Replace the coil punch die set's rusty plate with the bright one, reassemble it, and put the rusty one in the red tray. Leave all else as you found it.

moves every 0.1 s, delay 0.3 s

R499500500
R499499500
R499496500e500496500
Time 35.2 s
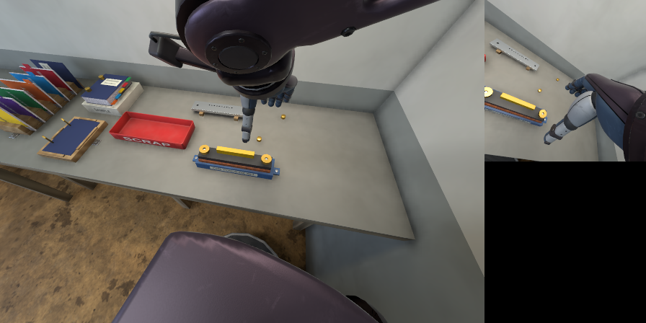C559 R504550304500600500542500591081t513490603i518589604m503590605r489590602l476588586e551480253 E525559

R500492500e500491500
R500487500e500486500
R499483500e500482500
R499478500e500479500
R499474500e500477500
R499471500e501476499
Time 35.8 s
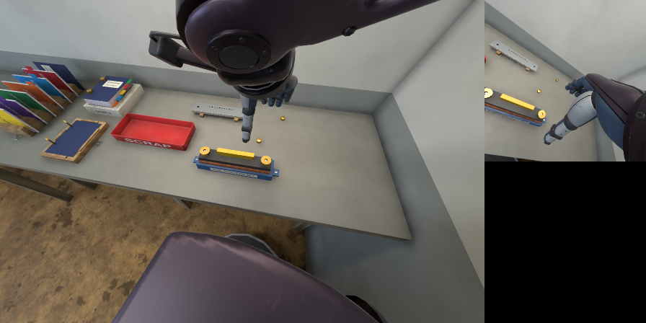C559 R504550304500600500542500591081t513490603i518589604m503590605r489590602l476588586e551479253 E525559

R499472500e501476499
R499475500e500476500
R499476500e500476500
R499477500e500476500
R500476501e500476500
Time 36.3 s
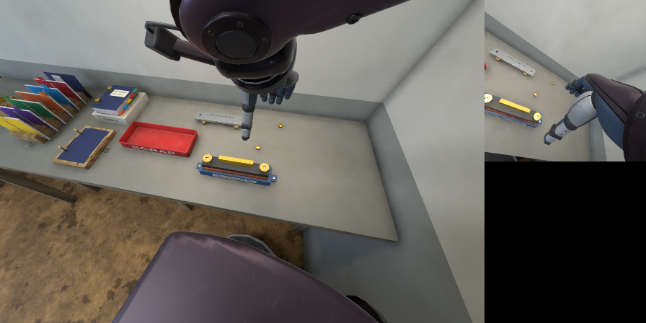C559 R504548304500600500542500591081t513490603i518589604m503590605r489590602l476588586e551480253 E525559

R500476500e500476500
R499477500e500476500
R499477500e500476500
R499477500e499476500
R499476500e500476500
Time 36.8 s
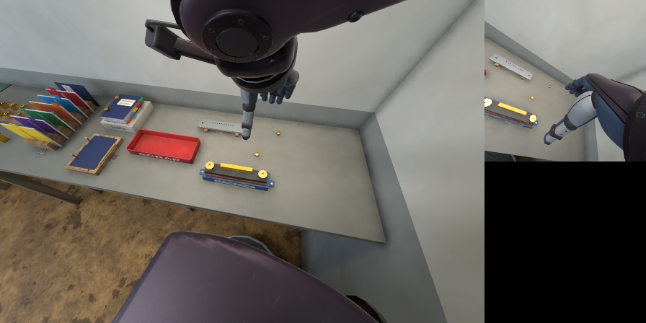C559 R504548304500600500542500591081t513490603i518589604m503590605r489590602l476588586e551480253 E525559

R499477500e500477500
R499478500e500477501
R499477501e500477500
R499477500e500477500
R499476500e500477500
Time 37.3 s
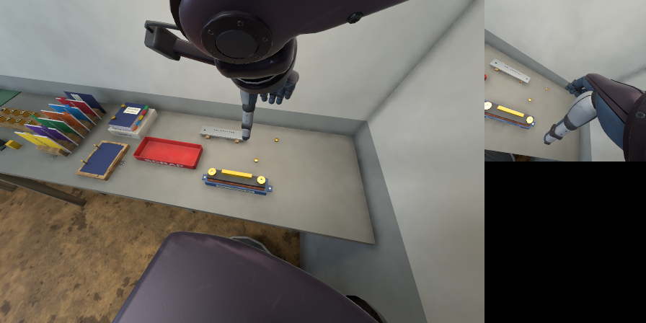C559 R504548304500600500542500591081t513490603i518589604m503590605r489590602l476588586e551479253 E525559

R499476500e500476500
R500476500e500476500
R500477500e500476500
R499477500e500476500
R499476500e500476500
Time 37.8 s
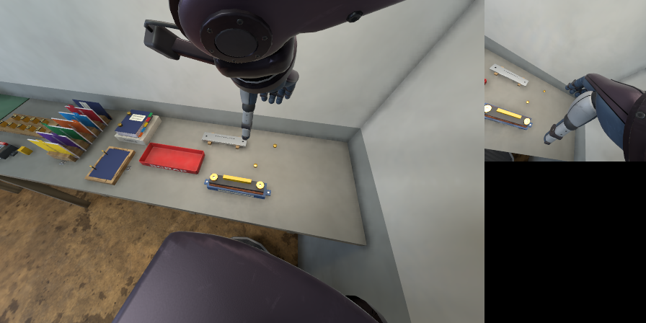C559 R504548304500600500542500591081t513490603i518589604m503590605r489590602l476588586e551479253 E525559

R499476500e500477500
R499476500e500477500
R499477501e500477500
R499478501e499477501
R499478500e499477501
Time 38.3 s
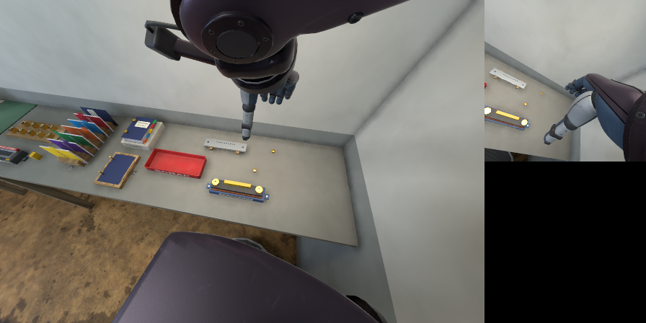C559 R504548304500600500542500591081t513490603i518589604m503590605r489590602l476588586e551480253 E525559

R499480500e499477501
R499483500e499477502
R499487500e499482502
R499491500e499489501
hold
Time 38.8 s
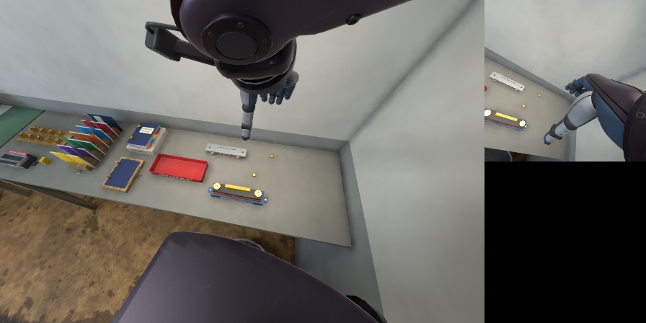C559 R504549304500600500542500591081t513490603i518589604m503590605r489590602l476588586e551479253 E525559

hold
hold
B500501503
B501505511
B501511524
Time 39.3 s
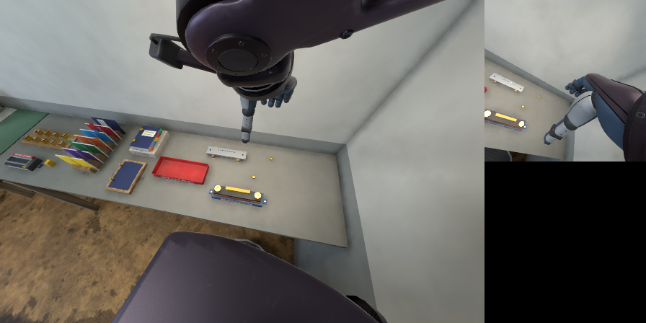C559 R504550304500600500542500591081t513490603i518589604m503590605r489590602l476588586e550480253 E525559

B502517537
B502522549
B503526559
B502530568
B502533574
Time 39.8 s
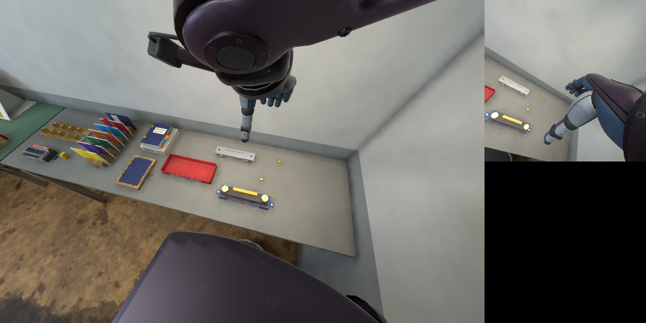C559 R504550304500600500542500591081t513490603i518589604m503590605r489590602l476588586e549480254 E524559

B502535579
B502535581
B502535581
B502535580
B503533575
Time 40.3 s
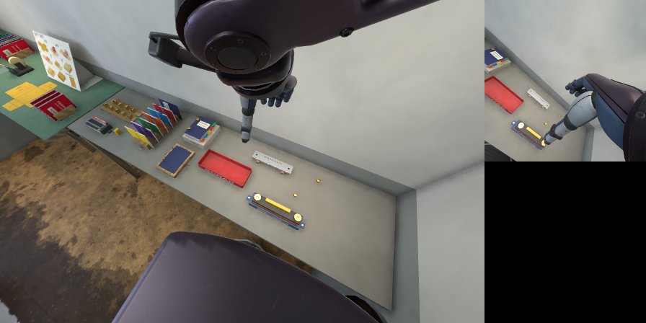C559 R504550304500600500542500591081t513490603i518589604m503590605r489590602l476588586e553480250 E525559

B503530568
B502526560
B502522549
B502517538
B501511525
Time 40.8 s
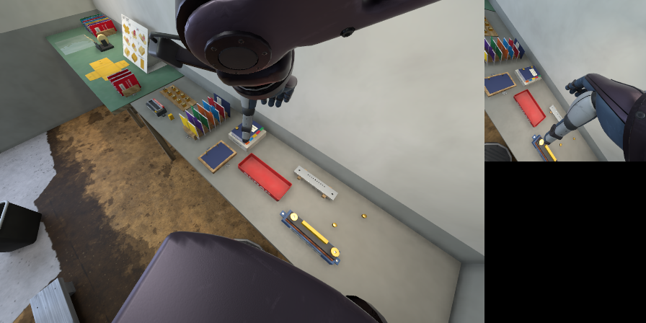C559 R504550304501600500542500591081t513490603i518589604m503590605r489590602l476588586e553480251 E525559

B500505512
hold
hold
hold
hold
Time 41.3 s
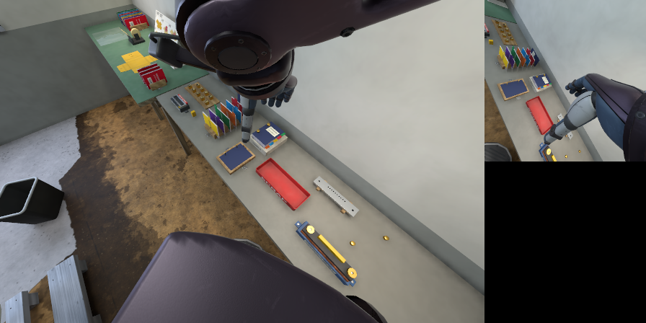C559 R504550304501600500542500591081t513490603i518589604m503590605r489590602l476588586e551480253 E525559

hold
hold
hold
hold
hold
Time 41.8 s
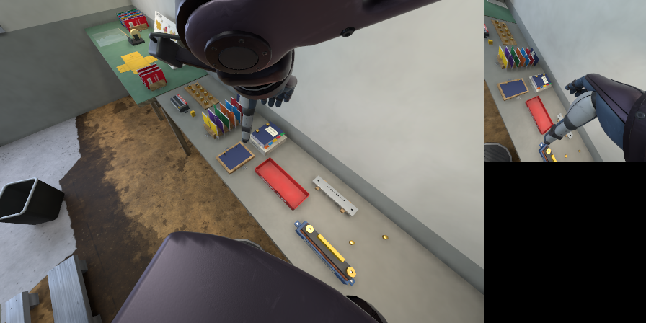C559 R504550304500600500542500591081t513490603i518589604m503590605r489590602l476588586e551480253 E525559

E487501
E462504
E427507
E394511
E368513
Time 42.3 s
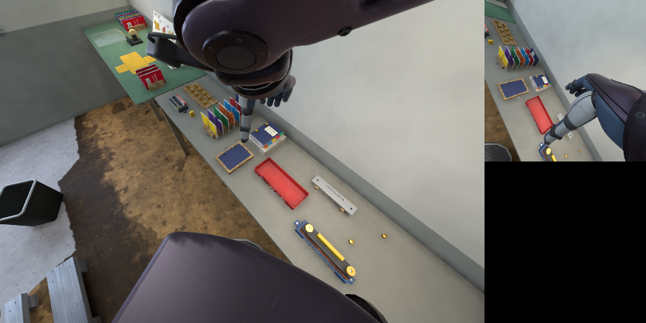C559 R499550304500600500535500594081t513490603i518589604m503590605r489590602l476588586e549480257 E520559

E356515
E357514
E374513
E403510
E441506
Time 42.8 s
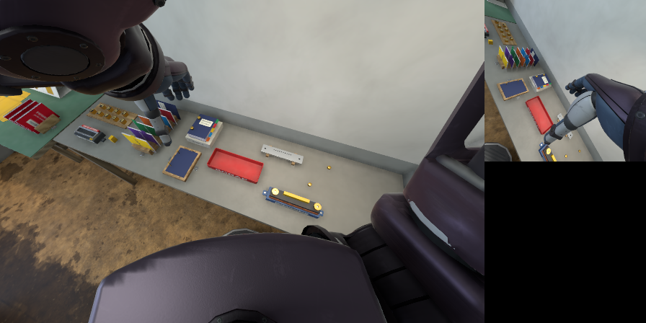C563 R454549291500600500469500595081t513490603i518589604m503590605r489590602l476588586e522479286 E481563

hold
hold
hold
hold
hold
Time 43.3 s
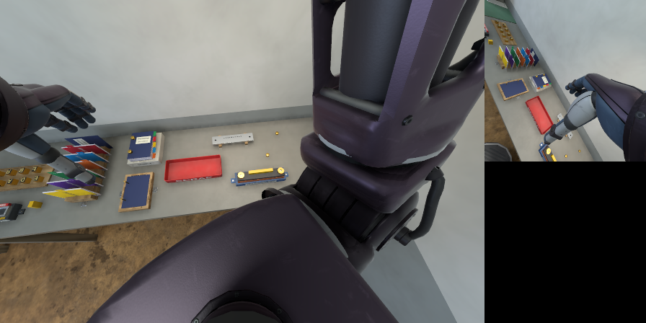C565 R440548278500600500445500583081t513490603i518589604m503590605r489590602l476588586e507478291 E466564

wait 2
R499501499
R499502497500498498500
R499505495499495497500
R498507493498492495500
R498509491497490493500
R498511488497487491500
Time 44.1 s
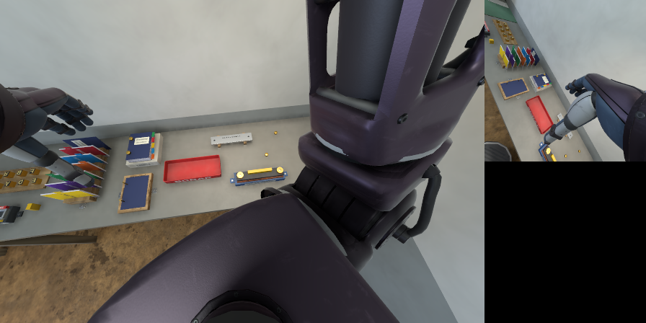C565 R440549277502600500442501582081t513490603i518589604m503590605r489590602l476588586e507479291 E466564

R498514485496484491500
R498516482495481490500
R498516480494478489500e480519517
R499516477493475488500e478522519
R500517475492472488500e477525519
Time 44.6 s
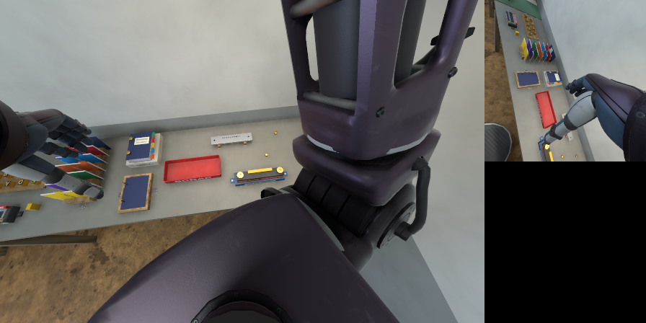C565 R440556270519598496424517563081t513490603i518589604m503590605r489590602l476588586e501483296 E466564

R500516473491470489500e477528518
R501515471489467490500e476532519
R502513469487464492500e476536519
R502512467485462494500e476540518
R503509467483460496500e476544516
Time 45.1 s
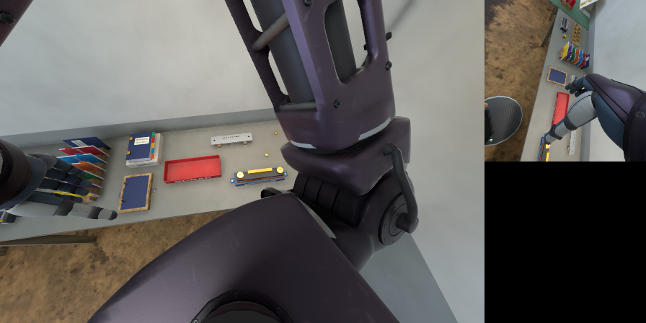C565 R441563258539592496409539516081t513490603i518589604m503590605r489590602l476588586e490496305 E466564

R502506467481459499500e476549515
R502502466479458503500
R501499466476458507500
R501495468474458511500
R498490471471461515500
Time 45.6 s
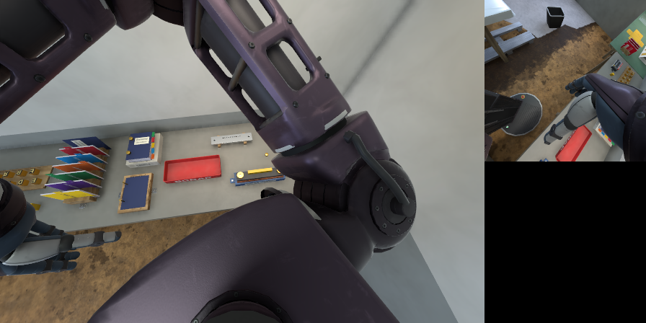C565 R442566242543590497424534444081t513490603i518589604m503590605r489590602l476588586e478517312 E466564

R491482479468468519500e489567502
R481475492466481521500e495571500
R478475505467494520500e504572501
R483481512470504517500e511571499
R488486516473510515500e516572494
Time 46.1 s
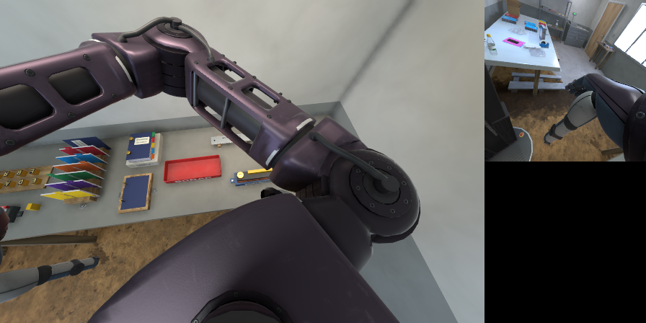C565 R437559231522592468462477410081t513490603i518589604m503590605r489590602l476588586e472548314 E466564

R490489520474514514500e520572488
R489494526475517513500e525570483
R488500533476520511500e529568477
R489506540477523509500e533565470
R491514545479526506500e536561465
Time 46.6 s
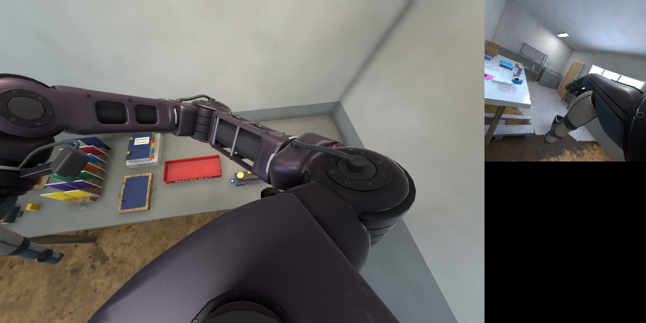C565 R430552238494573432460436435081t513490603i518589604m503590605r489590602l476588586e480582310 E466564

R494522549480529504500e540556461
R497531551482531501500e543550457
R501539553483532496500e545543453
R506547554483533492500e546536449
R513554553484533489500e547529447
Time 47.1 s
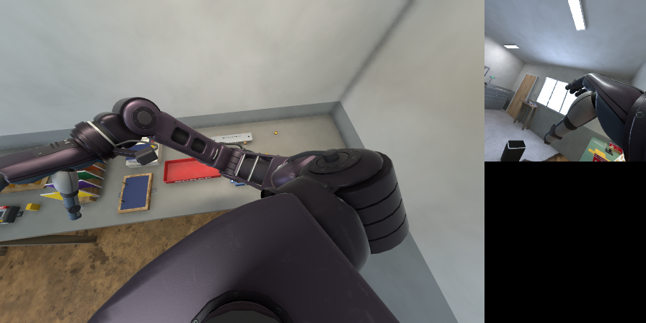C565 R425560264449541424448415488081t513490603i518589604m503590605r489590602l476588586e498610293 E466564

R521561550485533487500e548522446
R530567545487532484500e548515445
R538570539489530482500e548508445
R546571532491529480500e546501446
R552569526493527478500e545495448
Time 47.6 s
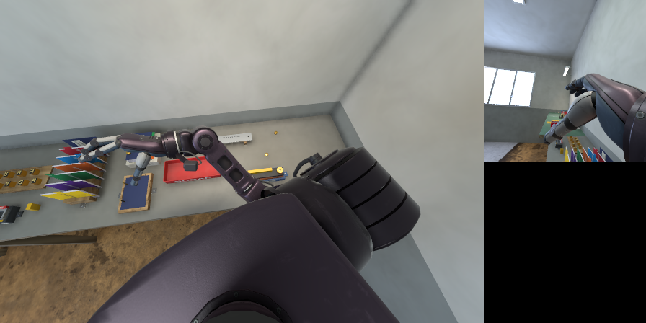C565 R434588289422538451440431540081t513490603i518589604m503590605r489590602l476588586e520624268 E466564

R558566519495525477500e543490451
R563561513496523476500e541485453
R566556507497521476500e539481456
R568550502497518476500e536478459
R568542498498516477500e533475463
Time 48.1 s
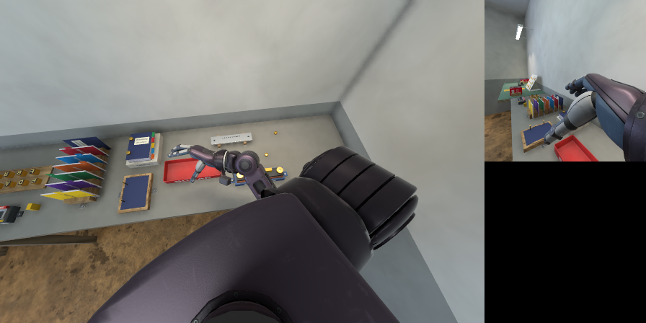C565 R462621301425563480445458572081t513490603i518589604m503590605r489590602l476588586e541621243 E466564

R567535495499514477500
R566530493500512476500
R563526492501511477500
R561523491501510477500
R558519491501508478500
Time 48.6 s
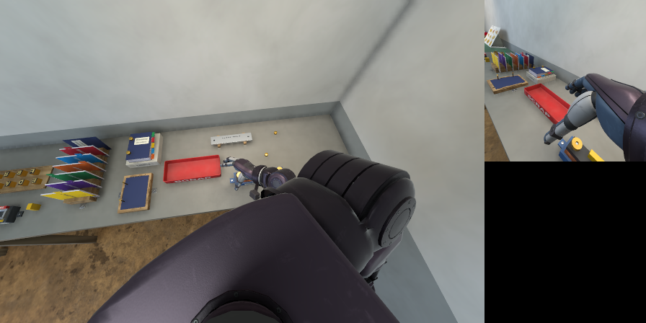C565 R493639300449586493452478585081t513490603i518589604m503590605r489590602l476588586e557609225 E466564

R554514490501507479500
R549510490501506481500
R542507491500505484500
R535504492500503486500e508483489
R528502493500502489500
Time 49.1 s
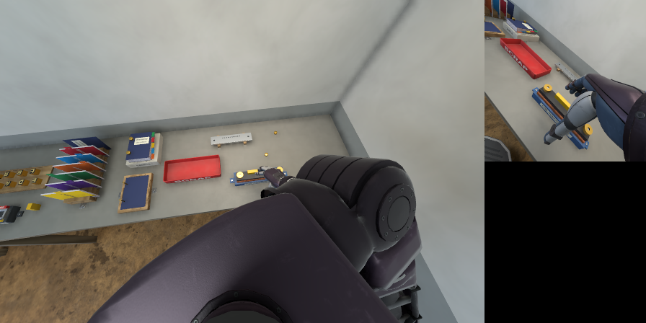C565 R522648296481598500459493591081t513490603i518589604m503590605r489590602l476588586e563597213 E466564

R521501495500501491500
R513501496500501494500
R506500498
hold
hold
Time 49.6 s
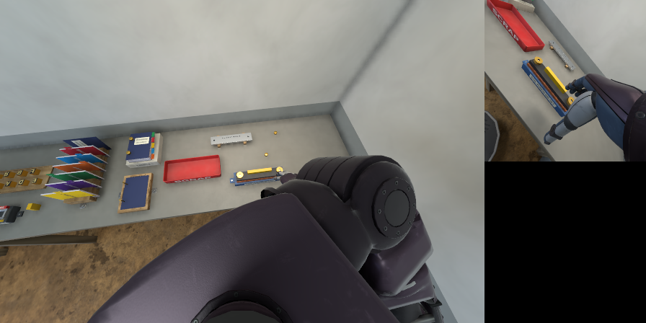C565 R537649292499600500461500592081t513490603i518589604m503590605r489590602l476588586e565591209 E466564

hold
hold
hold
R497500501
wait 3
Re506497502
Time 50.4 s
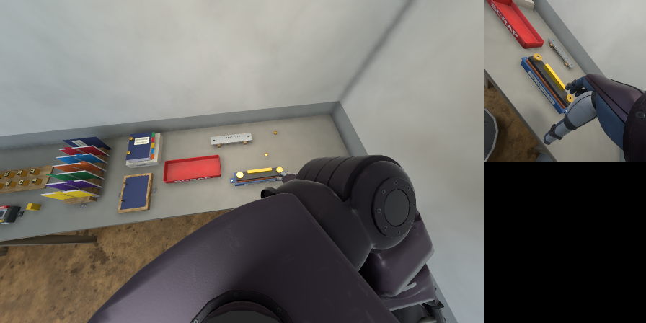C565 R537649292500600500461500592081t513490603i518589604m503590605r489590602l476588586e565591209 E466564

Re519491508
Re530486514
Re534484518
R498500501500501500500t500503501i500497501m500497500r500497500l500498501e530487519
R498503507500507500500t500511503i500494502e509502511
R499508515500514500500t500503501i500497501m500497500r500497500e486520503
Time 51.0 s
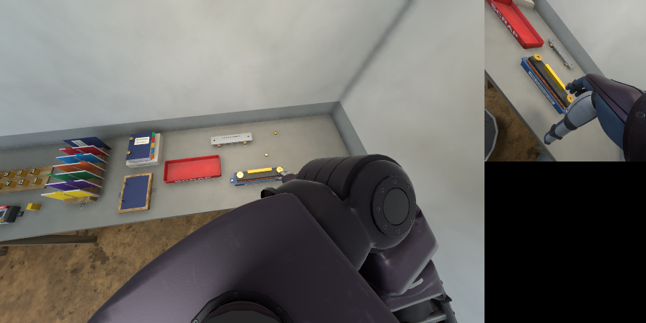C565 R537649292500600500462500592081t513490603i518589604m503590605r489590602l476588586e574586214 E466564

R500511520500519500500t500503501i500497501m500499500r500496500l500497502e469532498
R500512522500521499500t500513502i500493502m500495501r500494500l500496502e464535500
R500511522500521499500t500501500i500500499m500496500r500497500l501500500e467532505
R501511521500520499500t500500499i500500499m500496500r500496500l500498501e475527510
R500507514500513500500t500496498i500501498m500496499e497513513
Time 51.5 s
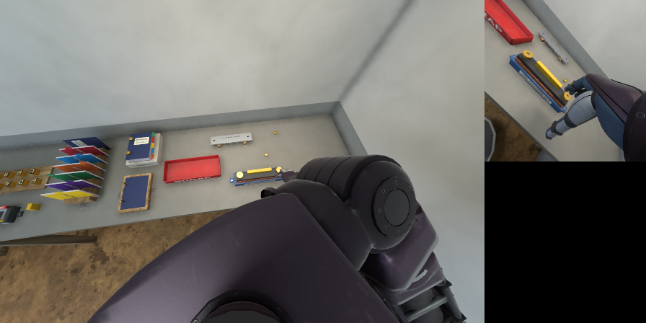C565 R538652298499600500479500598077t512496605i518584606m503586605r490585602l476585588e568595216 E466564

R499503507500506500500t500500499i500498500m500500499e519499516
Rt501520500i500489501m500493500l500498501e533489519
Rt500501500i500498500m500499500e535486521
R499501501500501500500t500511500i500493500m500495500r500497500l500496502e531488522
R499504507500507500500t500494499i500501499m500498500l500498501e512501518
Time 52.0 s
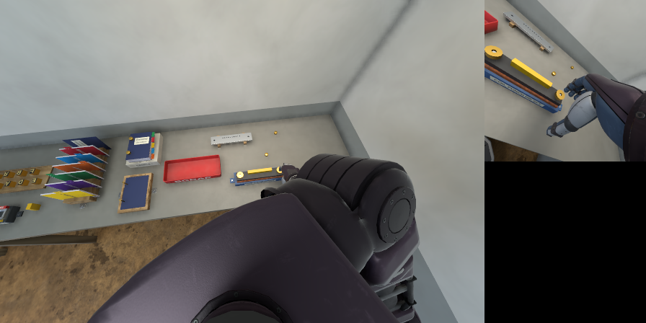C565 R538656305500600500502500600064t513503605i518579606m503580605r490580602l476582589e569600223 E466564

R500508515500514499500t500507499i500497500m500497500r500494500l500495502e489517512
R499511521500519499500t500497499m500496500r500497500l500497501e474527509
R499511522500520500500t500511499i500493500m500496500r500493500l500493501e474527513
R500511522500520500500t499500500i500498500r500497500l500497500e480524519
R501511522500520499500t500503500i500496500m500495500r500495500l500497500e484521522
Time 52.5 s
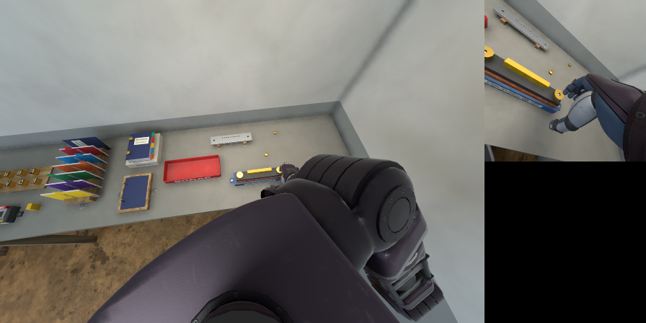C565 R539659309500600500518500598052t513510605i518574606m503575605r490575602l476576591e571603230 E466564

R501512522500521499500i500496500m500495500r500495500l500500499e480520522
R501511521500520500500m500495500l500501499
R499507513500514500500t500508499i500497499m500498500l499499498
R499503506t501519496i500491498m500496499l499500498
Rt500499500i500499500m500499500l499501499
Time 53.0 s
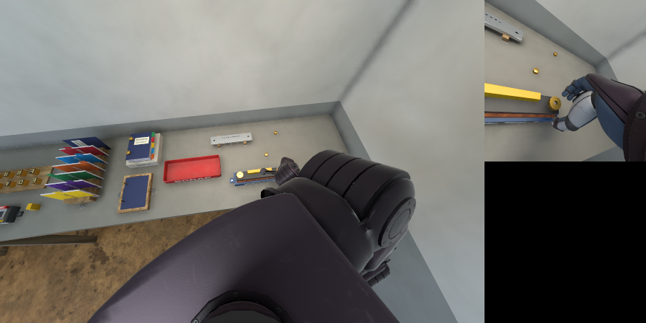C565 R539664320500600500550500587042t513513604i518567606m504568605r490567602l478568593e561613240 E466564

Ri500502501l500501499
hold
hold
R498504500500504500500
R499509500500508500500t500501500i500499500r500498500l500499500
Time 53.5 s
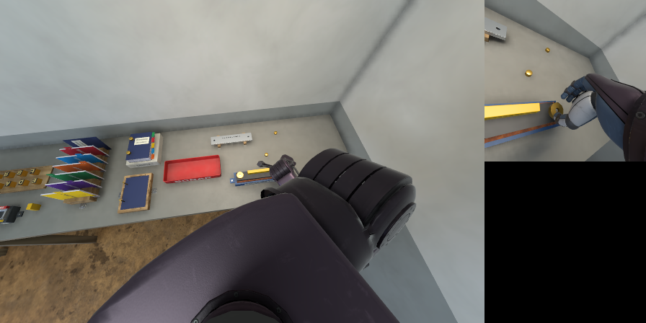C565 R540665321500600500555500584038t513515604i518565606m504566605r490566602l477568592e559615241 E466564

R499513500500508500500t500506499i500496499m500499500
R499513499500505500500t500505500i500495499m500496500r500495500l500495500
R499510500t500504500i500495500m500495500r500495500l500495500
R499505500500501500500t500502500i500496500m500495500r500495500l500495500
Rt500503500i500496500m500495500r500495500l500495500
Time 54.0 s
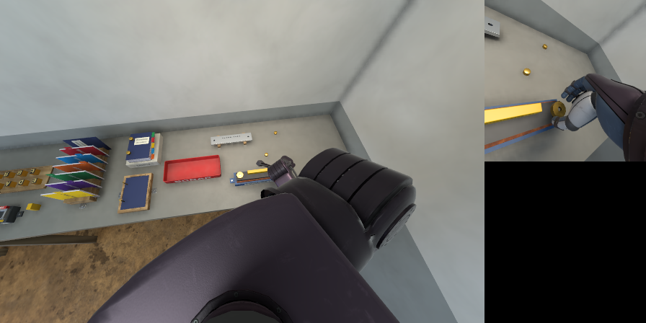C565 R540669321500600500562500579033t513518604i518562605m504565605r490564602l477566592e555617241 E466564

Ri500496500m500495500r500495500l500495500
R499500500t500500501i500496500m500495500r500495500l500495500
Rt500498500i500501500m500495500r500495500l500495500
Rt500508498i500496499m500498499
R499500500500496500500t502526491i500488496m500495498
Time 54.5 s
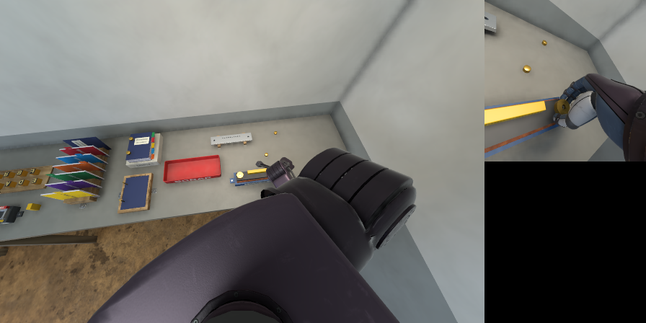C565 R540671321500600500562500578025t513519605i518557605m504557605r490555602l477557592e554617241 E466564

R498500500500477500500t503532488i499484495m500493497e538485505
R499500500500455500500t503529489m500491497
R500499501500441500500t503531487i499482494m501489496e582453527
R500499501500437500500t503534483i500480492m501488495
R499500501500437500500t503538480i500478491m501488495
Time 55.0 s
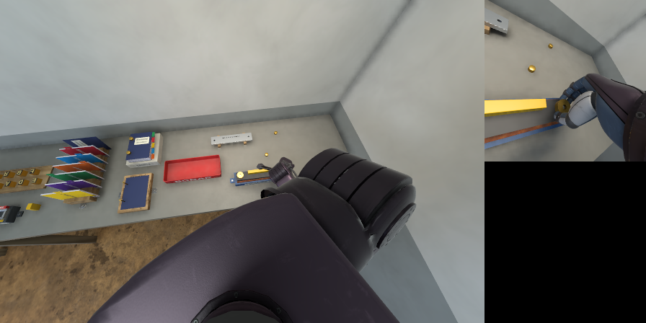C565 R540671321500600500539500592021t513523604i517556605m503557605r490553602l477554592e566612243 E466564

R499500501500441500500t502530487i499484494m500491497
R499499502499460500500t500511497i498495498m500497499
R499499502499482500500t500498500i497502500m500501500r500501500l500501500
Rt500497500i499504500m500503500r500504500l500504500
Rt499496500i499506501m500506500r500506500l500506500
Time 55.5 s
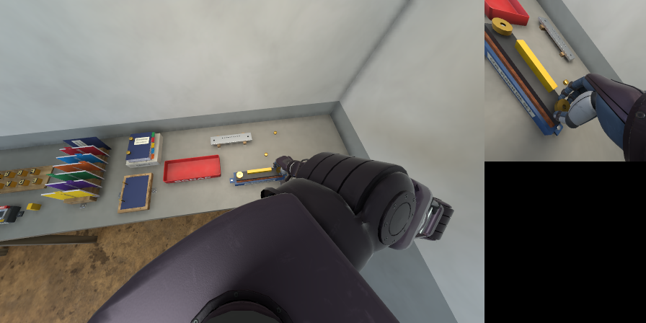C565 R539671321501600500447501585021t515522604i519555605m503556605r490553602l477554592e593587267 E466564

Rt498494500i499508500m500507500r500511500l500511500
Rt497494500i499505500
Rt498497500
hold
hold
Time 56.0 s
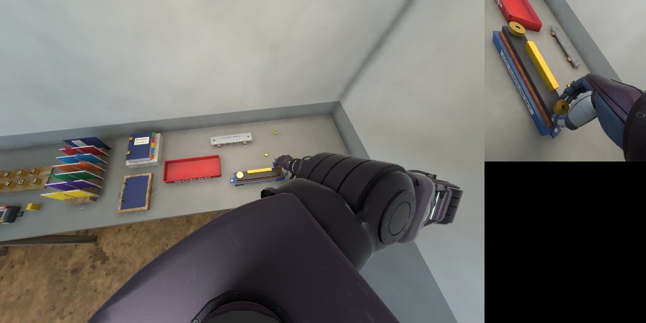C565 R540671321501600500446501584036t514515604i518563605m503563605r490563602l477564592e594586269 E466564

Rt500501500
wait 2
R498500500500523500500e488523470
R500500502500542500500
R505499508501538500500
R510499516501518500500
R508500524
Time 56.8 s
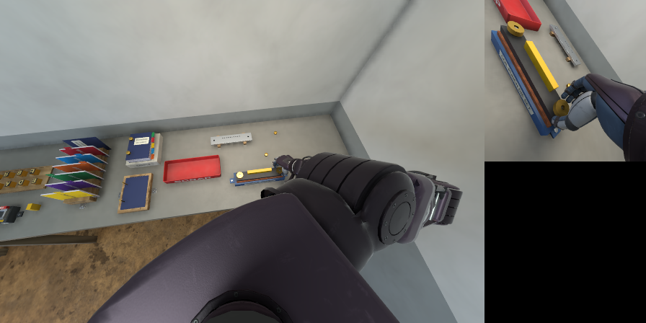C565 R539671321500600499461501592037t513515604i517564605m503564605r490565602l477566592e589593258 E466564

R502501526
R490500522t499507500
R481500513t502509500
R477498501t504509500
R479499490t507506500
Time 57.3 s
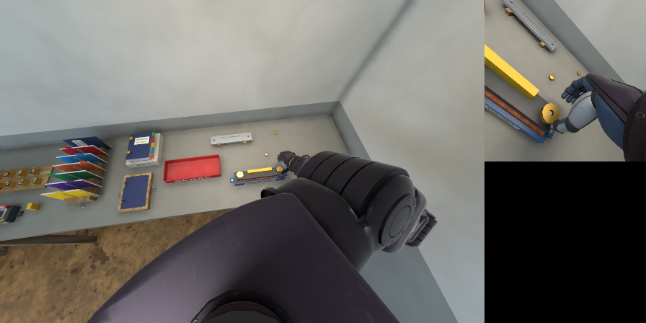C565 R542671330500600500484500599042t509509604i517564605m503564605r490565602l477566592e585598261 E466564

R487500481
R497501477t506496501
R509501479t504493501e507491485
R517501486t501490501
R520500498t496489501
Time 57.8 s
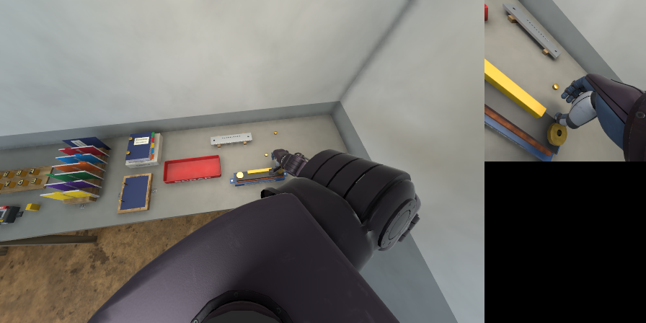C565 R536670327500600500484500599027t515524603i517564605m503564605r490565602l477566592e583601258 E466564

R519501509t493490501
R511500518
R502500523t490502500
R489499520t492507499
R481499514t496512499
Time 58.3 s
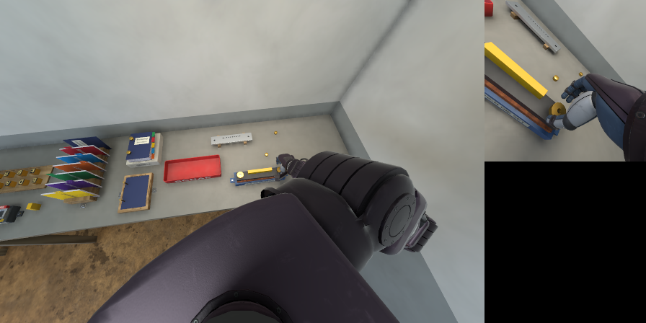C565 R543670327500600500484500599046t517505605i517564605m503564605r490565602l477566592e587596259 E466564

R477499502t501512500
R479499491t506510500
R487500481t509505501
R496501476t509499501
R508501478t508493502
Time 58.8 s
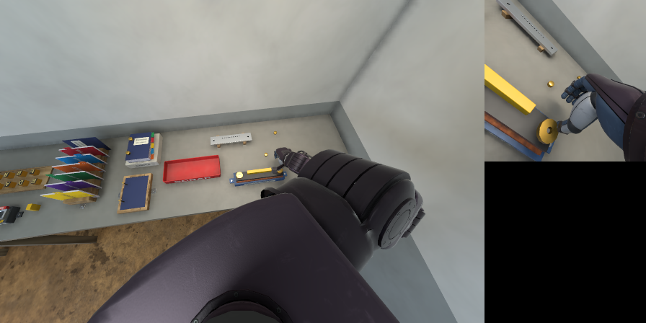C565 R537670330500600500484500599031t505520603i517564605m503564605r490565602l477566592e583600262 E466564

R516502484t504487503
R521502496t498484503
R520502507t493484502
R514501518t491489501e507493518
R503500523t491498500e502498523
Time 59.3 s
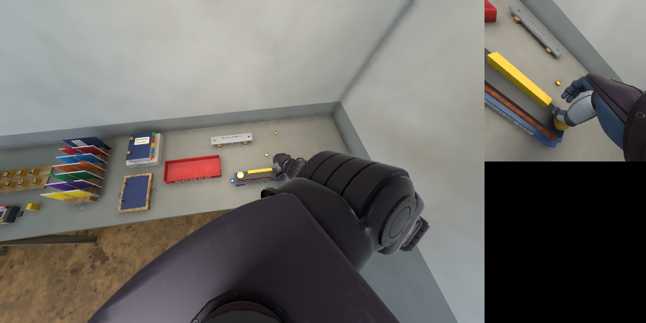C565 R540670324500600500484500599033t525519604i517564605m503564605r490565602l477566592e587598256 E466564

R490500521t490506500
R481499514t493511500
R477498502t498514500
R478498491t506514500
R485500481t511509501
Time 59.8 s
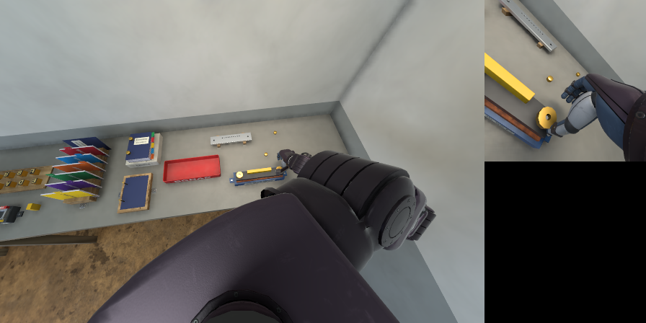C565 R540670331500600500484500599048t504504604i517564605m503564605r490565602l477566592e585598263 E466564

R494501475t513501501
R507501474t512493502
R515501476t507487503
R515501484t501484503
R508501492t496485502
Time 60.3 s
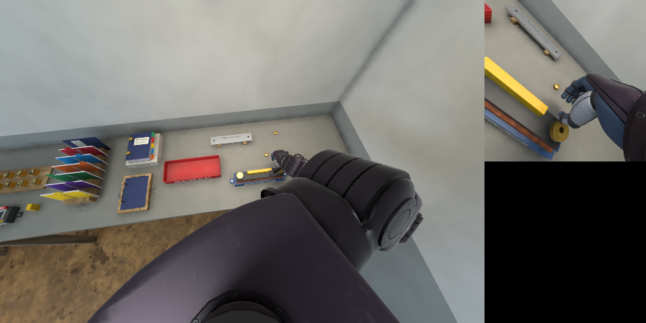C565 R536669325500600500484500599022t513529602i517564605m503564605r490565602l477566592e585599257 E466564

Rt495492500
Rt495499500
Rt496503499
Rt498503500
R500500501
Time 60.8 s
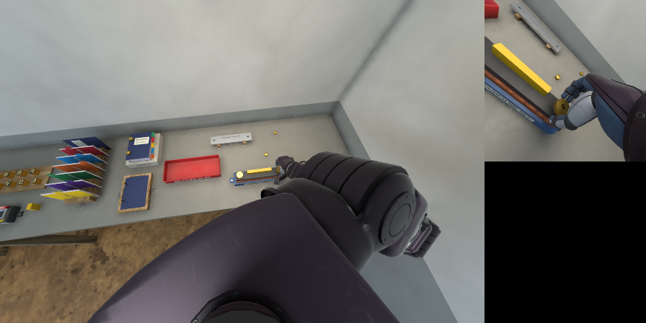C565 R540670321500600500484500599040t515511605i517564605m503564605r490565602l477566592e586597254 E466564

R506501510
R511501519
R508500525
R499499525
R489499520t501506499
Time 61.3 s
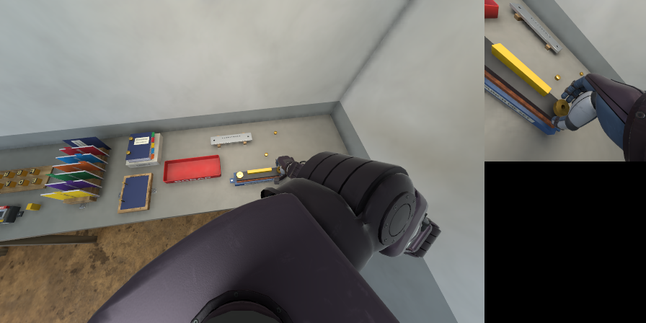C565 R542670324500600500484500599039t513513605i517564605m503564605r490565602l477566592e587596257 E466564

R481500513t503507499
R477500501t505507499e491510505
R479500490t506504500
R487500480t506500501
R497500476t505497501
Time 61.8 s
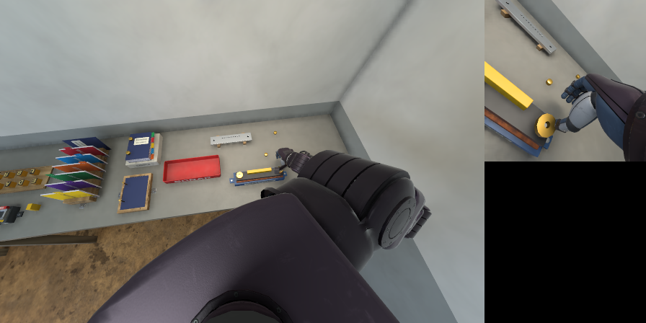C565 R539670332500600500484500599036t508515603i517564605m503564605r490565602l477566592e584599263 E466564

R508501478t504493502
R516501485t500491502
R520501497t496490502
R519501509t493491501
R512501518t491496500
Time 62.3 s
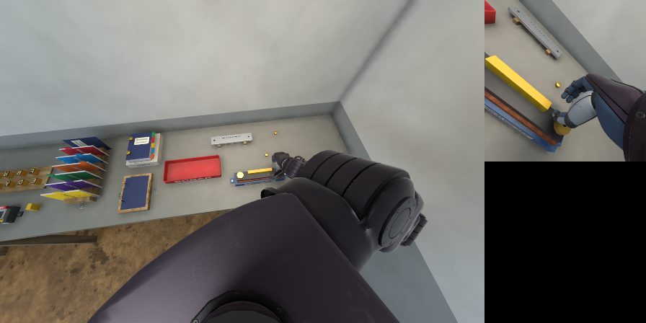C565 R538669324500600500484500599032t521519604i517564605m503564605r490565602l477566592e586598257 E466564

R501501522t490503499
R489500520t493508499
R481499512t498508499
R478499500t501507500
R480500489t504503500
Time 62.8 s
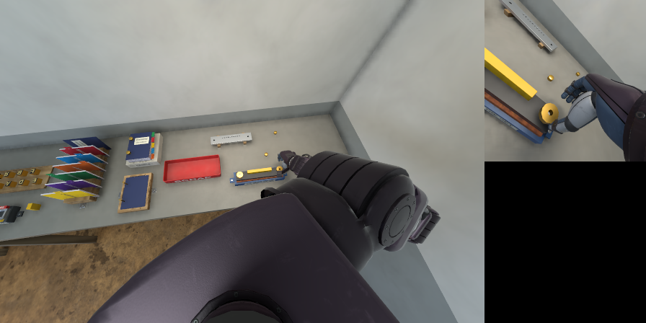C565 R541670330500600500484500599042t508509604i517564605m503564605r490565602l477566592e586596263 E466564

R489500480t505500501
R498501475t505496501
R509501475t503493501e508491482
R515500478t499491501
R514500486t496492501
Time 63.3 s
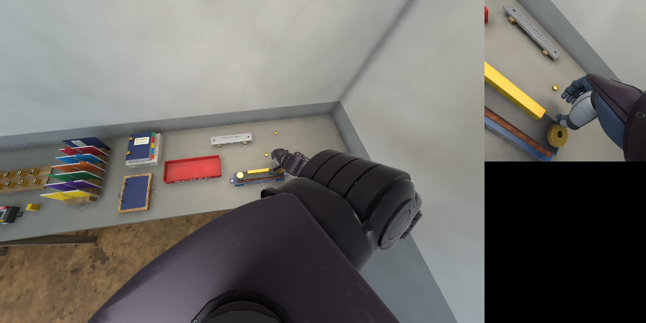C565 R535669328500600500484500599029t513522603i517564605m503564605r490565602l477566592e585600259 E466564

Rt497496500
R499500499t498500500
hold
Rt500502500
Rt500506500i500496500m500495500r500495500l500495500
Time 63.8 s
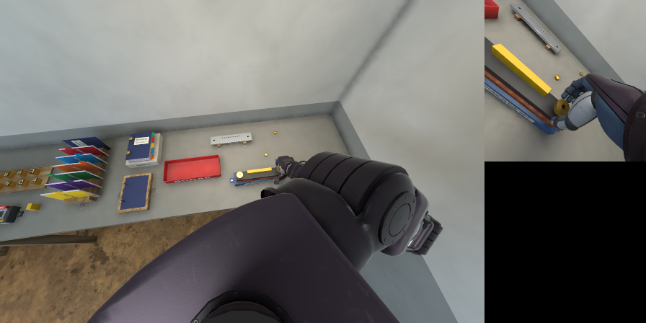C565 R540669321500600500484500599039t513512605i517564605m503564605r490565602l477566592e587596255 E466564

R499499500
Rt500505500i500496500r500495500l500495500
Rt500505500i500496500m500495500r500495500l500495500
Rt500505500r500495500l500495500
Rt500500499i500496500m500495500r500495500l500495500
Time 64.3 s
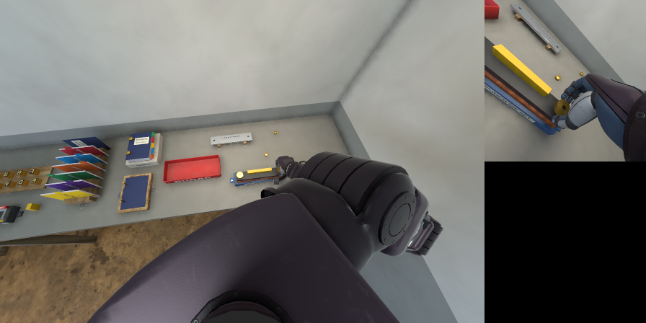C565 R540669321500600500484500599030t513518605i517560605m503560605r490561602l477562592e587596255 E466564

Rt500499500i500499501m500501500r500495500l500495500
Rt501509498i500498499m500498499r500497500l500497500
R499495499t501519495i500495498m500497498l500499500
R499487499t502524493i500491497m500494498
R500484489t501520494m501493498
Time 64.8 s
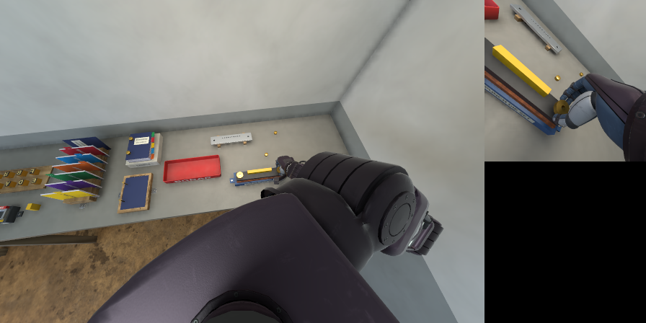C565 R540669321500600500484500599026t513518605i517557606m503557605r490553602l477554592e587596255 E466564

R502489471i500488497
R504501456m501492497
R505514451
R504528461
R502541478
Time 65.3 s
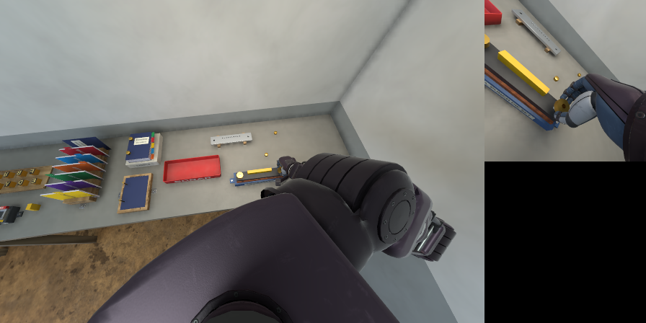C565 R541665311500600500484500599022t513523604i518558605m504558605r490552602l477554592e589592245 E466564

R500543493
R499534500
R499521500t501509498i499494499m500496499e493509504
Rt500500499i500499500m500499500e498504505
R499502500t500498500i500502500m500502500r500502500l500502500
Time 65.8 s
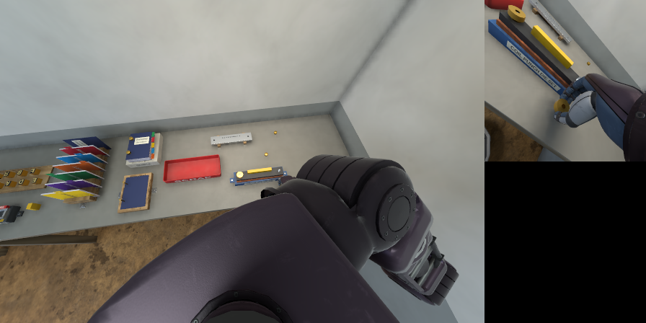C565 R542681301500600500484500599022t513523604i518558605m504558605r490552602l477554592e580598235 E466564

Rt500497500i500504500m500505500r500505500l500505500
Rt500491500i500509500m500509500r500514500l500512500
Rm500507500r500511500l500511500
Rt500494500i500503500m500503500r500508500l500508500
hold
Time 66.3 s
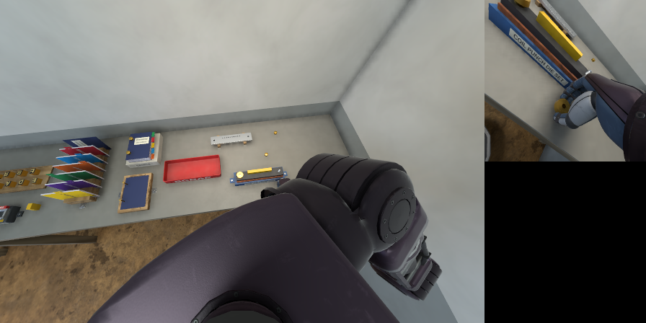C565 R542684301500600500484500599032t513519604i518563605m503563605r490558602l477560592e579599237 E466564

hold
R499500500
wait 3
R498486500
R495471501
R483461504
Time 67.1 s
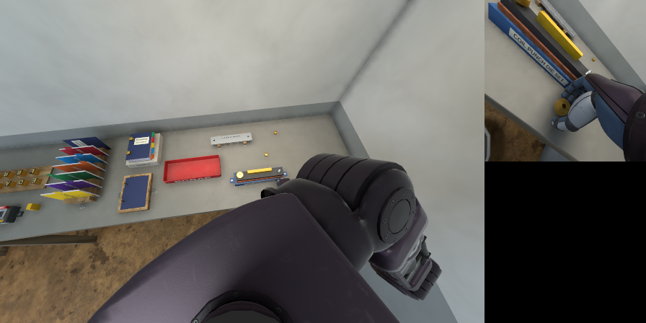C565 R542684301500600500484500599041t513512604i518566605m503566605r490566602l477568592e580599237 E466564

R469461508
R454467512
R447476514
R442485515500499500500
R441491516
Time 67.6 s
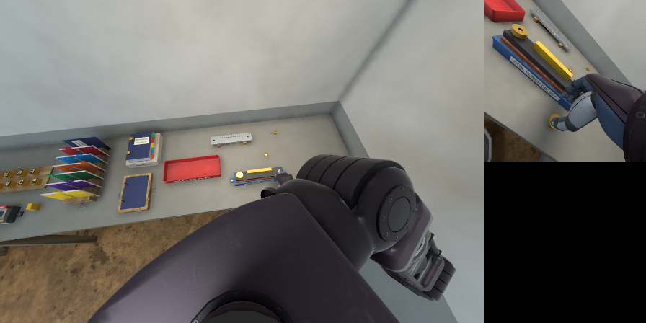C565 R532668304500600500484500599041t513512604i518566605m503566605r490566602l477568592e581597238 E466564

R442497517e458536524
R443501518499499500500
R449503517
R458503513500498500500
R475502507
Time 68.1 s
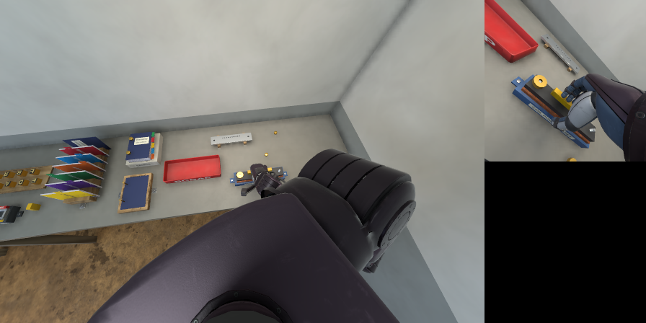C565 R505664312500600500483500599041t513512604i518566605m503566605r490566602l477568592e563614248 E466564

hold
hold
hold
hold
hold
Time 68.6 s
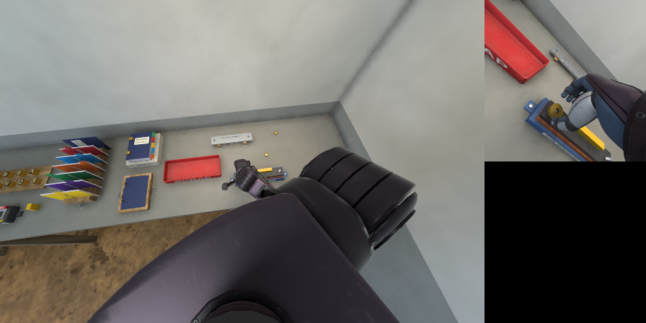C565 R494665315500600500481500598041t513512604i518566605m503566605r490566602l477568592e554619252 E466564

hold
hold
hold
R500505499500505500500
R500510499500509500500t500502500r500498500l500499500
R499514499500509500500t500508500i499496500m500498500e490502494
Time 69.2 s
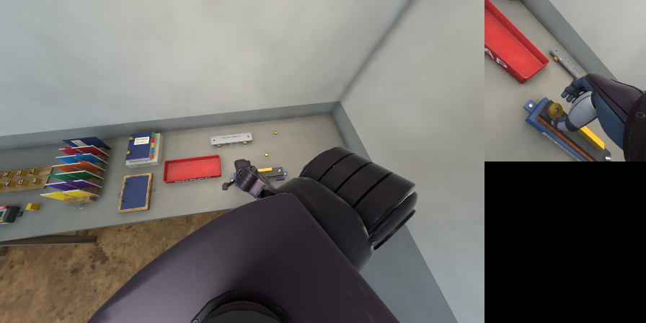C565 R494665315500600500481500598041t513512604i518566605m503566605r490566602l477568592e554619252 E466564

R498514499500506500500t500505500i500495500m500495500r500495500l500496500e496501501
R499510500t500504500i500495500m500495500r500495500l500495500
R500506500t500503500i500495500m500495500r500494500
Rt500503500i500495500m500495500r500494500l500495500
Rt500503500i500495500m500495500r500494500l500495500
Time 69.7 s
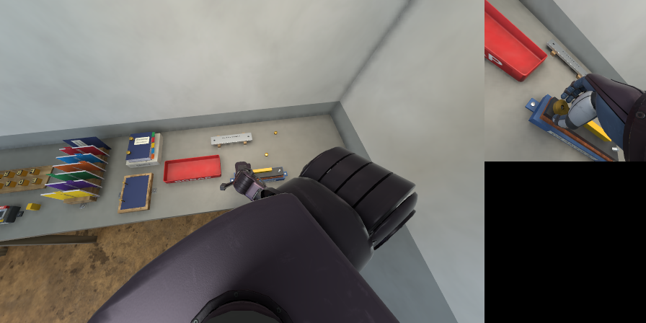C565 R494670315500600500492500600030t513518604i518561605m503561605r490561602l477563592e551620251 E466564

Rt500504500i500499500m500495500r500494500l500495500
Rt499500500i500498500m500499500l500494500
Rt501517495i499490497m500495498
R499500499500497500500t503532486i499481493m500491496l501498500
R499500499500477500500t505541478i499476490m501487494r500499500l501497499
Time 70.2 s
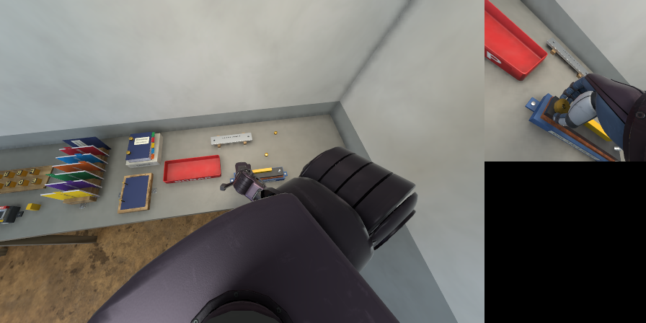C565 R494671315500600500492500600025t513520605i518558606m503557606r490553602l476557592e551620251 E466564

R499500500500455500500l501496499
R499500501500441500500i499475490m501485494r500498500e562468572
R498500501499438501500
R497500501499437501500l500499500
R498500501499441500500t502530486i502480493m501489496
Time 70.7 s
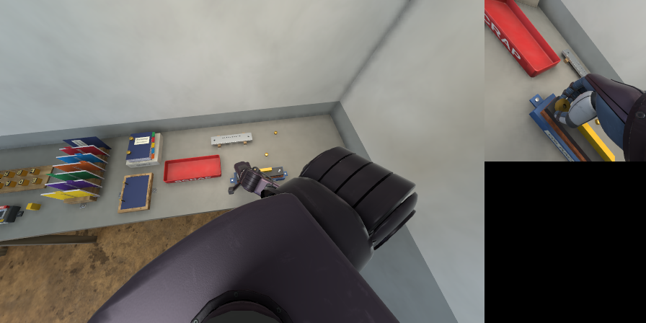C565 R494671315500600501439500579020t514524604i516557605m503557605r490551602l477553591e565614265 E466564

R500499502500461500500t499511497i502493499m501497499
R500499502t497499500i501502500m501503500r500502500l500502500
Rt496497500i500504500m500505500r500504500l500504500
Rt496496499i500506499m500506500r500506500l500506500
Rt496492500i501509500m500508500r500510500l500511500
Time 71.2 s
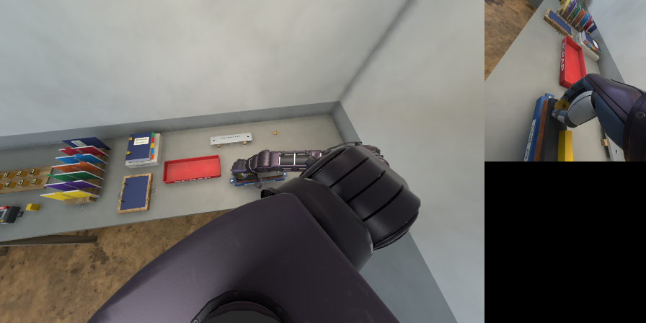C565 R494671314500600500403500525023t517521604i515557605m503557605r490551602l477553591e575596297 E466564

Rt496492500i502505500m500505500r500511500
Rt498495500l500507500
Rt499499500i501499500m501500500
hold
hold
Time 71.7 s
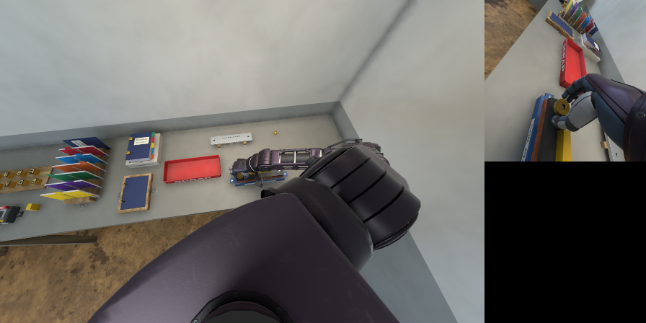C565 R494671315500600500403500525039t512513604i517565605m503564605r490564602l477565591e575596297 E466564

Rt500501500
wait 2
R497500498500522500500
R498500501500542500500
R500500510500539500500
R499499521
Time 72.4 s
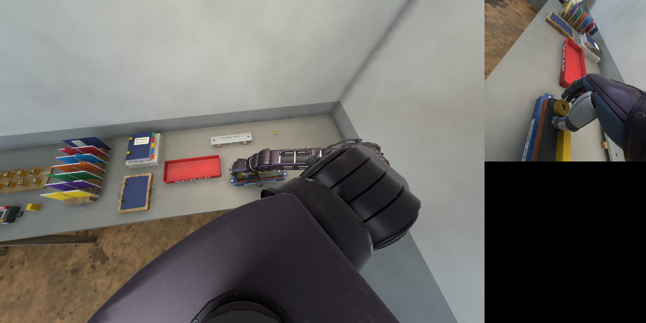C565 R493671314500600500408500540037t512514604i517564605m504564605r490565602l477566591e575598294 E466564

R491499524
R483500520t500502500
R478500508t501504500
R477499497t503507500
R483499485500501500500t505507501
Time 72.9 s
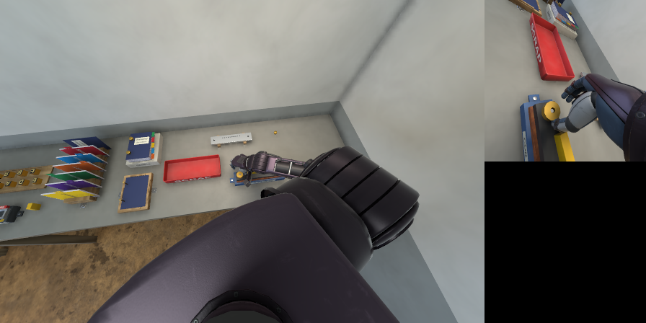C565 R491671322500600500421500561042t510510604i517564605m504564605r490565602l477566591e570607285 E466564

R491500478t507505501
R504501477t507501501
R514501481t506496501
R521501491t503493501
R522501501t500490501
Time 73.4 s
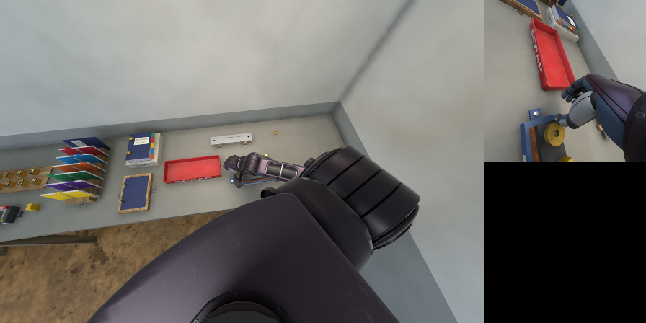C565 R487670317500600500421500562028t515524604i517564605m504564605r490565602l477566591e567610282 E466564

R516501512t496489501
R508500519t493491500
R495500521t491496500
R485500518t490502499
R478499508t492507499
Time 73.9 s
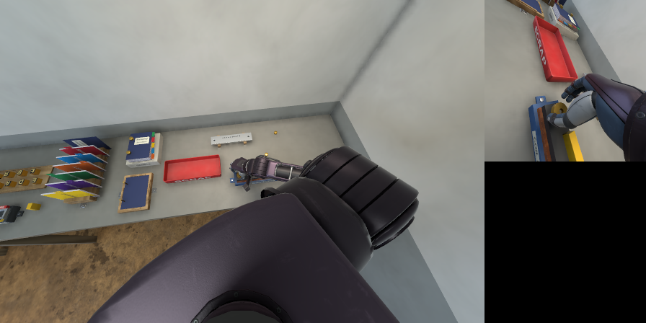C565 R493670320500600500422500562044t518507605i517564605m504564605r490565602l477566591e572606283 E466564

R477499498t497510499
R483499486t502511500
R491499479t507509501
R503500476t509504501
R513501479t510498501
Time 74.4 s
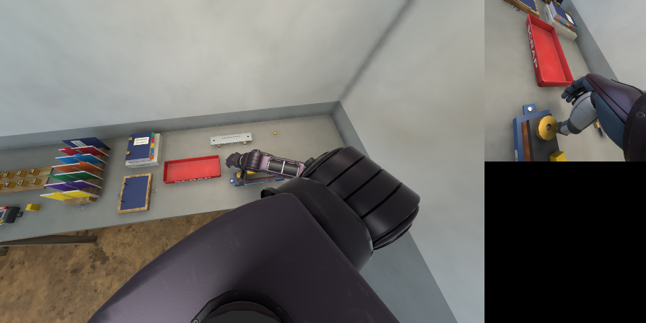C565 R486670321500600500421500562038t503514603i517564605m504564605r490565602l477566591e566610284 E466564

R521502489t508492502
R523502500t504487503
R518501512t498485502
R509501520t493486501
R496501523t492492500
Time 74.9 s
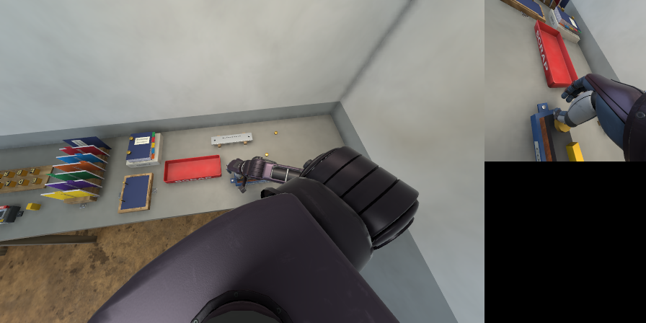C565 R491670316499600500421500562029t522523603i517564605m504564605r490565602l477566591e572608281 E466564

R486500518t491499500
R478500507t492506500
R477499497t495510500
R482499487t501513500
R490499479t508513501
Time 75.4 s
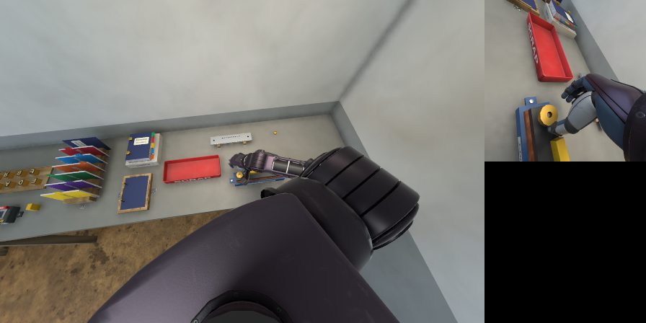C565 R488670323500600500421500562049t506503604i517564605m504564605r490565602l477566591e568608285 E466564

R502500476t512508501
R513501478t514501502
R523501485t511493502
R527501492t506487503
R521501498t500485502
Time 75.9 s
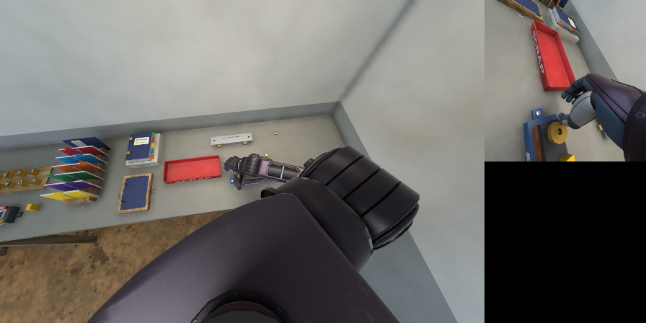C565 R487669316500600500421500562024t512528602i517564605m504564605r490565602l477566591e569610281 E466564

Rt496487501
Rt495496500
Rt495500500
hold
Rt498502499
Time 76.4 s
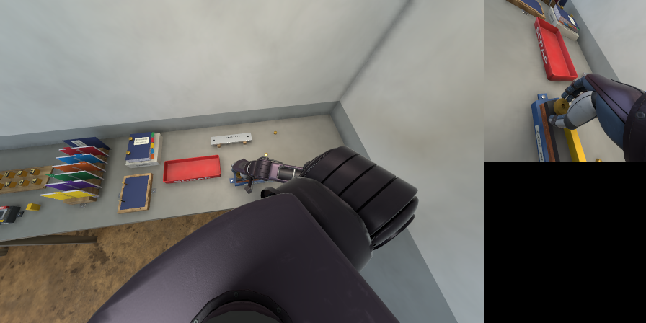C565 R494669314500600500421500562040t515512605i517564605m504564605r490565602l477566591e574606280 E466564

R500500502
R498501512t499501500
R495501522
R489500523
R483500518t500502500
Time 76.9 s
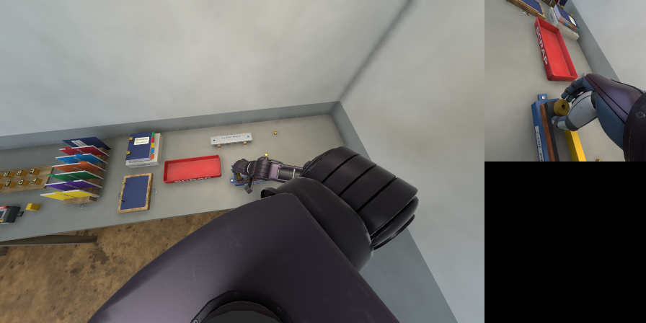C565 R494670317500600500421500562037t512514604i517564605m504564605r490565602l477566591e573606281 E466564

R478500507
R478499496t503505499
R483499486500500500500t505505500
R491500479t507504500
R503500477t508500501e508499489
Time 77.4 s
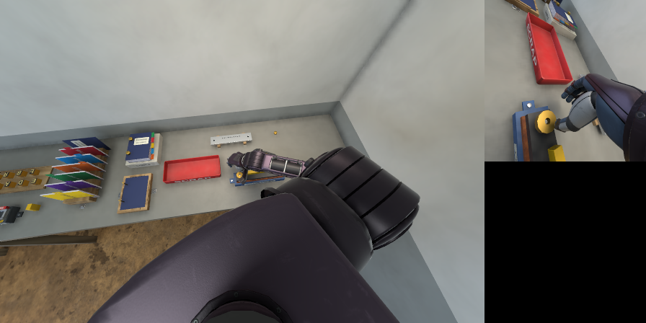C565 R487670323500600500421500562038t507514604i517564605m504564605r490565602l477566591e567609285 E466564

R514501480t507496501
R521501490t504492501
R522501501t500490501
R516501512t496490501
R507500519t493492500
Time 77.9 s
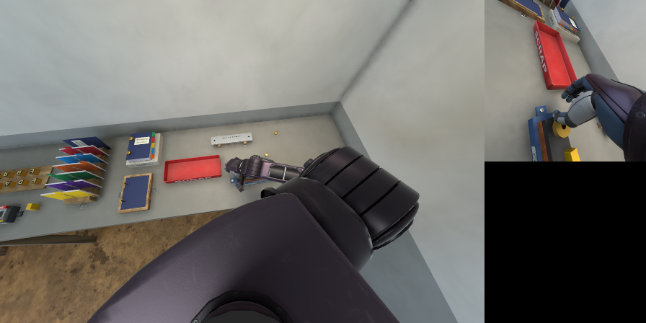C565 R490669316500600500421500562030t519522604i517564605m504564605r490565602l477566591e570608282 E466564

R495500521t492497500
R485500517t491503500
R479500508t493507500
R477499497t497511500
R483499486t502511500
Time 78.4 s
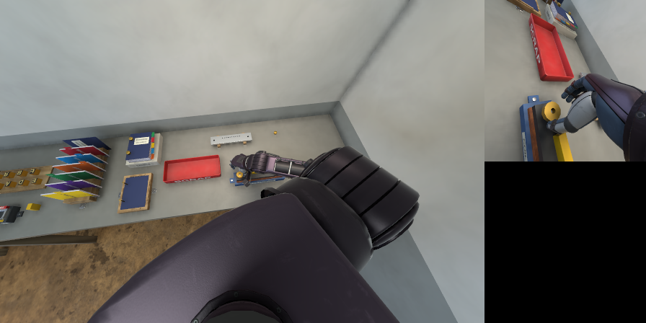C565 R490670323500600500421500562047t510504604i517564605m504564605r490565602l477566591e570606286 E466564

R491500479t507510500
R504501477t508503500
R514501480t507498501
R524500488t504493502
R526500495t500491502
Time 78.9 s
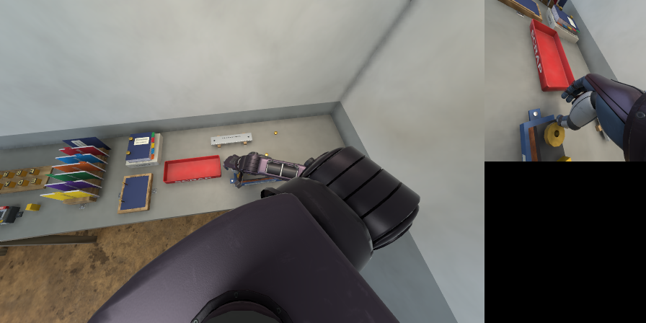C565 R486669317500600500421500561028t511523603i517564605m504564605r490565602l477566591e568610283 E466564

R518499500t497492501
R507500500t497496500
Rt498499500
hold
hold
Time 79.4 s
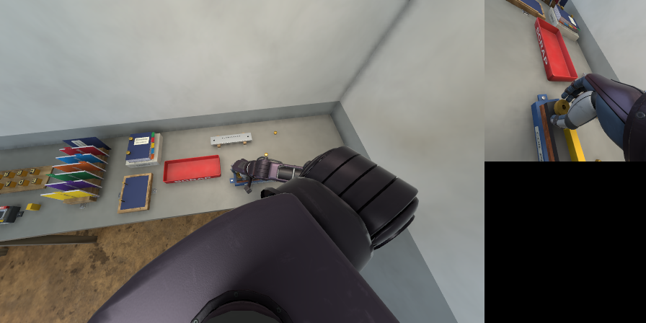C565 R494669314500600500421500562038t514514605i517564605m504564605r490565602l477566591e574605281 E466564

R499499500t499506499i500496500m500495500r500495500l500494500
hold
Rt499505500i500496500m500495500r500494500l500494500
Rt500504500i500496500m500495500r500494500l500495500
Ri500496500m500495500r500494500l500495500
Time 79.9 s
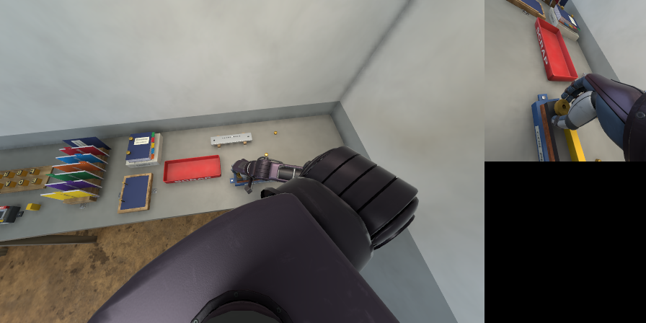C565 R494669315500600500421500562031t513518604i517561605m504561605r490561602l477562591e574605281 E466564

Rt500499500i500496500m500498500r500494500l500495500
Ri500496500m500501500r500494500l500495500
R499498500t501508498i500498499m500498499r500498500l500498500
R500491499t501516496i500494498m500496498
R500484495t501513498i500495499m500496499
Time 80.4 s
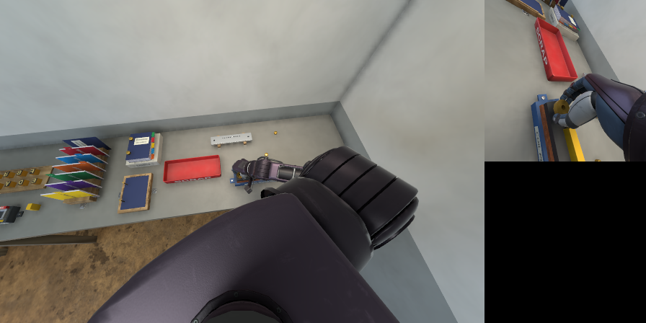C565 R494669315500600500421500562026t512518605i517557605m504557605r490552603l477554591e574605281 E466564

R502486479500502500500t501512497i500493498m500496499
R504495462500505500500t501512497i500491498m500495499
R505508452500506500500t501513496
R505520453500506500500t501515496i500490497m500495498
R503534469t501517495i499489497m500494498
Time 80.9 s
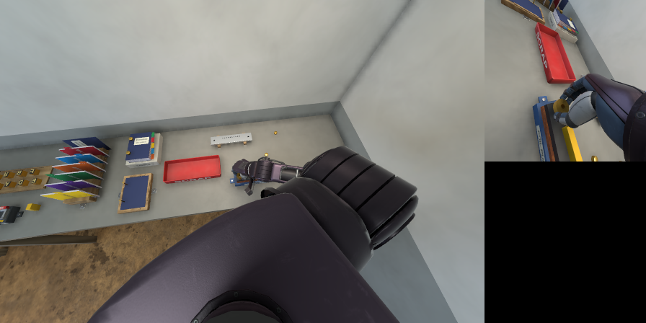C565 R496665305500600500424500565022t513522604i518558605m503557605r490552603l477554591e577605275 E466564

R501543485t501518495i499488497e488510480
R500540497t502519494i499487496m500493498r500499500l500499500e488510493
R499530500t501514496i500490497m501495498e490508497
R499515500t500505499i500496499m500498499e494504499
R499505500t500499500i500501500m500501500r500502500l500502500e498501500
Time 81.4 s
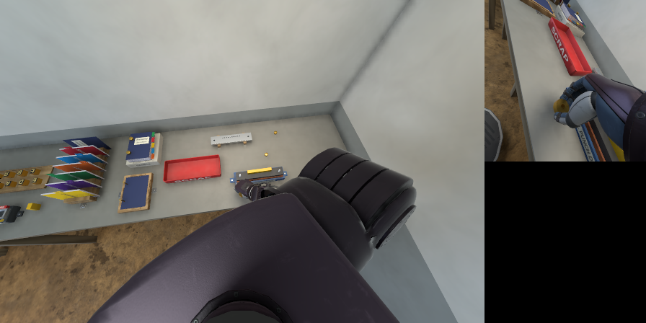C565 R497680295500600500427500568021t512523604i518557605m503556605r490552603l477553591e573609261 E466564

Rt500497500i500504500m500504500r500504500l500504500
Rt500495500i500506500m500506500r500506500l500506500
Rt501491500i500509500m500509500r500511500l500512500
Rt501493500i500505500m500506500r500511500
Rt500496500l500508500
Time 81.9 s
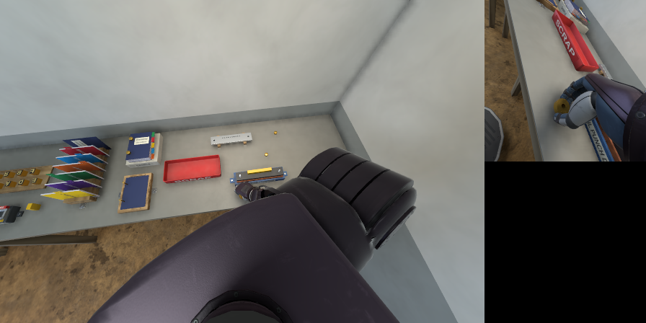C565 R497684295500600500427500568031t512518604i518562605m503561605r490556603l476558591e572610260 E466564

hold
hold
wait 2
R499486500500501500500
R500472502500502500500
R507462508500507500500
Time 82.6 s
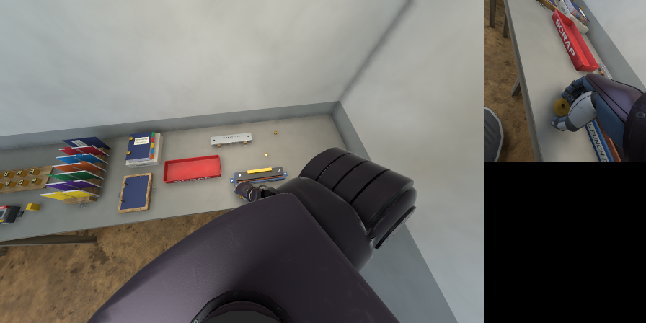C565 R497684295500600500427500568041t512512604i518566605m503565605r490566603l476568592e572610260 E466564

R514462516500512499500
R519470522500517499500
R521480525500519500500e508493497
R522487526500520500500e505495495
R522490526501520500500t500499500i500501500m500502500r500502500l501502500e503497495
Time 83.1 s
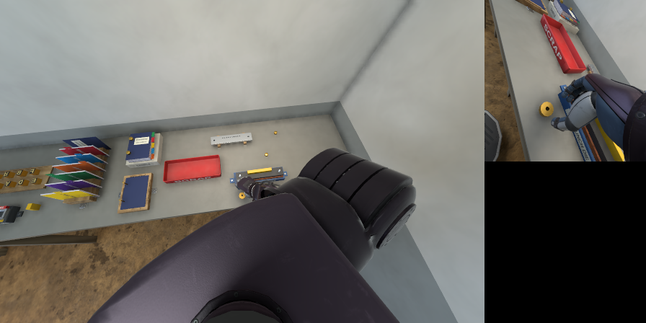C565 R501669299500600500435500576041t512512604i518566605m503565605r490566603l476568592e578606260 E466564

R520495525501521501500
R518500523501520502500t500497500i500503500m500503500r500503500l500503500
R516504522501519502500l500502500
R514506520501517502500
R508505514501512501500
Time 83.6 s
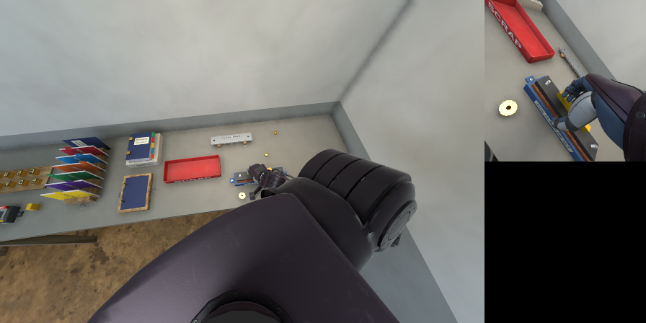C565 R511664311498600500464499593043t512512604i518567605m503567605r490567603l477570592e578605256 E466564

hold
hold
hold
hold
hold
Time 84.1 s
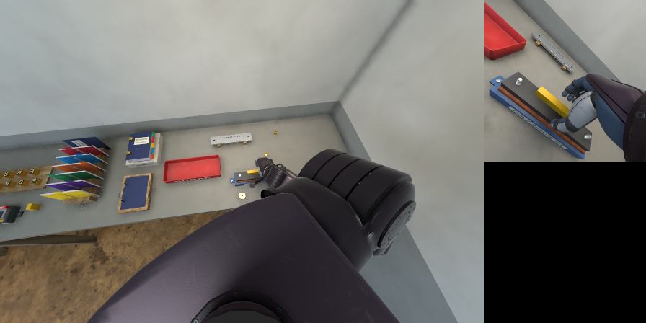C565 R517666318496600502483498599047t512510604i518569605m503569605r490569603l477571592e575608254 E466564

R499510500
R499519500500499500500
R499522500
R499518500t500506500i500495500m500495500r500495500l500495500
R499512500
R499506500i500495500m500495500r500495500l500495500
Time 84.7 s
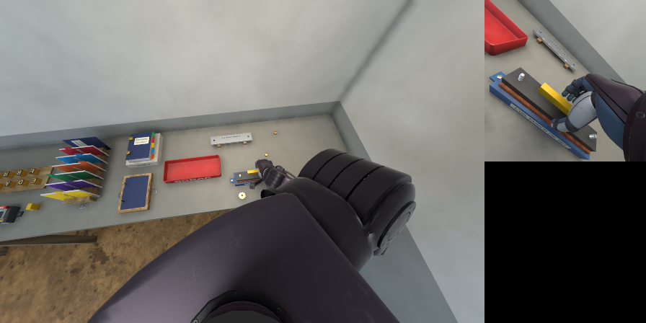C565 R517672318496600502482498598046t512510604i518569605m503569605r490569603l477571592e574609254 E466564

R499502500501500500500t500504500i500495500m500496500r500494500l500495500
R499500500t500504500i500501500m500496500r500494500l500495500
Rt501506499i500497500m500499500l500496500
Rt502523494i499488498m500495499r500496499
Rt504537486i499480495m501491497r500493498
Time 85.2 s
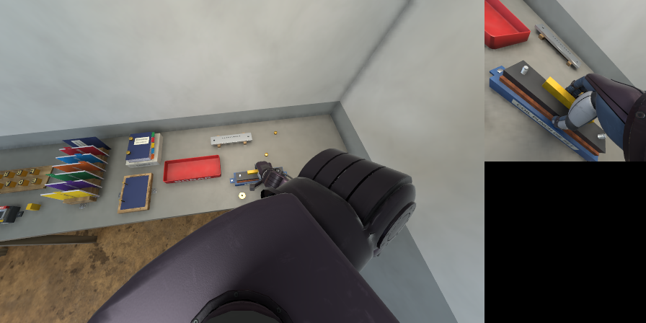C565 R516675318496600503482497598036t512515605i518564605m503563605r490562603l477563592e572610253 E466564

Rt505540482i499478494m501488496r500492498
Rt505541481i500476493m501486496l500497500
Rr501492498
hold
hold
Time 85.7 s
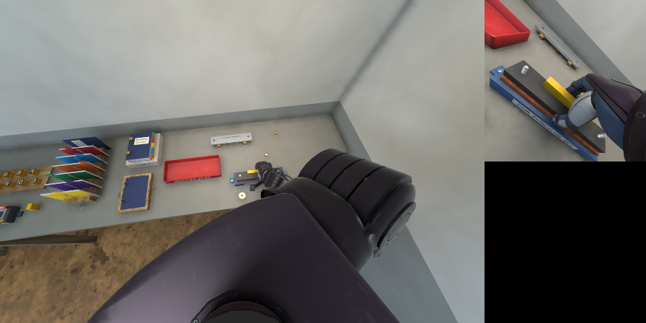C565 R517675318496600502482497598032t513518604i518563605m504562605r489562603l477560592e572610253 E466564

hold
R499496500
R499492499500499500500
R499492500t503541480i498476492l501497500
R498493500
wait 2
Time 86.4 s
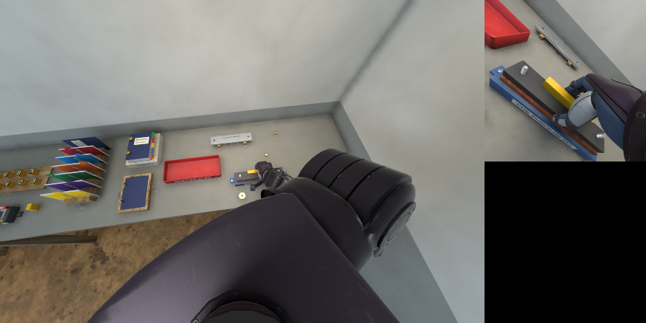C565 R517674317496600502481497598032t514518604i519562605m504562605r490561603l477558592e573609253 E466564

hold
hold
hold
R499493499500499500500
R499490499500498500500
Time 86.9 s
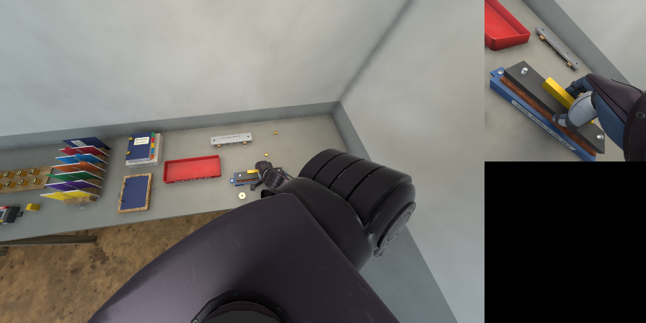C565 R516673317496600502481497598032t513518604i518562605m504562605r490561603l477557592e573609253 E466564

hold
R500491500
Rl500500499
hold
hold
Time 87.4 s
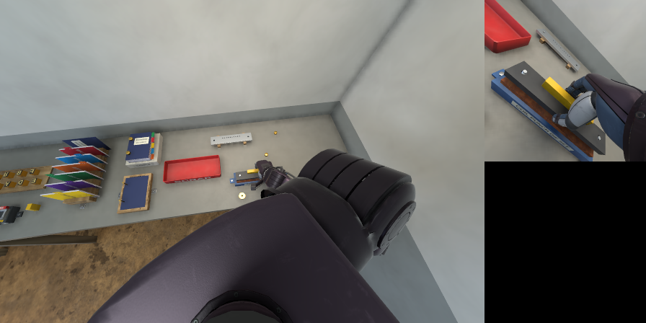C565 R517671317496600502479497598032t513518604i518562605m504562605r490561603l477557592e575608254 E466564

hold
R499494499
R499492499e504497504
R499490499e505496505
R499490499
R499492499
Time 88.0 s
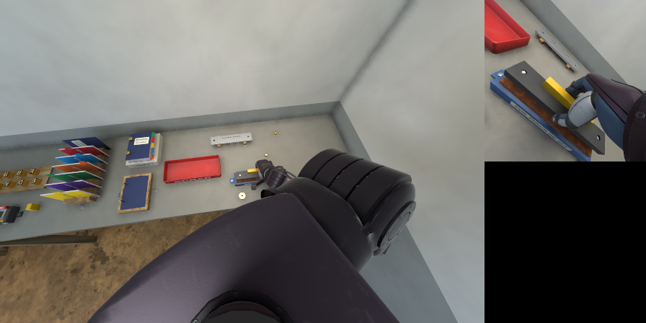C565 R517670317496600502479497598032t513518604i518562605m504562605r490561603l477557591e575607254 E466564

hold
hold
R499494499
R499491500
R499489500500500500500
R499489499
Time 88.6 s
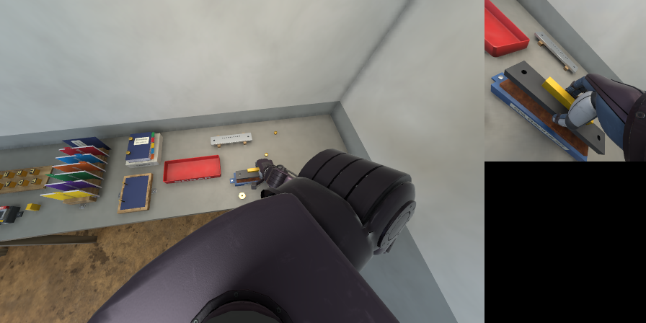C565 R517668317496600502479497598032t513518604i518562605m504562605r490561603l477557591e576607255 E466564

R498491499t502541480m500486495l500499501
R498494499500500500500
hold
hold
hold
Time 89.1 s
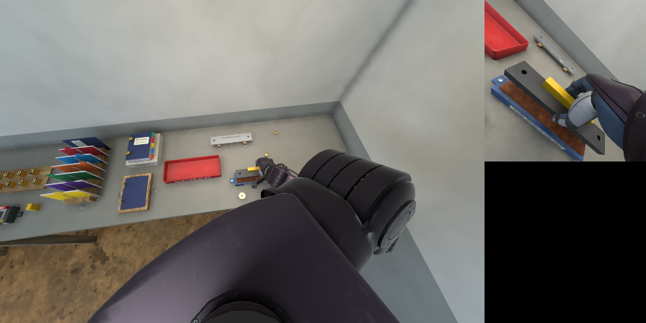C565 R516665317495600502479498598032t513518604i517562605m503562605r490561603l477557592e577606255 E466564

R502494509
R505492519
R511493533
R517496542
R521497548
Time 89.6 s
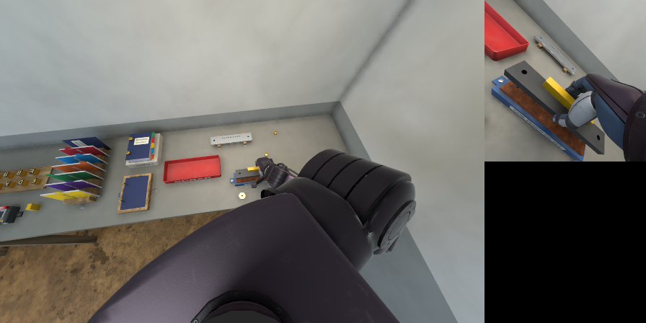C565 R517664321495600502479498598032t513518604i517562605m503562605r490561603l477557592e578606258 E466564

R522497550
R522497550e507484541
R522497550e504484540
R522502550e499486538
R520509545e493492533
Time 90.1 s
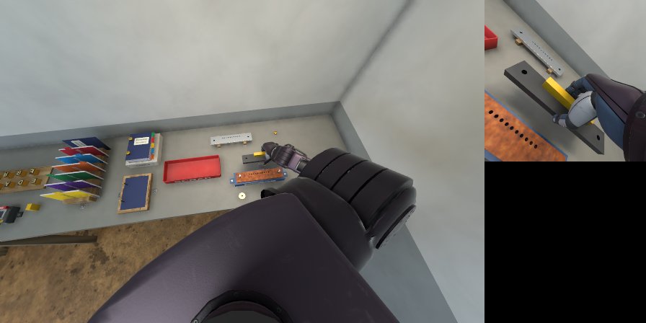C565 R526665340495600501479498598032t513518604i517562605m503562605r490561603l477557592e581601275 E466564

R515522532
R508532517
R502534504500501499500
R500527499
R499519497
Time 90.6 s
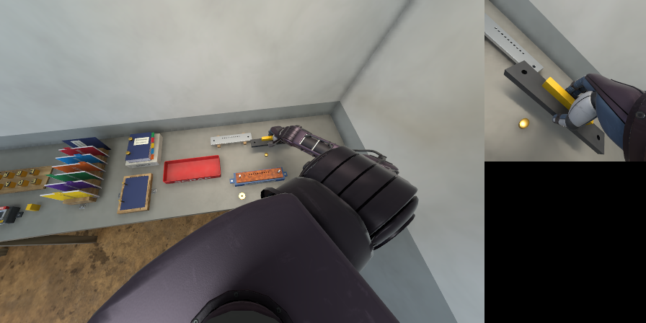C565 R536674361495600501479498598032t513518604i517562605m503562605r490561603l477557592e577599288 E466564

R499515498t501533487i500482495m500489496r501494499l500501500
Rt500512498i500494499m500496499r500498500l499500500
R500502499t500499500i500501500m500501500r500501500l500501500
Rt500497500i500503500m500503500r500503500l500503500
Rt500496499i500505500m500505500r500505500l500506500
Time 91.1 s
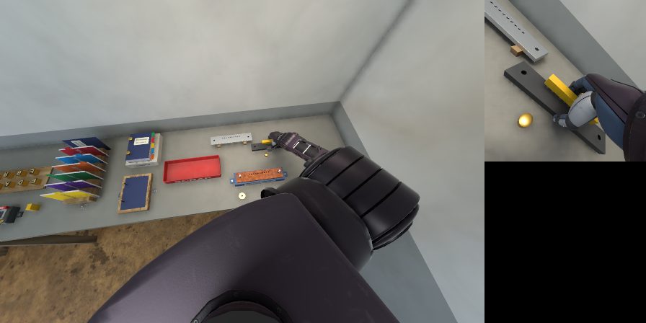C565 R536684362496600501480498598033t513517605i518562605m503562605r490561603l477558592e570605289 E466564

Rt500490499i500510500m500510500r500509499l500513500
Rt500493500i500507500m501506500r500506499
Rt500497501i500501500m501502500
R499497499i500497500
R499485499t500502500m500498500
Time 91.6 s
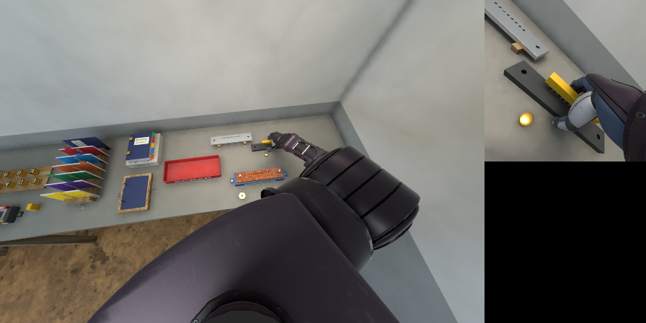C565 R536684362496600501480498598048t513510604i518571606m503570606r490568602l476567592e571605289 E466564

R499472500
R499463500
R498464499
R498476499
R499489500
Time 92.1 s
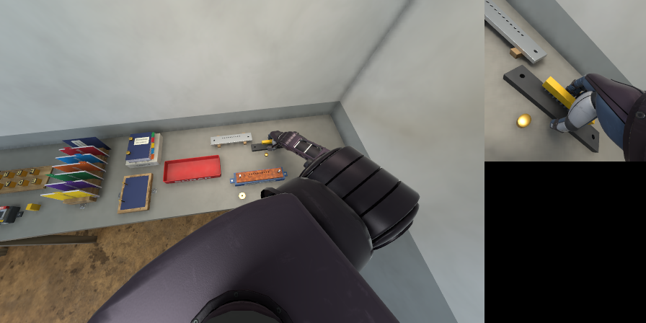C565 R536677362496600501480498598047t513509605i518569606m504569606r490570602l477571592e575601288 E466564

R499498500
hold
hold
Ri500501500
Rt500495501i501506501m500503500r500494499l500499500
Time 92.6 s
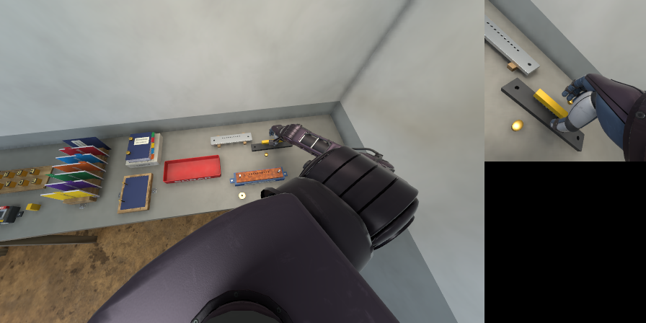C565 R536669362496600501480498598047t513509604i518569606m504569606r490570602l477571592e579598289 E466564

Rt500488501i501513501m501510501r500478491l502485499
Rt500483499i502514499m501516500r501468474l505467487
Rt500485498i502513498m502517500r502471462l505465469
Ri501507498m501511499r502486465l503479464
Rl501494474
Rl500500487
Rr500500497
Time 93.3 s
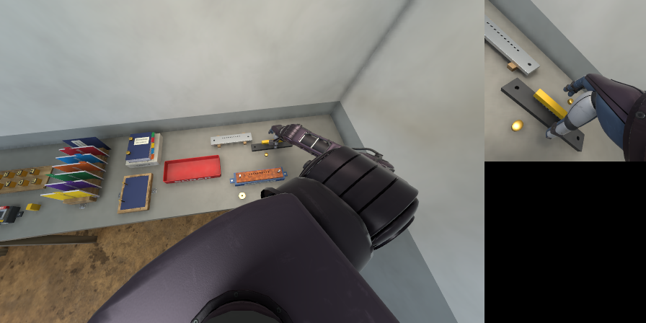C565 R536669362496600501480498598081t512492604i520585606m505587606r491534570l482534571e578598289 E466564

R496500491t500515501i500488501m500489500l500500497
R490500477i500488501m500488500
R483500461i500488500m500489500
R479499451i500497500
R478499446t500502500m500499500e503510463
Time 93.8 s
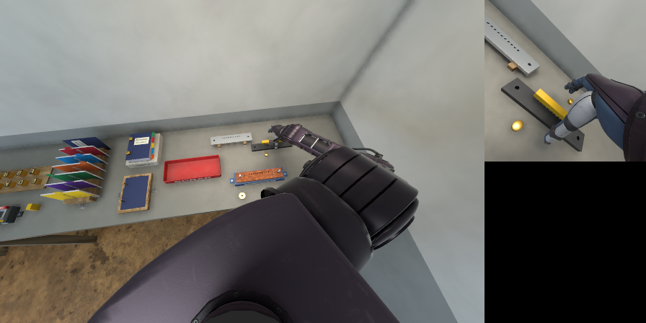C565 R535670358496600501480498598067t513500605i520579606m505581606r492534556l482533551e579599286 E466564

R477499446t500501500i500499500m500497500
R477500446t500500501m500498500
R476500446t500499500
R479502452500502499500
R483507462501506497500
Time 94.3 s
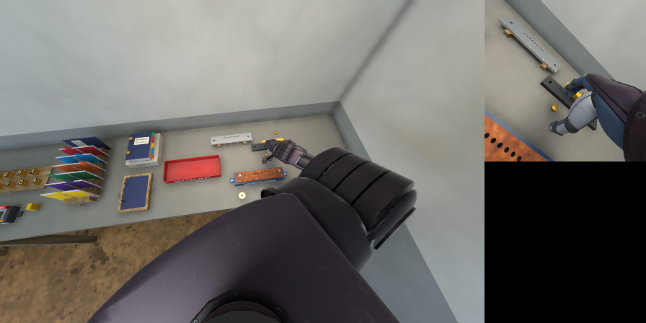C565 R524669334496600501480498598057t513505604i520574606m505575606r492534556l482533550e579604268 E466564

R488508475501507497500
R493506488
R497502498500501499500
hold
hold
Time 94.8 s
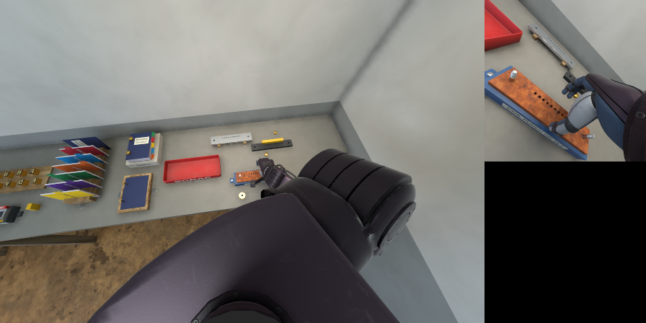C565 R518671318499600503487497599058t513504604i520574605m505575606r492534556l482533550e572610252 E466564

R499506500
R498513501500501499500
R498516501
R499514501t500506500i500496500m500495500
R499509500
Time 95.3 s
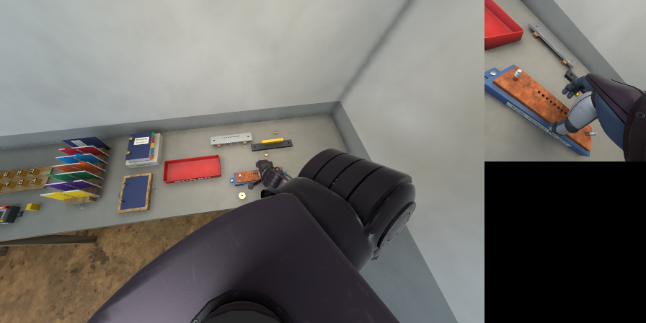C565 R517674318500600503487497599058t513504604i520574605m505575606r492534556l482533550e570611251 E466564

R499505500i500496500m500495500
Rt500505500i500496500m500495500
Rt500505500i500495500m500495500
Ri500495500m500499500
Rt500501500i500500499m500499499
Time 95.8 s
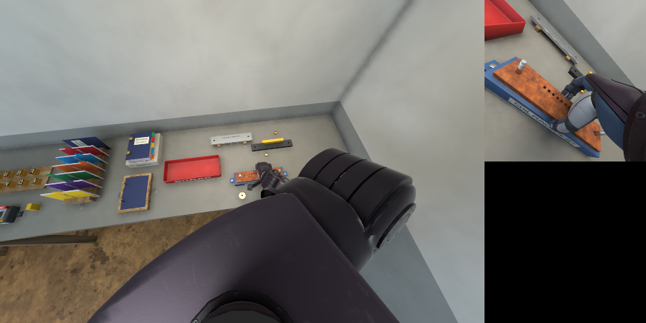C565 R517678318500600503488497599049t512509604i520570605m505569606r492534556l482533550e568612251 E466564

Rt501516498i500493499m500492498r500500499l501500499
Rt503532493i499486498m500484496r500500497l501500498
Rt504542486i498480496m500478493
Ri498480496l501500498
R499500500r500500498l501500498
R499499500r500500498
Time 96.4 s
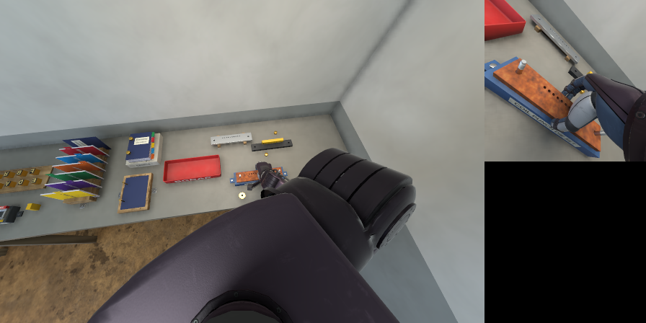C565 R517677318500600503488498599044t512511605i520566605m505569606r492534553l483533548e568612251 E466564

Rr500500498l500500498
hold
Rr500500498l500500498
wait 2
R499495500r500501498l500501499
R499492499500500500500
Rt504540485i498480495m499481494l500501499
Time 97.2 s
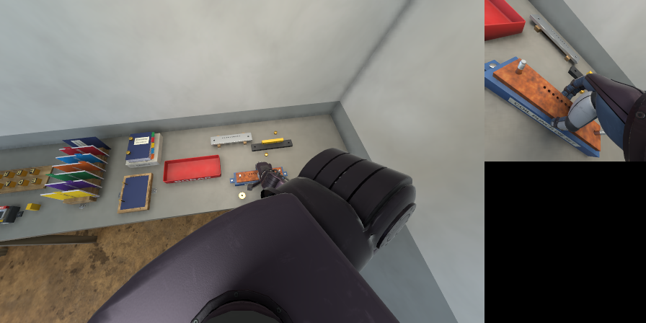C565 R517677318500600502488498599044t513511605i520566605m506569606r492533549l482533545e568612251 E466564

R499495500
hold
Ri499479495r499501499l500501499
hold
R499495499
R498492499500500499500
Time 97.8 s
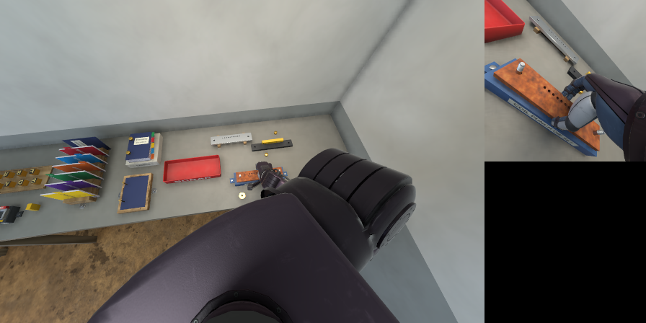C565 R518676318500600502488498599042t512512605i520566605m506567605r492535547l482535543e569612251 E466564

R498491499
R498491499
Re504498503
hold
hold
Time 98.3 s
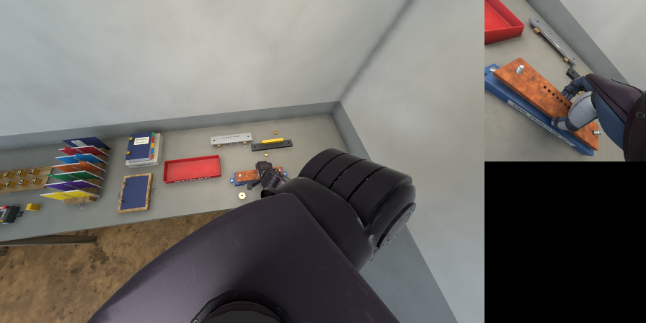C565 R517673318501600502488498599042t512512605i520566605m506567605r491535547l482535543e569611250 E466564

R499494499500501499500
R499491499500502498500
hold
hold
R500497499
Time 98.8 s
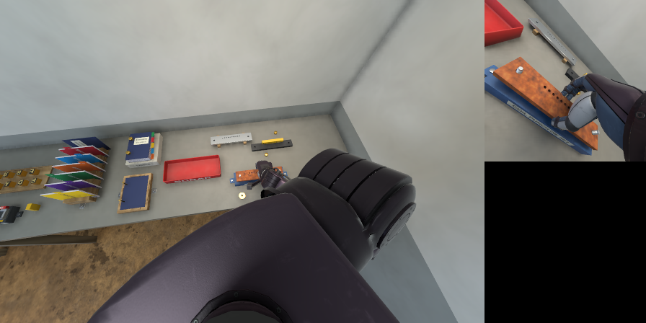C565 R517672318502600502490498599042t512512605i520566605m506567605r491535547l482535543e570611251 E466564

hold
hold
R499493500500500499500
R499489500
R499489500
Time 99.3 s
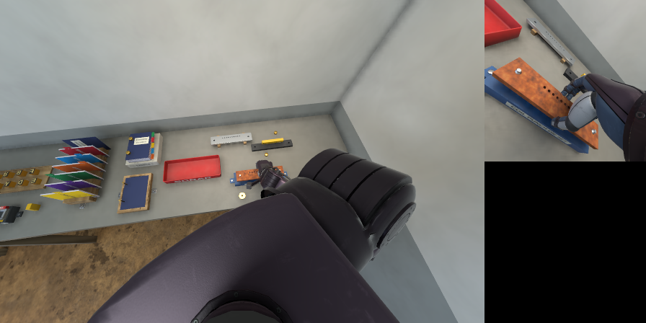C565 R518671318503600502490498599042t512512605i521566605m506567605r491535547l482535543e570611251 E466564

R499494499t506539485r500501500
hold
hold
R499495499
R499493499
R499491499500499501500
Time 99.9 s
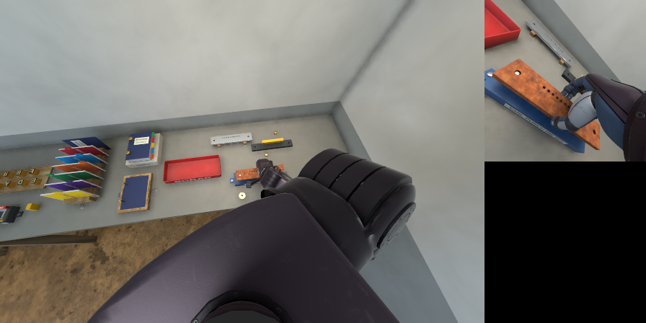C565 R518669318503600502490498599042t513512605i521566605m506567605r491536547l482535543e570611251 E466564

R499491499
hold
hold
hold
R499495500500500498500
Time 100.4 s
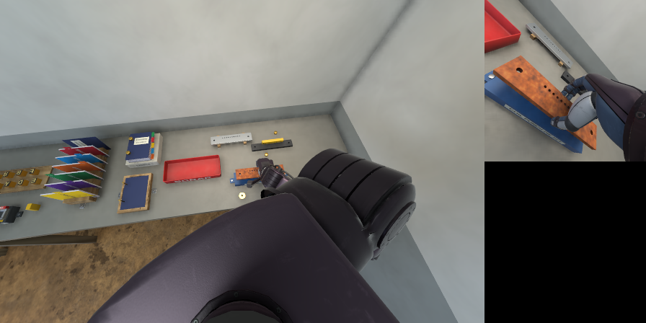C565 R518666318502600502489498599042t513512605i521566605m506567605r491536547l482535543e571610251 E466564

R499494501500500497500
R499494501
hold
hold
Rt502539485m499482494
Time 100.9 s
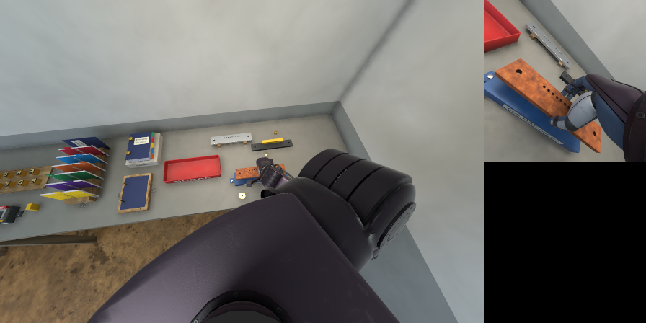C565 R518665318505600502489499599042t515512605i520567605m506567605r491536547l482535543e571610252 E466564

hold
R493497499
R483495499500499500500
R470495501500496500500
R458496505500492500500
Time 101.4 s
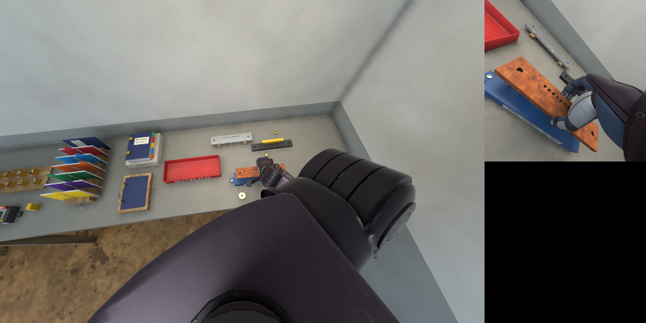C565 R517665318505600502489499599042t514512605i520567605m506567605r491536547l482535543e571611252 E466564

R451498508500489501500
R449498510500488501500e473514527
R449498510500488501500e471512527
R449497510500488501500e470510527
R449497510500488501500
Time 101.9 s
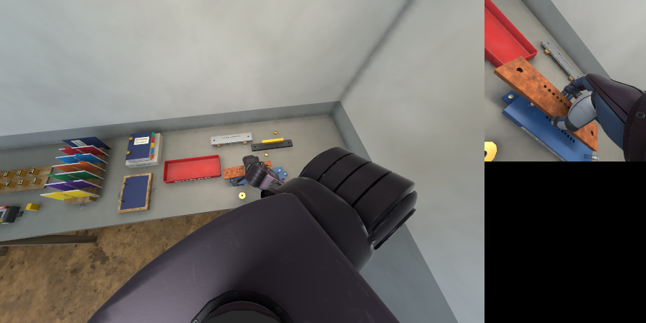C565 R496665321504600503474499597042t514512605i520567605m506567605r491536547l482535543e560618259 E466564

R448497510500488501500
R449498510500489501500
R449499509500490501500
R449501506500495501500
R449504502500502501500e456501516
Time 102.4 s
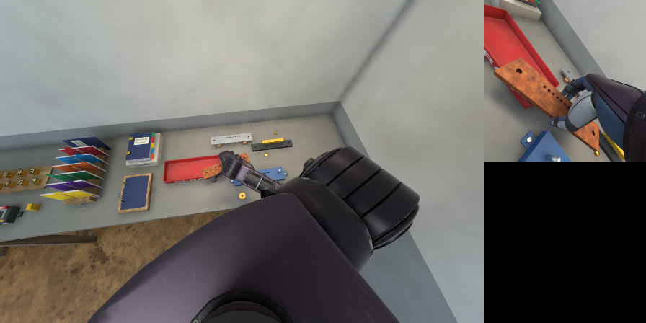C565 R472665327503600503456498590042t514512605i520567605m506567605r491536547l482535543e543622271 E466564

R449507499500509501500e451499510
R451510498500514501500e446497502
R455510496500514501500e445495495
R462508496500513500500e454492498
R474504497501509500500e469492503
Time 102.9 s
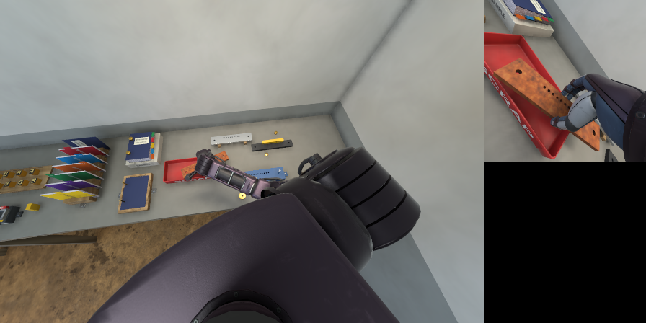C565 R450669328502600503462498592042t513512605i520567605m506567605r491536547l482535543e520622277 E466564

R487500498
Rt502539486
hold
hold
hold
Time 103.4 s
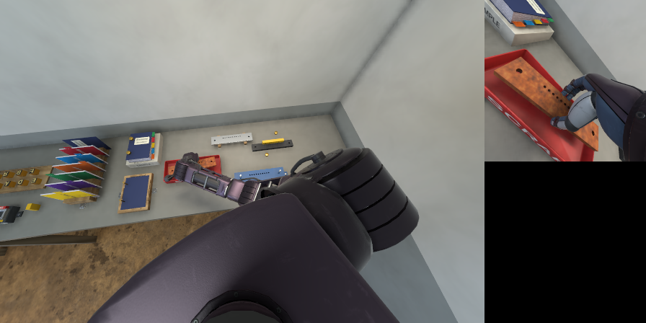C565 R439672327502600503474498597042t513512605i520566605m506567605r491536547l482535543e507620277 E466564

hold
R502502499499505501500e500500503
R503509500499509502500e500499506
R503517500500508502500e499497509
R501522500t505539486i497479495e498496511
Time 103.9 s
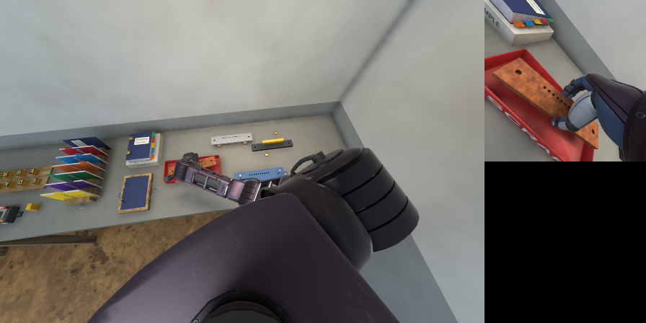C565 R439673327501600502478498598042t511512604i521566605m506567605r491536547l482535543e507620278 E466564

R500520498e497496509
R500516498t504531491i498484496m499486496e497497507
R500508498t501511498i500494499m500495499
Rt499499500i501501500m500501500
R501500499t499497500i501503500m500503500
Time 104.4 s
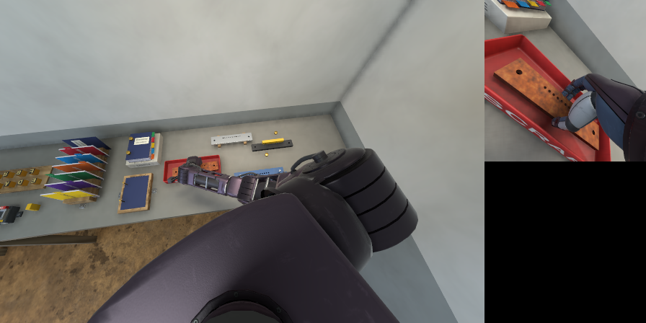C565 R440683327500600502483498598042t512512604i519567605m505567605r491536547l482535543e506618282 E466564

Rt499495500i501504500m500505500
Rt500490499i500510500m500510500r500500503l500499503
Rt501491499i500506500m500506500r500499503
Rt502494500i500501500m500501500r500498506l500498505
Rt501501501m500497500l500500503
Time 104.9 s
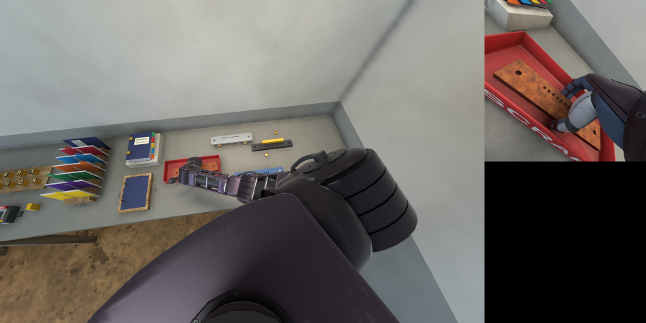C565 R440683328500600502483498598058t511504604i520575605m506575606r491536549l482534544e505618282 E466564

Rt501513500i499494500m500495499r500499504l501499503
Rt502528497i499488500m499489498r500501500l501500500
Rt502536493i499484499m499485497r500500498l501500498
Rt500493500i500504500m500503501r500500502l500500501
Rt500489500i500505500m500505501r500500502
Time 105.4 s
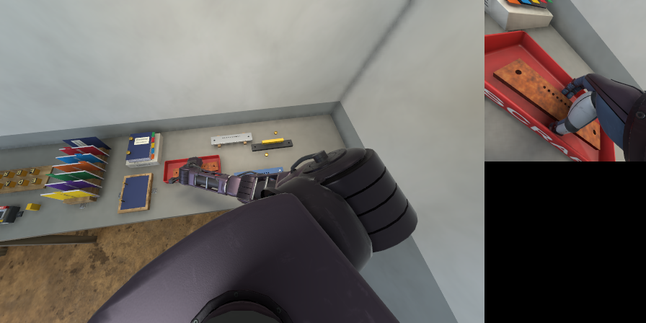C565 R440683328500600502483498598046t513512604i520570605m505570605r492534554l482533548e505618283 E466564

Rt500487500i500505500r500500502l500499502
Rt500490500r500500501l500500501
Ri500500499m500500499
R499490499t500498500i500499500m500499500
R499475500t500503500
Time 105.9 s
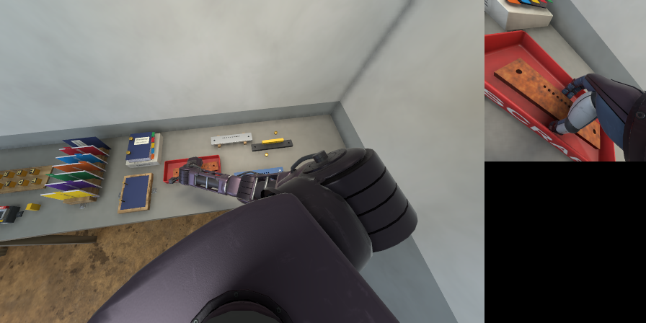C565 R440683328500600502483498598060t513502604i520574606m505574606r492534555l482533549e506618282 E466564

R508468508t500505500
R520471520
R532481532
R539490539
R542497542e534496523
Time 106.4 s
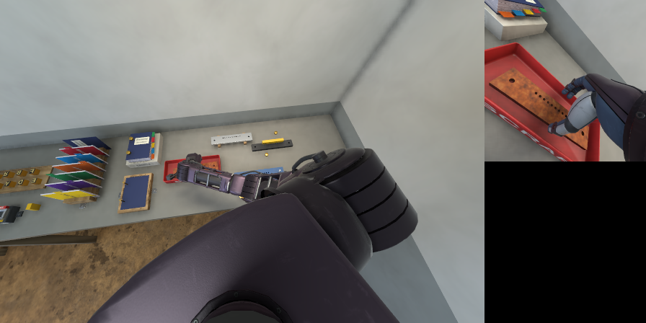C565 R445672333500600502483498598057t513504604i520574605m505573605r492534555l482533550e511619284 E466564

R543499543e533493524
R542498543
R542498542
R542499541
R541500541t500499500i500501500m500501500
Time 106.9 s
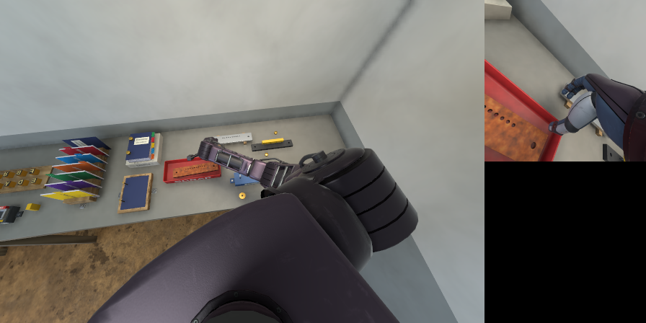C565 R463671351500600502483498598056t513505604i520573605m505573605r492534555l482533550e526617294 E466564

R536505536500502500500
R528511528501505501500
R517511516501505500500
hold
R501501500500501500500
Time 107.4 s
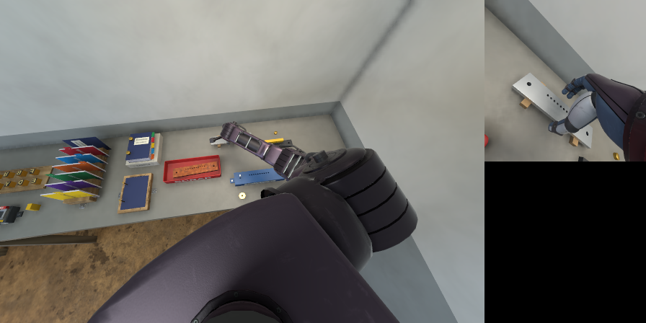C565 R482673370499600502486498599058t513504604i520574605m505574605r492534555l482533550e535612301 E466564

hold
hold
hold
hold
hold
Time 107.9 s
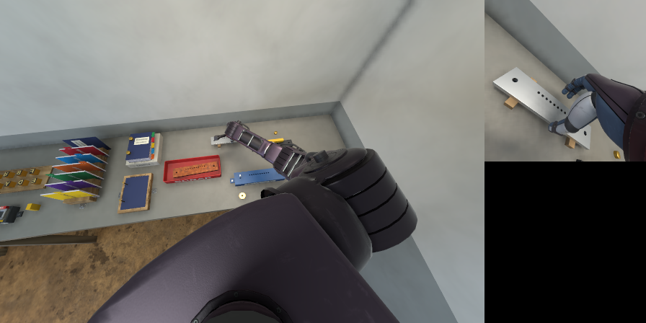C565 R483674371499600502488498599058t513504604i520574605m505574605r492534555l482533550e534612302 E466564

R499499498
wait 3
R499507500
R499514500501499499500
R499517500
R499515499t500505500i500496500m500495500
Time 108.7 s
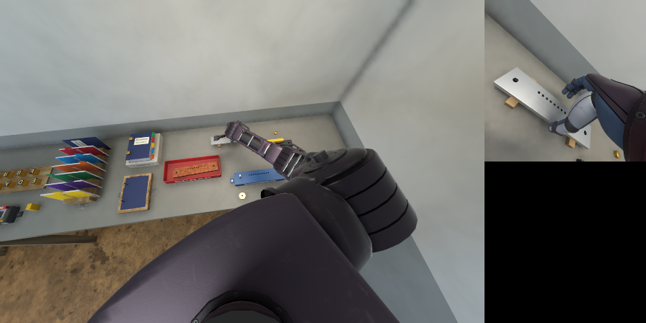C565 R483675371499600502488498599058t513504604i520574605m505574605r492534555l482533550e534612302 E466564

R499509500
R499505499t500505500i500496500m500495500
R499501499t500505500i500496500m500495500
Rt500505500i500495500m500495500
Rt499500500i500495500m500499500
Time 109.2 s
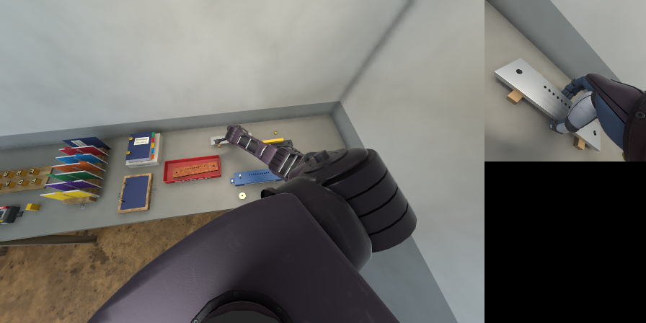C565 R483681371500600503487497599048t513509604i520570605m505569606r492534555l482533550e531613302 E466564

Rt500506500i500497500m500497499
Rt501521497i499491499m500489497r500500498l501500499
Rt503535490i498484497m500483495l501500498
Rt504538487i498481496m500481494r500500497
Rt504538486i498479495m499479493l501500498
Ri499479495r500500498l500500498
Rr500500498l500500498
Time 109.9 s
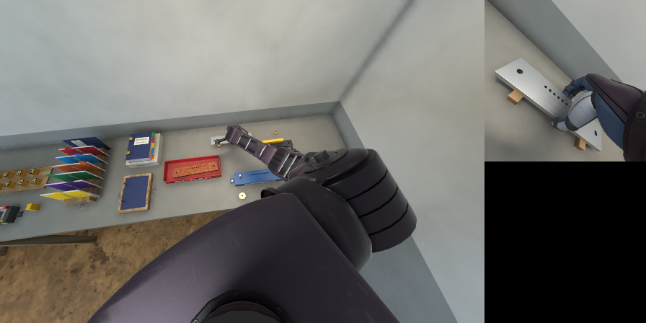C565 R483681371500600503487497599042t513513604i519567605m506567605r492534553l483533548e530613301 E466564

Rr500500498l500500498
hold
Rr500500498l500501498
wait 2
R500496499r500501498l500501499
R500494499
R499492499
R499490500
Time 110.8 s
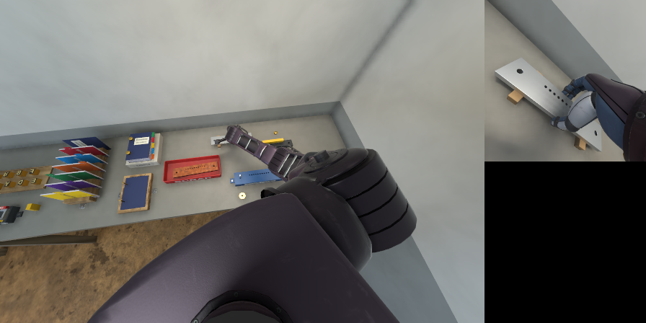C565 R483681371500600503487497599042t513512604i520567605m505567605r492534549l482534544e531613301 E466564

R499491499t503538486r499501499
R500494499
R500493499
hold
hold
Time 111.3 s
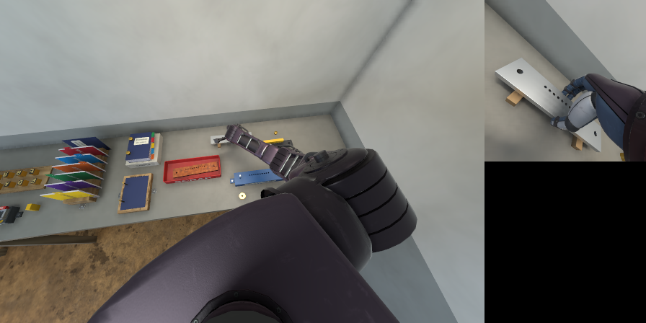C565 R483679371500600503487497599042t513512604i520567605m505567605r491535547l482535543e532613301 E466564

hold
R500487498e508497503
R501476496e515497503
R508467487e527498498
R515467476e536500491
R524474465e543500483
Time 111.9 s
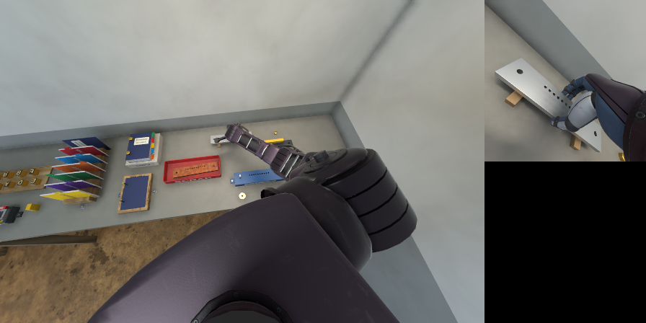C565 R483676371500600503487497599042t513512604i520567605m505567605r491535547l482535543e535612302 E466564

R529483458e544500478
R532492455e545498474
R531494454e543495473
R532496454500499500500e542492473
R531496454e540489473
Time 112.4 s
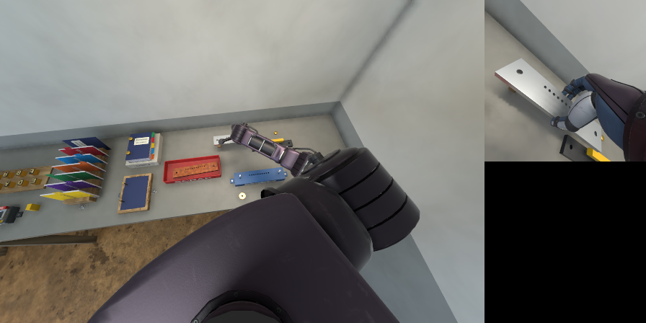C565 R494665355500600503487497599042t513512604i520567605m505567605r491535547l482535543e554612293 E466564

R532496455e539486473
R531496455e536484472
R529497455e533483472
R525498456e528483473
R517500463
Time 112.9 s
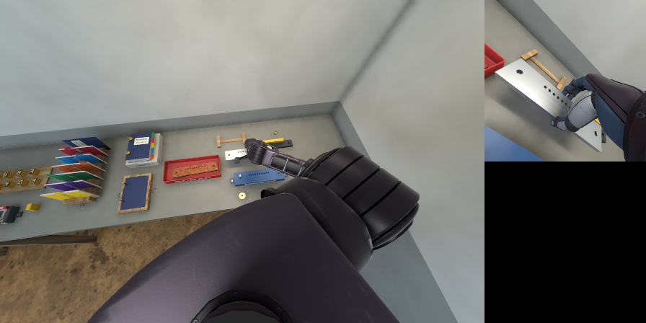C565 R510664334500600503486497599042t513512604i520567605m505567605r491535547l482535543e573607279 E466564

R510502470
R503502483
R500500493
hold
hold
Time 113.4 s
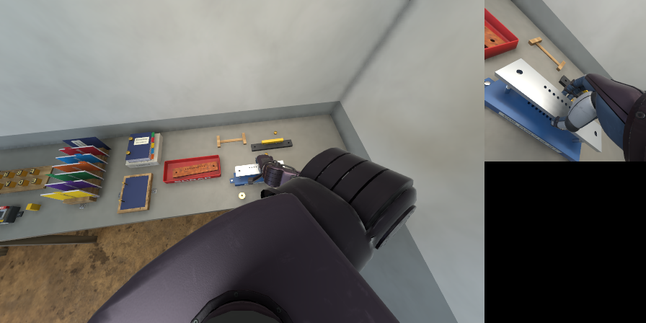C565 R518665318500600503486497599042t513512604i520566605m505566605r491535547l482535543e581602268 E466564

hold
hold
hold
R498498499
hold
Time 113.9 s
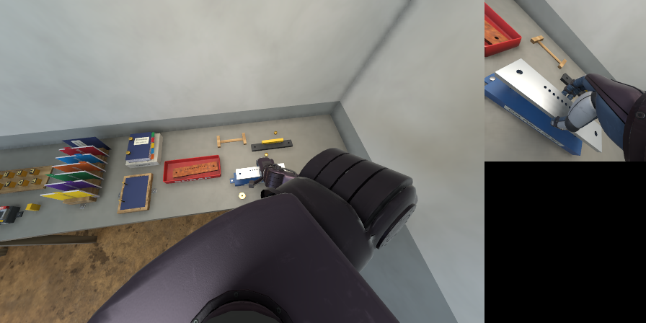C565 R518665318500600503486497599042t513512604i520566605m505566605r491535547l482535543e581602268 E466564

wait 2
R499502499499500500500
R498505500499499501500
R498504500
R499500500
R499498499
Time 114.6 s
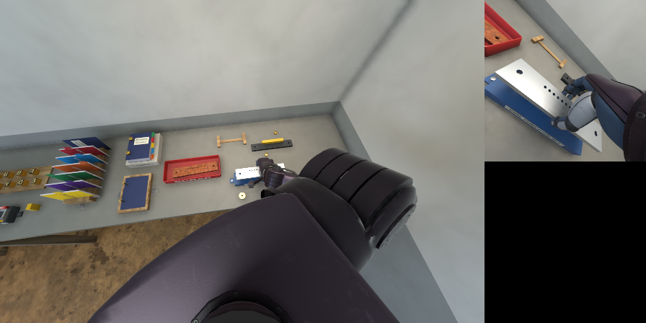C565 R517667317499600502486498599042t513512604i520566605m505566605r491535547l482535543e581603268 E466564

hold
Rt502539486m500480494r500501500
R499499500
R500503500
R500504500
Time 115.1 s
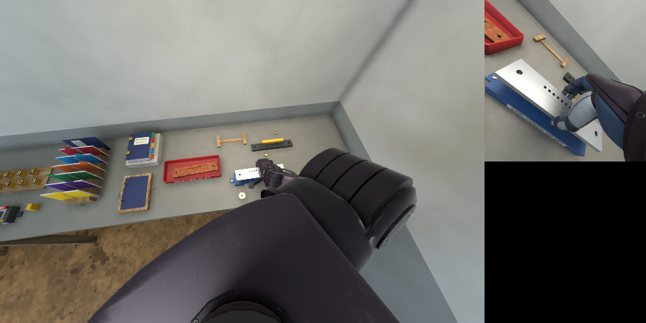C565 R517668317499600502486498599042t513512604i520566605m505567605r491536547l482535543e581603268 E466564

R500502499
hold
hold
R499498499500503500500
R499495499500505500500
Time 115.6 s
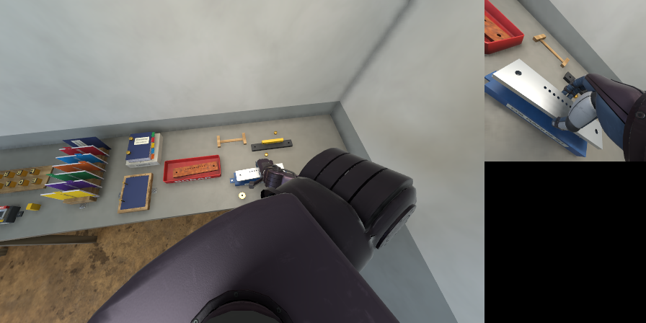C565 R518669318499600502486497599042t511512604i521566605m505567605r491536547l482535543e581603268 E466564

R499495499t505538486
R499496500500502500500
hold
hold
Rt506538486i497480495
hold
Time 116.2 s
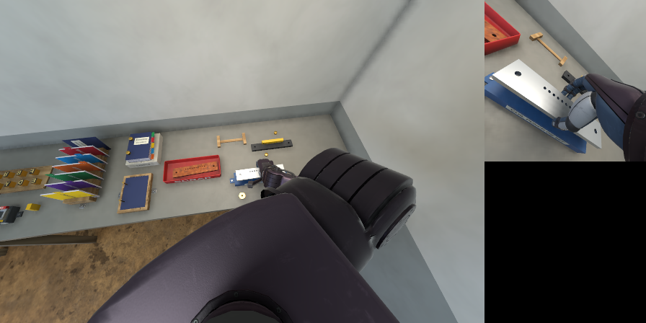C565 R518668317499600502490498600042t511512604i521566605m505567606r491536547l482535543e580604266 E466564

R498496500
hold
hold
hold
R499497500500496500500
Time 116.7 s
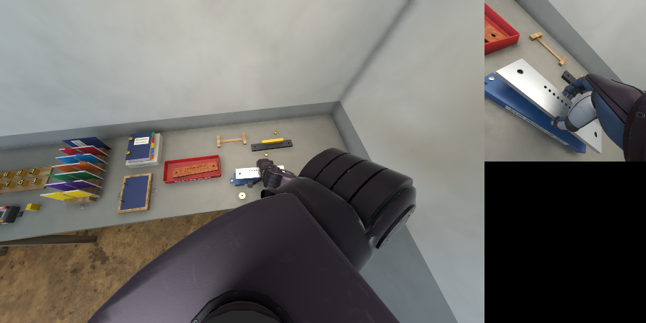C565 R517668318499600502490498600042t514512605i519567605m505566606r491536547l482535543e580604266 E466564

R500497500500492500500
hold
R499497499500497500500
Rt502539486i499480496
hold
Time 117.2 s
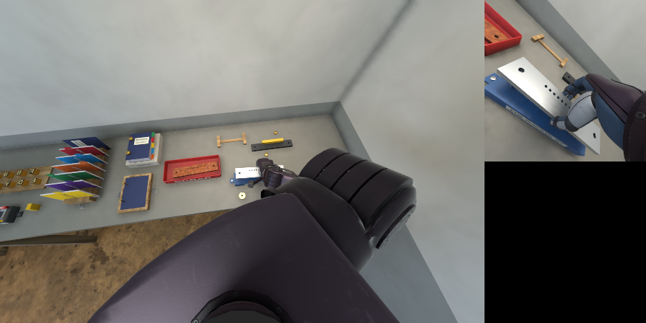C565 R517667318499600502484498599042t515512605i519566605m505566606r491536547l482535543e581602268 E466564

hold
R499498500500499499500
R499498500500499498500
Rt501539486
hold
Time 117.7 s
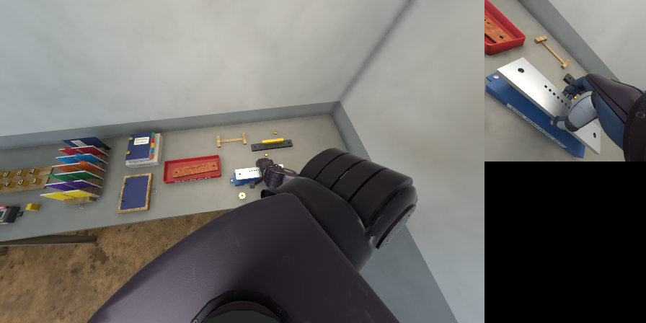C565 R517667318499600502483498599042t514512605i519567605m505566606r491536547l482535543e581602268 E466564

hold
hold
R500497499500501501500
hold
hold
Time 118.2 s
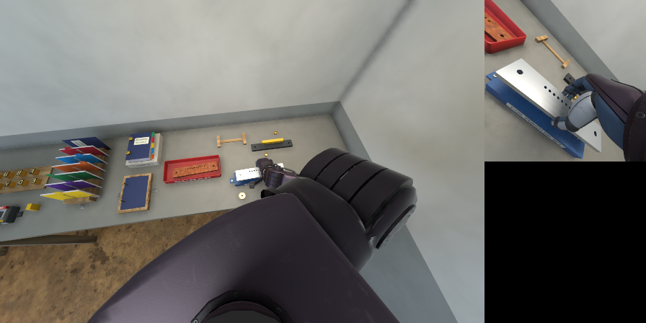C565 R517667318500600502482498598042t512512604i519567605m505566606r491536547l482535543e581602269 E466564

hold
R498497499501502500500
R498497499501504500500
hold
hold
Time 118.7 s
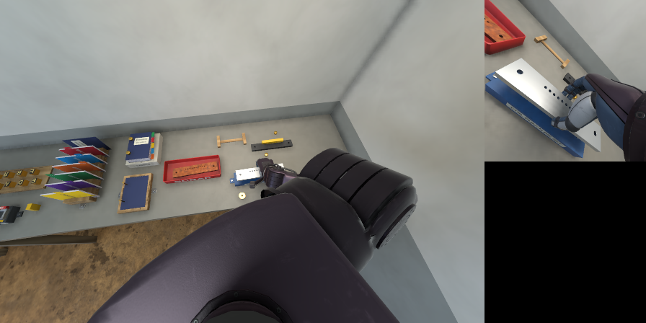C565 R518667318499600502483498599042t512512604i519567605m505566606r491536547l482535543e581602268 E466564

hold
R499499500
R499500500
R498502499e499500503
R498503499e498501502
R499502500e499501501
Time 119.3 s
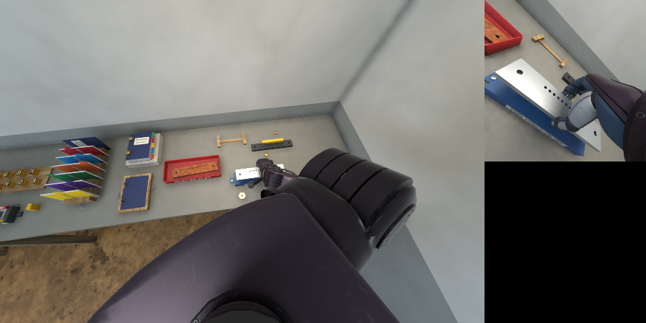C565 R517668318499600503487497599042t512512604i519567605m505567606r491536547l482535543e580603267 E466564

Re500500501
hold
R499498499
hold
R499500499500500499500
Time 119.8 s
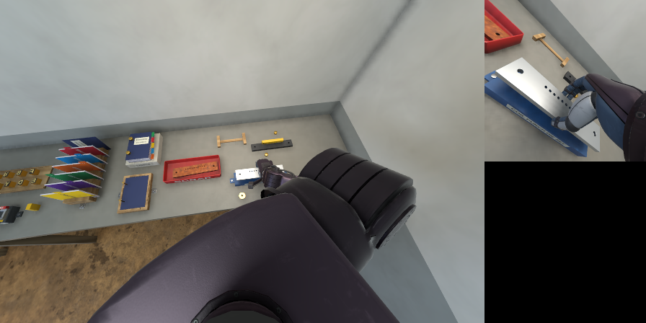C565 R517669318499600503487497599042t512512604i519567605m505566606r491536547l482535543e580604267 E466564

R499503499
R499505500
R499504501500500499500
R499501500
R498498497
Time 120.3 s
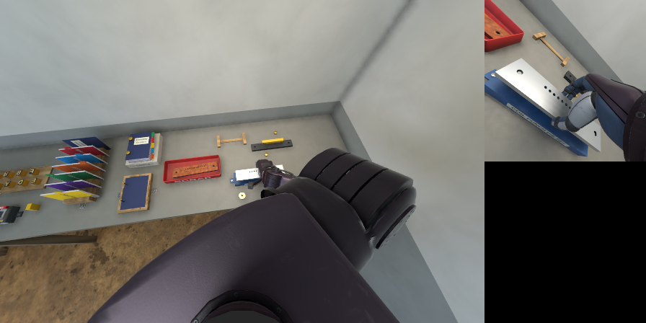C565 R517671318500600503487497599042t512512604i519567605m505566606r491536547l482535543e579604267 E466564

R499498497
R501498499
R501498500
R498498500
R497498499
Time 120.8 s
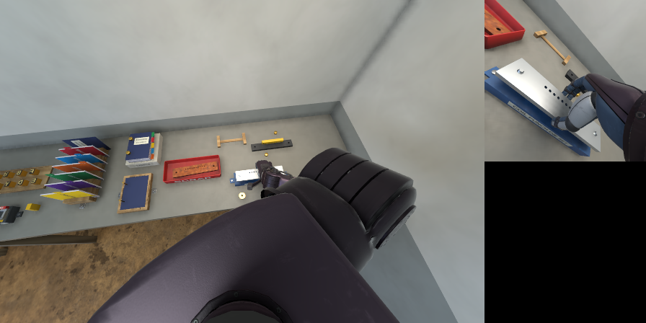C565 R517672317501600503487497599042t512512604i519567605m505567606r491536547l482535543e579605266 E466564

R499498498
R501498499
R500498501
R498498501
R498498498
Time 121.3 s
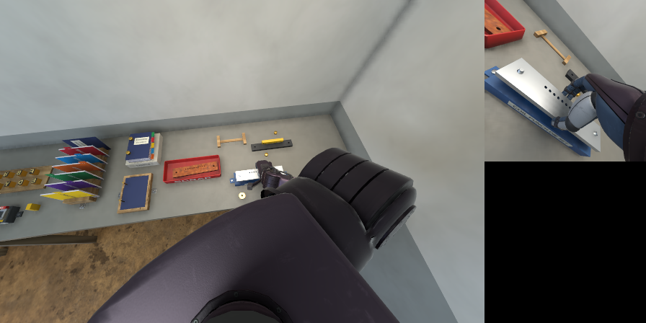C565 R517672317501600503487497599042t512512604i519567605m505567606r491536547l482535543e578605266 E466564

R498498497
R499499498
R499499499
hold
hold
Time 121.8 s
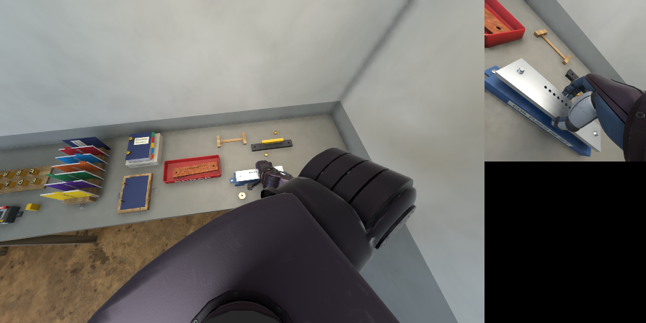C565 R517672317501600503487497599042t512512604i519567605m505567606r491536547l482535543e578605266 E466564

R499502500
R500506500
R500509500
R499508499
R499505499
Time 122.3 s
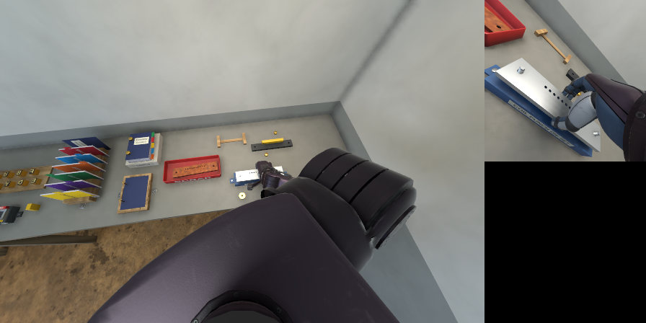C565 R517674318501600503487498599042t512512604i519567605m505567606r491536547l482535543e577606266 E466564

hold
hold
hold
hold
hold
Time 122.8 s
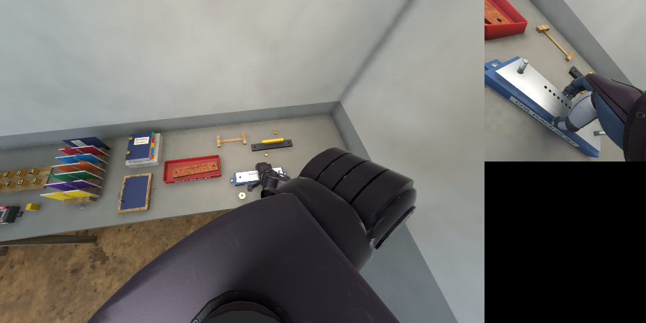C565 R517677317501600503487497599042t512512604i519567605m505567606r491536547l482535543e576607265 E466564

R499500500t502521496i500490499m500489497
Rt500501500i500500501m500499500
Rt500498500i500502500m500502500
Rt500497499i499504499m500504500
Rt500489499i500510499m500510500r500500501l500500501
Ri500511499m500510499r500500503l500499503
Rt500495500i501504500m500504499r500499503
Rt500501500i501498500r500498505l501499504
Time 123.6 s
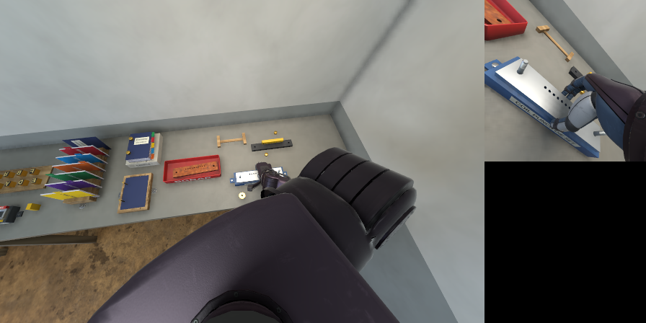C565 R517677318501600503486497599052t512507604i519572605m505572606r491536547l482535543e576607266 E466564

R499496499m500498500r500499503l501499503e503496504
R499488500i500498500r500501503l501499503
R499480500t500501500m500499500r500500502
R499478500
R499482500l500500501
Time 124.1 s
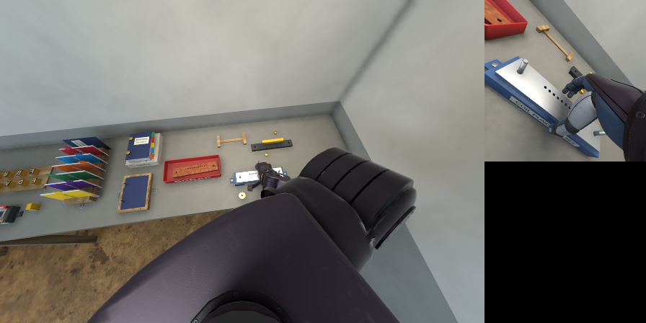C565 R517676318501600503486497599060t512503604i520575605m505575605r491535553l482533548e577606267 E466564

R499490500r500500501
hold
Rr500499501
hold
hold
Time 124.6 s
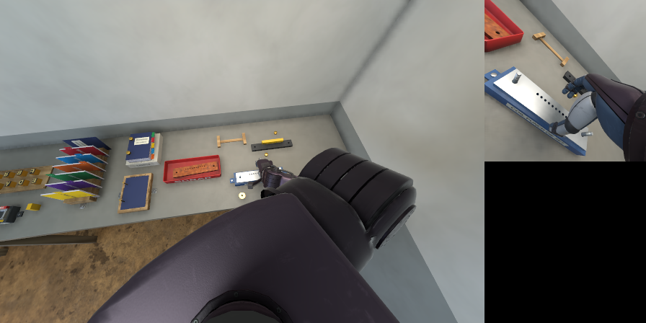C565 R517669318501600503486497599059t512503604i520575605m505575605r492534555l482533550e580604268 E466564

Rt500499501i500502501m500501501r500500501
Rt500495501i499507501m500504501r500498510l501499503
Rt500490500i498510500m499509500r499507532l501500521
Rt500488499i498511499m499512500r496537545l497520538
Rm499511499r498558534l492548534
Rl494550516
Rr501521500l496536498
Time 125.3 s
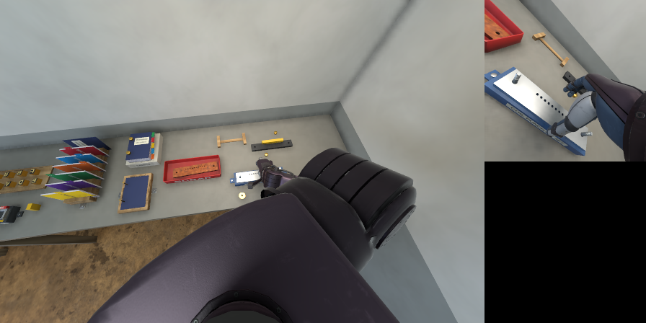C565 R517669318501600503486497599078t512494604i518586605m504584606r490540588l483533572e580604268 E466564

Ri500502499r501508498l501514495
Rl500507496
hold
Rl500502499
R500500503t500511501i500495500m499492500r500492500l500494503
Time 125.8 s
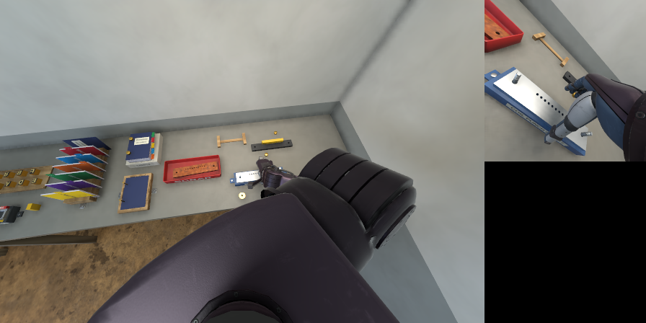C565 R517669318501600503486497599081t512490603i518586605m504590605r490589602l477586587e580604268 E466564

R506501516500499501500t500516501i500490500m499487500r500487500l500490505
R512501530m500487500r500488500l500491504
R517502543500499501500t500511500m500487500r500488500l500491502
R519502549500499501500t500506500i500493499m500495500r500495500l500494501
R520502551500499501500i500496500m500495500r500495500e505484535
R520501551500499501500i500495500m500497500r500497500
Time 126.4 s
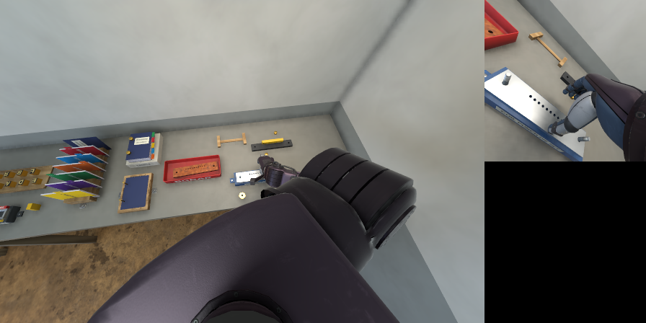C565 R521669325500600503486497599059t512505604i518575606m503577605r490577602l477577591e581601274 E466564

R520501551500498502500t501505500i500499500m500498500
R520501550t501514499i500495500m500497500
R518501544499499501500t500499500i500499500m500499500
R515501537
R509500522
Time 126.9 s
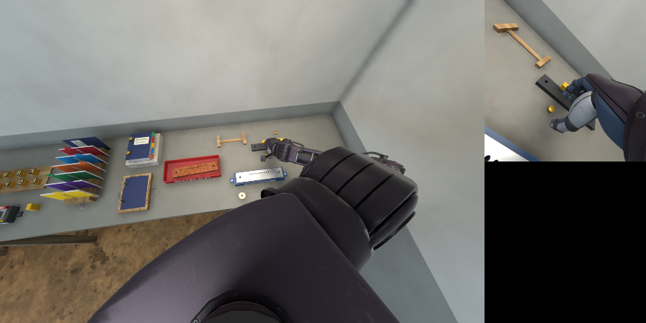C565 R532670352497600502483497598043t513514604i518569605m503570605r490570602l476572592e582594289 E466564

R503500509501500500500
hold
hold
hold
hold
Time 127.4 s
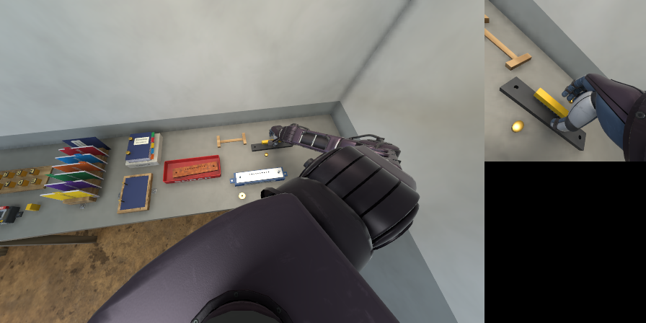C565 R536671362496600502482498598047t512510604i518569605m503569605r490570602l476572592e580592295 E466564

hold
R500499499
hold
hold
R499500499
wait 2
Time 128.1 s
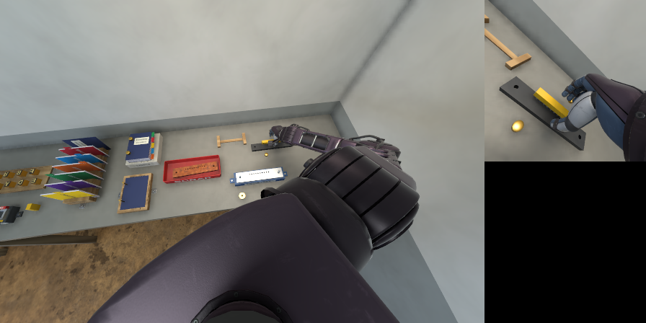C565 R536671362496600502482498598047t512510604i518569605m503569605r490570602l476572592e580592295 E466564

R499509500
R499523500500499500500
R498533500
R498532500t500501500i500499500m500499500r500499500l500499500
R499523500t500505500i500495500m500495500r500495500l500495500
R500512499
Rt500505500i500495500m500495500r499495500l500495500
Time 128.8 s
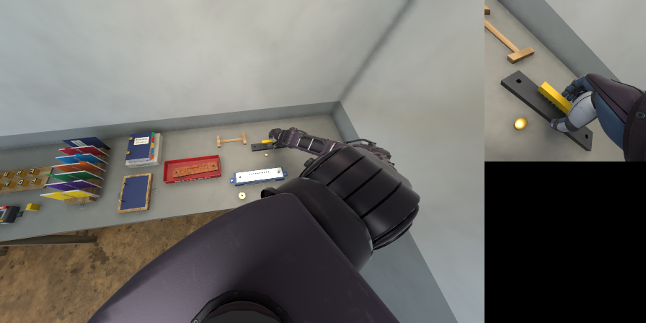C565 R536681362496600502482498598047t512510604i518569605m503569605r490570602l476571592e574599294 E466564

Rt500504500i500495500m500495500r499495500l500495500
Rt500504500i500499500m500495500r500495500l500495500
Rt500504500m500501500r500495500l500495500
Rt500501500i500498500m500499500r500495500l501495500
Rt501518496i500489498m500495499r500498500
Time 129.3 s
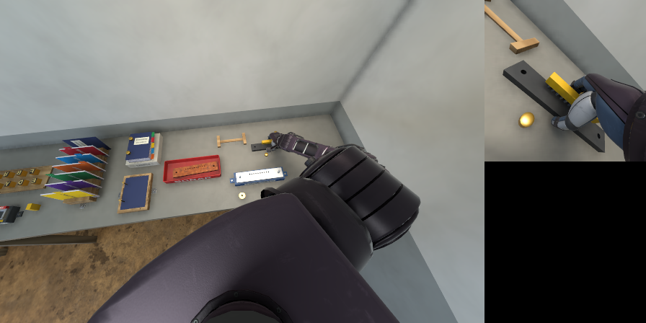C565 R536684362496600502482498598036t512515605i518564606m503563605r489563602l476564592e573600294 E466564

Rt503533488i499480495m500490497r501495499
Rt505542481i499476492m500487496r501493498
hold
R499500500t505541481i500474492m501486496l500498500
hold
hold
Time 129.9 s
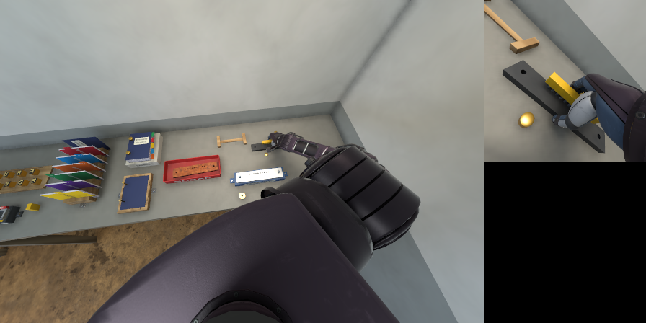C565 R536684362496600502481498598032t513518604i517562605m503562605r490561602l477558592e573600294 E466564

hold
R499498499
R499495499
R499493500
R498491500
R499491500
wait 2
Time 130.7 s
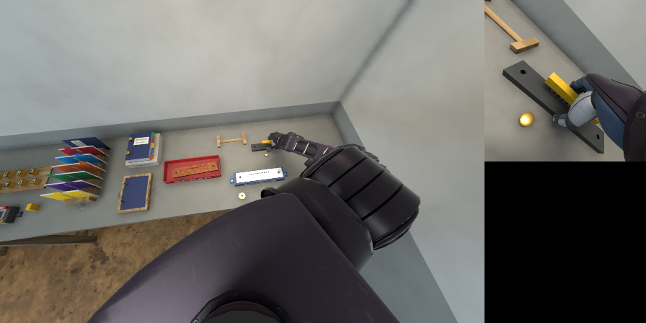C565 R536683362496600501482498598032t514517605i518562606m504561606r490561602l477557592e573600293 E466564

R499494499
hold
hold
Rt502541480
R499491499
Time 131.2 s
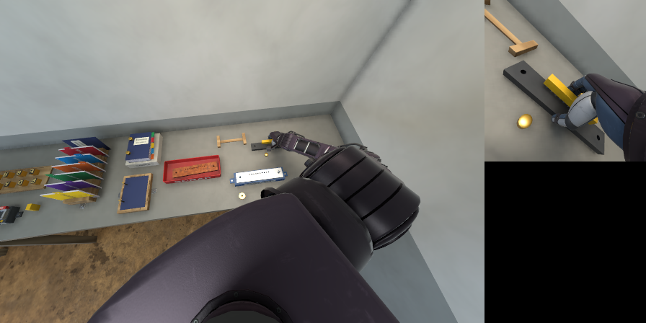C565 R536682362496600502482498598032t514517605i518562606m504561606r490560602l477557592e574599293 E466564

R499480499
R498467498
R497456495l500497500
R492456484e522473501
R484464470500499500500e518482494
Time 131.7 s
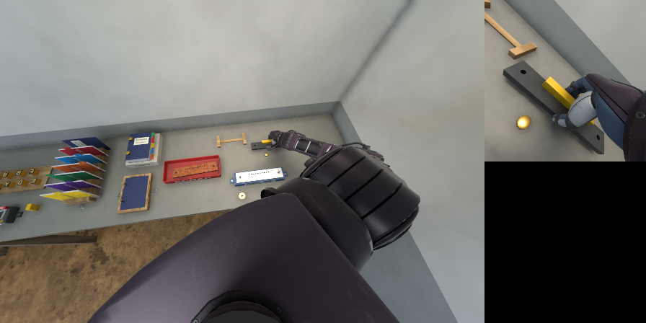C565 R536678361496600502482498598032t514517605i518562606m504561606r490560602l477557592e577596293 E466564

R477479457l501500500e512496485
R474489450500499501500e506506480
R473495448500499501500e501512477
R473497449l500498499e499514476
R475498449499499500500e497516475
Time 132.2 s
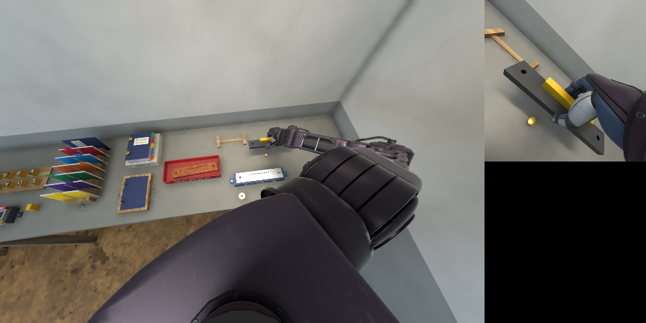C565 R530663350496600502481498598032t514517605i518562606m504561606r490560602l477556592e585590288 E466564

R477499450e496515475
R483500454e497512475
R491501462e500506478
R498501475500499500500e502501484
R500500487e502499493
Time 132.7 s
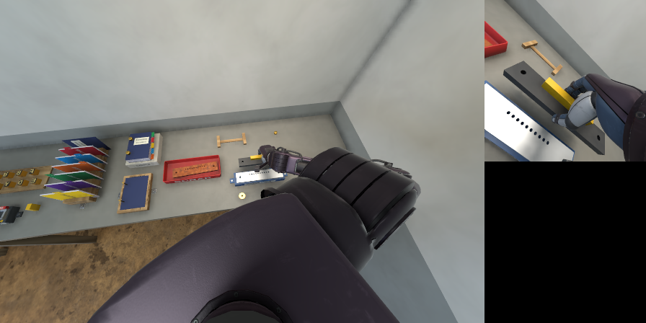C565 R518664326496600501480498598032t514517605i518562606m504561606r490560602l477556591e583598275 E466564

Re501499499
hold
hold
hold
R499500499t502541480l502498500
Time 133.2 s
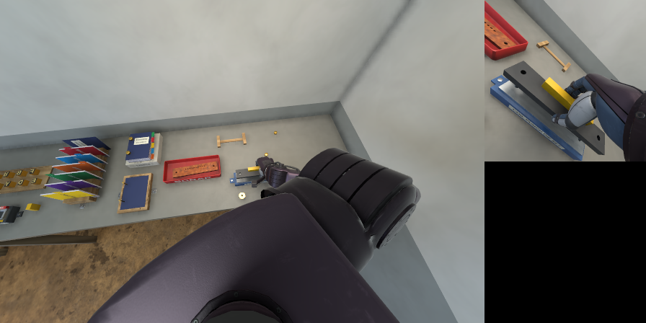C565 R517665317496600501479498598032t514517605i518562606m504561606r490560602l477556591e584599271 E466564

R499503499500500501500
R499503499
hold
Rt501541480l500499500
hold
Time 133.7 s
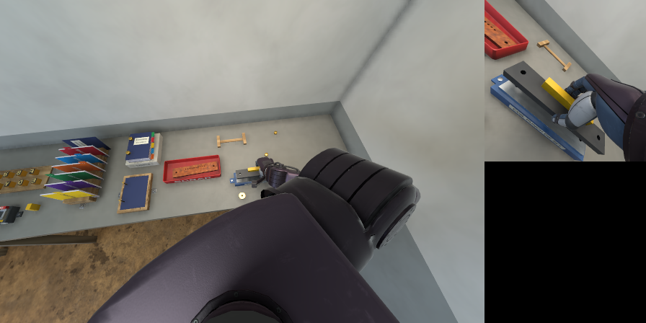C565 R517667317495600501479498598032t513517605i518562606m504561606r490560602l478556592e583599271 E466564

hold
hold
hold
R499496499500501499500
R498496500500502499500
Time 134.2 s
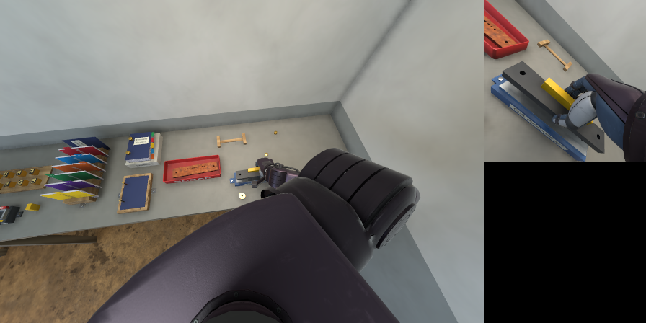C565 R517667317495600501479498598032t512517604i518561606m504561606r490561602l478557592e583599270 E466564

R498496500500502500500
hold
hold
Rt504542480i499476491l499498500
hold
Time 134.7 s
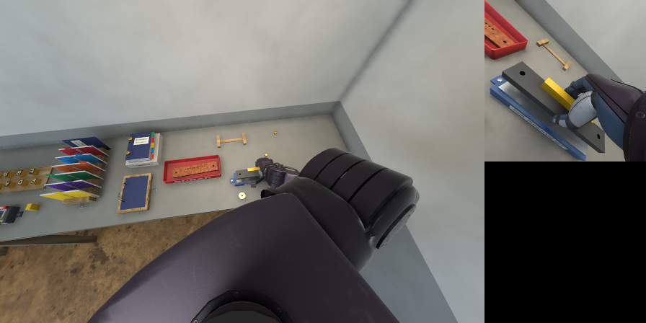C565 R517666318495600500481499598032t512517604i518561606m504561606r490561602l478557592e583600270 E466564

R499497499
R499497499501501499500
hold
hold
hold
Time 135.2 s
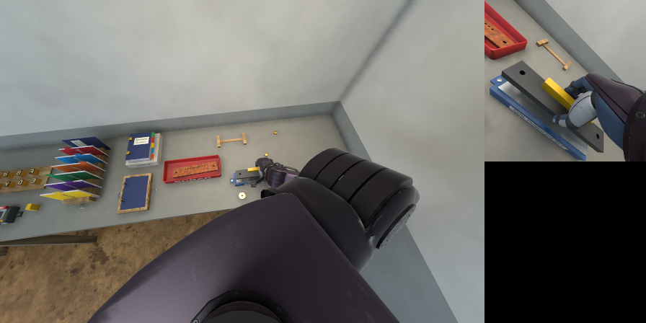C565 R517667317495600501482498598032t512517605i519561606m504561606r490561602l477557592e583600270 E466564

R499496499500501500500
R499496499500501499500
hold
hold
hold
hold
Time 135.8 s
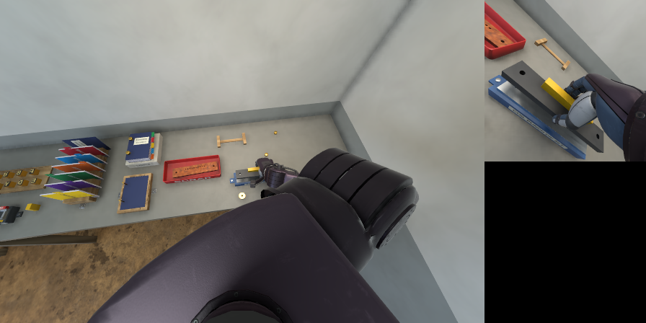C565 R517666317496600501483498599032t512517605i519561606m504561606r490561602l477557592e582601269 E466564

hold
R499498500t505542480m500487495l501498499
R499499500
R499501500
R499502499
R499501499
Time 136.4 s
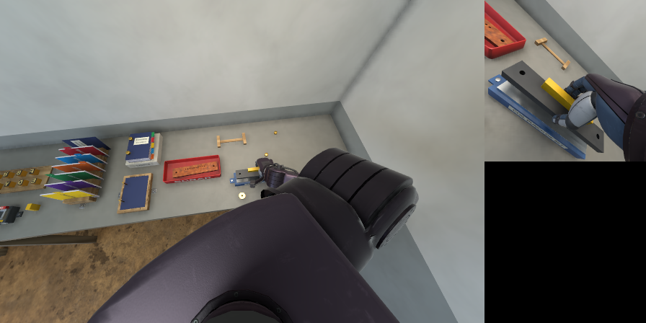C565 R517667318496600501483498599032t513517605i519561606m503561605r490560602l478556591e582601269 E466564

hold
hold
hold
R499500499500500500500
R500504500499500500500
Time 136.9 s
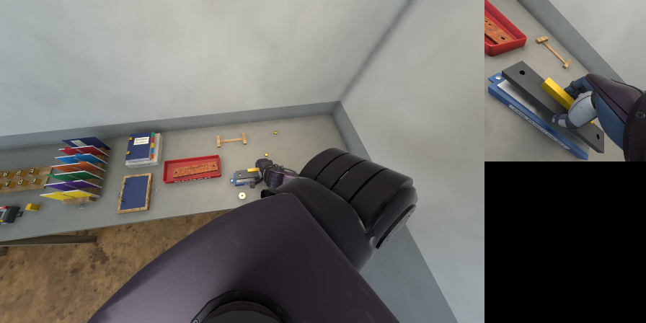C565 R517669318496600501483498599032t513517605i519561605m503561605r490560602l478556591e581602269 E466564

R499505501
hold
R498498499
R499497497e501498501
R500497498e501497502
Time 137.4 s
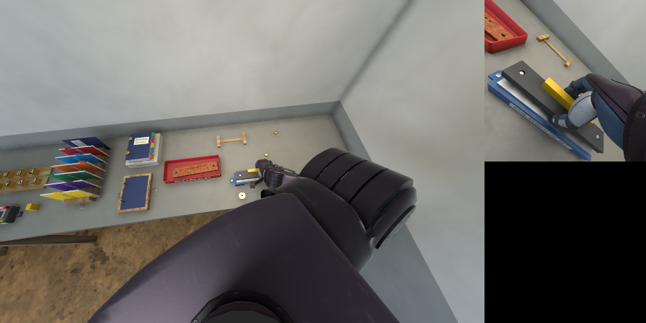C565 R517671318496600500483499598032t513517605i519561605m503561605r490560602l478556591e581602269 E466564

R501497500e502497503
R499497500e500499502
R497497499e499501501
R498498498
R501498498
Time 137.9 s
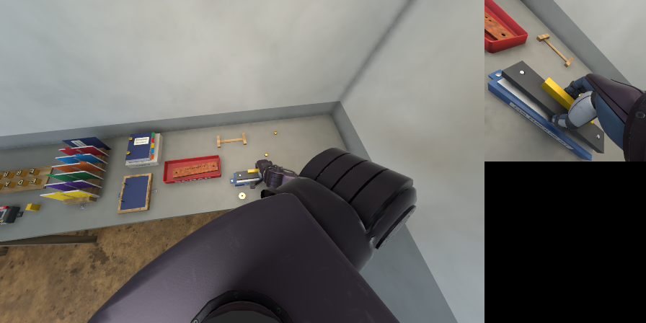C565 R517671318496600500483499599032t513517605i519561605m503561605r490560602l478556591e581602269 E466564

R501498498
R499498499
R499498500
hold
hold
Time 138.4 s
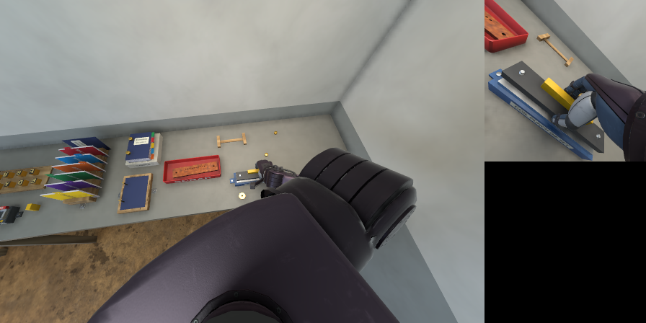C565 R517672317496600500483499598032t513517605i519561605m503561605r490560602l478556591e581602269 E466564

R499497499
Ri497475491m501487495l499499500
R499499499
R499502499500499500500
R499503499500498500500i502477492
hold
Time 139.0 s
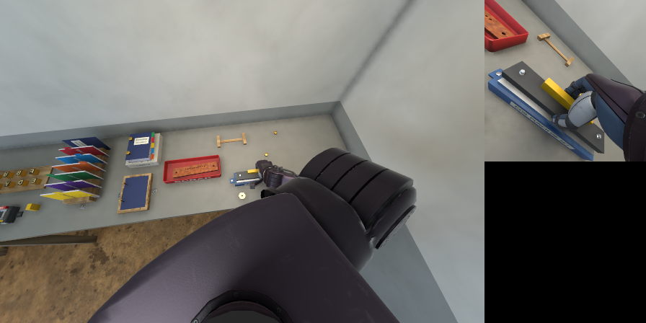C565 R517673318496600500483499598032t513517605i514561605m504561605r490560602l477557591e581603269 E466564

hold
R499497499
hold
R499500499t502533488i500482495m500490497r500495499
Rt500512498i500494499m500497499r500498500
Rt500499500i500501500m500501500r500501500l500501500
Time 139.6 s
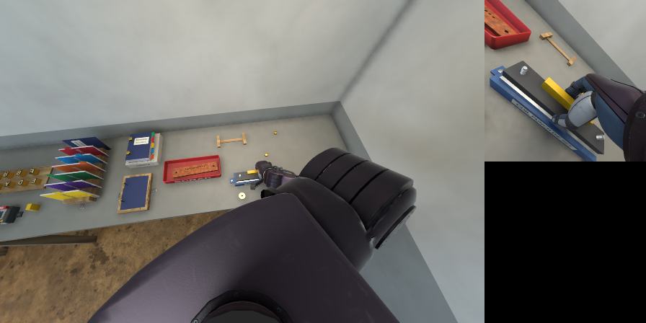C565 R517674317496600500481499598032t514517605i517561605m504561605r490560602l477556591e580603269 E466564

Rt500497500i500503500m500503500r500503500l500504500
Rt500496499i500505500m500505500r500505500l500505500
Rt500490499i500510500m500510500r500510500l500511500
Rt499493500i500507500m500506500r500506500
Rt499497500i500502500m500502500
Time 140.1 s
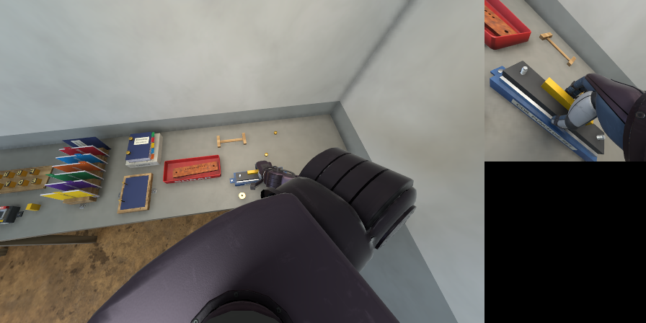C565 R517674318496600500481499598037t514514605i517564605m504563606r490563602l477559591e580603269 E466564

R499498500t499502501i501500500r500499500l500503500
R499487500t500514499i500495500m500497499
R498475499500499500500t500504500i500496500r500498500l499500500
R493472493500494500500t501512498i500493499m500495499l500499500e511486510
R486477485500488499500t500497500i500499500m500499500e508488511
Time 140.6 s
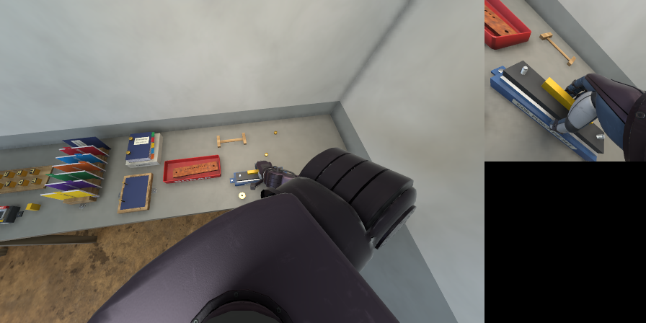C565 R517673318496600500481499598046t513511605i518570606m504569605r490569602l477570592e581603270 E466564

R481488479500484499500e504494508
R478496476500482499500e500500505
R477501474500480499500
R478501475501480499500
R478502475501480499500
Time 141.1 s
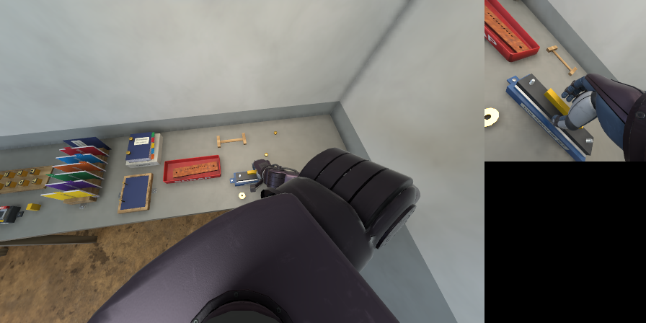C565 R511664311497600500463499593041t513513604i517566606m504567605r490568602l477569591e584599273 E466564

R478504475500481499500
R478513476500481499500
R480522478500483499500
R487530485500489499500
R494531493500495500500
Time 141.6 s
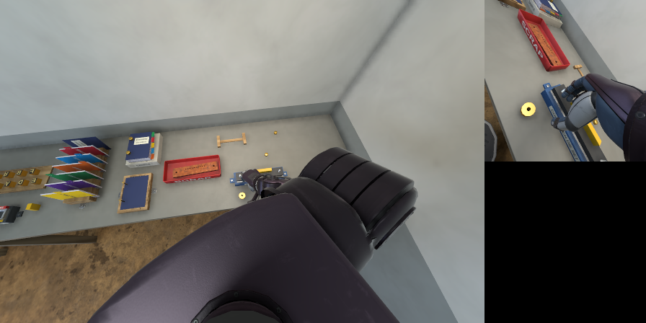C565 R501665300499600500437499578042t513512604i517566606m504567605r490568602l477569591e580602274 E466564

R498522498
hold
hold
hold
hold
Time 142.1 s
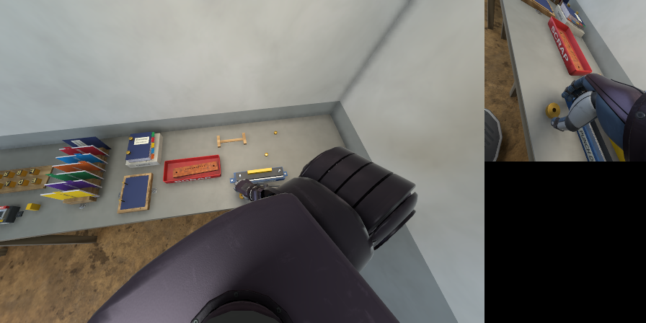C565 R497677295499600501427499568042t513512604i517566606m504567605r490568602l477569591e576606272 E466564

hold
R499507500500499499500
R498513499
R498516499
R498514499t500505500i500495499m500496500r500495500l500494500
R499509499
R499505500i500495500m500496500r500495500l500494500
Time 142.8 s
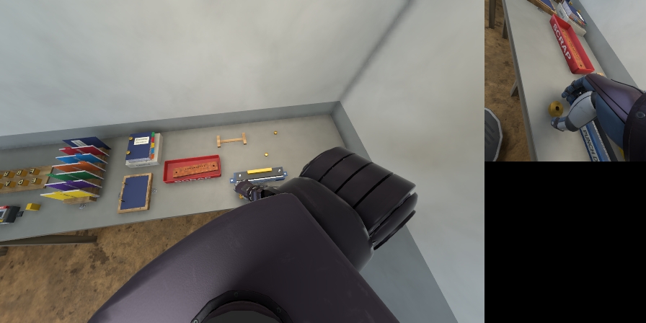C565 R497681294500600500426500568042t513512604i517566606m504567605r490568602l477569591e575608271 E466564

Rt500504500i500496500m500496500r500494500l500495500
Rm500496500r500494500l500495500
Rt500503500i500496500m500496500r500494500l500495500
Rt500504500i500496500m499496500r500494500l500495500
Rt500504500i500496500m499496500r500494500l500495500
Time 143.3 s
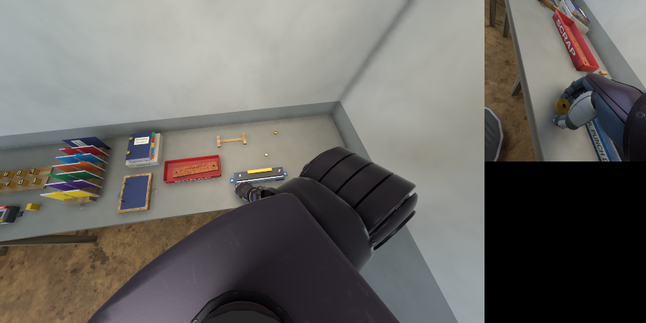C565 R497684294500600500426500568029t513519604i517560605m504560605r490559603l477560592e574608271 E466564

Rt500499500i500501500m500496500r500494500l500495500
Rm500495500r500494500l500496500
Rt500505499i500497500m501500500r500500499l499500500
Rt501513497i500494499m500500499l500501500
R499495500t501512498i500495499r500503500e502497506
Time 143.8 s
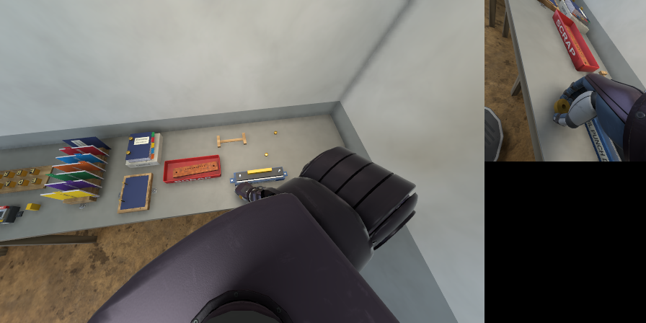C565 R497684294500600500426500568025t513519605i517558605m503556605r490551603l477553592e574609271 E466564

R499487500i500495499m500498499
R498474501t500510498i500493498m500496499
R498460501499499500500t501511497i500492498
R498457507500495500500t501513497i500491498
R498465516500489499500t501515496i499490498m500495499
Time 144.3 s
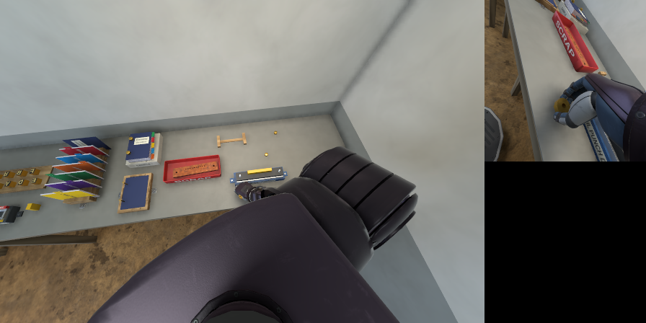C565 R497679294500600500426500568023t513522604i518558606m503557605r490552602l477553592e575607273 E466564

R496479525500483499500t501516495i499489497m500495498
R495491528500481500500
R495497529499480500500t502517495i500487497m501494498r500498500l500499500
R496499528499480500500
R497501527500481500500
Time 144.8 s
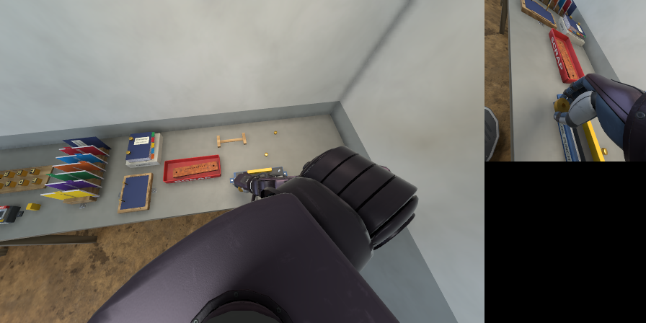C565 R496665301501600500416500555022t513523604i518558606m503556605r490552602l477553592e579598289 E466564

R497504524500483500500
R497505517500488500500
R498503509
hold
hold
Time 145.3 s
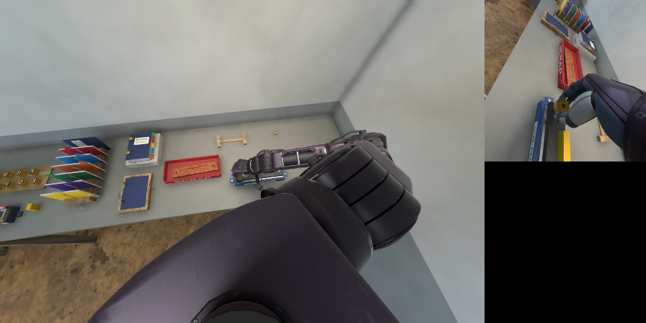C565 R495666314501600500403501525021t513523604i519557606m504556605r490550602l477552592e575590304 E466564

hold
hold
R499501499
R499502498
R500503498
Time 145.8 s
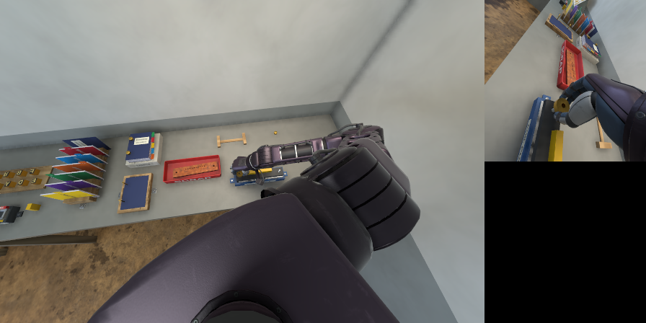C565 R495666315500600500403500524022t513523604i519557606m504556605r490550602l477552592e575590305 E466564

R500503498
R499503499
R499503499
R499503499
hold
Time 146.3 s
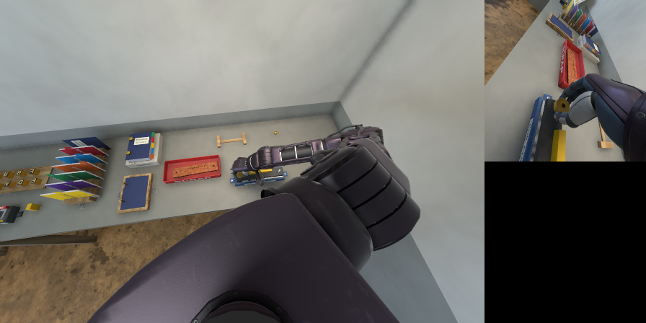C565 R495668315500600500403500524021t513523604i519557606m504556605r490550602l477552592e575590304 E466564

hold
hold
R499501500t504527490i498482494m500491497
R499503500500504500500t505535484i498478491m500489496
R498503499500522500500t506535483i499477491
R498502498500540500500t504528489i500482494m501491497l500499500
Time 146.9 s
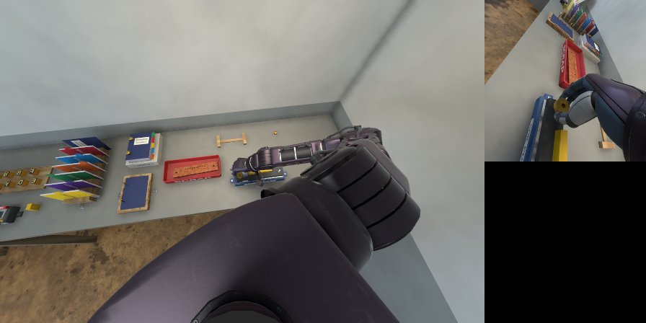C565 R495669314501600500403500524021t513523604i518557606m504556605r490550602l477552592e574591304 E466564

R499500499500536500500t501510497i500494499m500498499
R499500499501519500500t501499500i499502500m500502500r500501500l500501500
Rt501497500i499504500m500503500r500504500l500504500
Rt501495500i499505500m500505500r500506500l500506500
Rt501493500i499508500m500509500r500510500l500511500
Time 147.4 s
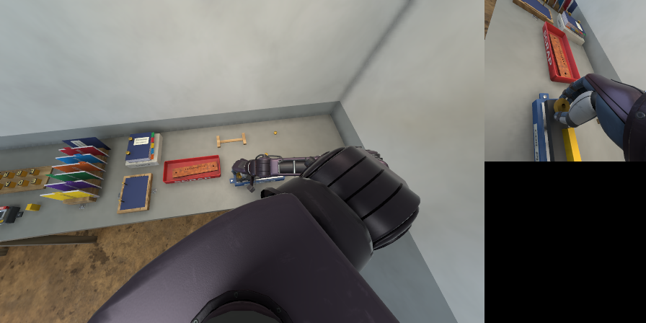C565 R494669315500600500420500560023t512522605i518558606m503557605r490550602l477552592e575601291 E466564

Ri500505500m500506500r500511500l500511500
Rt500497500i500502500m500503500
hold
Rl499501500
R498500500
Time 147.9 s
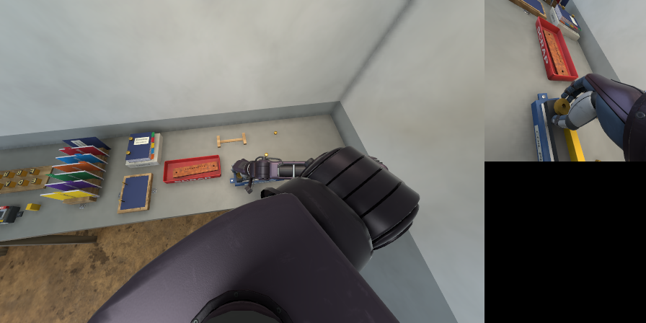C565 R495670315500600500421500561038t513515605i517565606m503565605r489562602l478564592e575601290 E466564

R489500499
R479500499
R474500504
R478499510
R486499517t500505500
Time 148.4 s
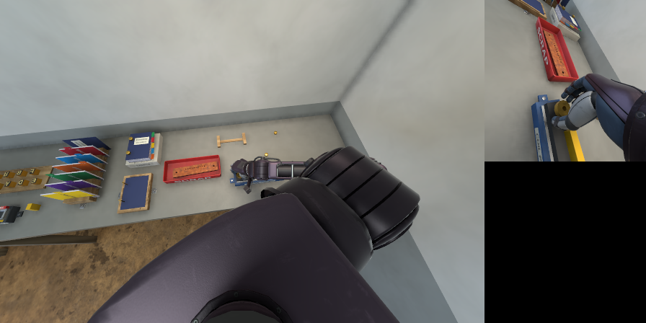C565 R490670315500600500421500561040t513512605i517565606m503565605r489564602l477566592e572603290 E466564

R496500522t498507499
R508500520500500500500t495508499e504489513
R518501514t492506499e512486510
R523501502t490500500
R521502491t492495501
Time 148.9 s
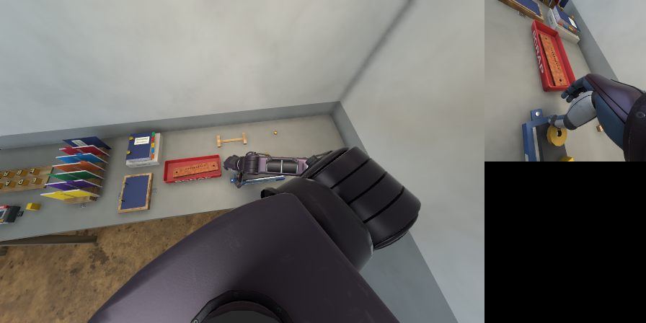C565 R486669321500600500421500561034t519518604i517565606m503565605r489564602l477566592e568604294 E466564

R513501481t495491501
R503501477t499490501
R491500479t502490501
R483500486t506493501
R479500497t509498501
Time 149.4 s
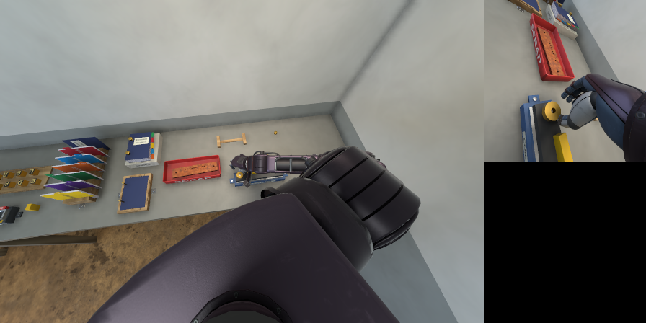C565 R493669317500600500421500561037t504515604i517565606m503565605r489564602l477566592e573601292 E466564

R479500508t509503501
R486500517t507507500
R495500522t503511500
R507500520t499512500
R517501514t494510500
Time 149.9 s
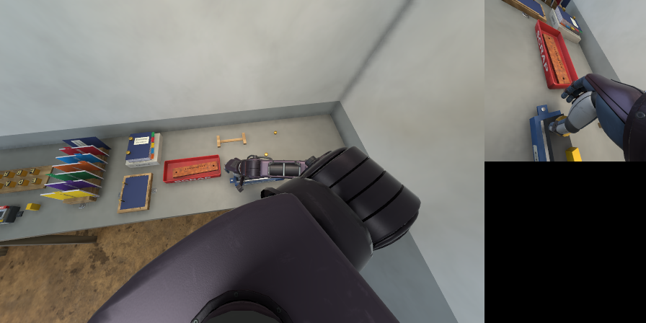C565 R486670318500600500421501561046t519506605i517565606m503565605r489564602l477566592e568605293 E466564

R523502503t492504500
R523502491t490497500
R515502481t490491501
R505502475t494485502
R492501478t499483502
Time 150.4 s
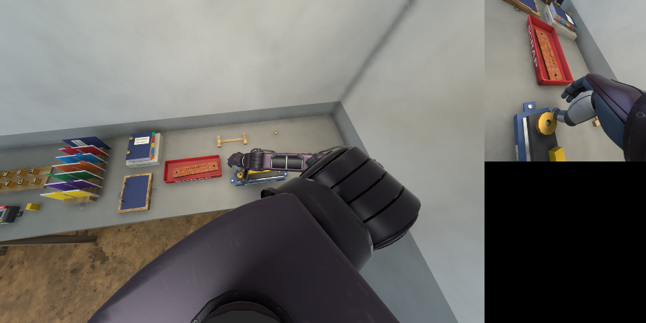C565 R493669321500600500421500561023t512529602i517565606m503565605r489564602l477566592e572601293 E466564

R483501484t506486502
R478500496t509493501
R479500508t510500501
R486500517t508505501
R495500521t505510501
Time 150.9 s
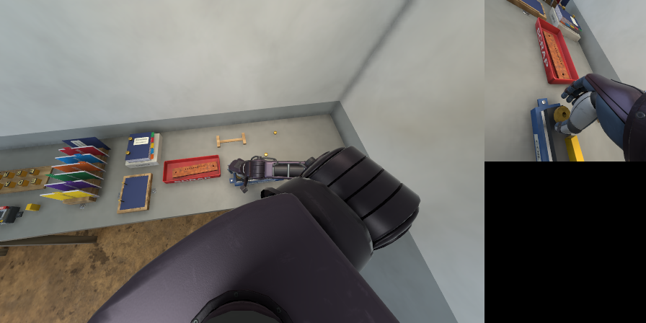C565 R488670315500600500421500561047t507505604i517565606m503565605r489564602l477566592e570605290 E466564

R507500520t500513500
R517500515t495513500
R522501505t490510500
R524502493t488501500
R519503480t488492502
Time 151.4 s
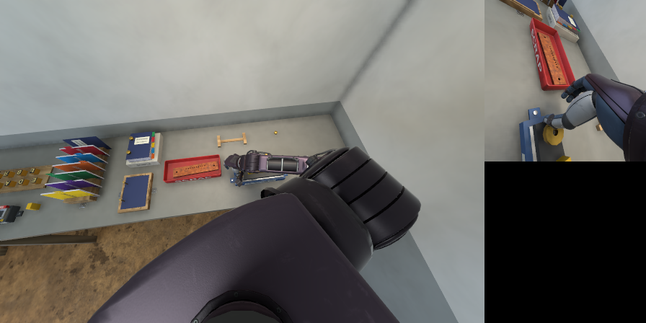C565 R488669322500600500421500561034t526518604i517565606m503565605r489564602l477566592e569604295 E466564

R514502472t487484503e513496487
R508502474t491475505
Rt497467506
Rt502466505
Rt509475502
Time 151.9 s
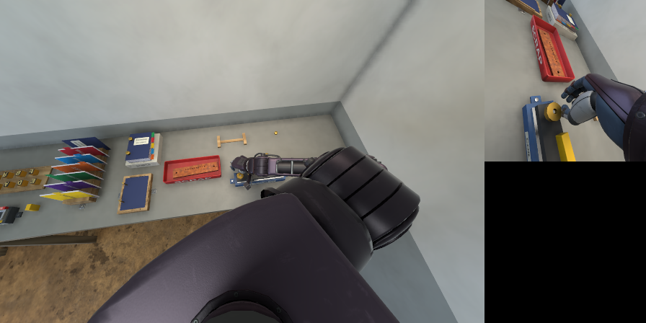C565 R494669315500600501421499561021t501531600i517565606m503565605r489564602l477566592e575601290 E466564

Rt508499501
Rt507509501
Rt504512500
R499500500
R499500500
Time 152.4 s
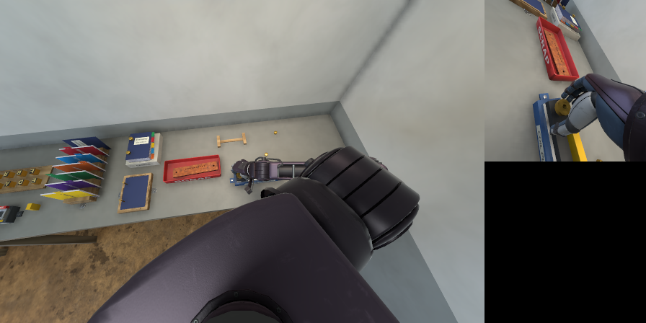C565 R495670314500600500421500561043t512509605i517565606m503565605r489564602l477566592e575601289 E466564

hold
hold
R489501501
R479501501
R474501505
R478500511
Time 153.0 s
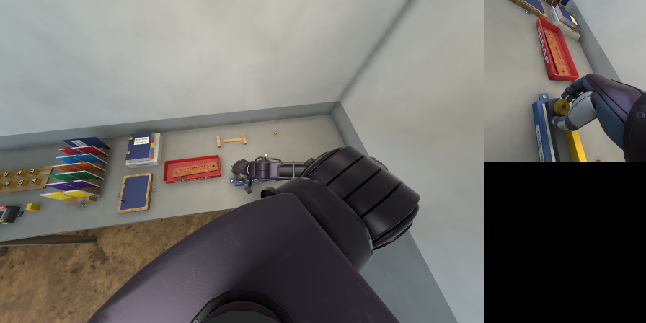C565 R494670315500600500421500561038t513514604i517565606m503565605r489564602l477566592e574602290 E466564

R486500518t499506500
R496500522t497508500
R508500521t495508499
R518501515t492505499
R522501501t491500500
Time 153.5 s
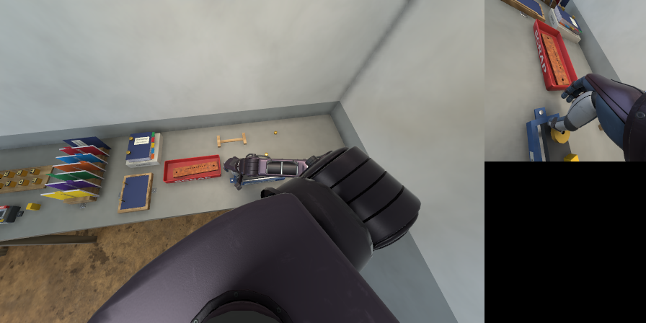C565 R486670321500600500421500561036t519516605i517565606m503565605r489564602l477566592e567606293 E466564

R521501490t493496500
R512500481t496495501
R502500478t500495501
R490500481t502496501
R482500486t506497500
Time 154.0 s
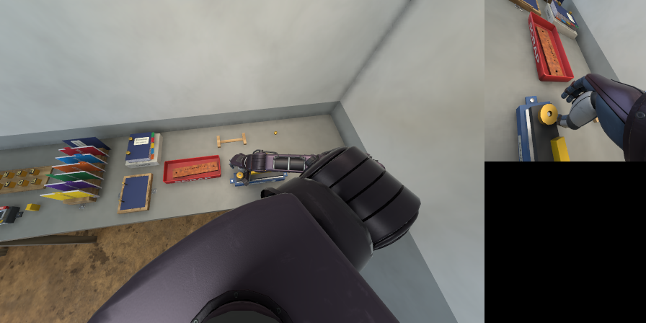C565 R493670319500600500421500561035t507517604i517565606m503565605r489564602l477566592e572601292 E466564

R477500497t508500500
R477500509t509504500
R484500520t506508500
R495500525t502510500
R508500522t498510499
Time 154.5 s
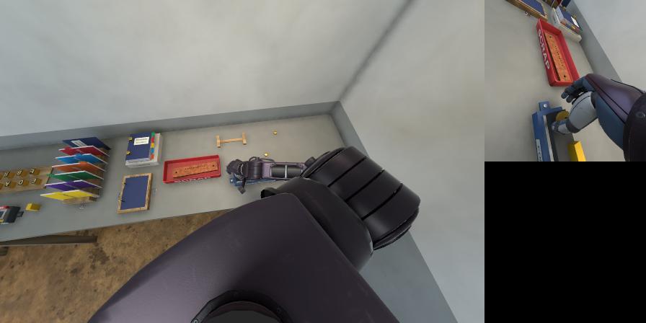C565 R486671317500600500421500561045t515507605i517565606m503565605r489564602l477566592e568606291 E466564

R519501516t495507499
R524501502t493502500
R523501489t493497501
R515500477t495493501
R507499472t498490501e511498487
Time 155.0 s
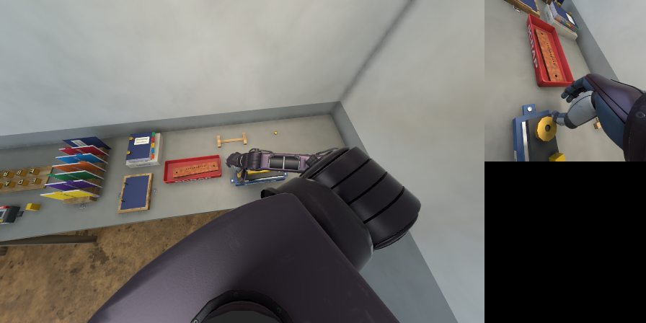C565 R491670323500600500421500561027t514525603i517565606m503565605r489564602l477566592e570602294 E466564

R501499478t502491501
Rt504493501
Rt503498500
Rt502501500
hold
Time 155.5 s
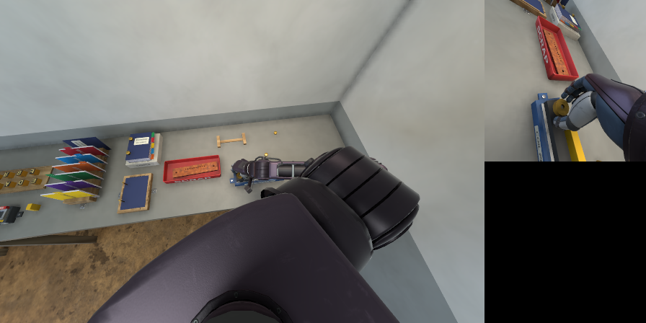C565 R494670315500600500421500561039t511513604i517565606m503565605r489564602l477566592e575602290 E466564

R499500499500488500500
R498500498500465500500
R499500500500452500500
R501500502500455500500
R500500501499461500500
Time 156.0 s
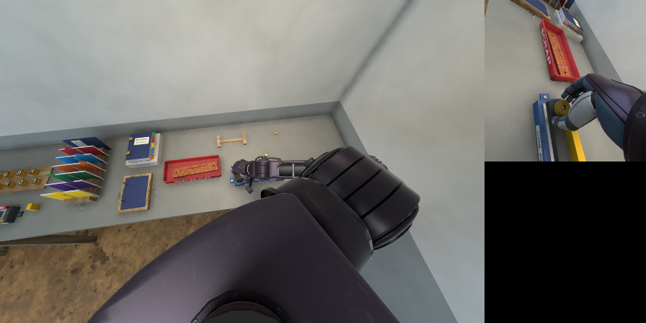C565 R494671314500600500407500537038t513514604i517565606m503565605r490564602l477566592e574598296 E466564

R500499500500467500500t500505500i500493499m500495500r500495500l500495500
R501499502500479500500
R502500501500491500500i500494500m500495500r500495500l500495500
Rt500504500i500496500m500495500r500495500l500495500
Rt500504500i500498500m500495500r500495500l500495500
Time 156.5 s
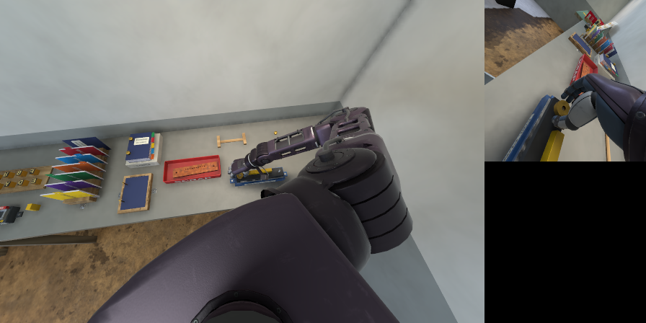C565 R495671315500600500401500484029t513518604i517559605m503560605r490560602l477562592e567583317 E466564

Rt500504500i501500500m500495500r500494500l500495500
R499500499500503500500t500501500i500498500m500499500r500495500l500495500
R499500498500514500500t501516495i500489497m501496498
R499500497500526500500t503530488i499482494m501493496
R499500498500535500500t505537482i499479492m501490496
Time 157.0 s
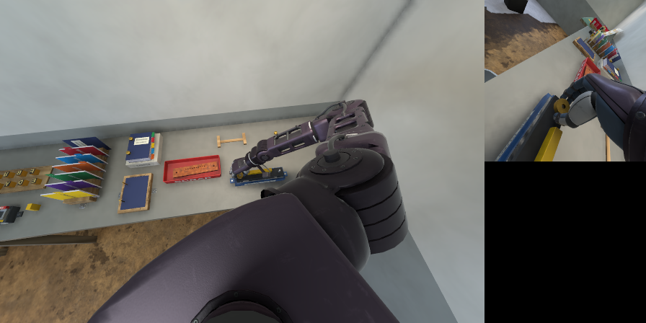C565 R495671315500600500401500486024t513520605i518558606m503556606r490553602l477554592e566582317 E466564

R498499498500544500500
R498499499501552500500t509536482i499478492m500488496r500498500l500499500
R498499500501557500500i500478492
R499499501501559500500t511535482l500499500e487544432
R499500501501559500500
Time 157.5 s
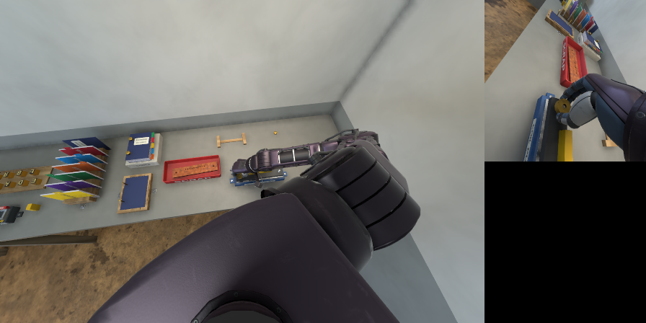C565 R494671314500600499410501543020t508524604i517557605m503557605r490551602l477553592e574597296 E466564

R499500500501556499500
R499499500501540499500
R499499500500519499500t511529487i496481493m501490496
Rt505511497i498493498m500496498
Rt502499500i500501500m500501500r500501500l499500500
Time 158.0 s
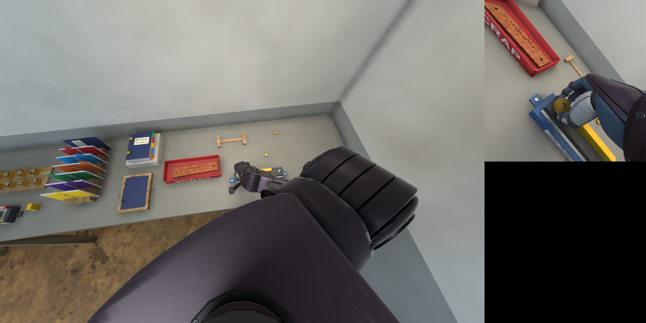C565 R495671315500600500477500597019t507525603i521556605m503556605r490550602l477553592e563615268 E466564

Rt502497500i501503500m500503500r500503500l499502500
Rt501496500i501505500m500505500r500506500l499504500
Rt503490501i499510500m500509500r500511500l499513500
Rt504491501i497509500m500506500r500511500l499513500
Rt504495501i497503500m500503500r500509500l500509500
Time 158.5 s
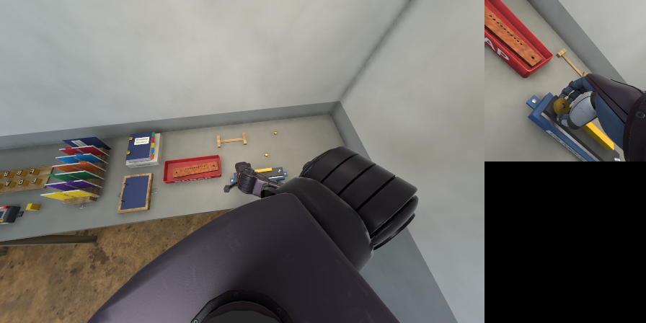C565 R495671315501600500481500598027t508520603i521560605m503560605r490554602l477556592e562616267 E466564

Rl500503500
Ri499498500
hold
Rt501500500
hold
hold
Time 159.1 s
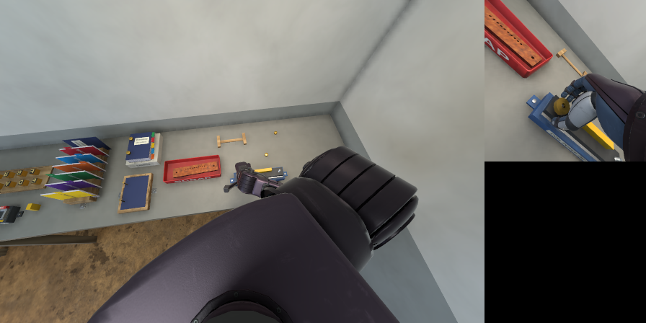C565 R495671315500600499481501598039t513514605i518565606m503565605r489565602l477567592e562616267 E466564

hold
hold
R499500499
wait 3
R500489499500494500500t500499500i500501500m500501500r500502500l500501500e510494509
R503479498500490500500t500498500i500502500m500502500l500502500e519488515
R518479495500491500500
R535488490500496500500
R547495486500501500500
R550498484500503500500
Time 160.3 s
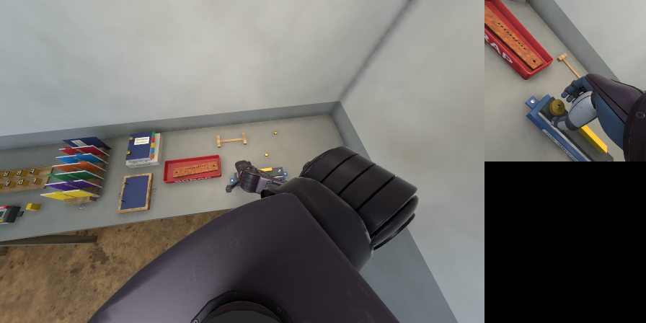C565 R497665314500600500472500596042t512512605i518566606m503567605r489566602l477569592e568612270 E466564

R551501484500505500500
R551502485500505500500
R552502485500506499500e531461485
R551504485500505499500e526463486
R546513487500505499500e517474483
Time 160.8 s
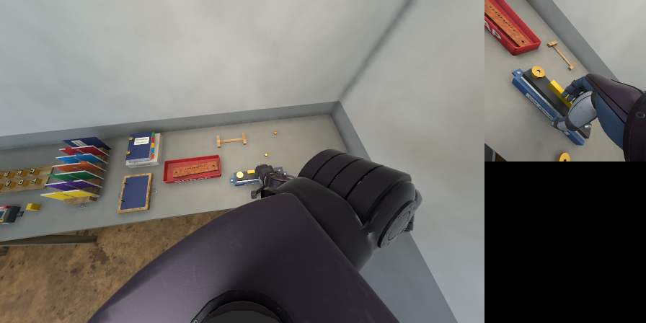C565 R524664306500600500477500597042t512512605i518567606m503567605r489567602l477569592e587596263 E466564

R538524489500504500500e507488480
R523531493e496504484
R509531496e491513489
R500520500
hold
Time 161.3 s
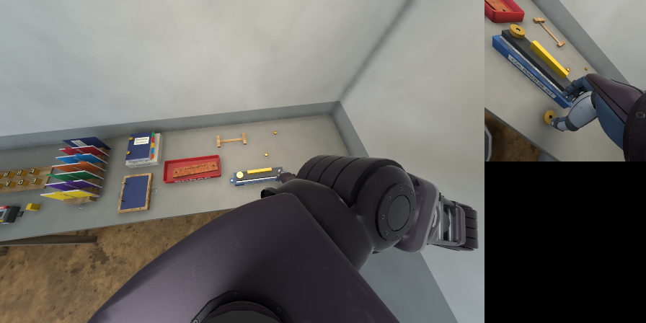C565 R542672301500600500483500599042t512512605i518567606m503567605r489567602l477569592e594586255 E466564

hold
R499500500
hold
R498504500500501499500
R497510501
R497515502501501499500
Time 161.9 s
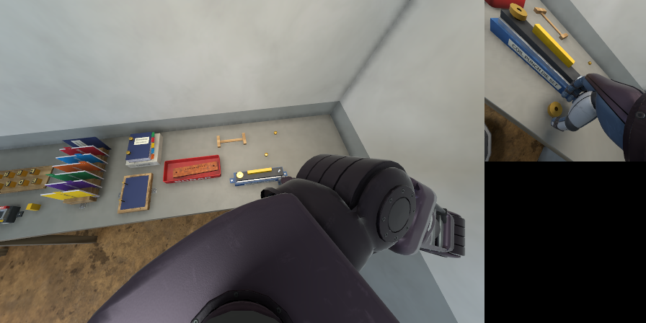C565 R542677300500600500483500599042t512512605i518567606m503567605r489567602l477569592e592589254 E466564

R498515502
R499512500t500505500i500495500m500495500r500495500l500496500
R499507500
R499503500t500505500i500494500m500495500r500495500l500496500
Rt500505500i500494500m500495500r500495500l500496500
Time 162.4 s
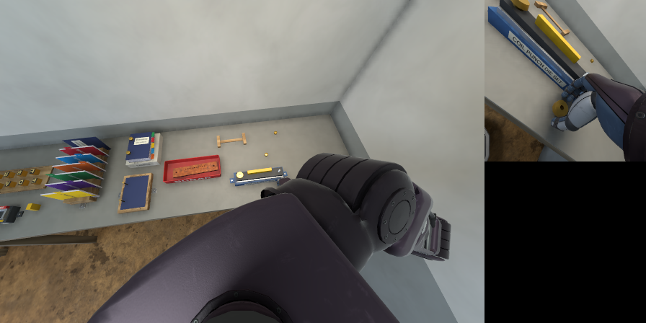C565 R542683301501600501484500599038t512514605i518564606m503565605r489564602l477567592e588594252 E466564

Rt500504500i500494500m500495500r500494500l500496500
Rt500504500i500494500m500495500r500494500l500496500
Rt500505500i500494500m500494500r500494500l500495500
Rt500500499i500499500m500494500r500494500
Rt500502499i500497499m500499499r500494500l500493500
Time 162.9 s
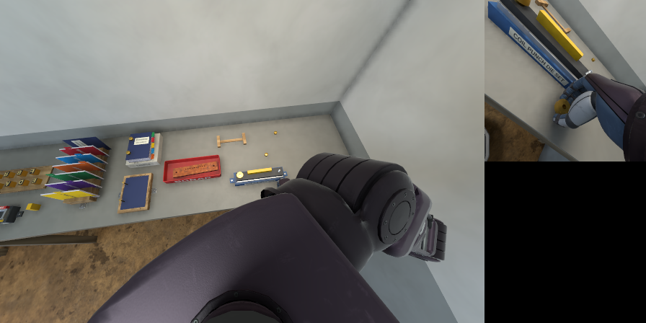C565 R542684301501600501485500599025t512519605i518557606m503557606r489556602l477561592e588594252 E466564

Rt501510498i499494498m501499499l500492500
Rt501517496i499491497m501498498
R499498500t502519495i499491497m500496498
R499490500i500490497
R499479501i500489497
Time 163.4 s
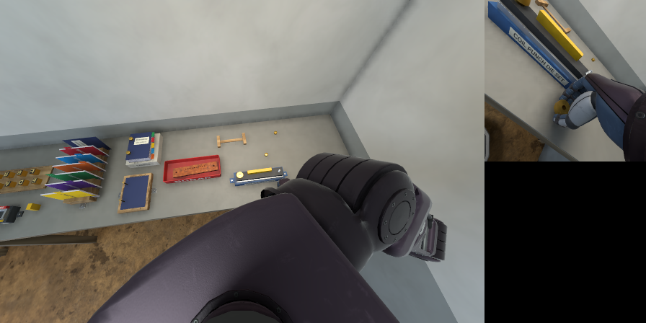C565 R542684301501600501484500599023t512520604i518555606m503556605r489549602l477552592e588594252 E466564

R498463503500499500500e519475513
R498453507500496500500i499488497m501495499e523467522
R496459517500490500500t502517495e521466536
R495475528500484500500
R494489535500480500500
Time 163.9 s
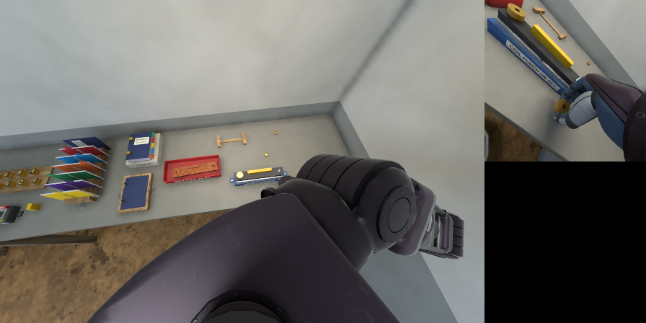C565 R542669303501600501481500598022t513521604i518556606m503556605r489549602l477551592e594586256 E466564

R495497536500479500500
R495502532500481500500
R496505526500484500500
R497504516500490500500
hold
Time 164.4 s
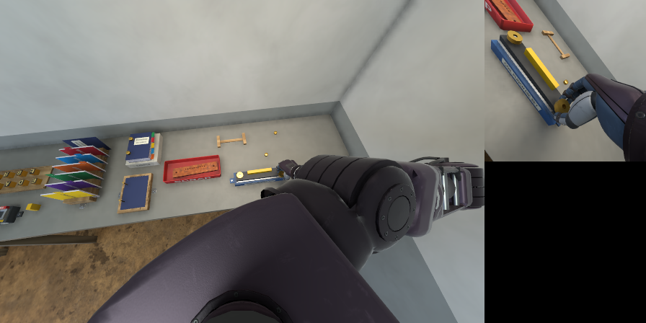C565 R540666318500600501452500587022t513522604i518556606m503556606r489549602l477551592e597576277 E466564

hold
R499500499
hold
R499501500
R499502499
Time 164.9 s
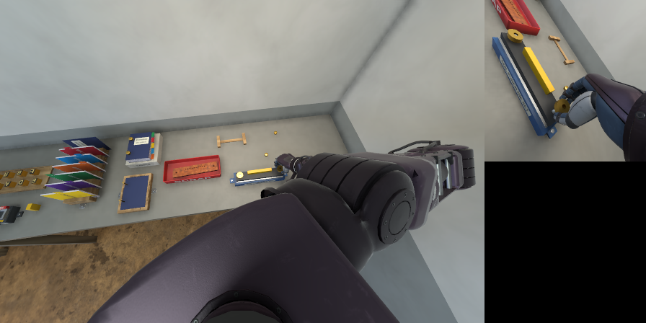C565 R540667321500600501446499584022t513522604i518556606m503556606r489549602l477551592e596575282 E466564

R499503499
R499503499
R499503500
R499503500
R499503500
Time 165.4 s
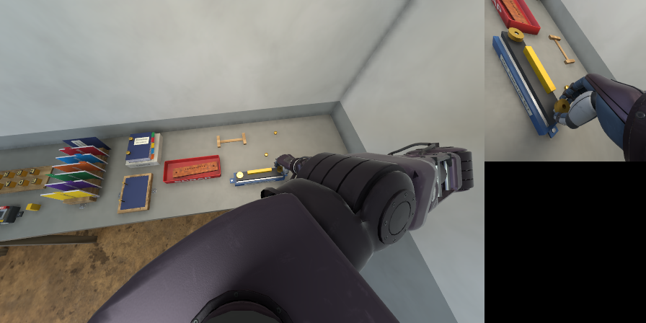C565 R540668320500600501446499584022t513522604i518556606m503556606r489549602l477551592e596576281 E466564

hold
hold
Ri499487496m500494498
hold
Rt502521494i499485495m500493497
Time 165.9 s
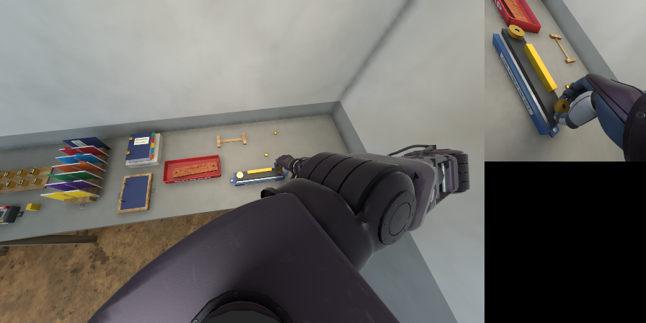C565 R540669320500600501446499584022t513522604i518556606m503556606r489549602l477551592e596577281 E466564

R499501500t503532487i499479492m501490496
R499503500500504500500t504535484i499477491m501489495
R498503500500523500500t504536483i499476490m501488495r500499500l500499500
R499501500500541500500t503528489i500481493m500491496e491531469
R499500499500536500500t501510498i501494499m500497500l500499500
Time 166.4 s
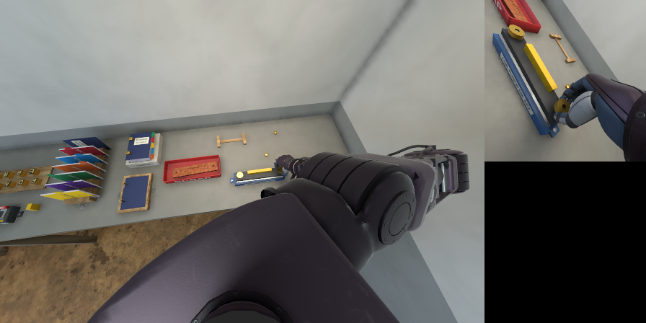C565 R540669320500600501447499585021t513522604i516556606m503555605r489549602l477551592e595578280 E466564

Rt500499500i500501500m500501500r500502500l500502500
Rt500497500i500503500m501503500r500504500l500504500
Rt501495500i500505500m501505500r500506500l500507500
Rt501492500i500508500m501508500r500514500l500511500
Rt501494500i501506500r500513500l500511500
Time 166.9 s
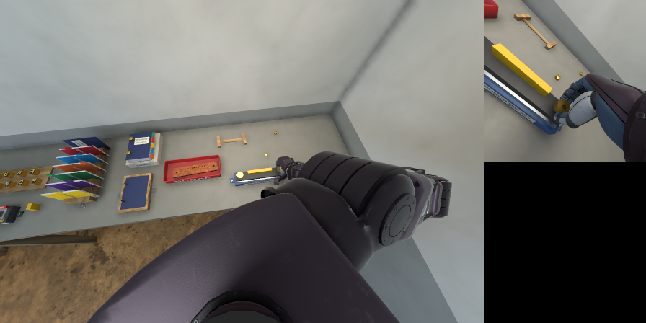C565 R540670321500600501485499599025t512520604i517558606m503557605r489550602l477552592e593587271 E466564

Rt500497500i501502500m500503500l500509500
Ri501499499
Rt500501500
R498499501
R492499507
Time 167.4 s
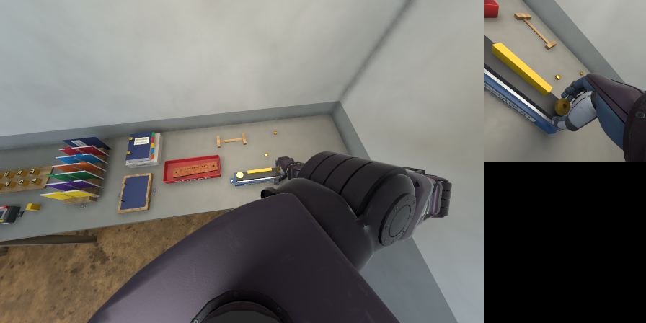C565 R540670320500600501485499599038t513514604i518564605m504564606r489565602l477566592e593587271 E466564

R485499514
R485500521
R491500523
R502500522
R512500518t497507500
R519500509500500499500t495508499
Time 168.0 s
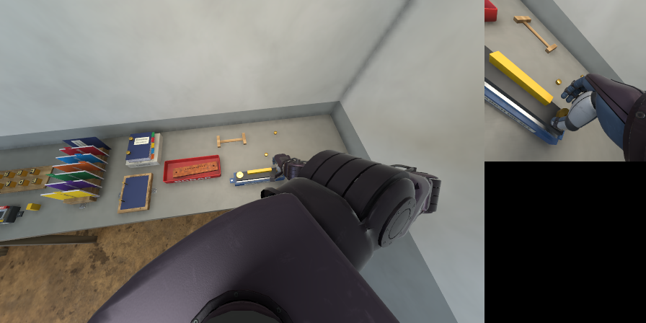C565 R536670326500600500485500599042t514510605i518564605m503564606r489565602l477566592e590590276 E466564

R522501498t490506499
R517501486t489500500
R510501478t491495500e507494487
R497501476t495492501e503500487
R487501480t499490501
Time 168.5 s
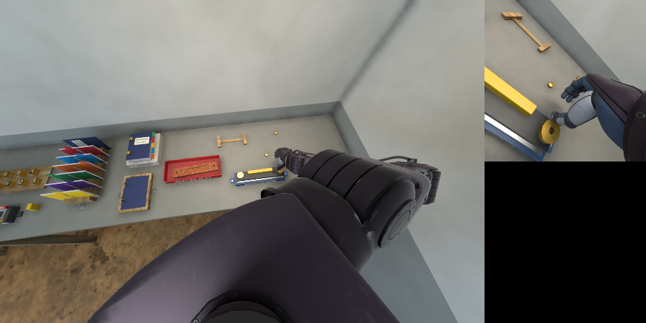C565 R542670329501600500485500599028t512523603i518564605m503564606r489565602l477566592e592586276 E466564

R481500492t502493501
R479500503t505495501
R484500515t505498501
R491500521t505502500
R502500522t504506500
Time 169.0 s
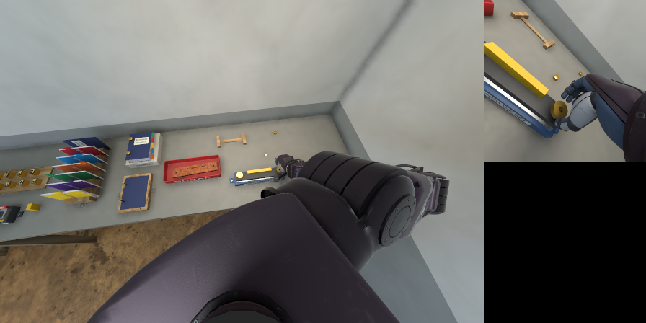C565 R537670323501600500485500599042t508510604i518564605m503564606r489565602l477566592e591589274 E466564

R511500518t501511500
R519500510t497513499
R522501500t492512499
R519502487
R512502478t488498500e508493487
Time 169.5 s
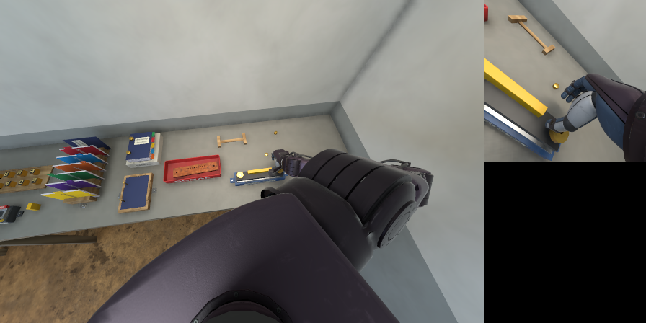C565 R538670331500600500485500599042t523510605i518564605m503564606r489565602l477566592e591589278 E466564

R499501475t490492501e503500486
R488501479t494486502e499506489
R480501490t499486502e494511495
R477500501t505489502e491513503
R483500513t508494502e491510510
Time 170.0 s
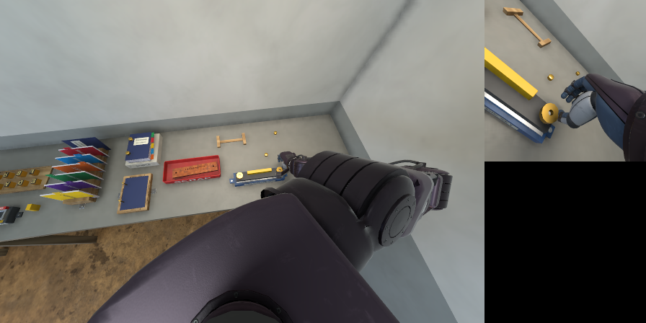C565 R541670324501600500485500599031t504521603i518564605m503564606r489565602l477566592e592587273 E466564

R490500520t510500501e494505514
R502500522t508506501e498498514
R511500519t505512500e502492511
R519501510t500515500e506488504
R522501500t495515500e509487497
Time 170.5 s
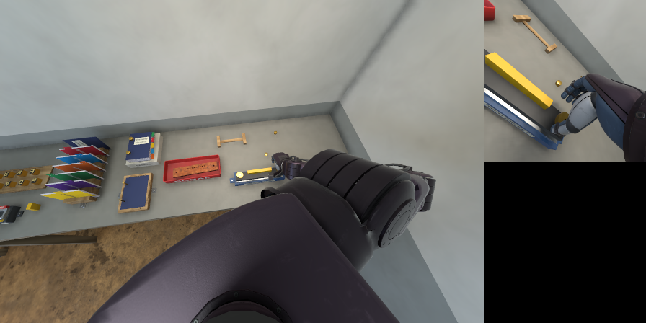C565 R536670329500600500485500599050t516501605i518564605m503564606r489565602l477566592e590590277 E466564

R519502489t488512500e509490490
R513502479t483504500e508494485
R501502472t484494501e504501482
R492502470t486484503e500506481
R489501476t492477504e499506486
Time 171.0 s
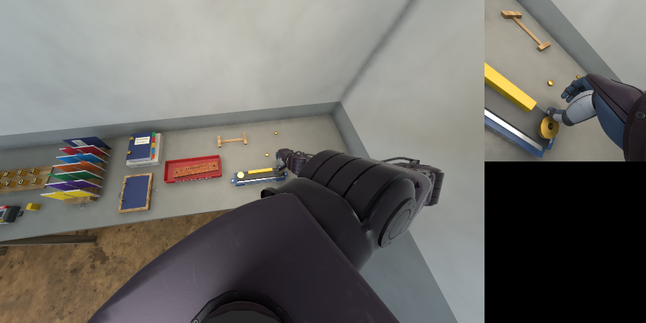C565 R543670328500600500486500599019t521532601i518564605m503564606r489565602l477566592e593586275 E466564

Rt499471505e499503492
Rt508475504
Rt508493501
R500501501t507503501
R496501505t505507500
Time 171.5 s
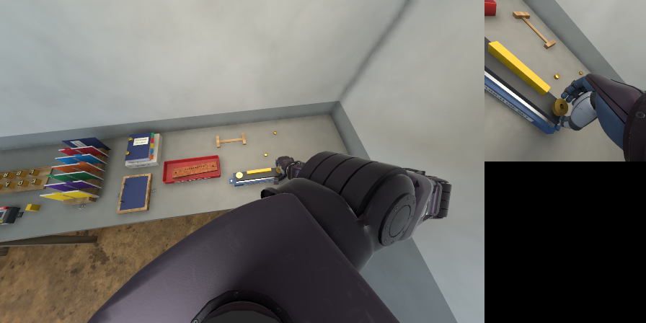C565 R539670320501600500485500599038t505513603i518564605m503564606r489565602l477566592e592588271 E466564

R488501511t502505500
R484501517
R488500521
R497500523
R507500522t500507500
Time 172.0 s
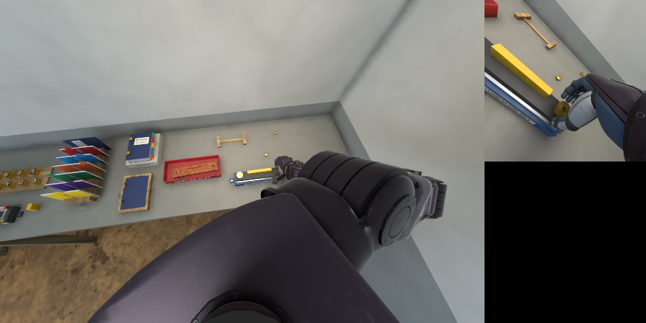C565 R537670323500600500485500599038t512513604i518564605m503564606r489565602l477566592e590591273 E466564

R515500515t497508500
R521500504t492508499e509486503
R520501491t490503499e510487495
R514501480t490498500e509491488
R503501476t493494501
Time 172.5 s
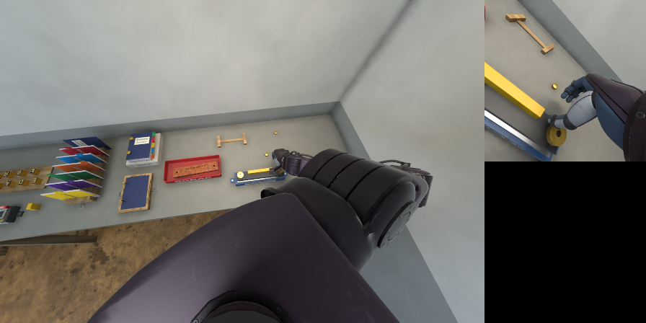C565 R539670331500600500485500599034t519517605i518564605m503564606r489565602l477566592e591588277 E466564

R492501477t497492501
R483500486t501492501
R478500498t504494501
R480500509t506497501
R487500519t506501500
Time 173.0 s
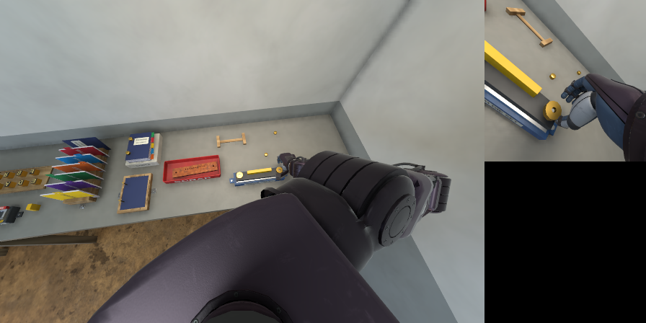C565 R540671323501600500485500599037t505515604i518564605m503564606r489565602l477566592e592588272 E466564

R497500522t507505500
R507500523t504509500
R515500515t500512499
R521500505t494512499
R521501492
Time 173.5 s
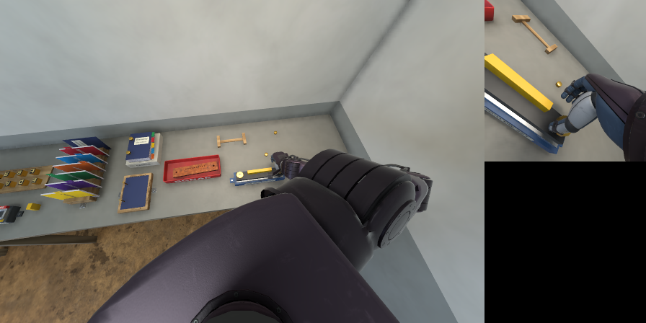C565 R536671329500600500485500599046t517505605i518564605m503564606r489565602l477566592e589591277 E466564

R516501481t490500500e509490488
R504501474t491494501e506496484
R492500470t494489502e502503482
R486500476t499487502e499507485
R489499486t504489502
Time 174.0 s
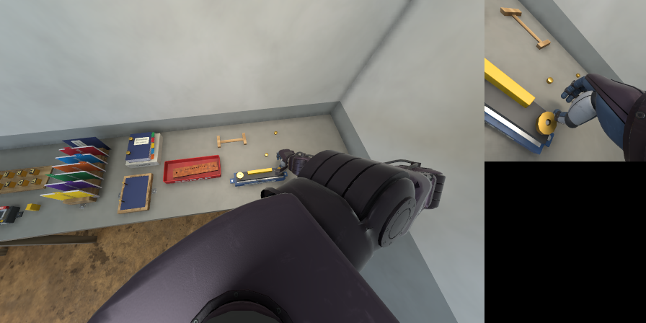C565 R543671326501600500485500599026t510526602i518564605m503564606r489565602l477566592e592587273 E466564

Rt504495501
Rt504500500
hold
hold
R499500500
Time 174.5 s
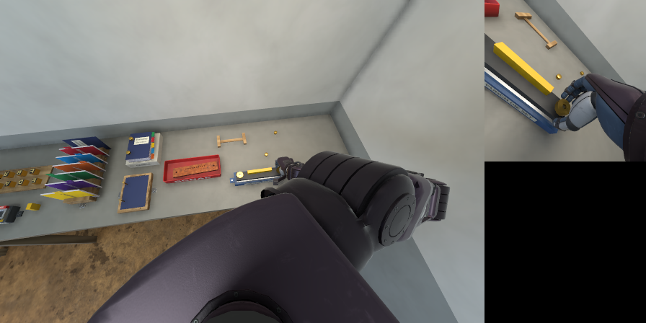C565 R540670320501600500485500599039t510512605i518564605m503564606r489565602l477566592e592588270 E466564

R499500500500492500500
R499500500500478500500
R499500500500466500500
R499500500500462500500
R499500500500469500500t500505500i500496500m500494499r500495500l500496500
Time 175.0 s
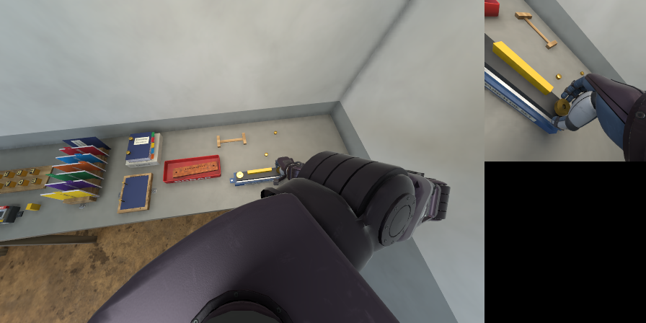C565 R540670321501600501473500596037t512514604i518564605m503564606r489565602l477566592e594586273 E466564

R499499499500483500500
R499498500t500505500i500496500m500495500r500494500
Rt500504500i500496500m500496500r500494500l500496500
Rt500504500i500496500m500496500r500494500l500496500
Rt500504500i500496500m500497500r500494500l500496500
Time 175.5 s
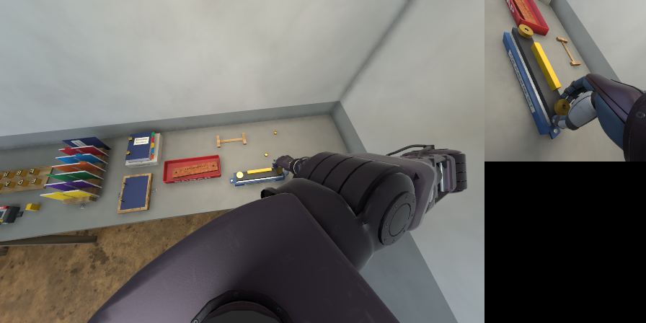C565 R540670320500600501437499578029t513518604i518560605m504559605r489560602l477563592e595577281 E466564

R499500500500510500500t500499500i500501500m500499500l500495500
R499500500500528500500t501514496i499494498m500496498e497517480
R499500499500543500500t503528489i499486496m500492497
R499500499500550500500t505537482i499480493m500489496
R499500500500551500500t504535483
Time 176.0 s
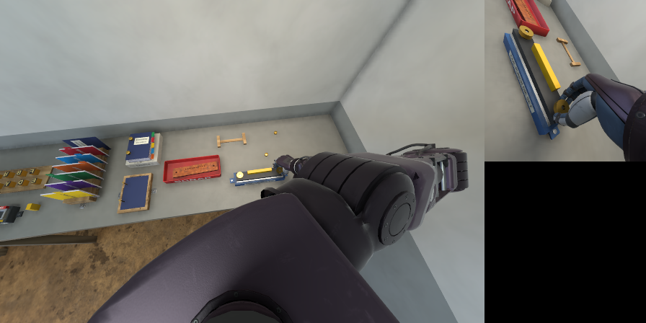C565 R540670320500600501444499583025t513520605i518558605m503558606r489552602l477556592e595580278 E466564

R500500500500551499500i499478492m501486495r500499500l499498500e470545464
R500500501500551499500
R500500501500551499500e449549468
R500500500500540499500t502531485i500480493m501487495e450541470
R501500499500523499500t501525490i500485495m500490496
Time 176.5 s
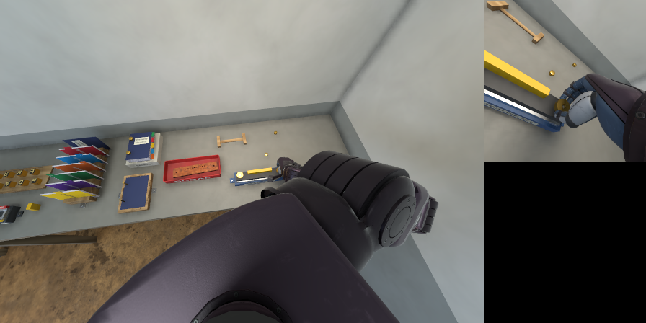C565 R540670321500600500531500595020t514524604i517557605m503557605r489551602l477554592e583601260 E466564

Rt500513496i499492498m500495498
Rt500499500i499500500m500499500
Rt500498500i499502500m500502500r500502500l500503500
R500500498t500497500i499504500m500504500r500505500l500505500
Rt499492500i499508500m500509500r500513500l499514500
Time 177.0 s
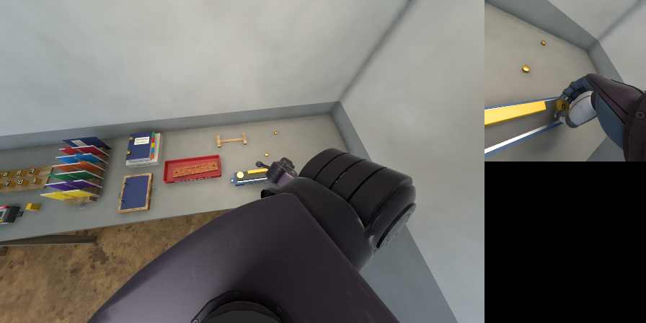C565 R540670321501600500564499577023t514522604i518558605m503558605r490551602l476553592e570611253 E466564

Rt499491500i499509500m500506500r500511500l500511500
Rt499494500i500505500m500503500r500508500
Rt499498500i500499500
Rt500501500
hold
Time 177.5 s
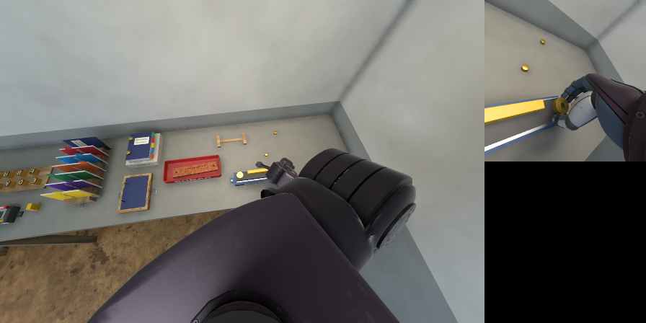C565 R540670320501600500563499577041t513513604i517567605m503565606r489564602l476566592e570611253 E466564

hold
R499500500500479500500e515489495
R499500501500458500500
R500499500500445500500
R499499500499443500500
R498500499499443500500e544447545
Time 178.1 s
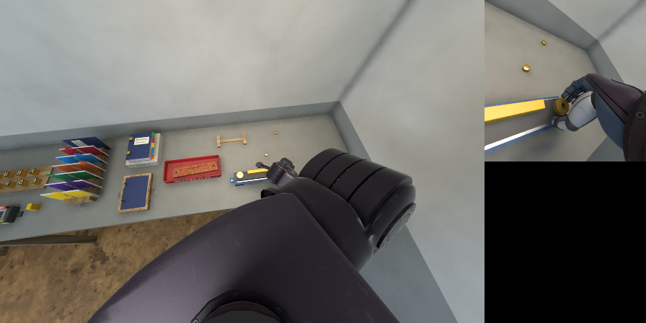C565 R540670321501600500543499590038t513514604i517565605m503565606r489565602l477567592e576607252 E466564

R498500499499446500500t500504500i500495500m500494500r500494500l500497500
R498501499499464501500
R499501500499483501500t500504500i500495500m500494500r500494500l500496500
R498501500t500504500i500495500m500494500r500494500l500497500
Ri500495500m500494500r500494500l500496500
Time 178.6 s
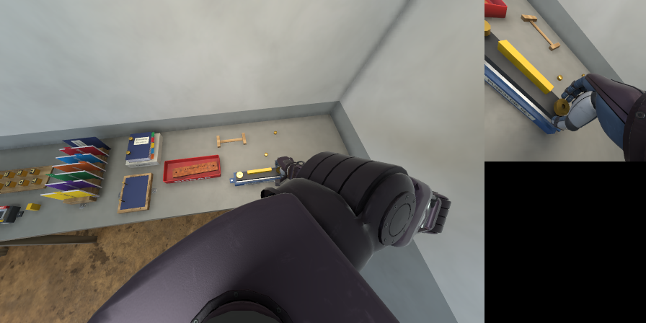C565 R540670320501600501463500593034t513516604i517562605m503562606r489562603l477565592e594585270 E466564

Rt499503500i500495500m500494500r500494500l500496500
R499500500500504500500t500506499i500496499m500497499l500491500
R499500500500521500500t502521494i500489497m501494497
R499500499501541500500t504534486i500483493m501490495e479537459
R500500499501554499500t504534485i499483493
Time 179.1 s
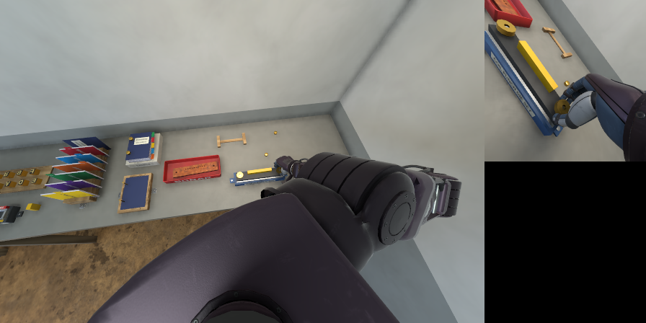C565 R540671320500600500458500591024t513519604i517556606m503556606r489552603l477558592e594585271 E466564

R500500500500557499500t503524491i499487495m500491496
R500500501500556499500i499486495
R500500500500553500500m500489496e436545473
R501500499500535499500t503524491i499485495e451530482
R501500498499516499500t503520493i499488497m500491497
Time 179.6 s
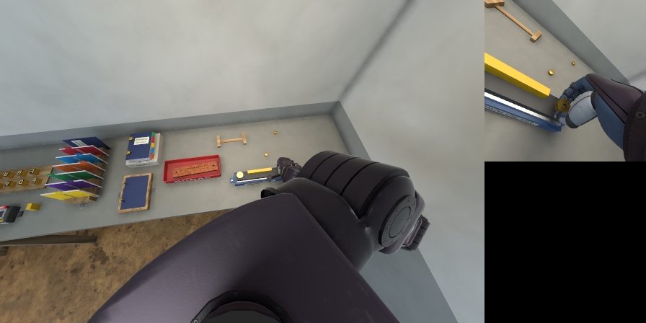C565 R540671321500600500536500593021t513523604i518556605m503557606r489551603l477553592e577606252 E466564

Rt502507498i499496499m500497499
Rt502499500i500502500m500501500r500501500l500501500
Rt502497500i499504500m500503500r500504500l500504500
Rt502495500i499505500m500504500r500506500l500506500
Rt501491500i499508500m500507499r500510500l500513500
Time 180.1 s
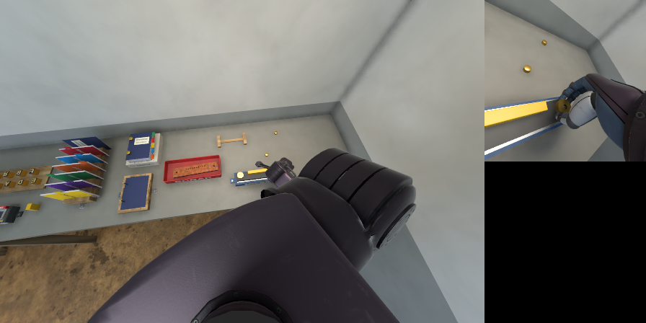C565 R540671321500600500563500577022t510522604i519556605m503558606r489551603l477553592e564614247 E466564

Rt500493501i499508500m500505500r500511500
Rt500496501i499504500m500502500r500508500
Ri500499500
Rt500501500i500498500
hold
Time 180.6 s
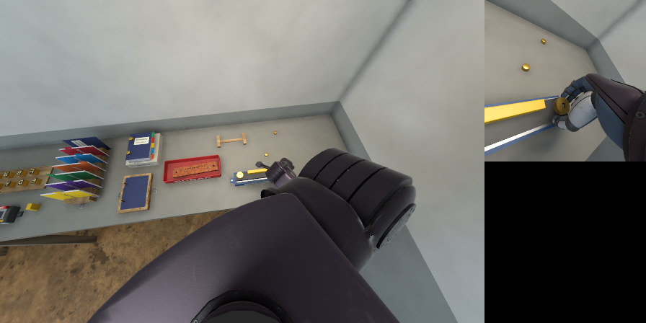C565 R540671320501600499563500577040t512513604i518567605m503565606r489564603l477566592e564614247 E466564

hold
R499492500500493500500t500497500i500502500m500503500r500502500l500503500e505496496
R499484500500486500500t500494500i500505500m500506499r500505500l500506500e511492492
R498478501501481500500i500505500
R497478501501480500500t500495500i500505500m500504500r500505500l500504499
R496479502500480500500t500495500i500505500m500505500r500505500l501502500
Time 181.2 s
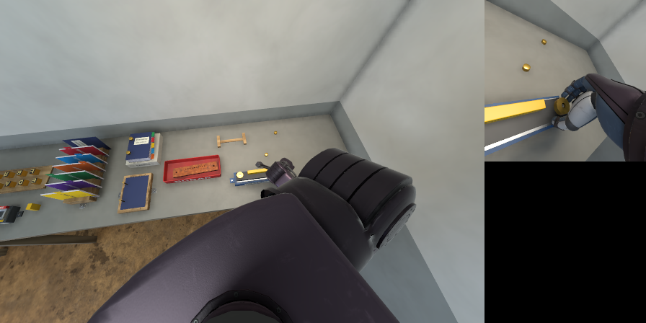C565 R540668320501600499556500583043t512512604i518567605m503567606r489567603l477570592e566613246 E466564

R495480503499480500500t500495500i500505500m500505500r500505500l501502500
R494480504500480500500t500494500i500506500m500507500r500506500l500504499
R493481504500480500500t501495500i500505500r500505500l499505498
R492481504500480500500t501493500i500507500m500507500r500507499l499507497
R492481505500479500500
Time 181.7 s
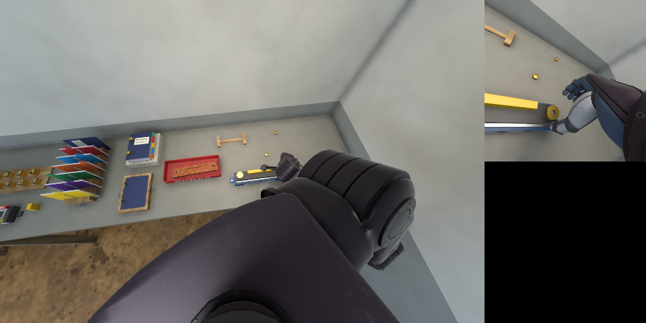C565 R539659321501600500529500596057t512505604i518574605m503574605r489575603l477575592e578605249 E466564

R493482505500480500500t500493500i500507500m500507500r500507500l500506497
R493482505500480500500t500495500r500506500l500506497e524471525
R492482505499480500500t500493499i500506499m500507500r500507500l499508496e522470527
R492483505499481500500l499506497e519471526
R494488503500488500500l499505497e512481516
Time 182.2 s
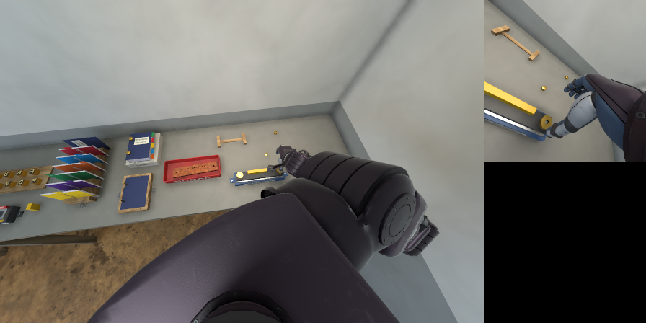C565 R536650324501600501495499600077t513495605i518585605m503584605r489585602l477580590e589594258 E466564

Re505491507
R498499500500499500500
R499500500
hold
hold
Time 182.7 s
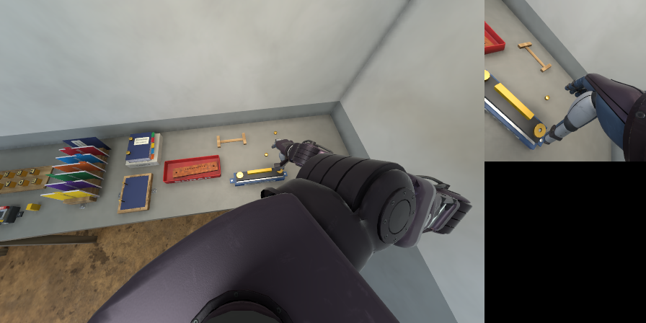C565 R534644325501600501474500597081t513489603i518588605m503590605r489590602l476588585e594586265 E466564

hold
hold
hold
hold
hold
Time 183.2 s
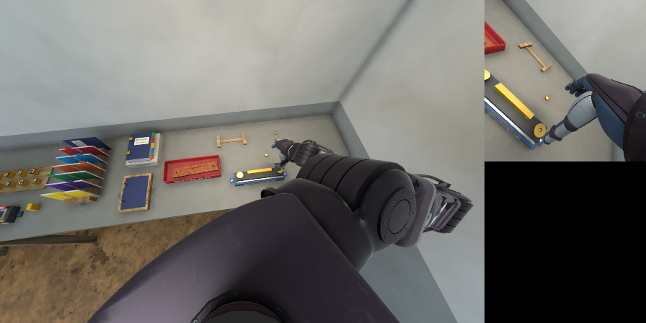C565 R534644325501600500474500597081t513489603i518588605m503590605r489590602l476588585e594585265 E466564

hold
hold
hold
hold
hold
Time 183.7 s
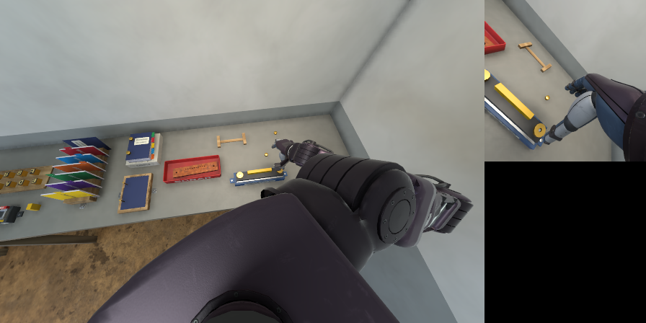C565 R534644325501600500474500597081t513489603i518588605m503590605r489590602l476588585e594585265 E466564

done
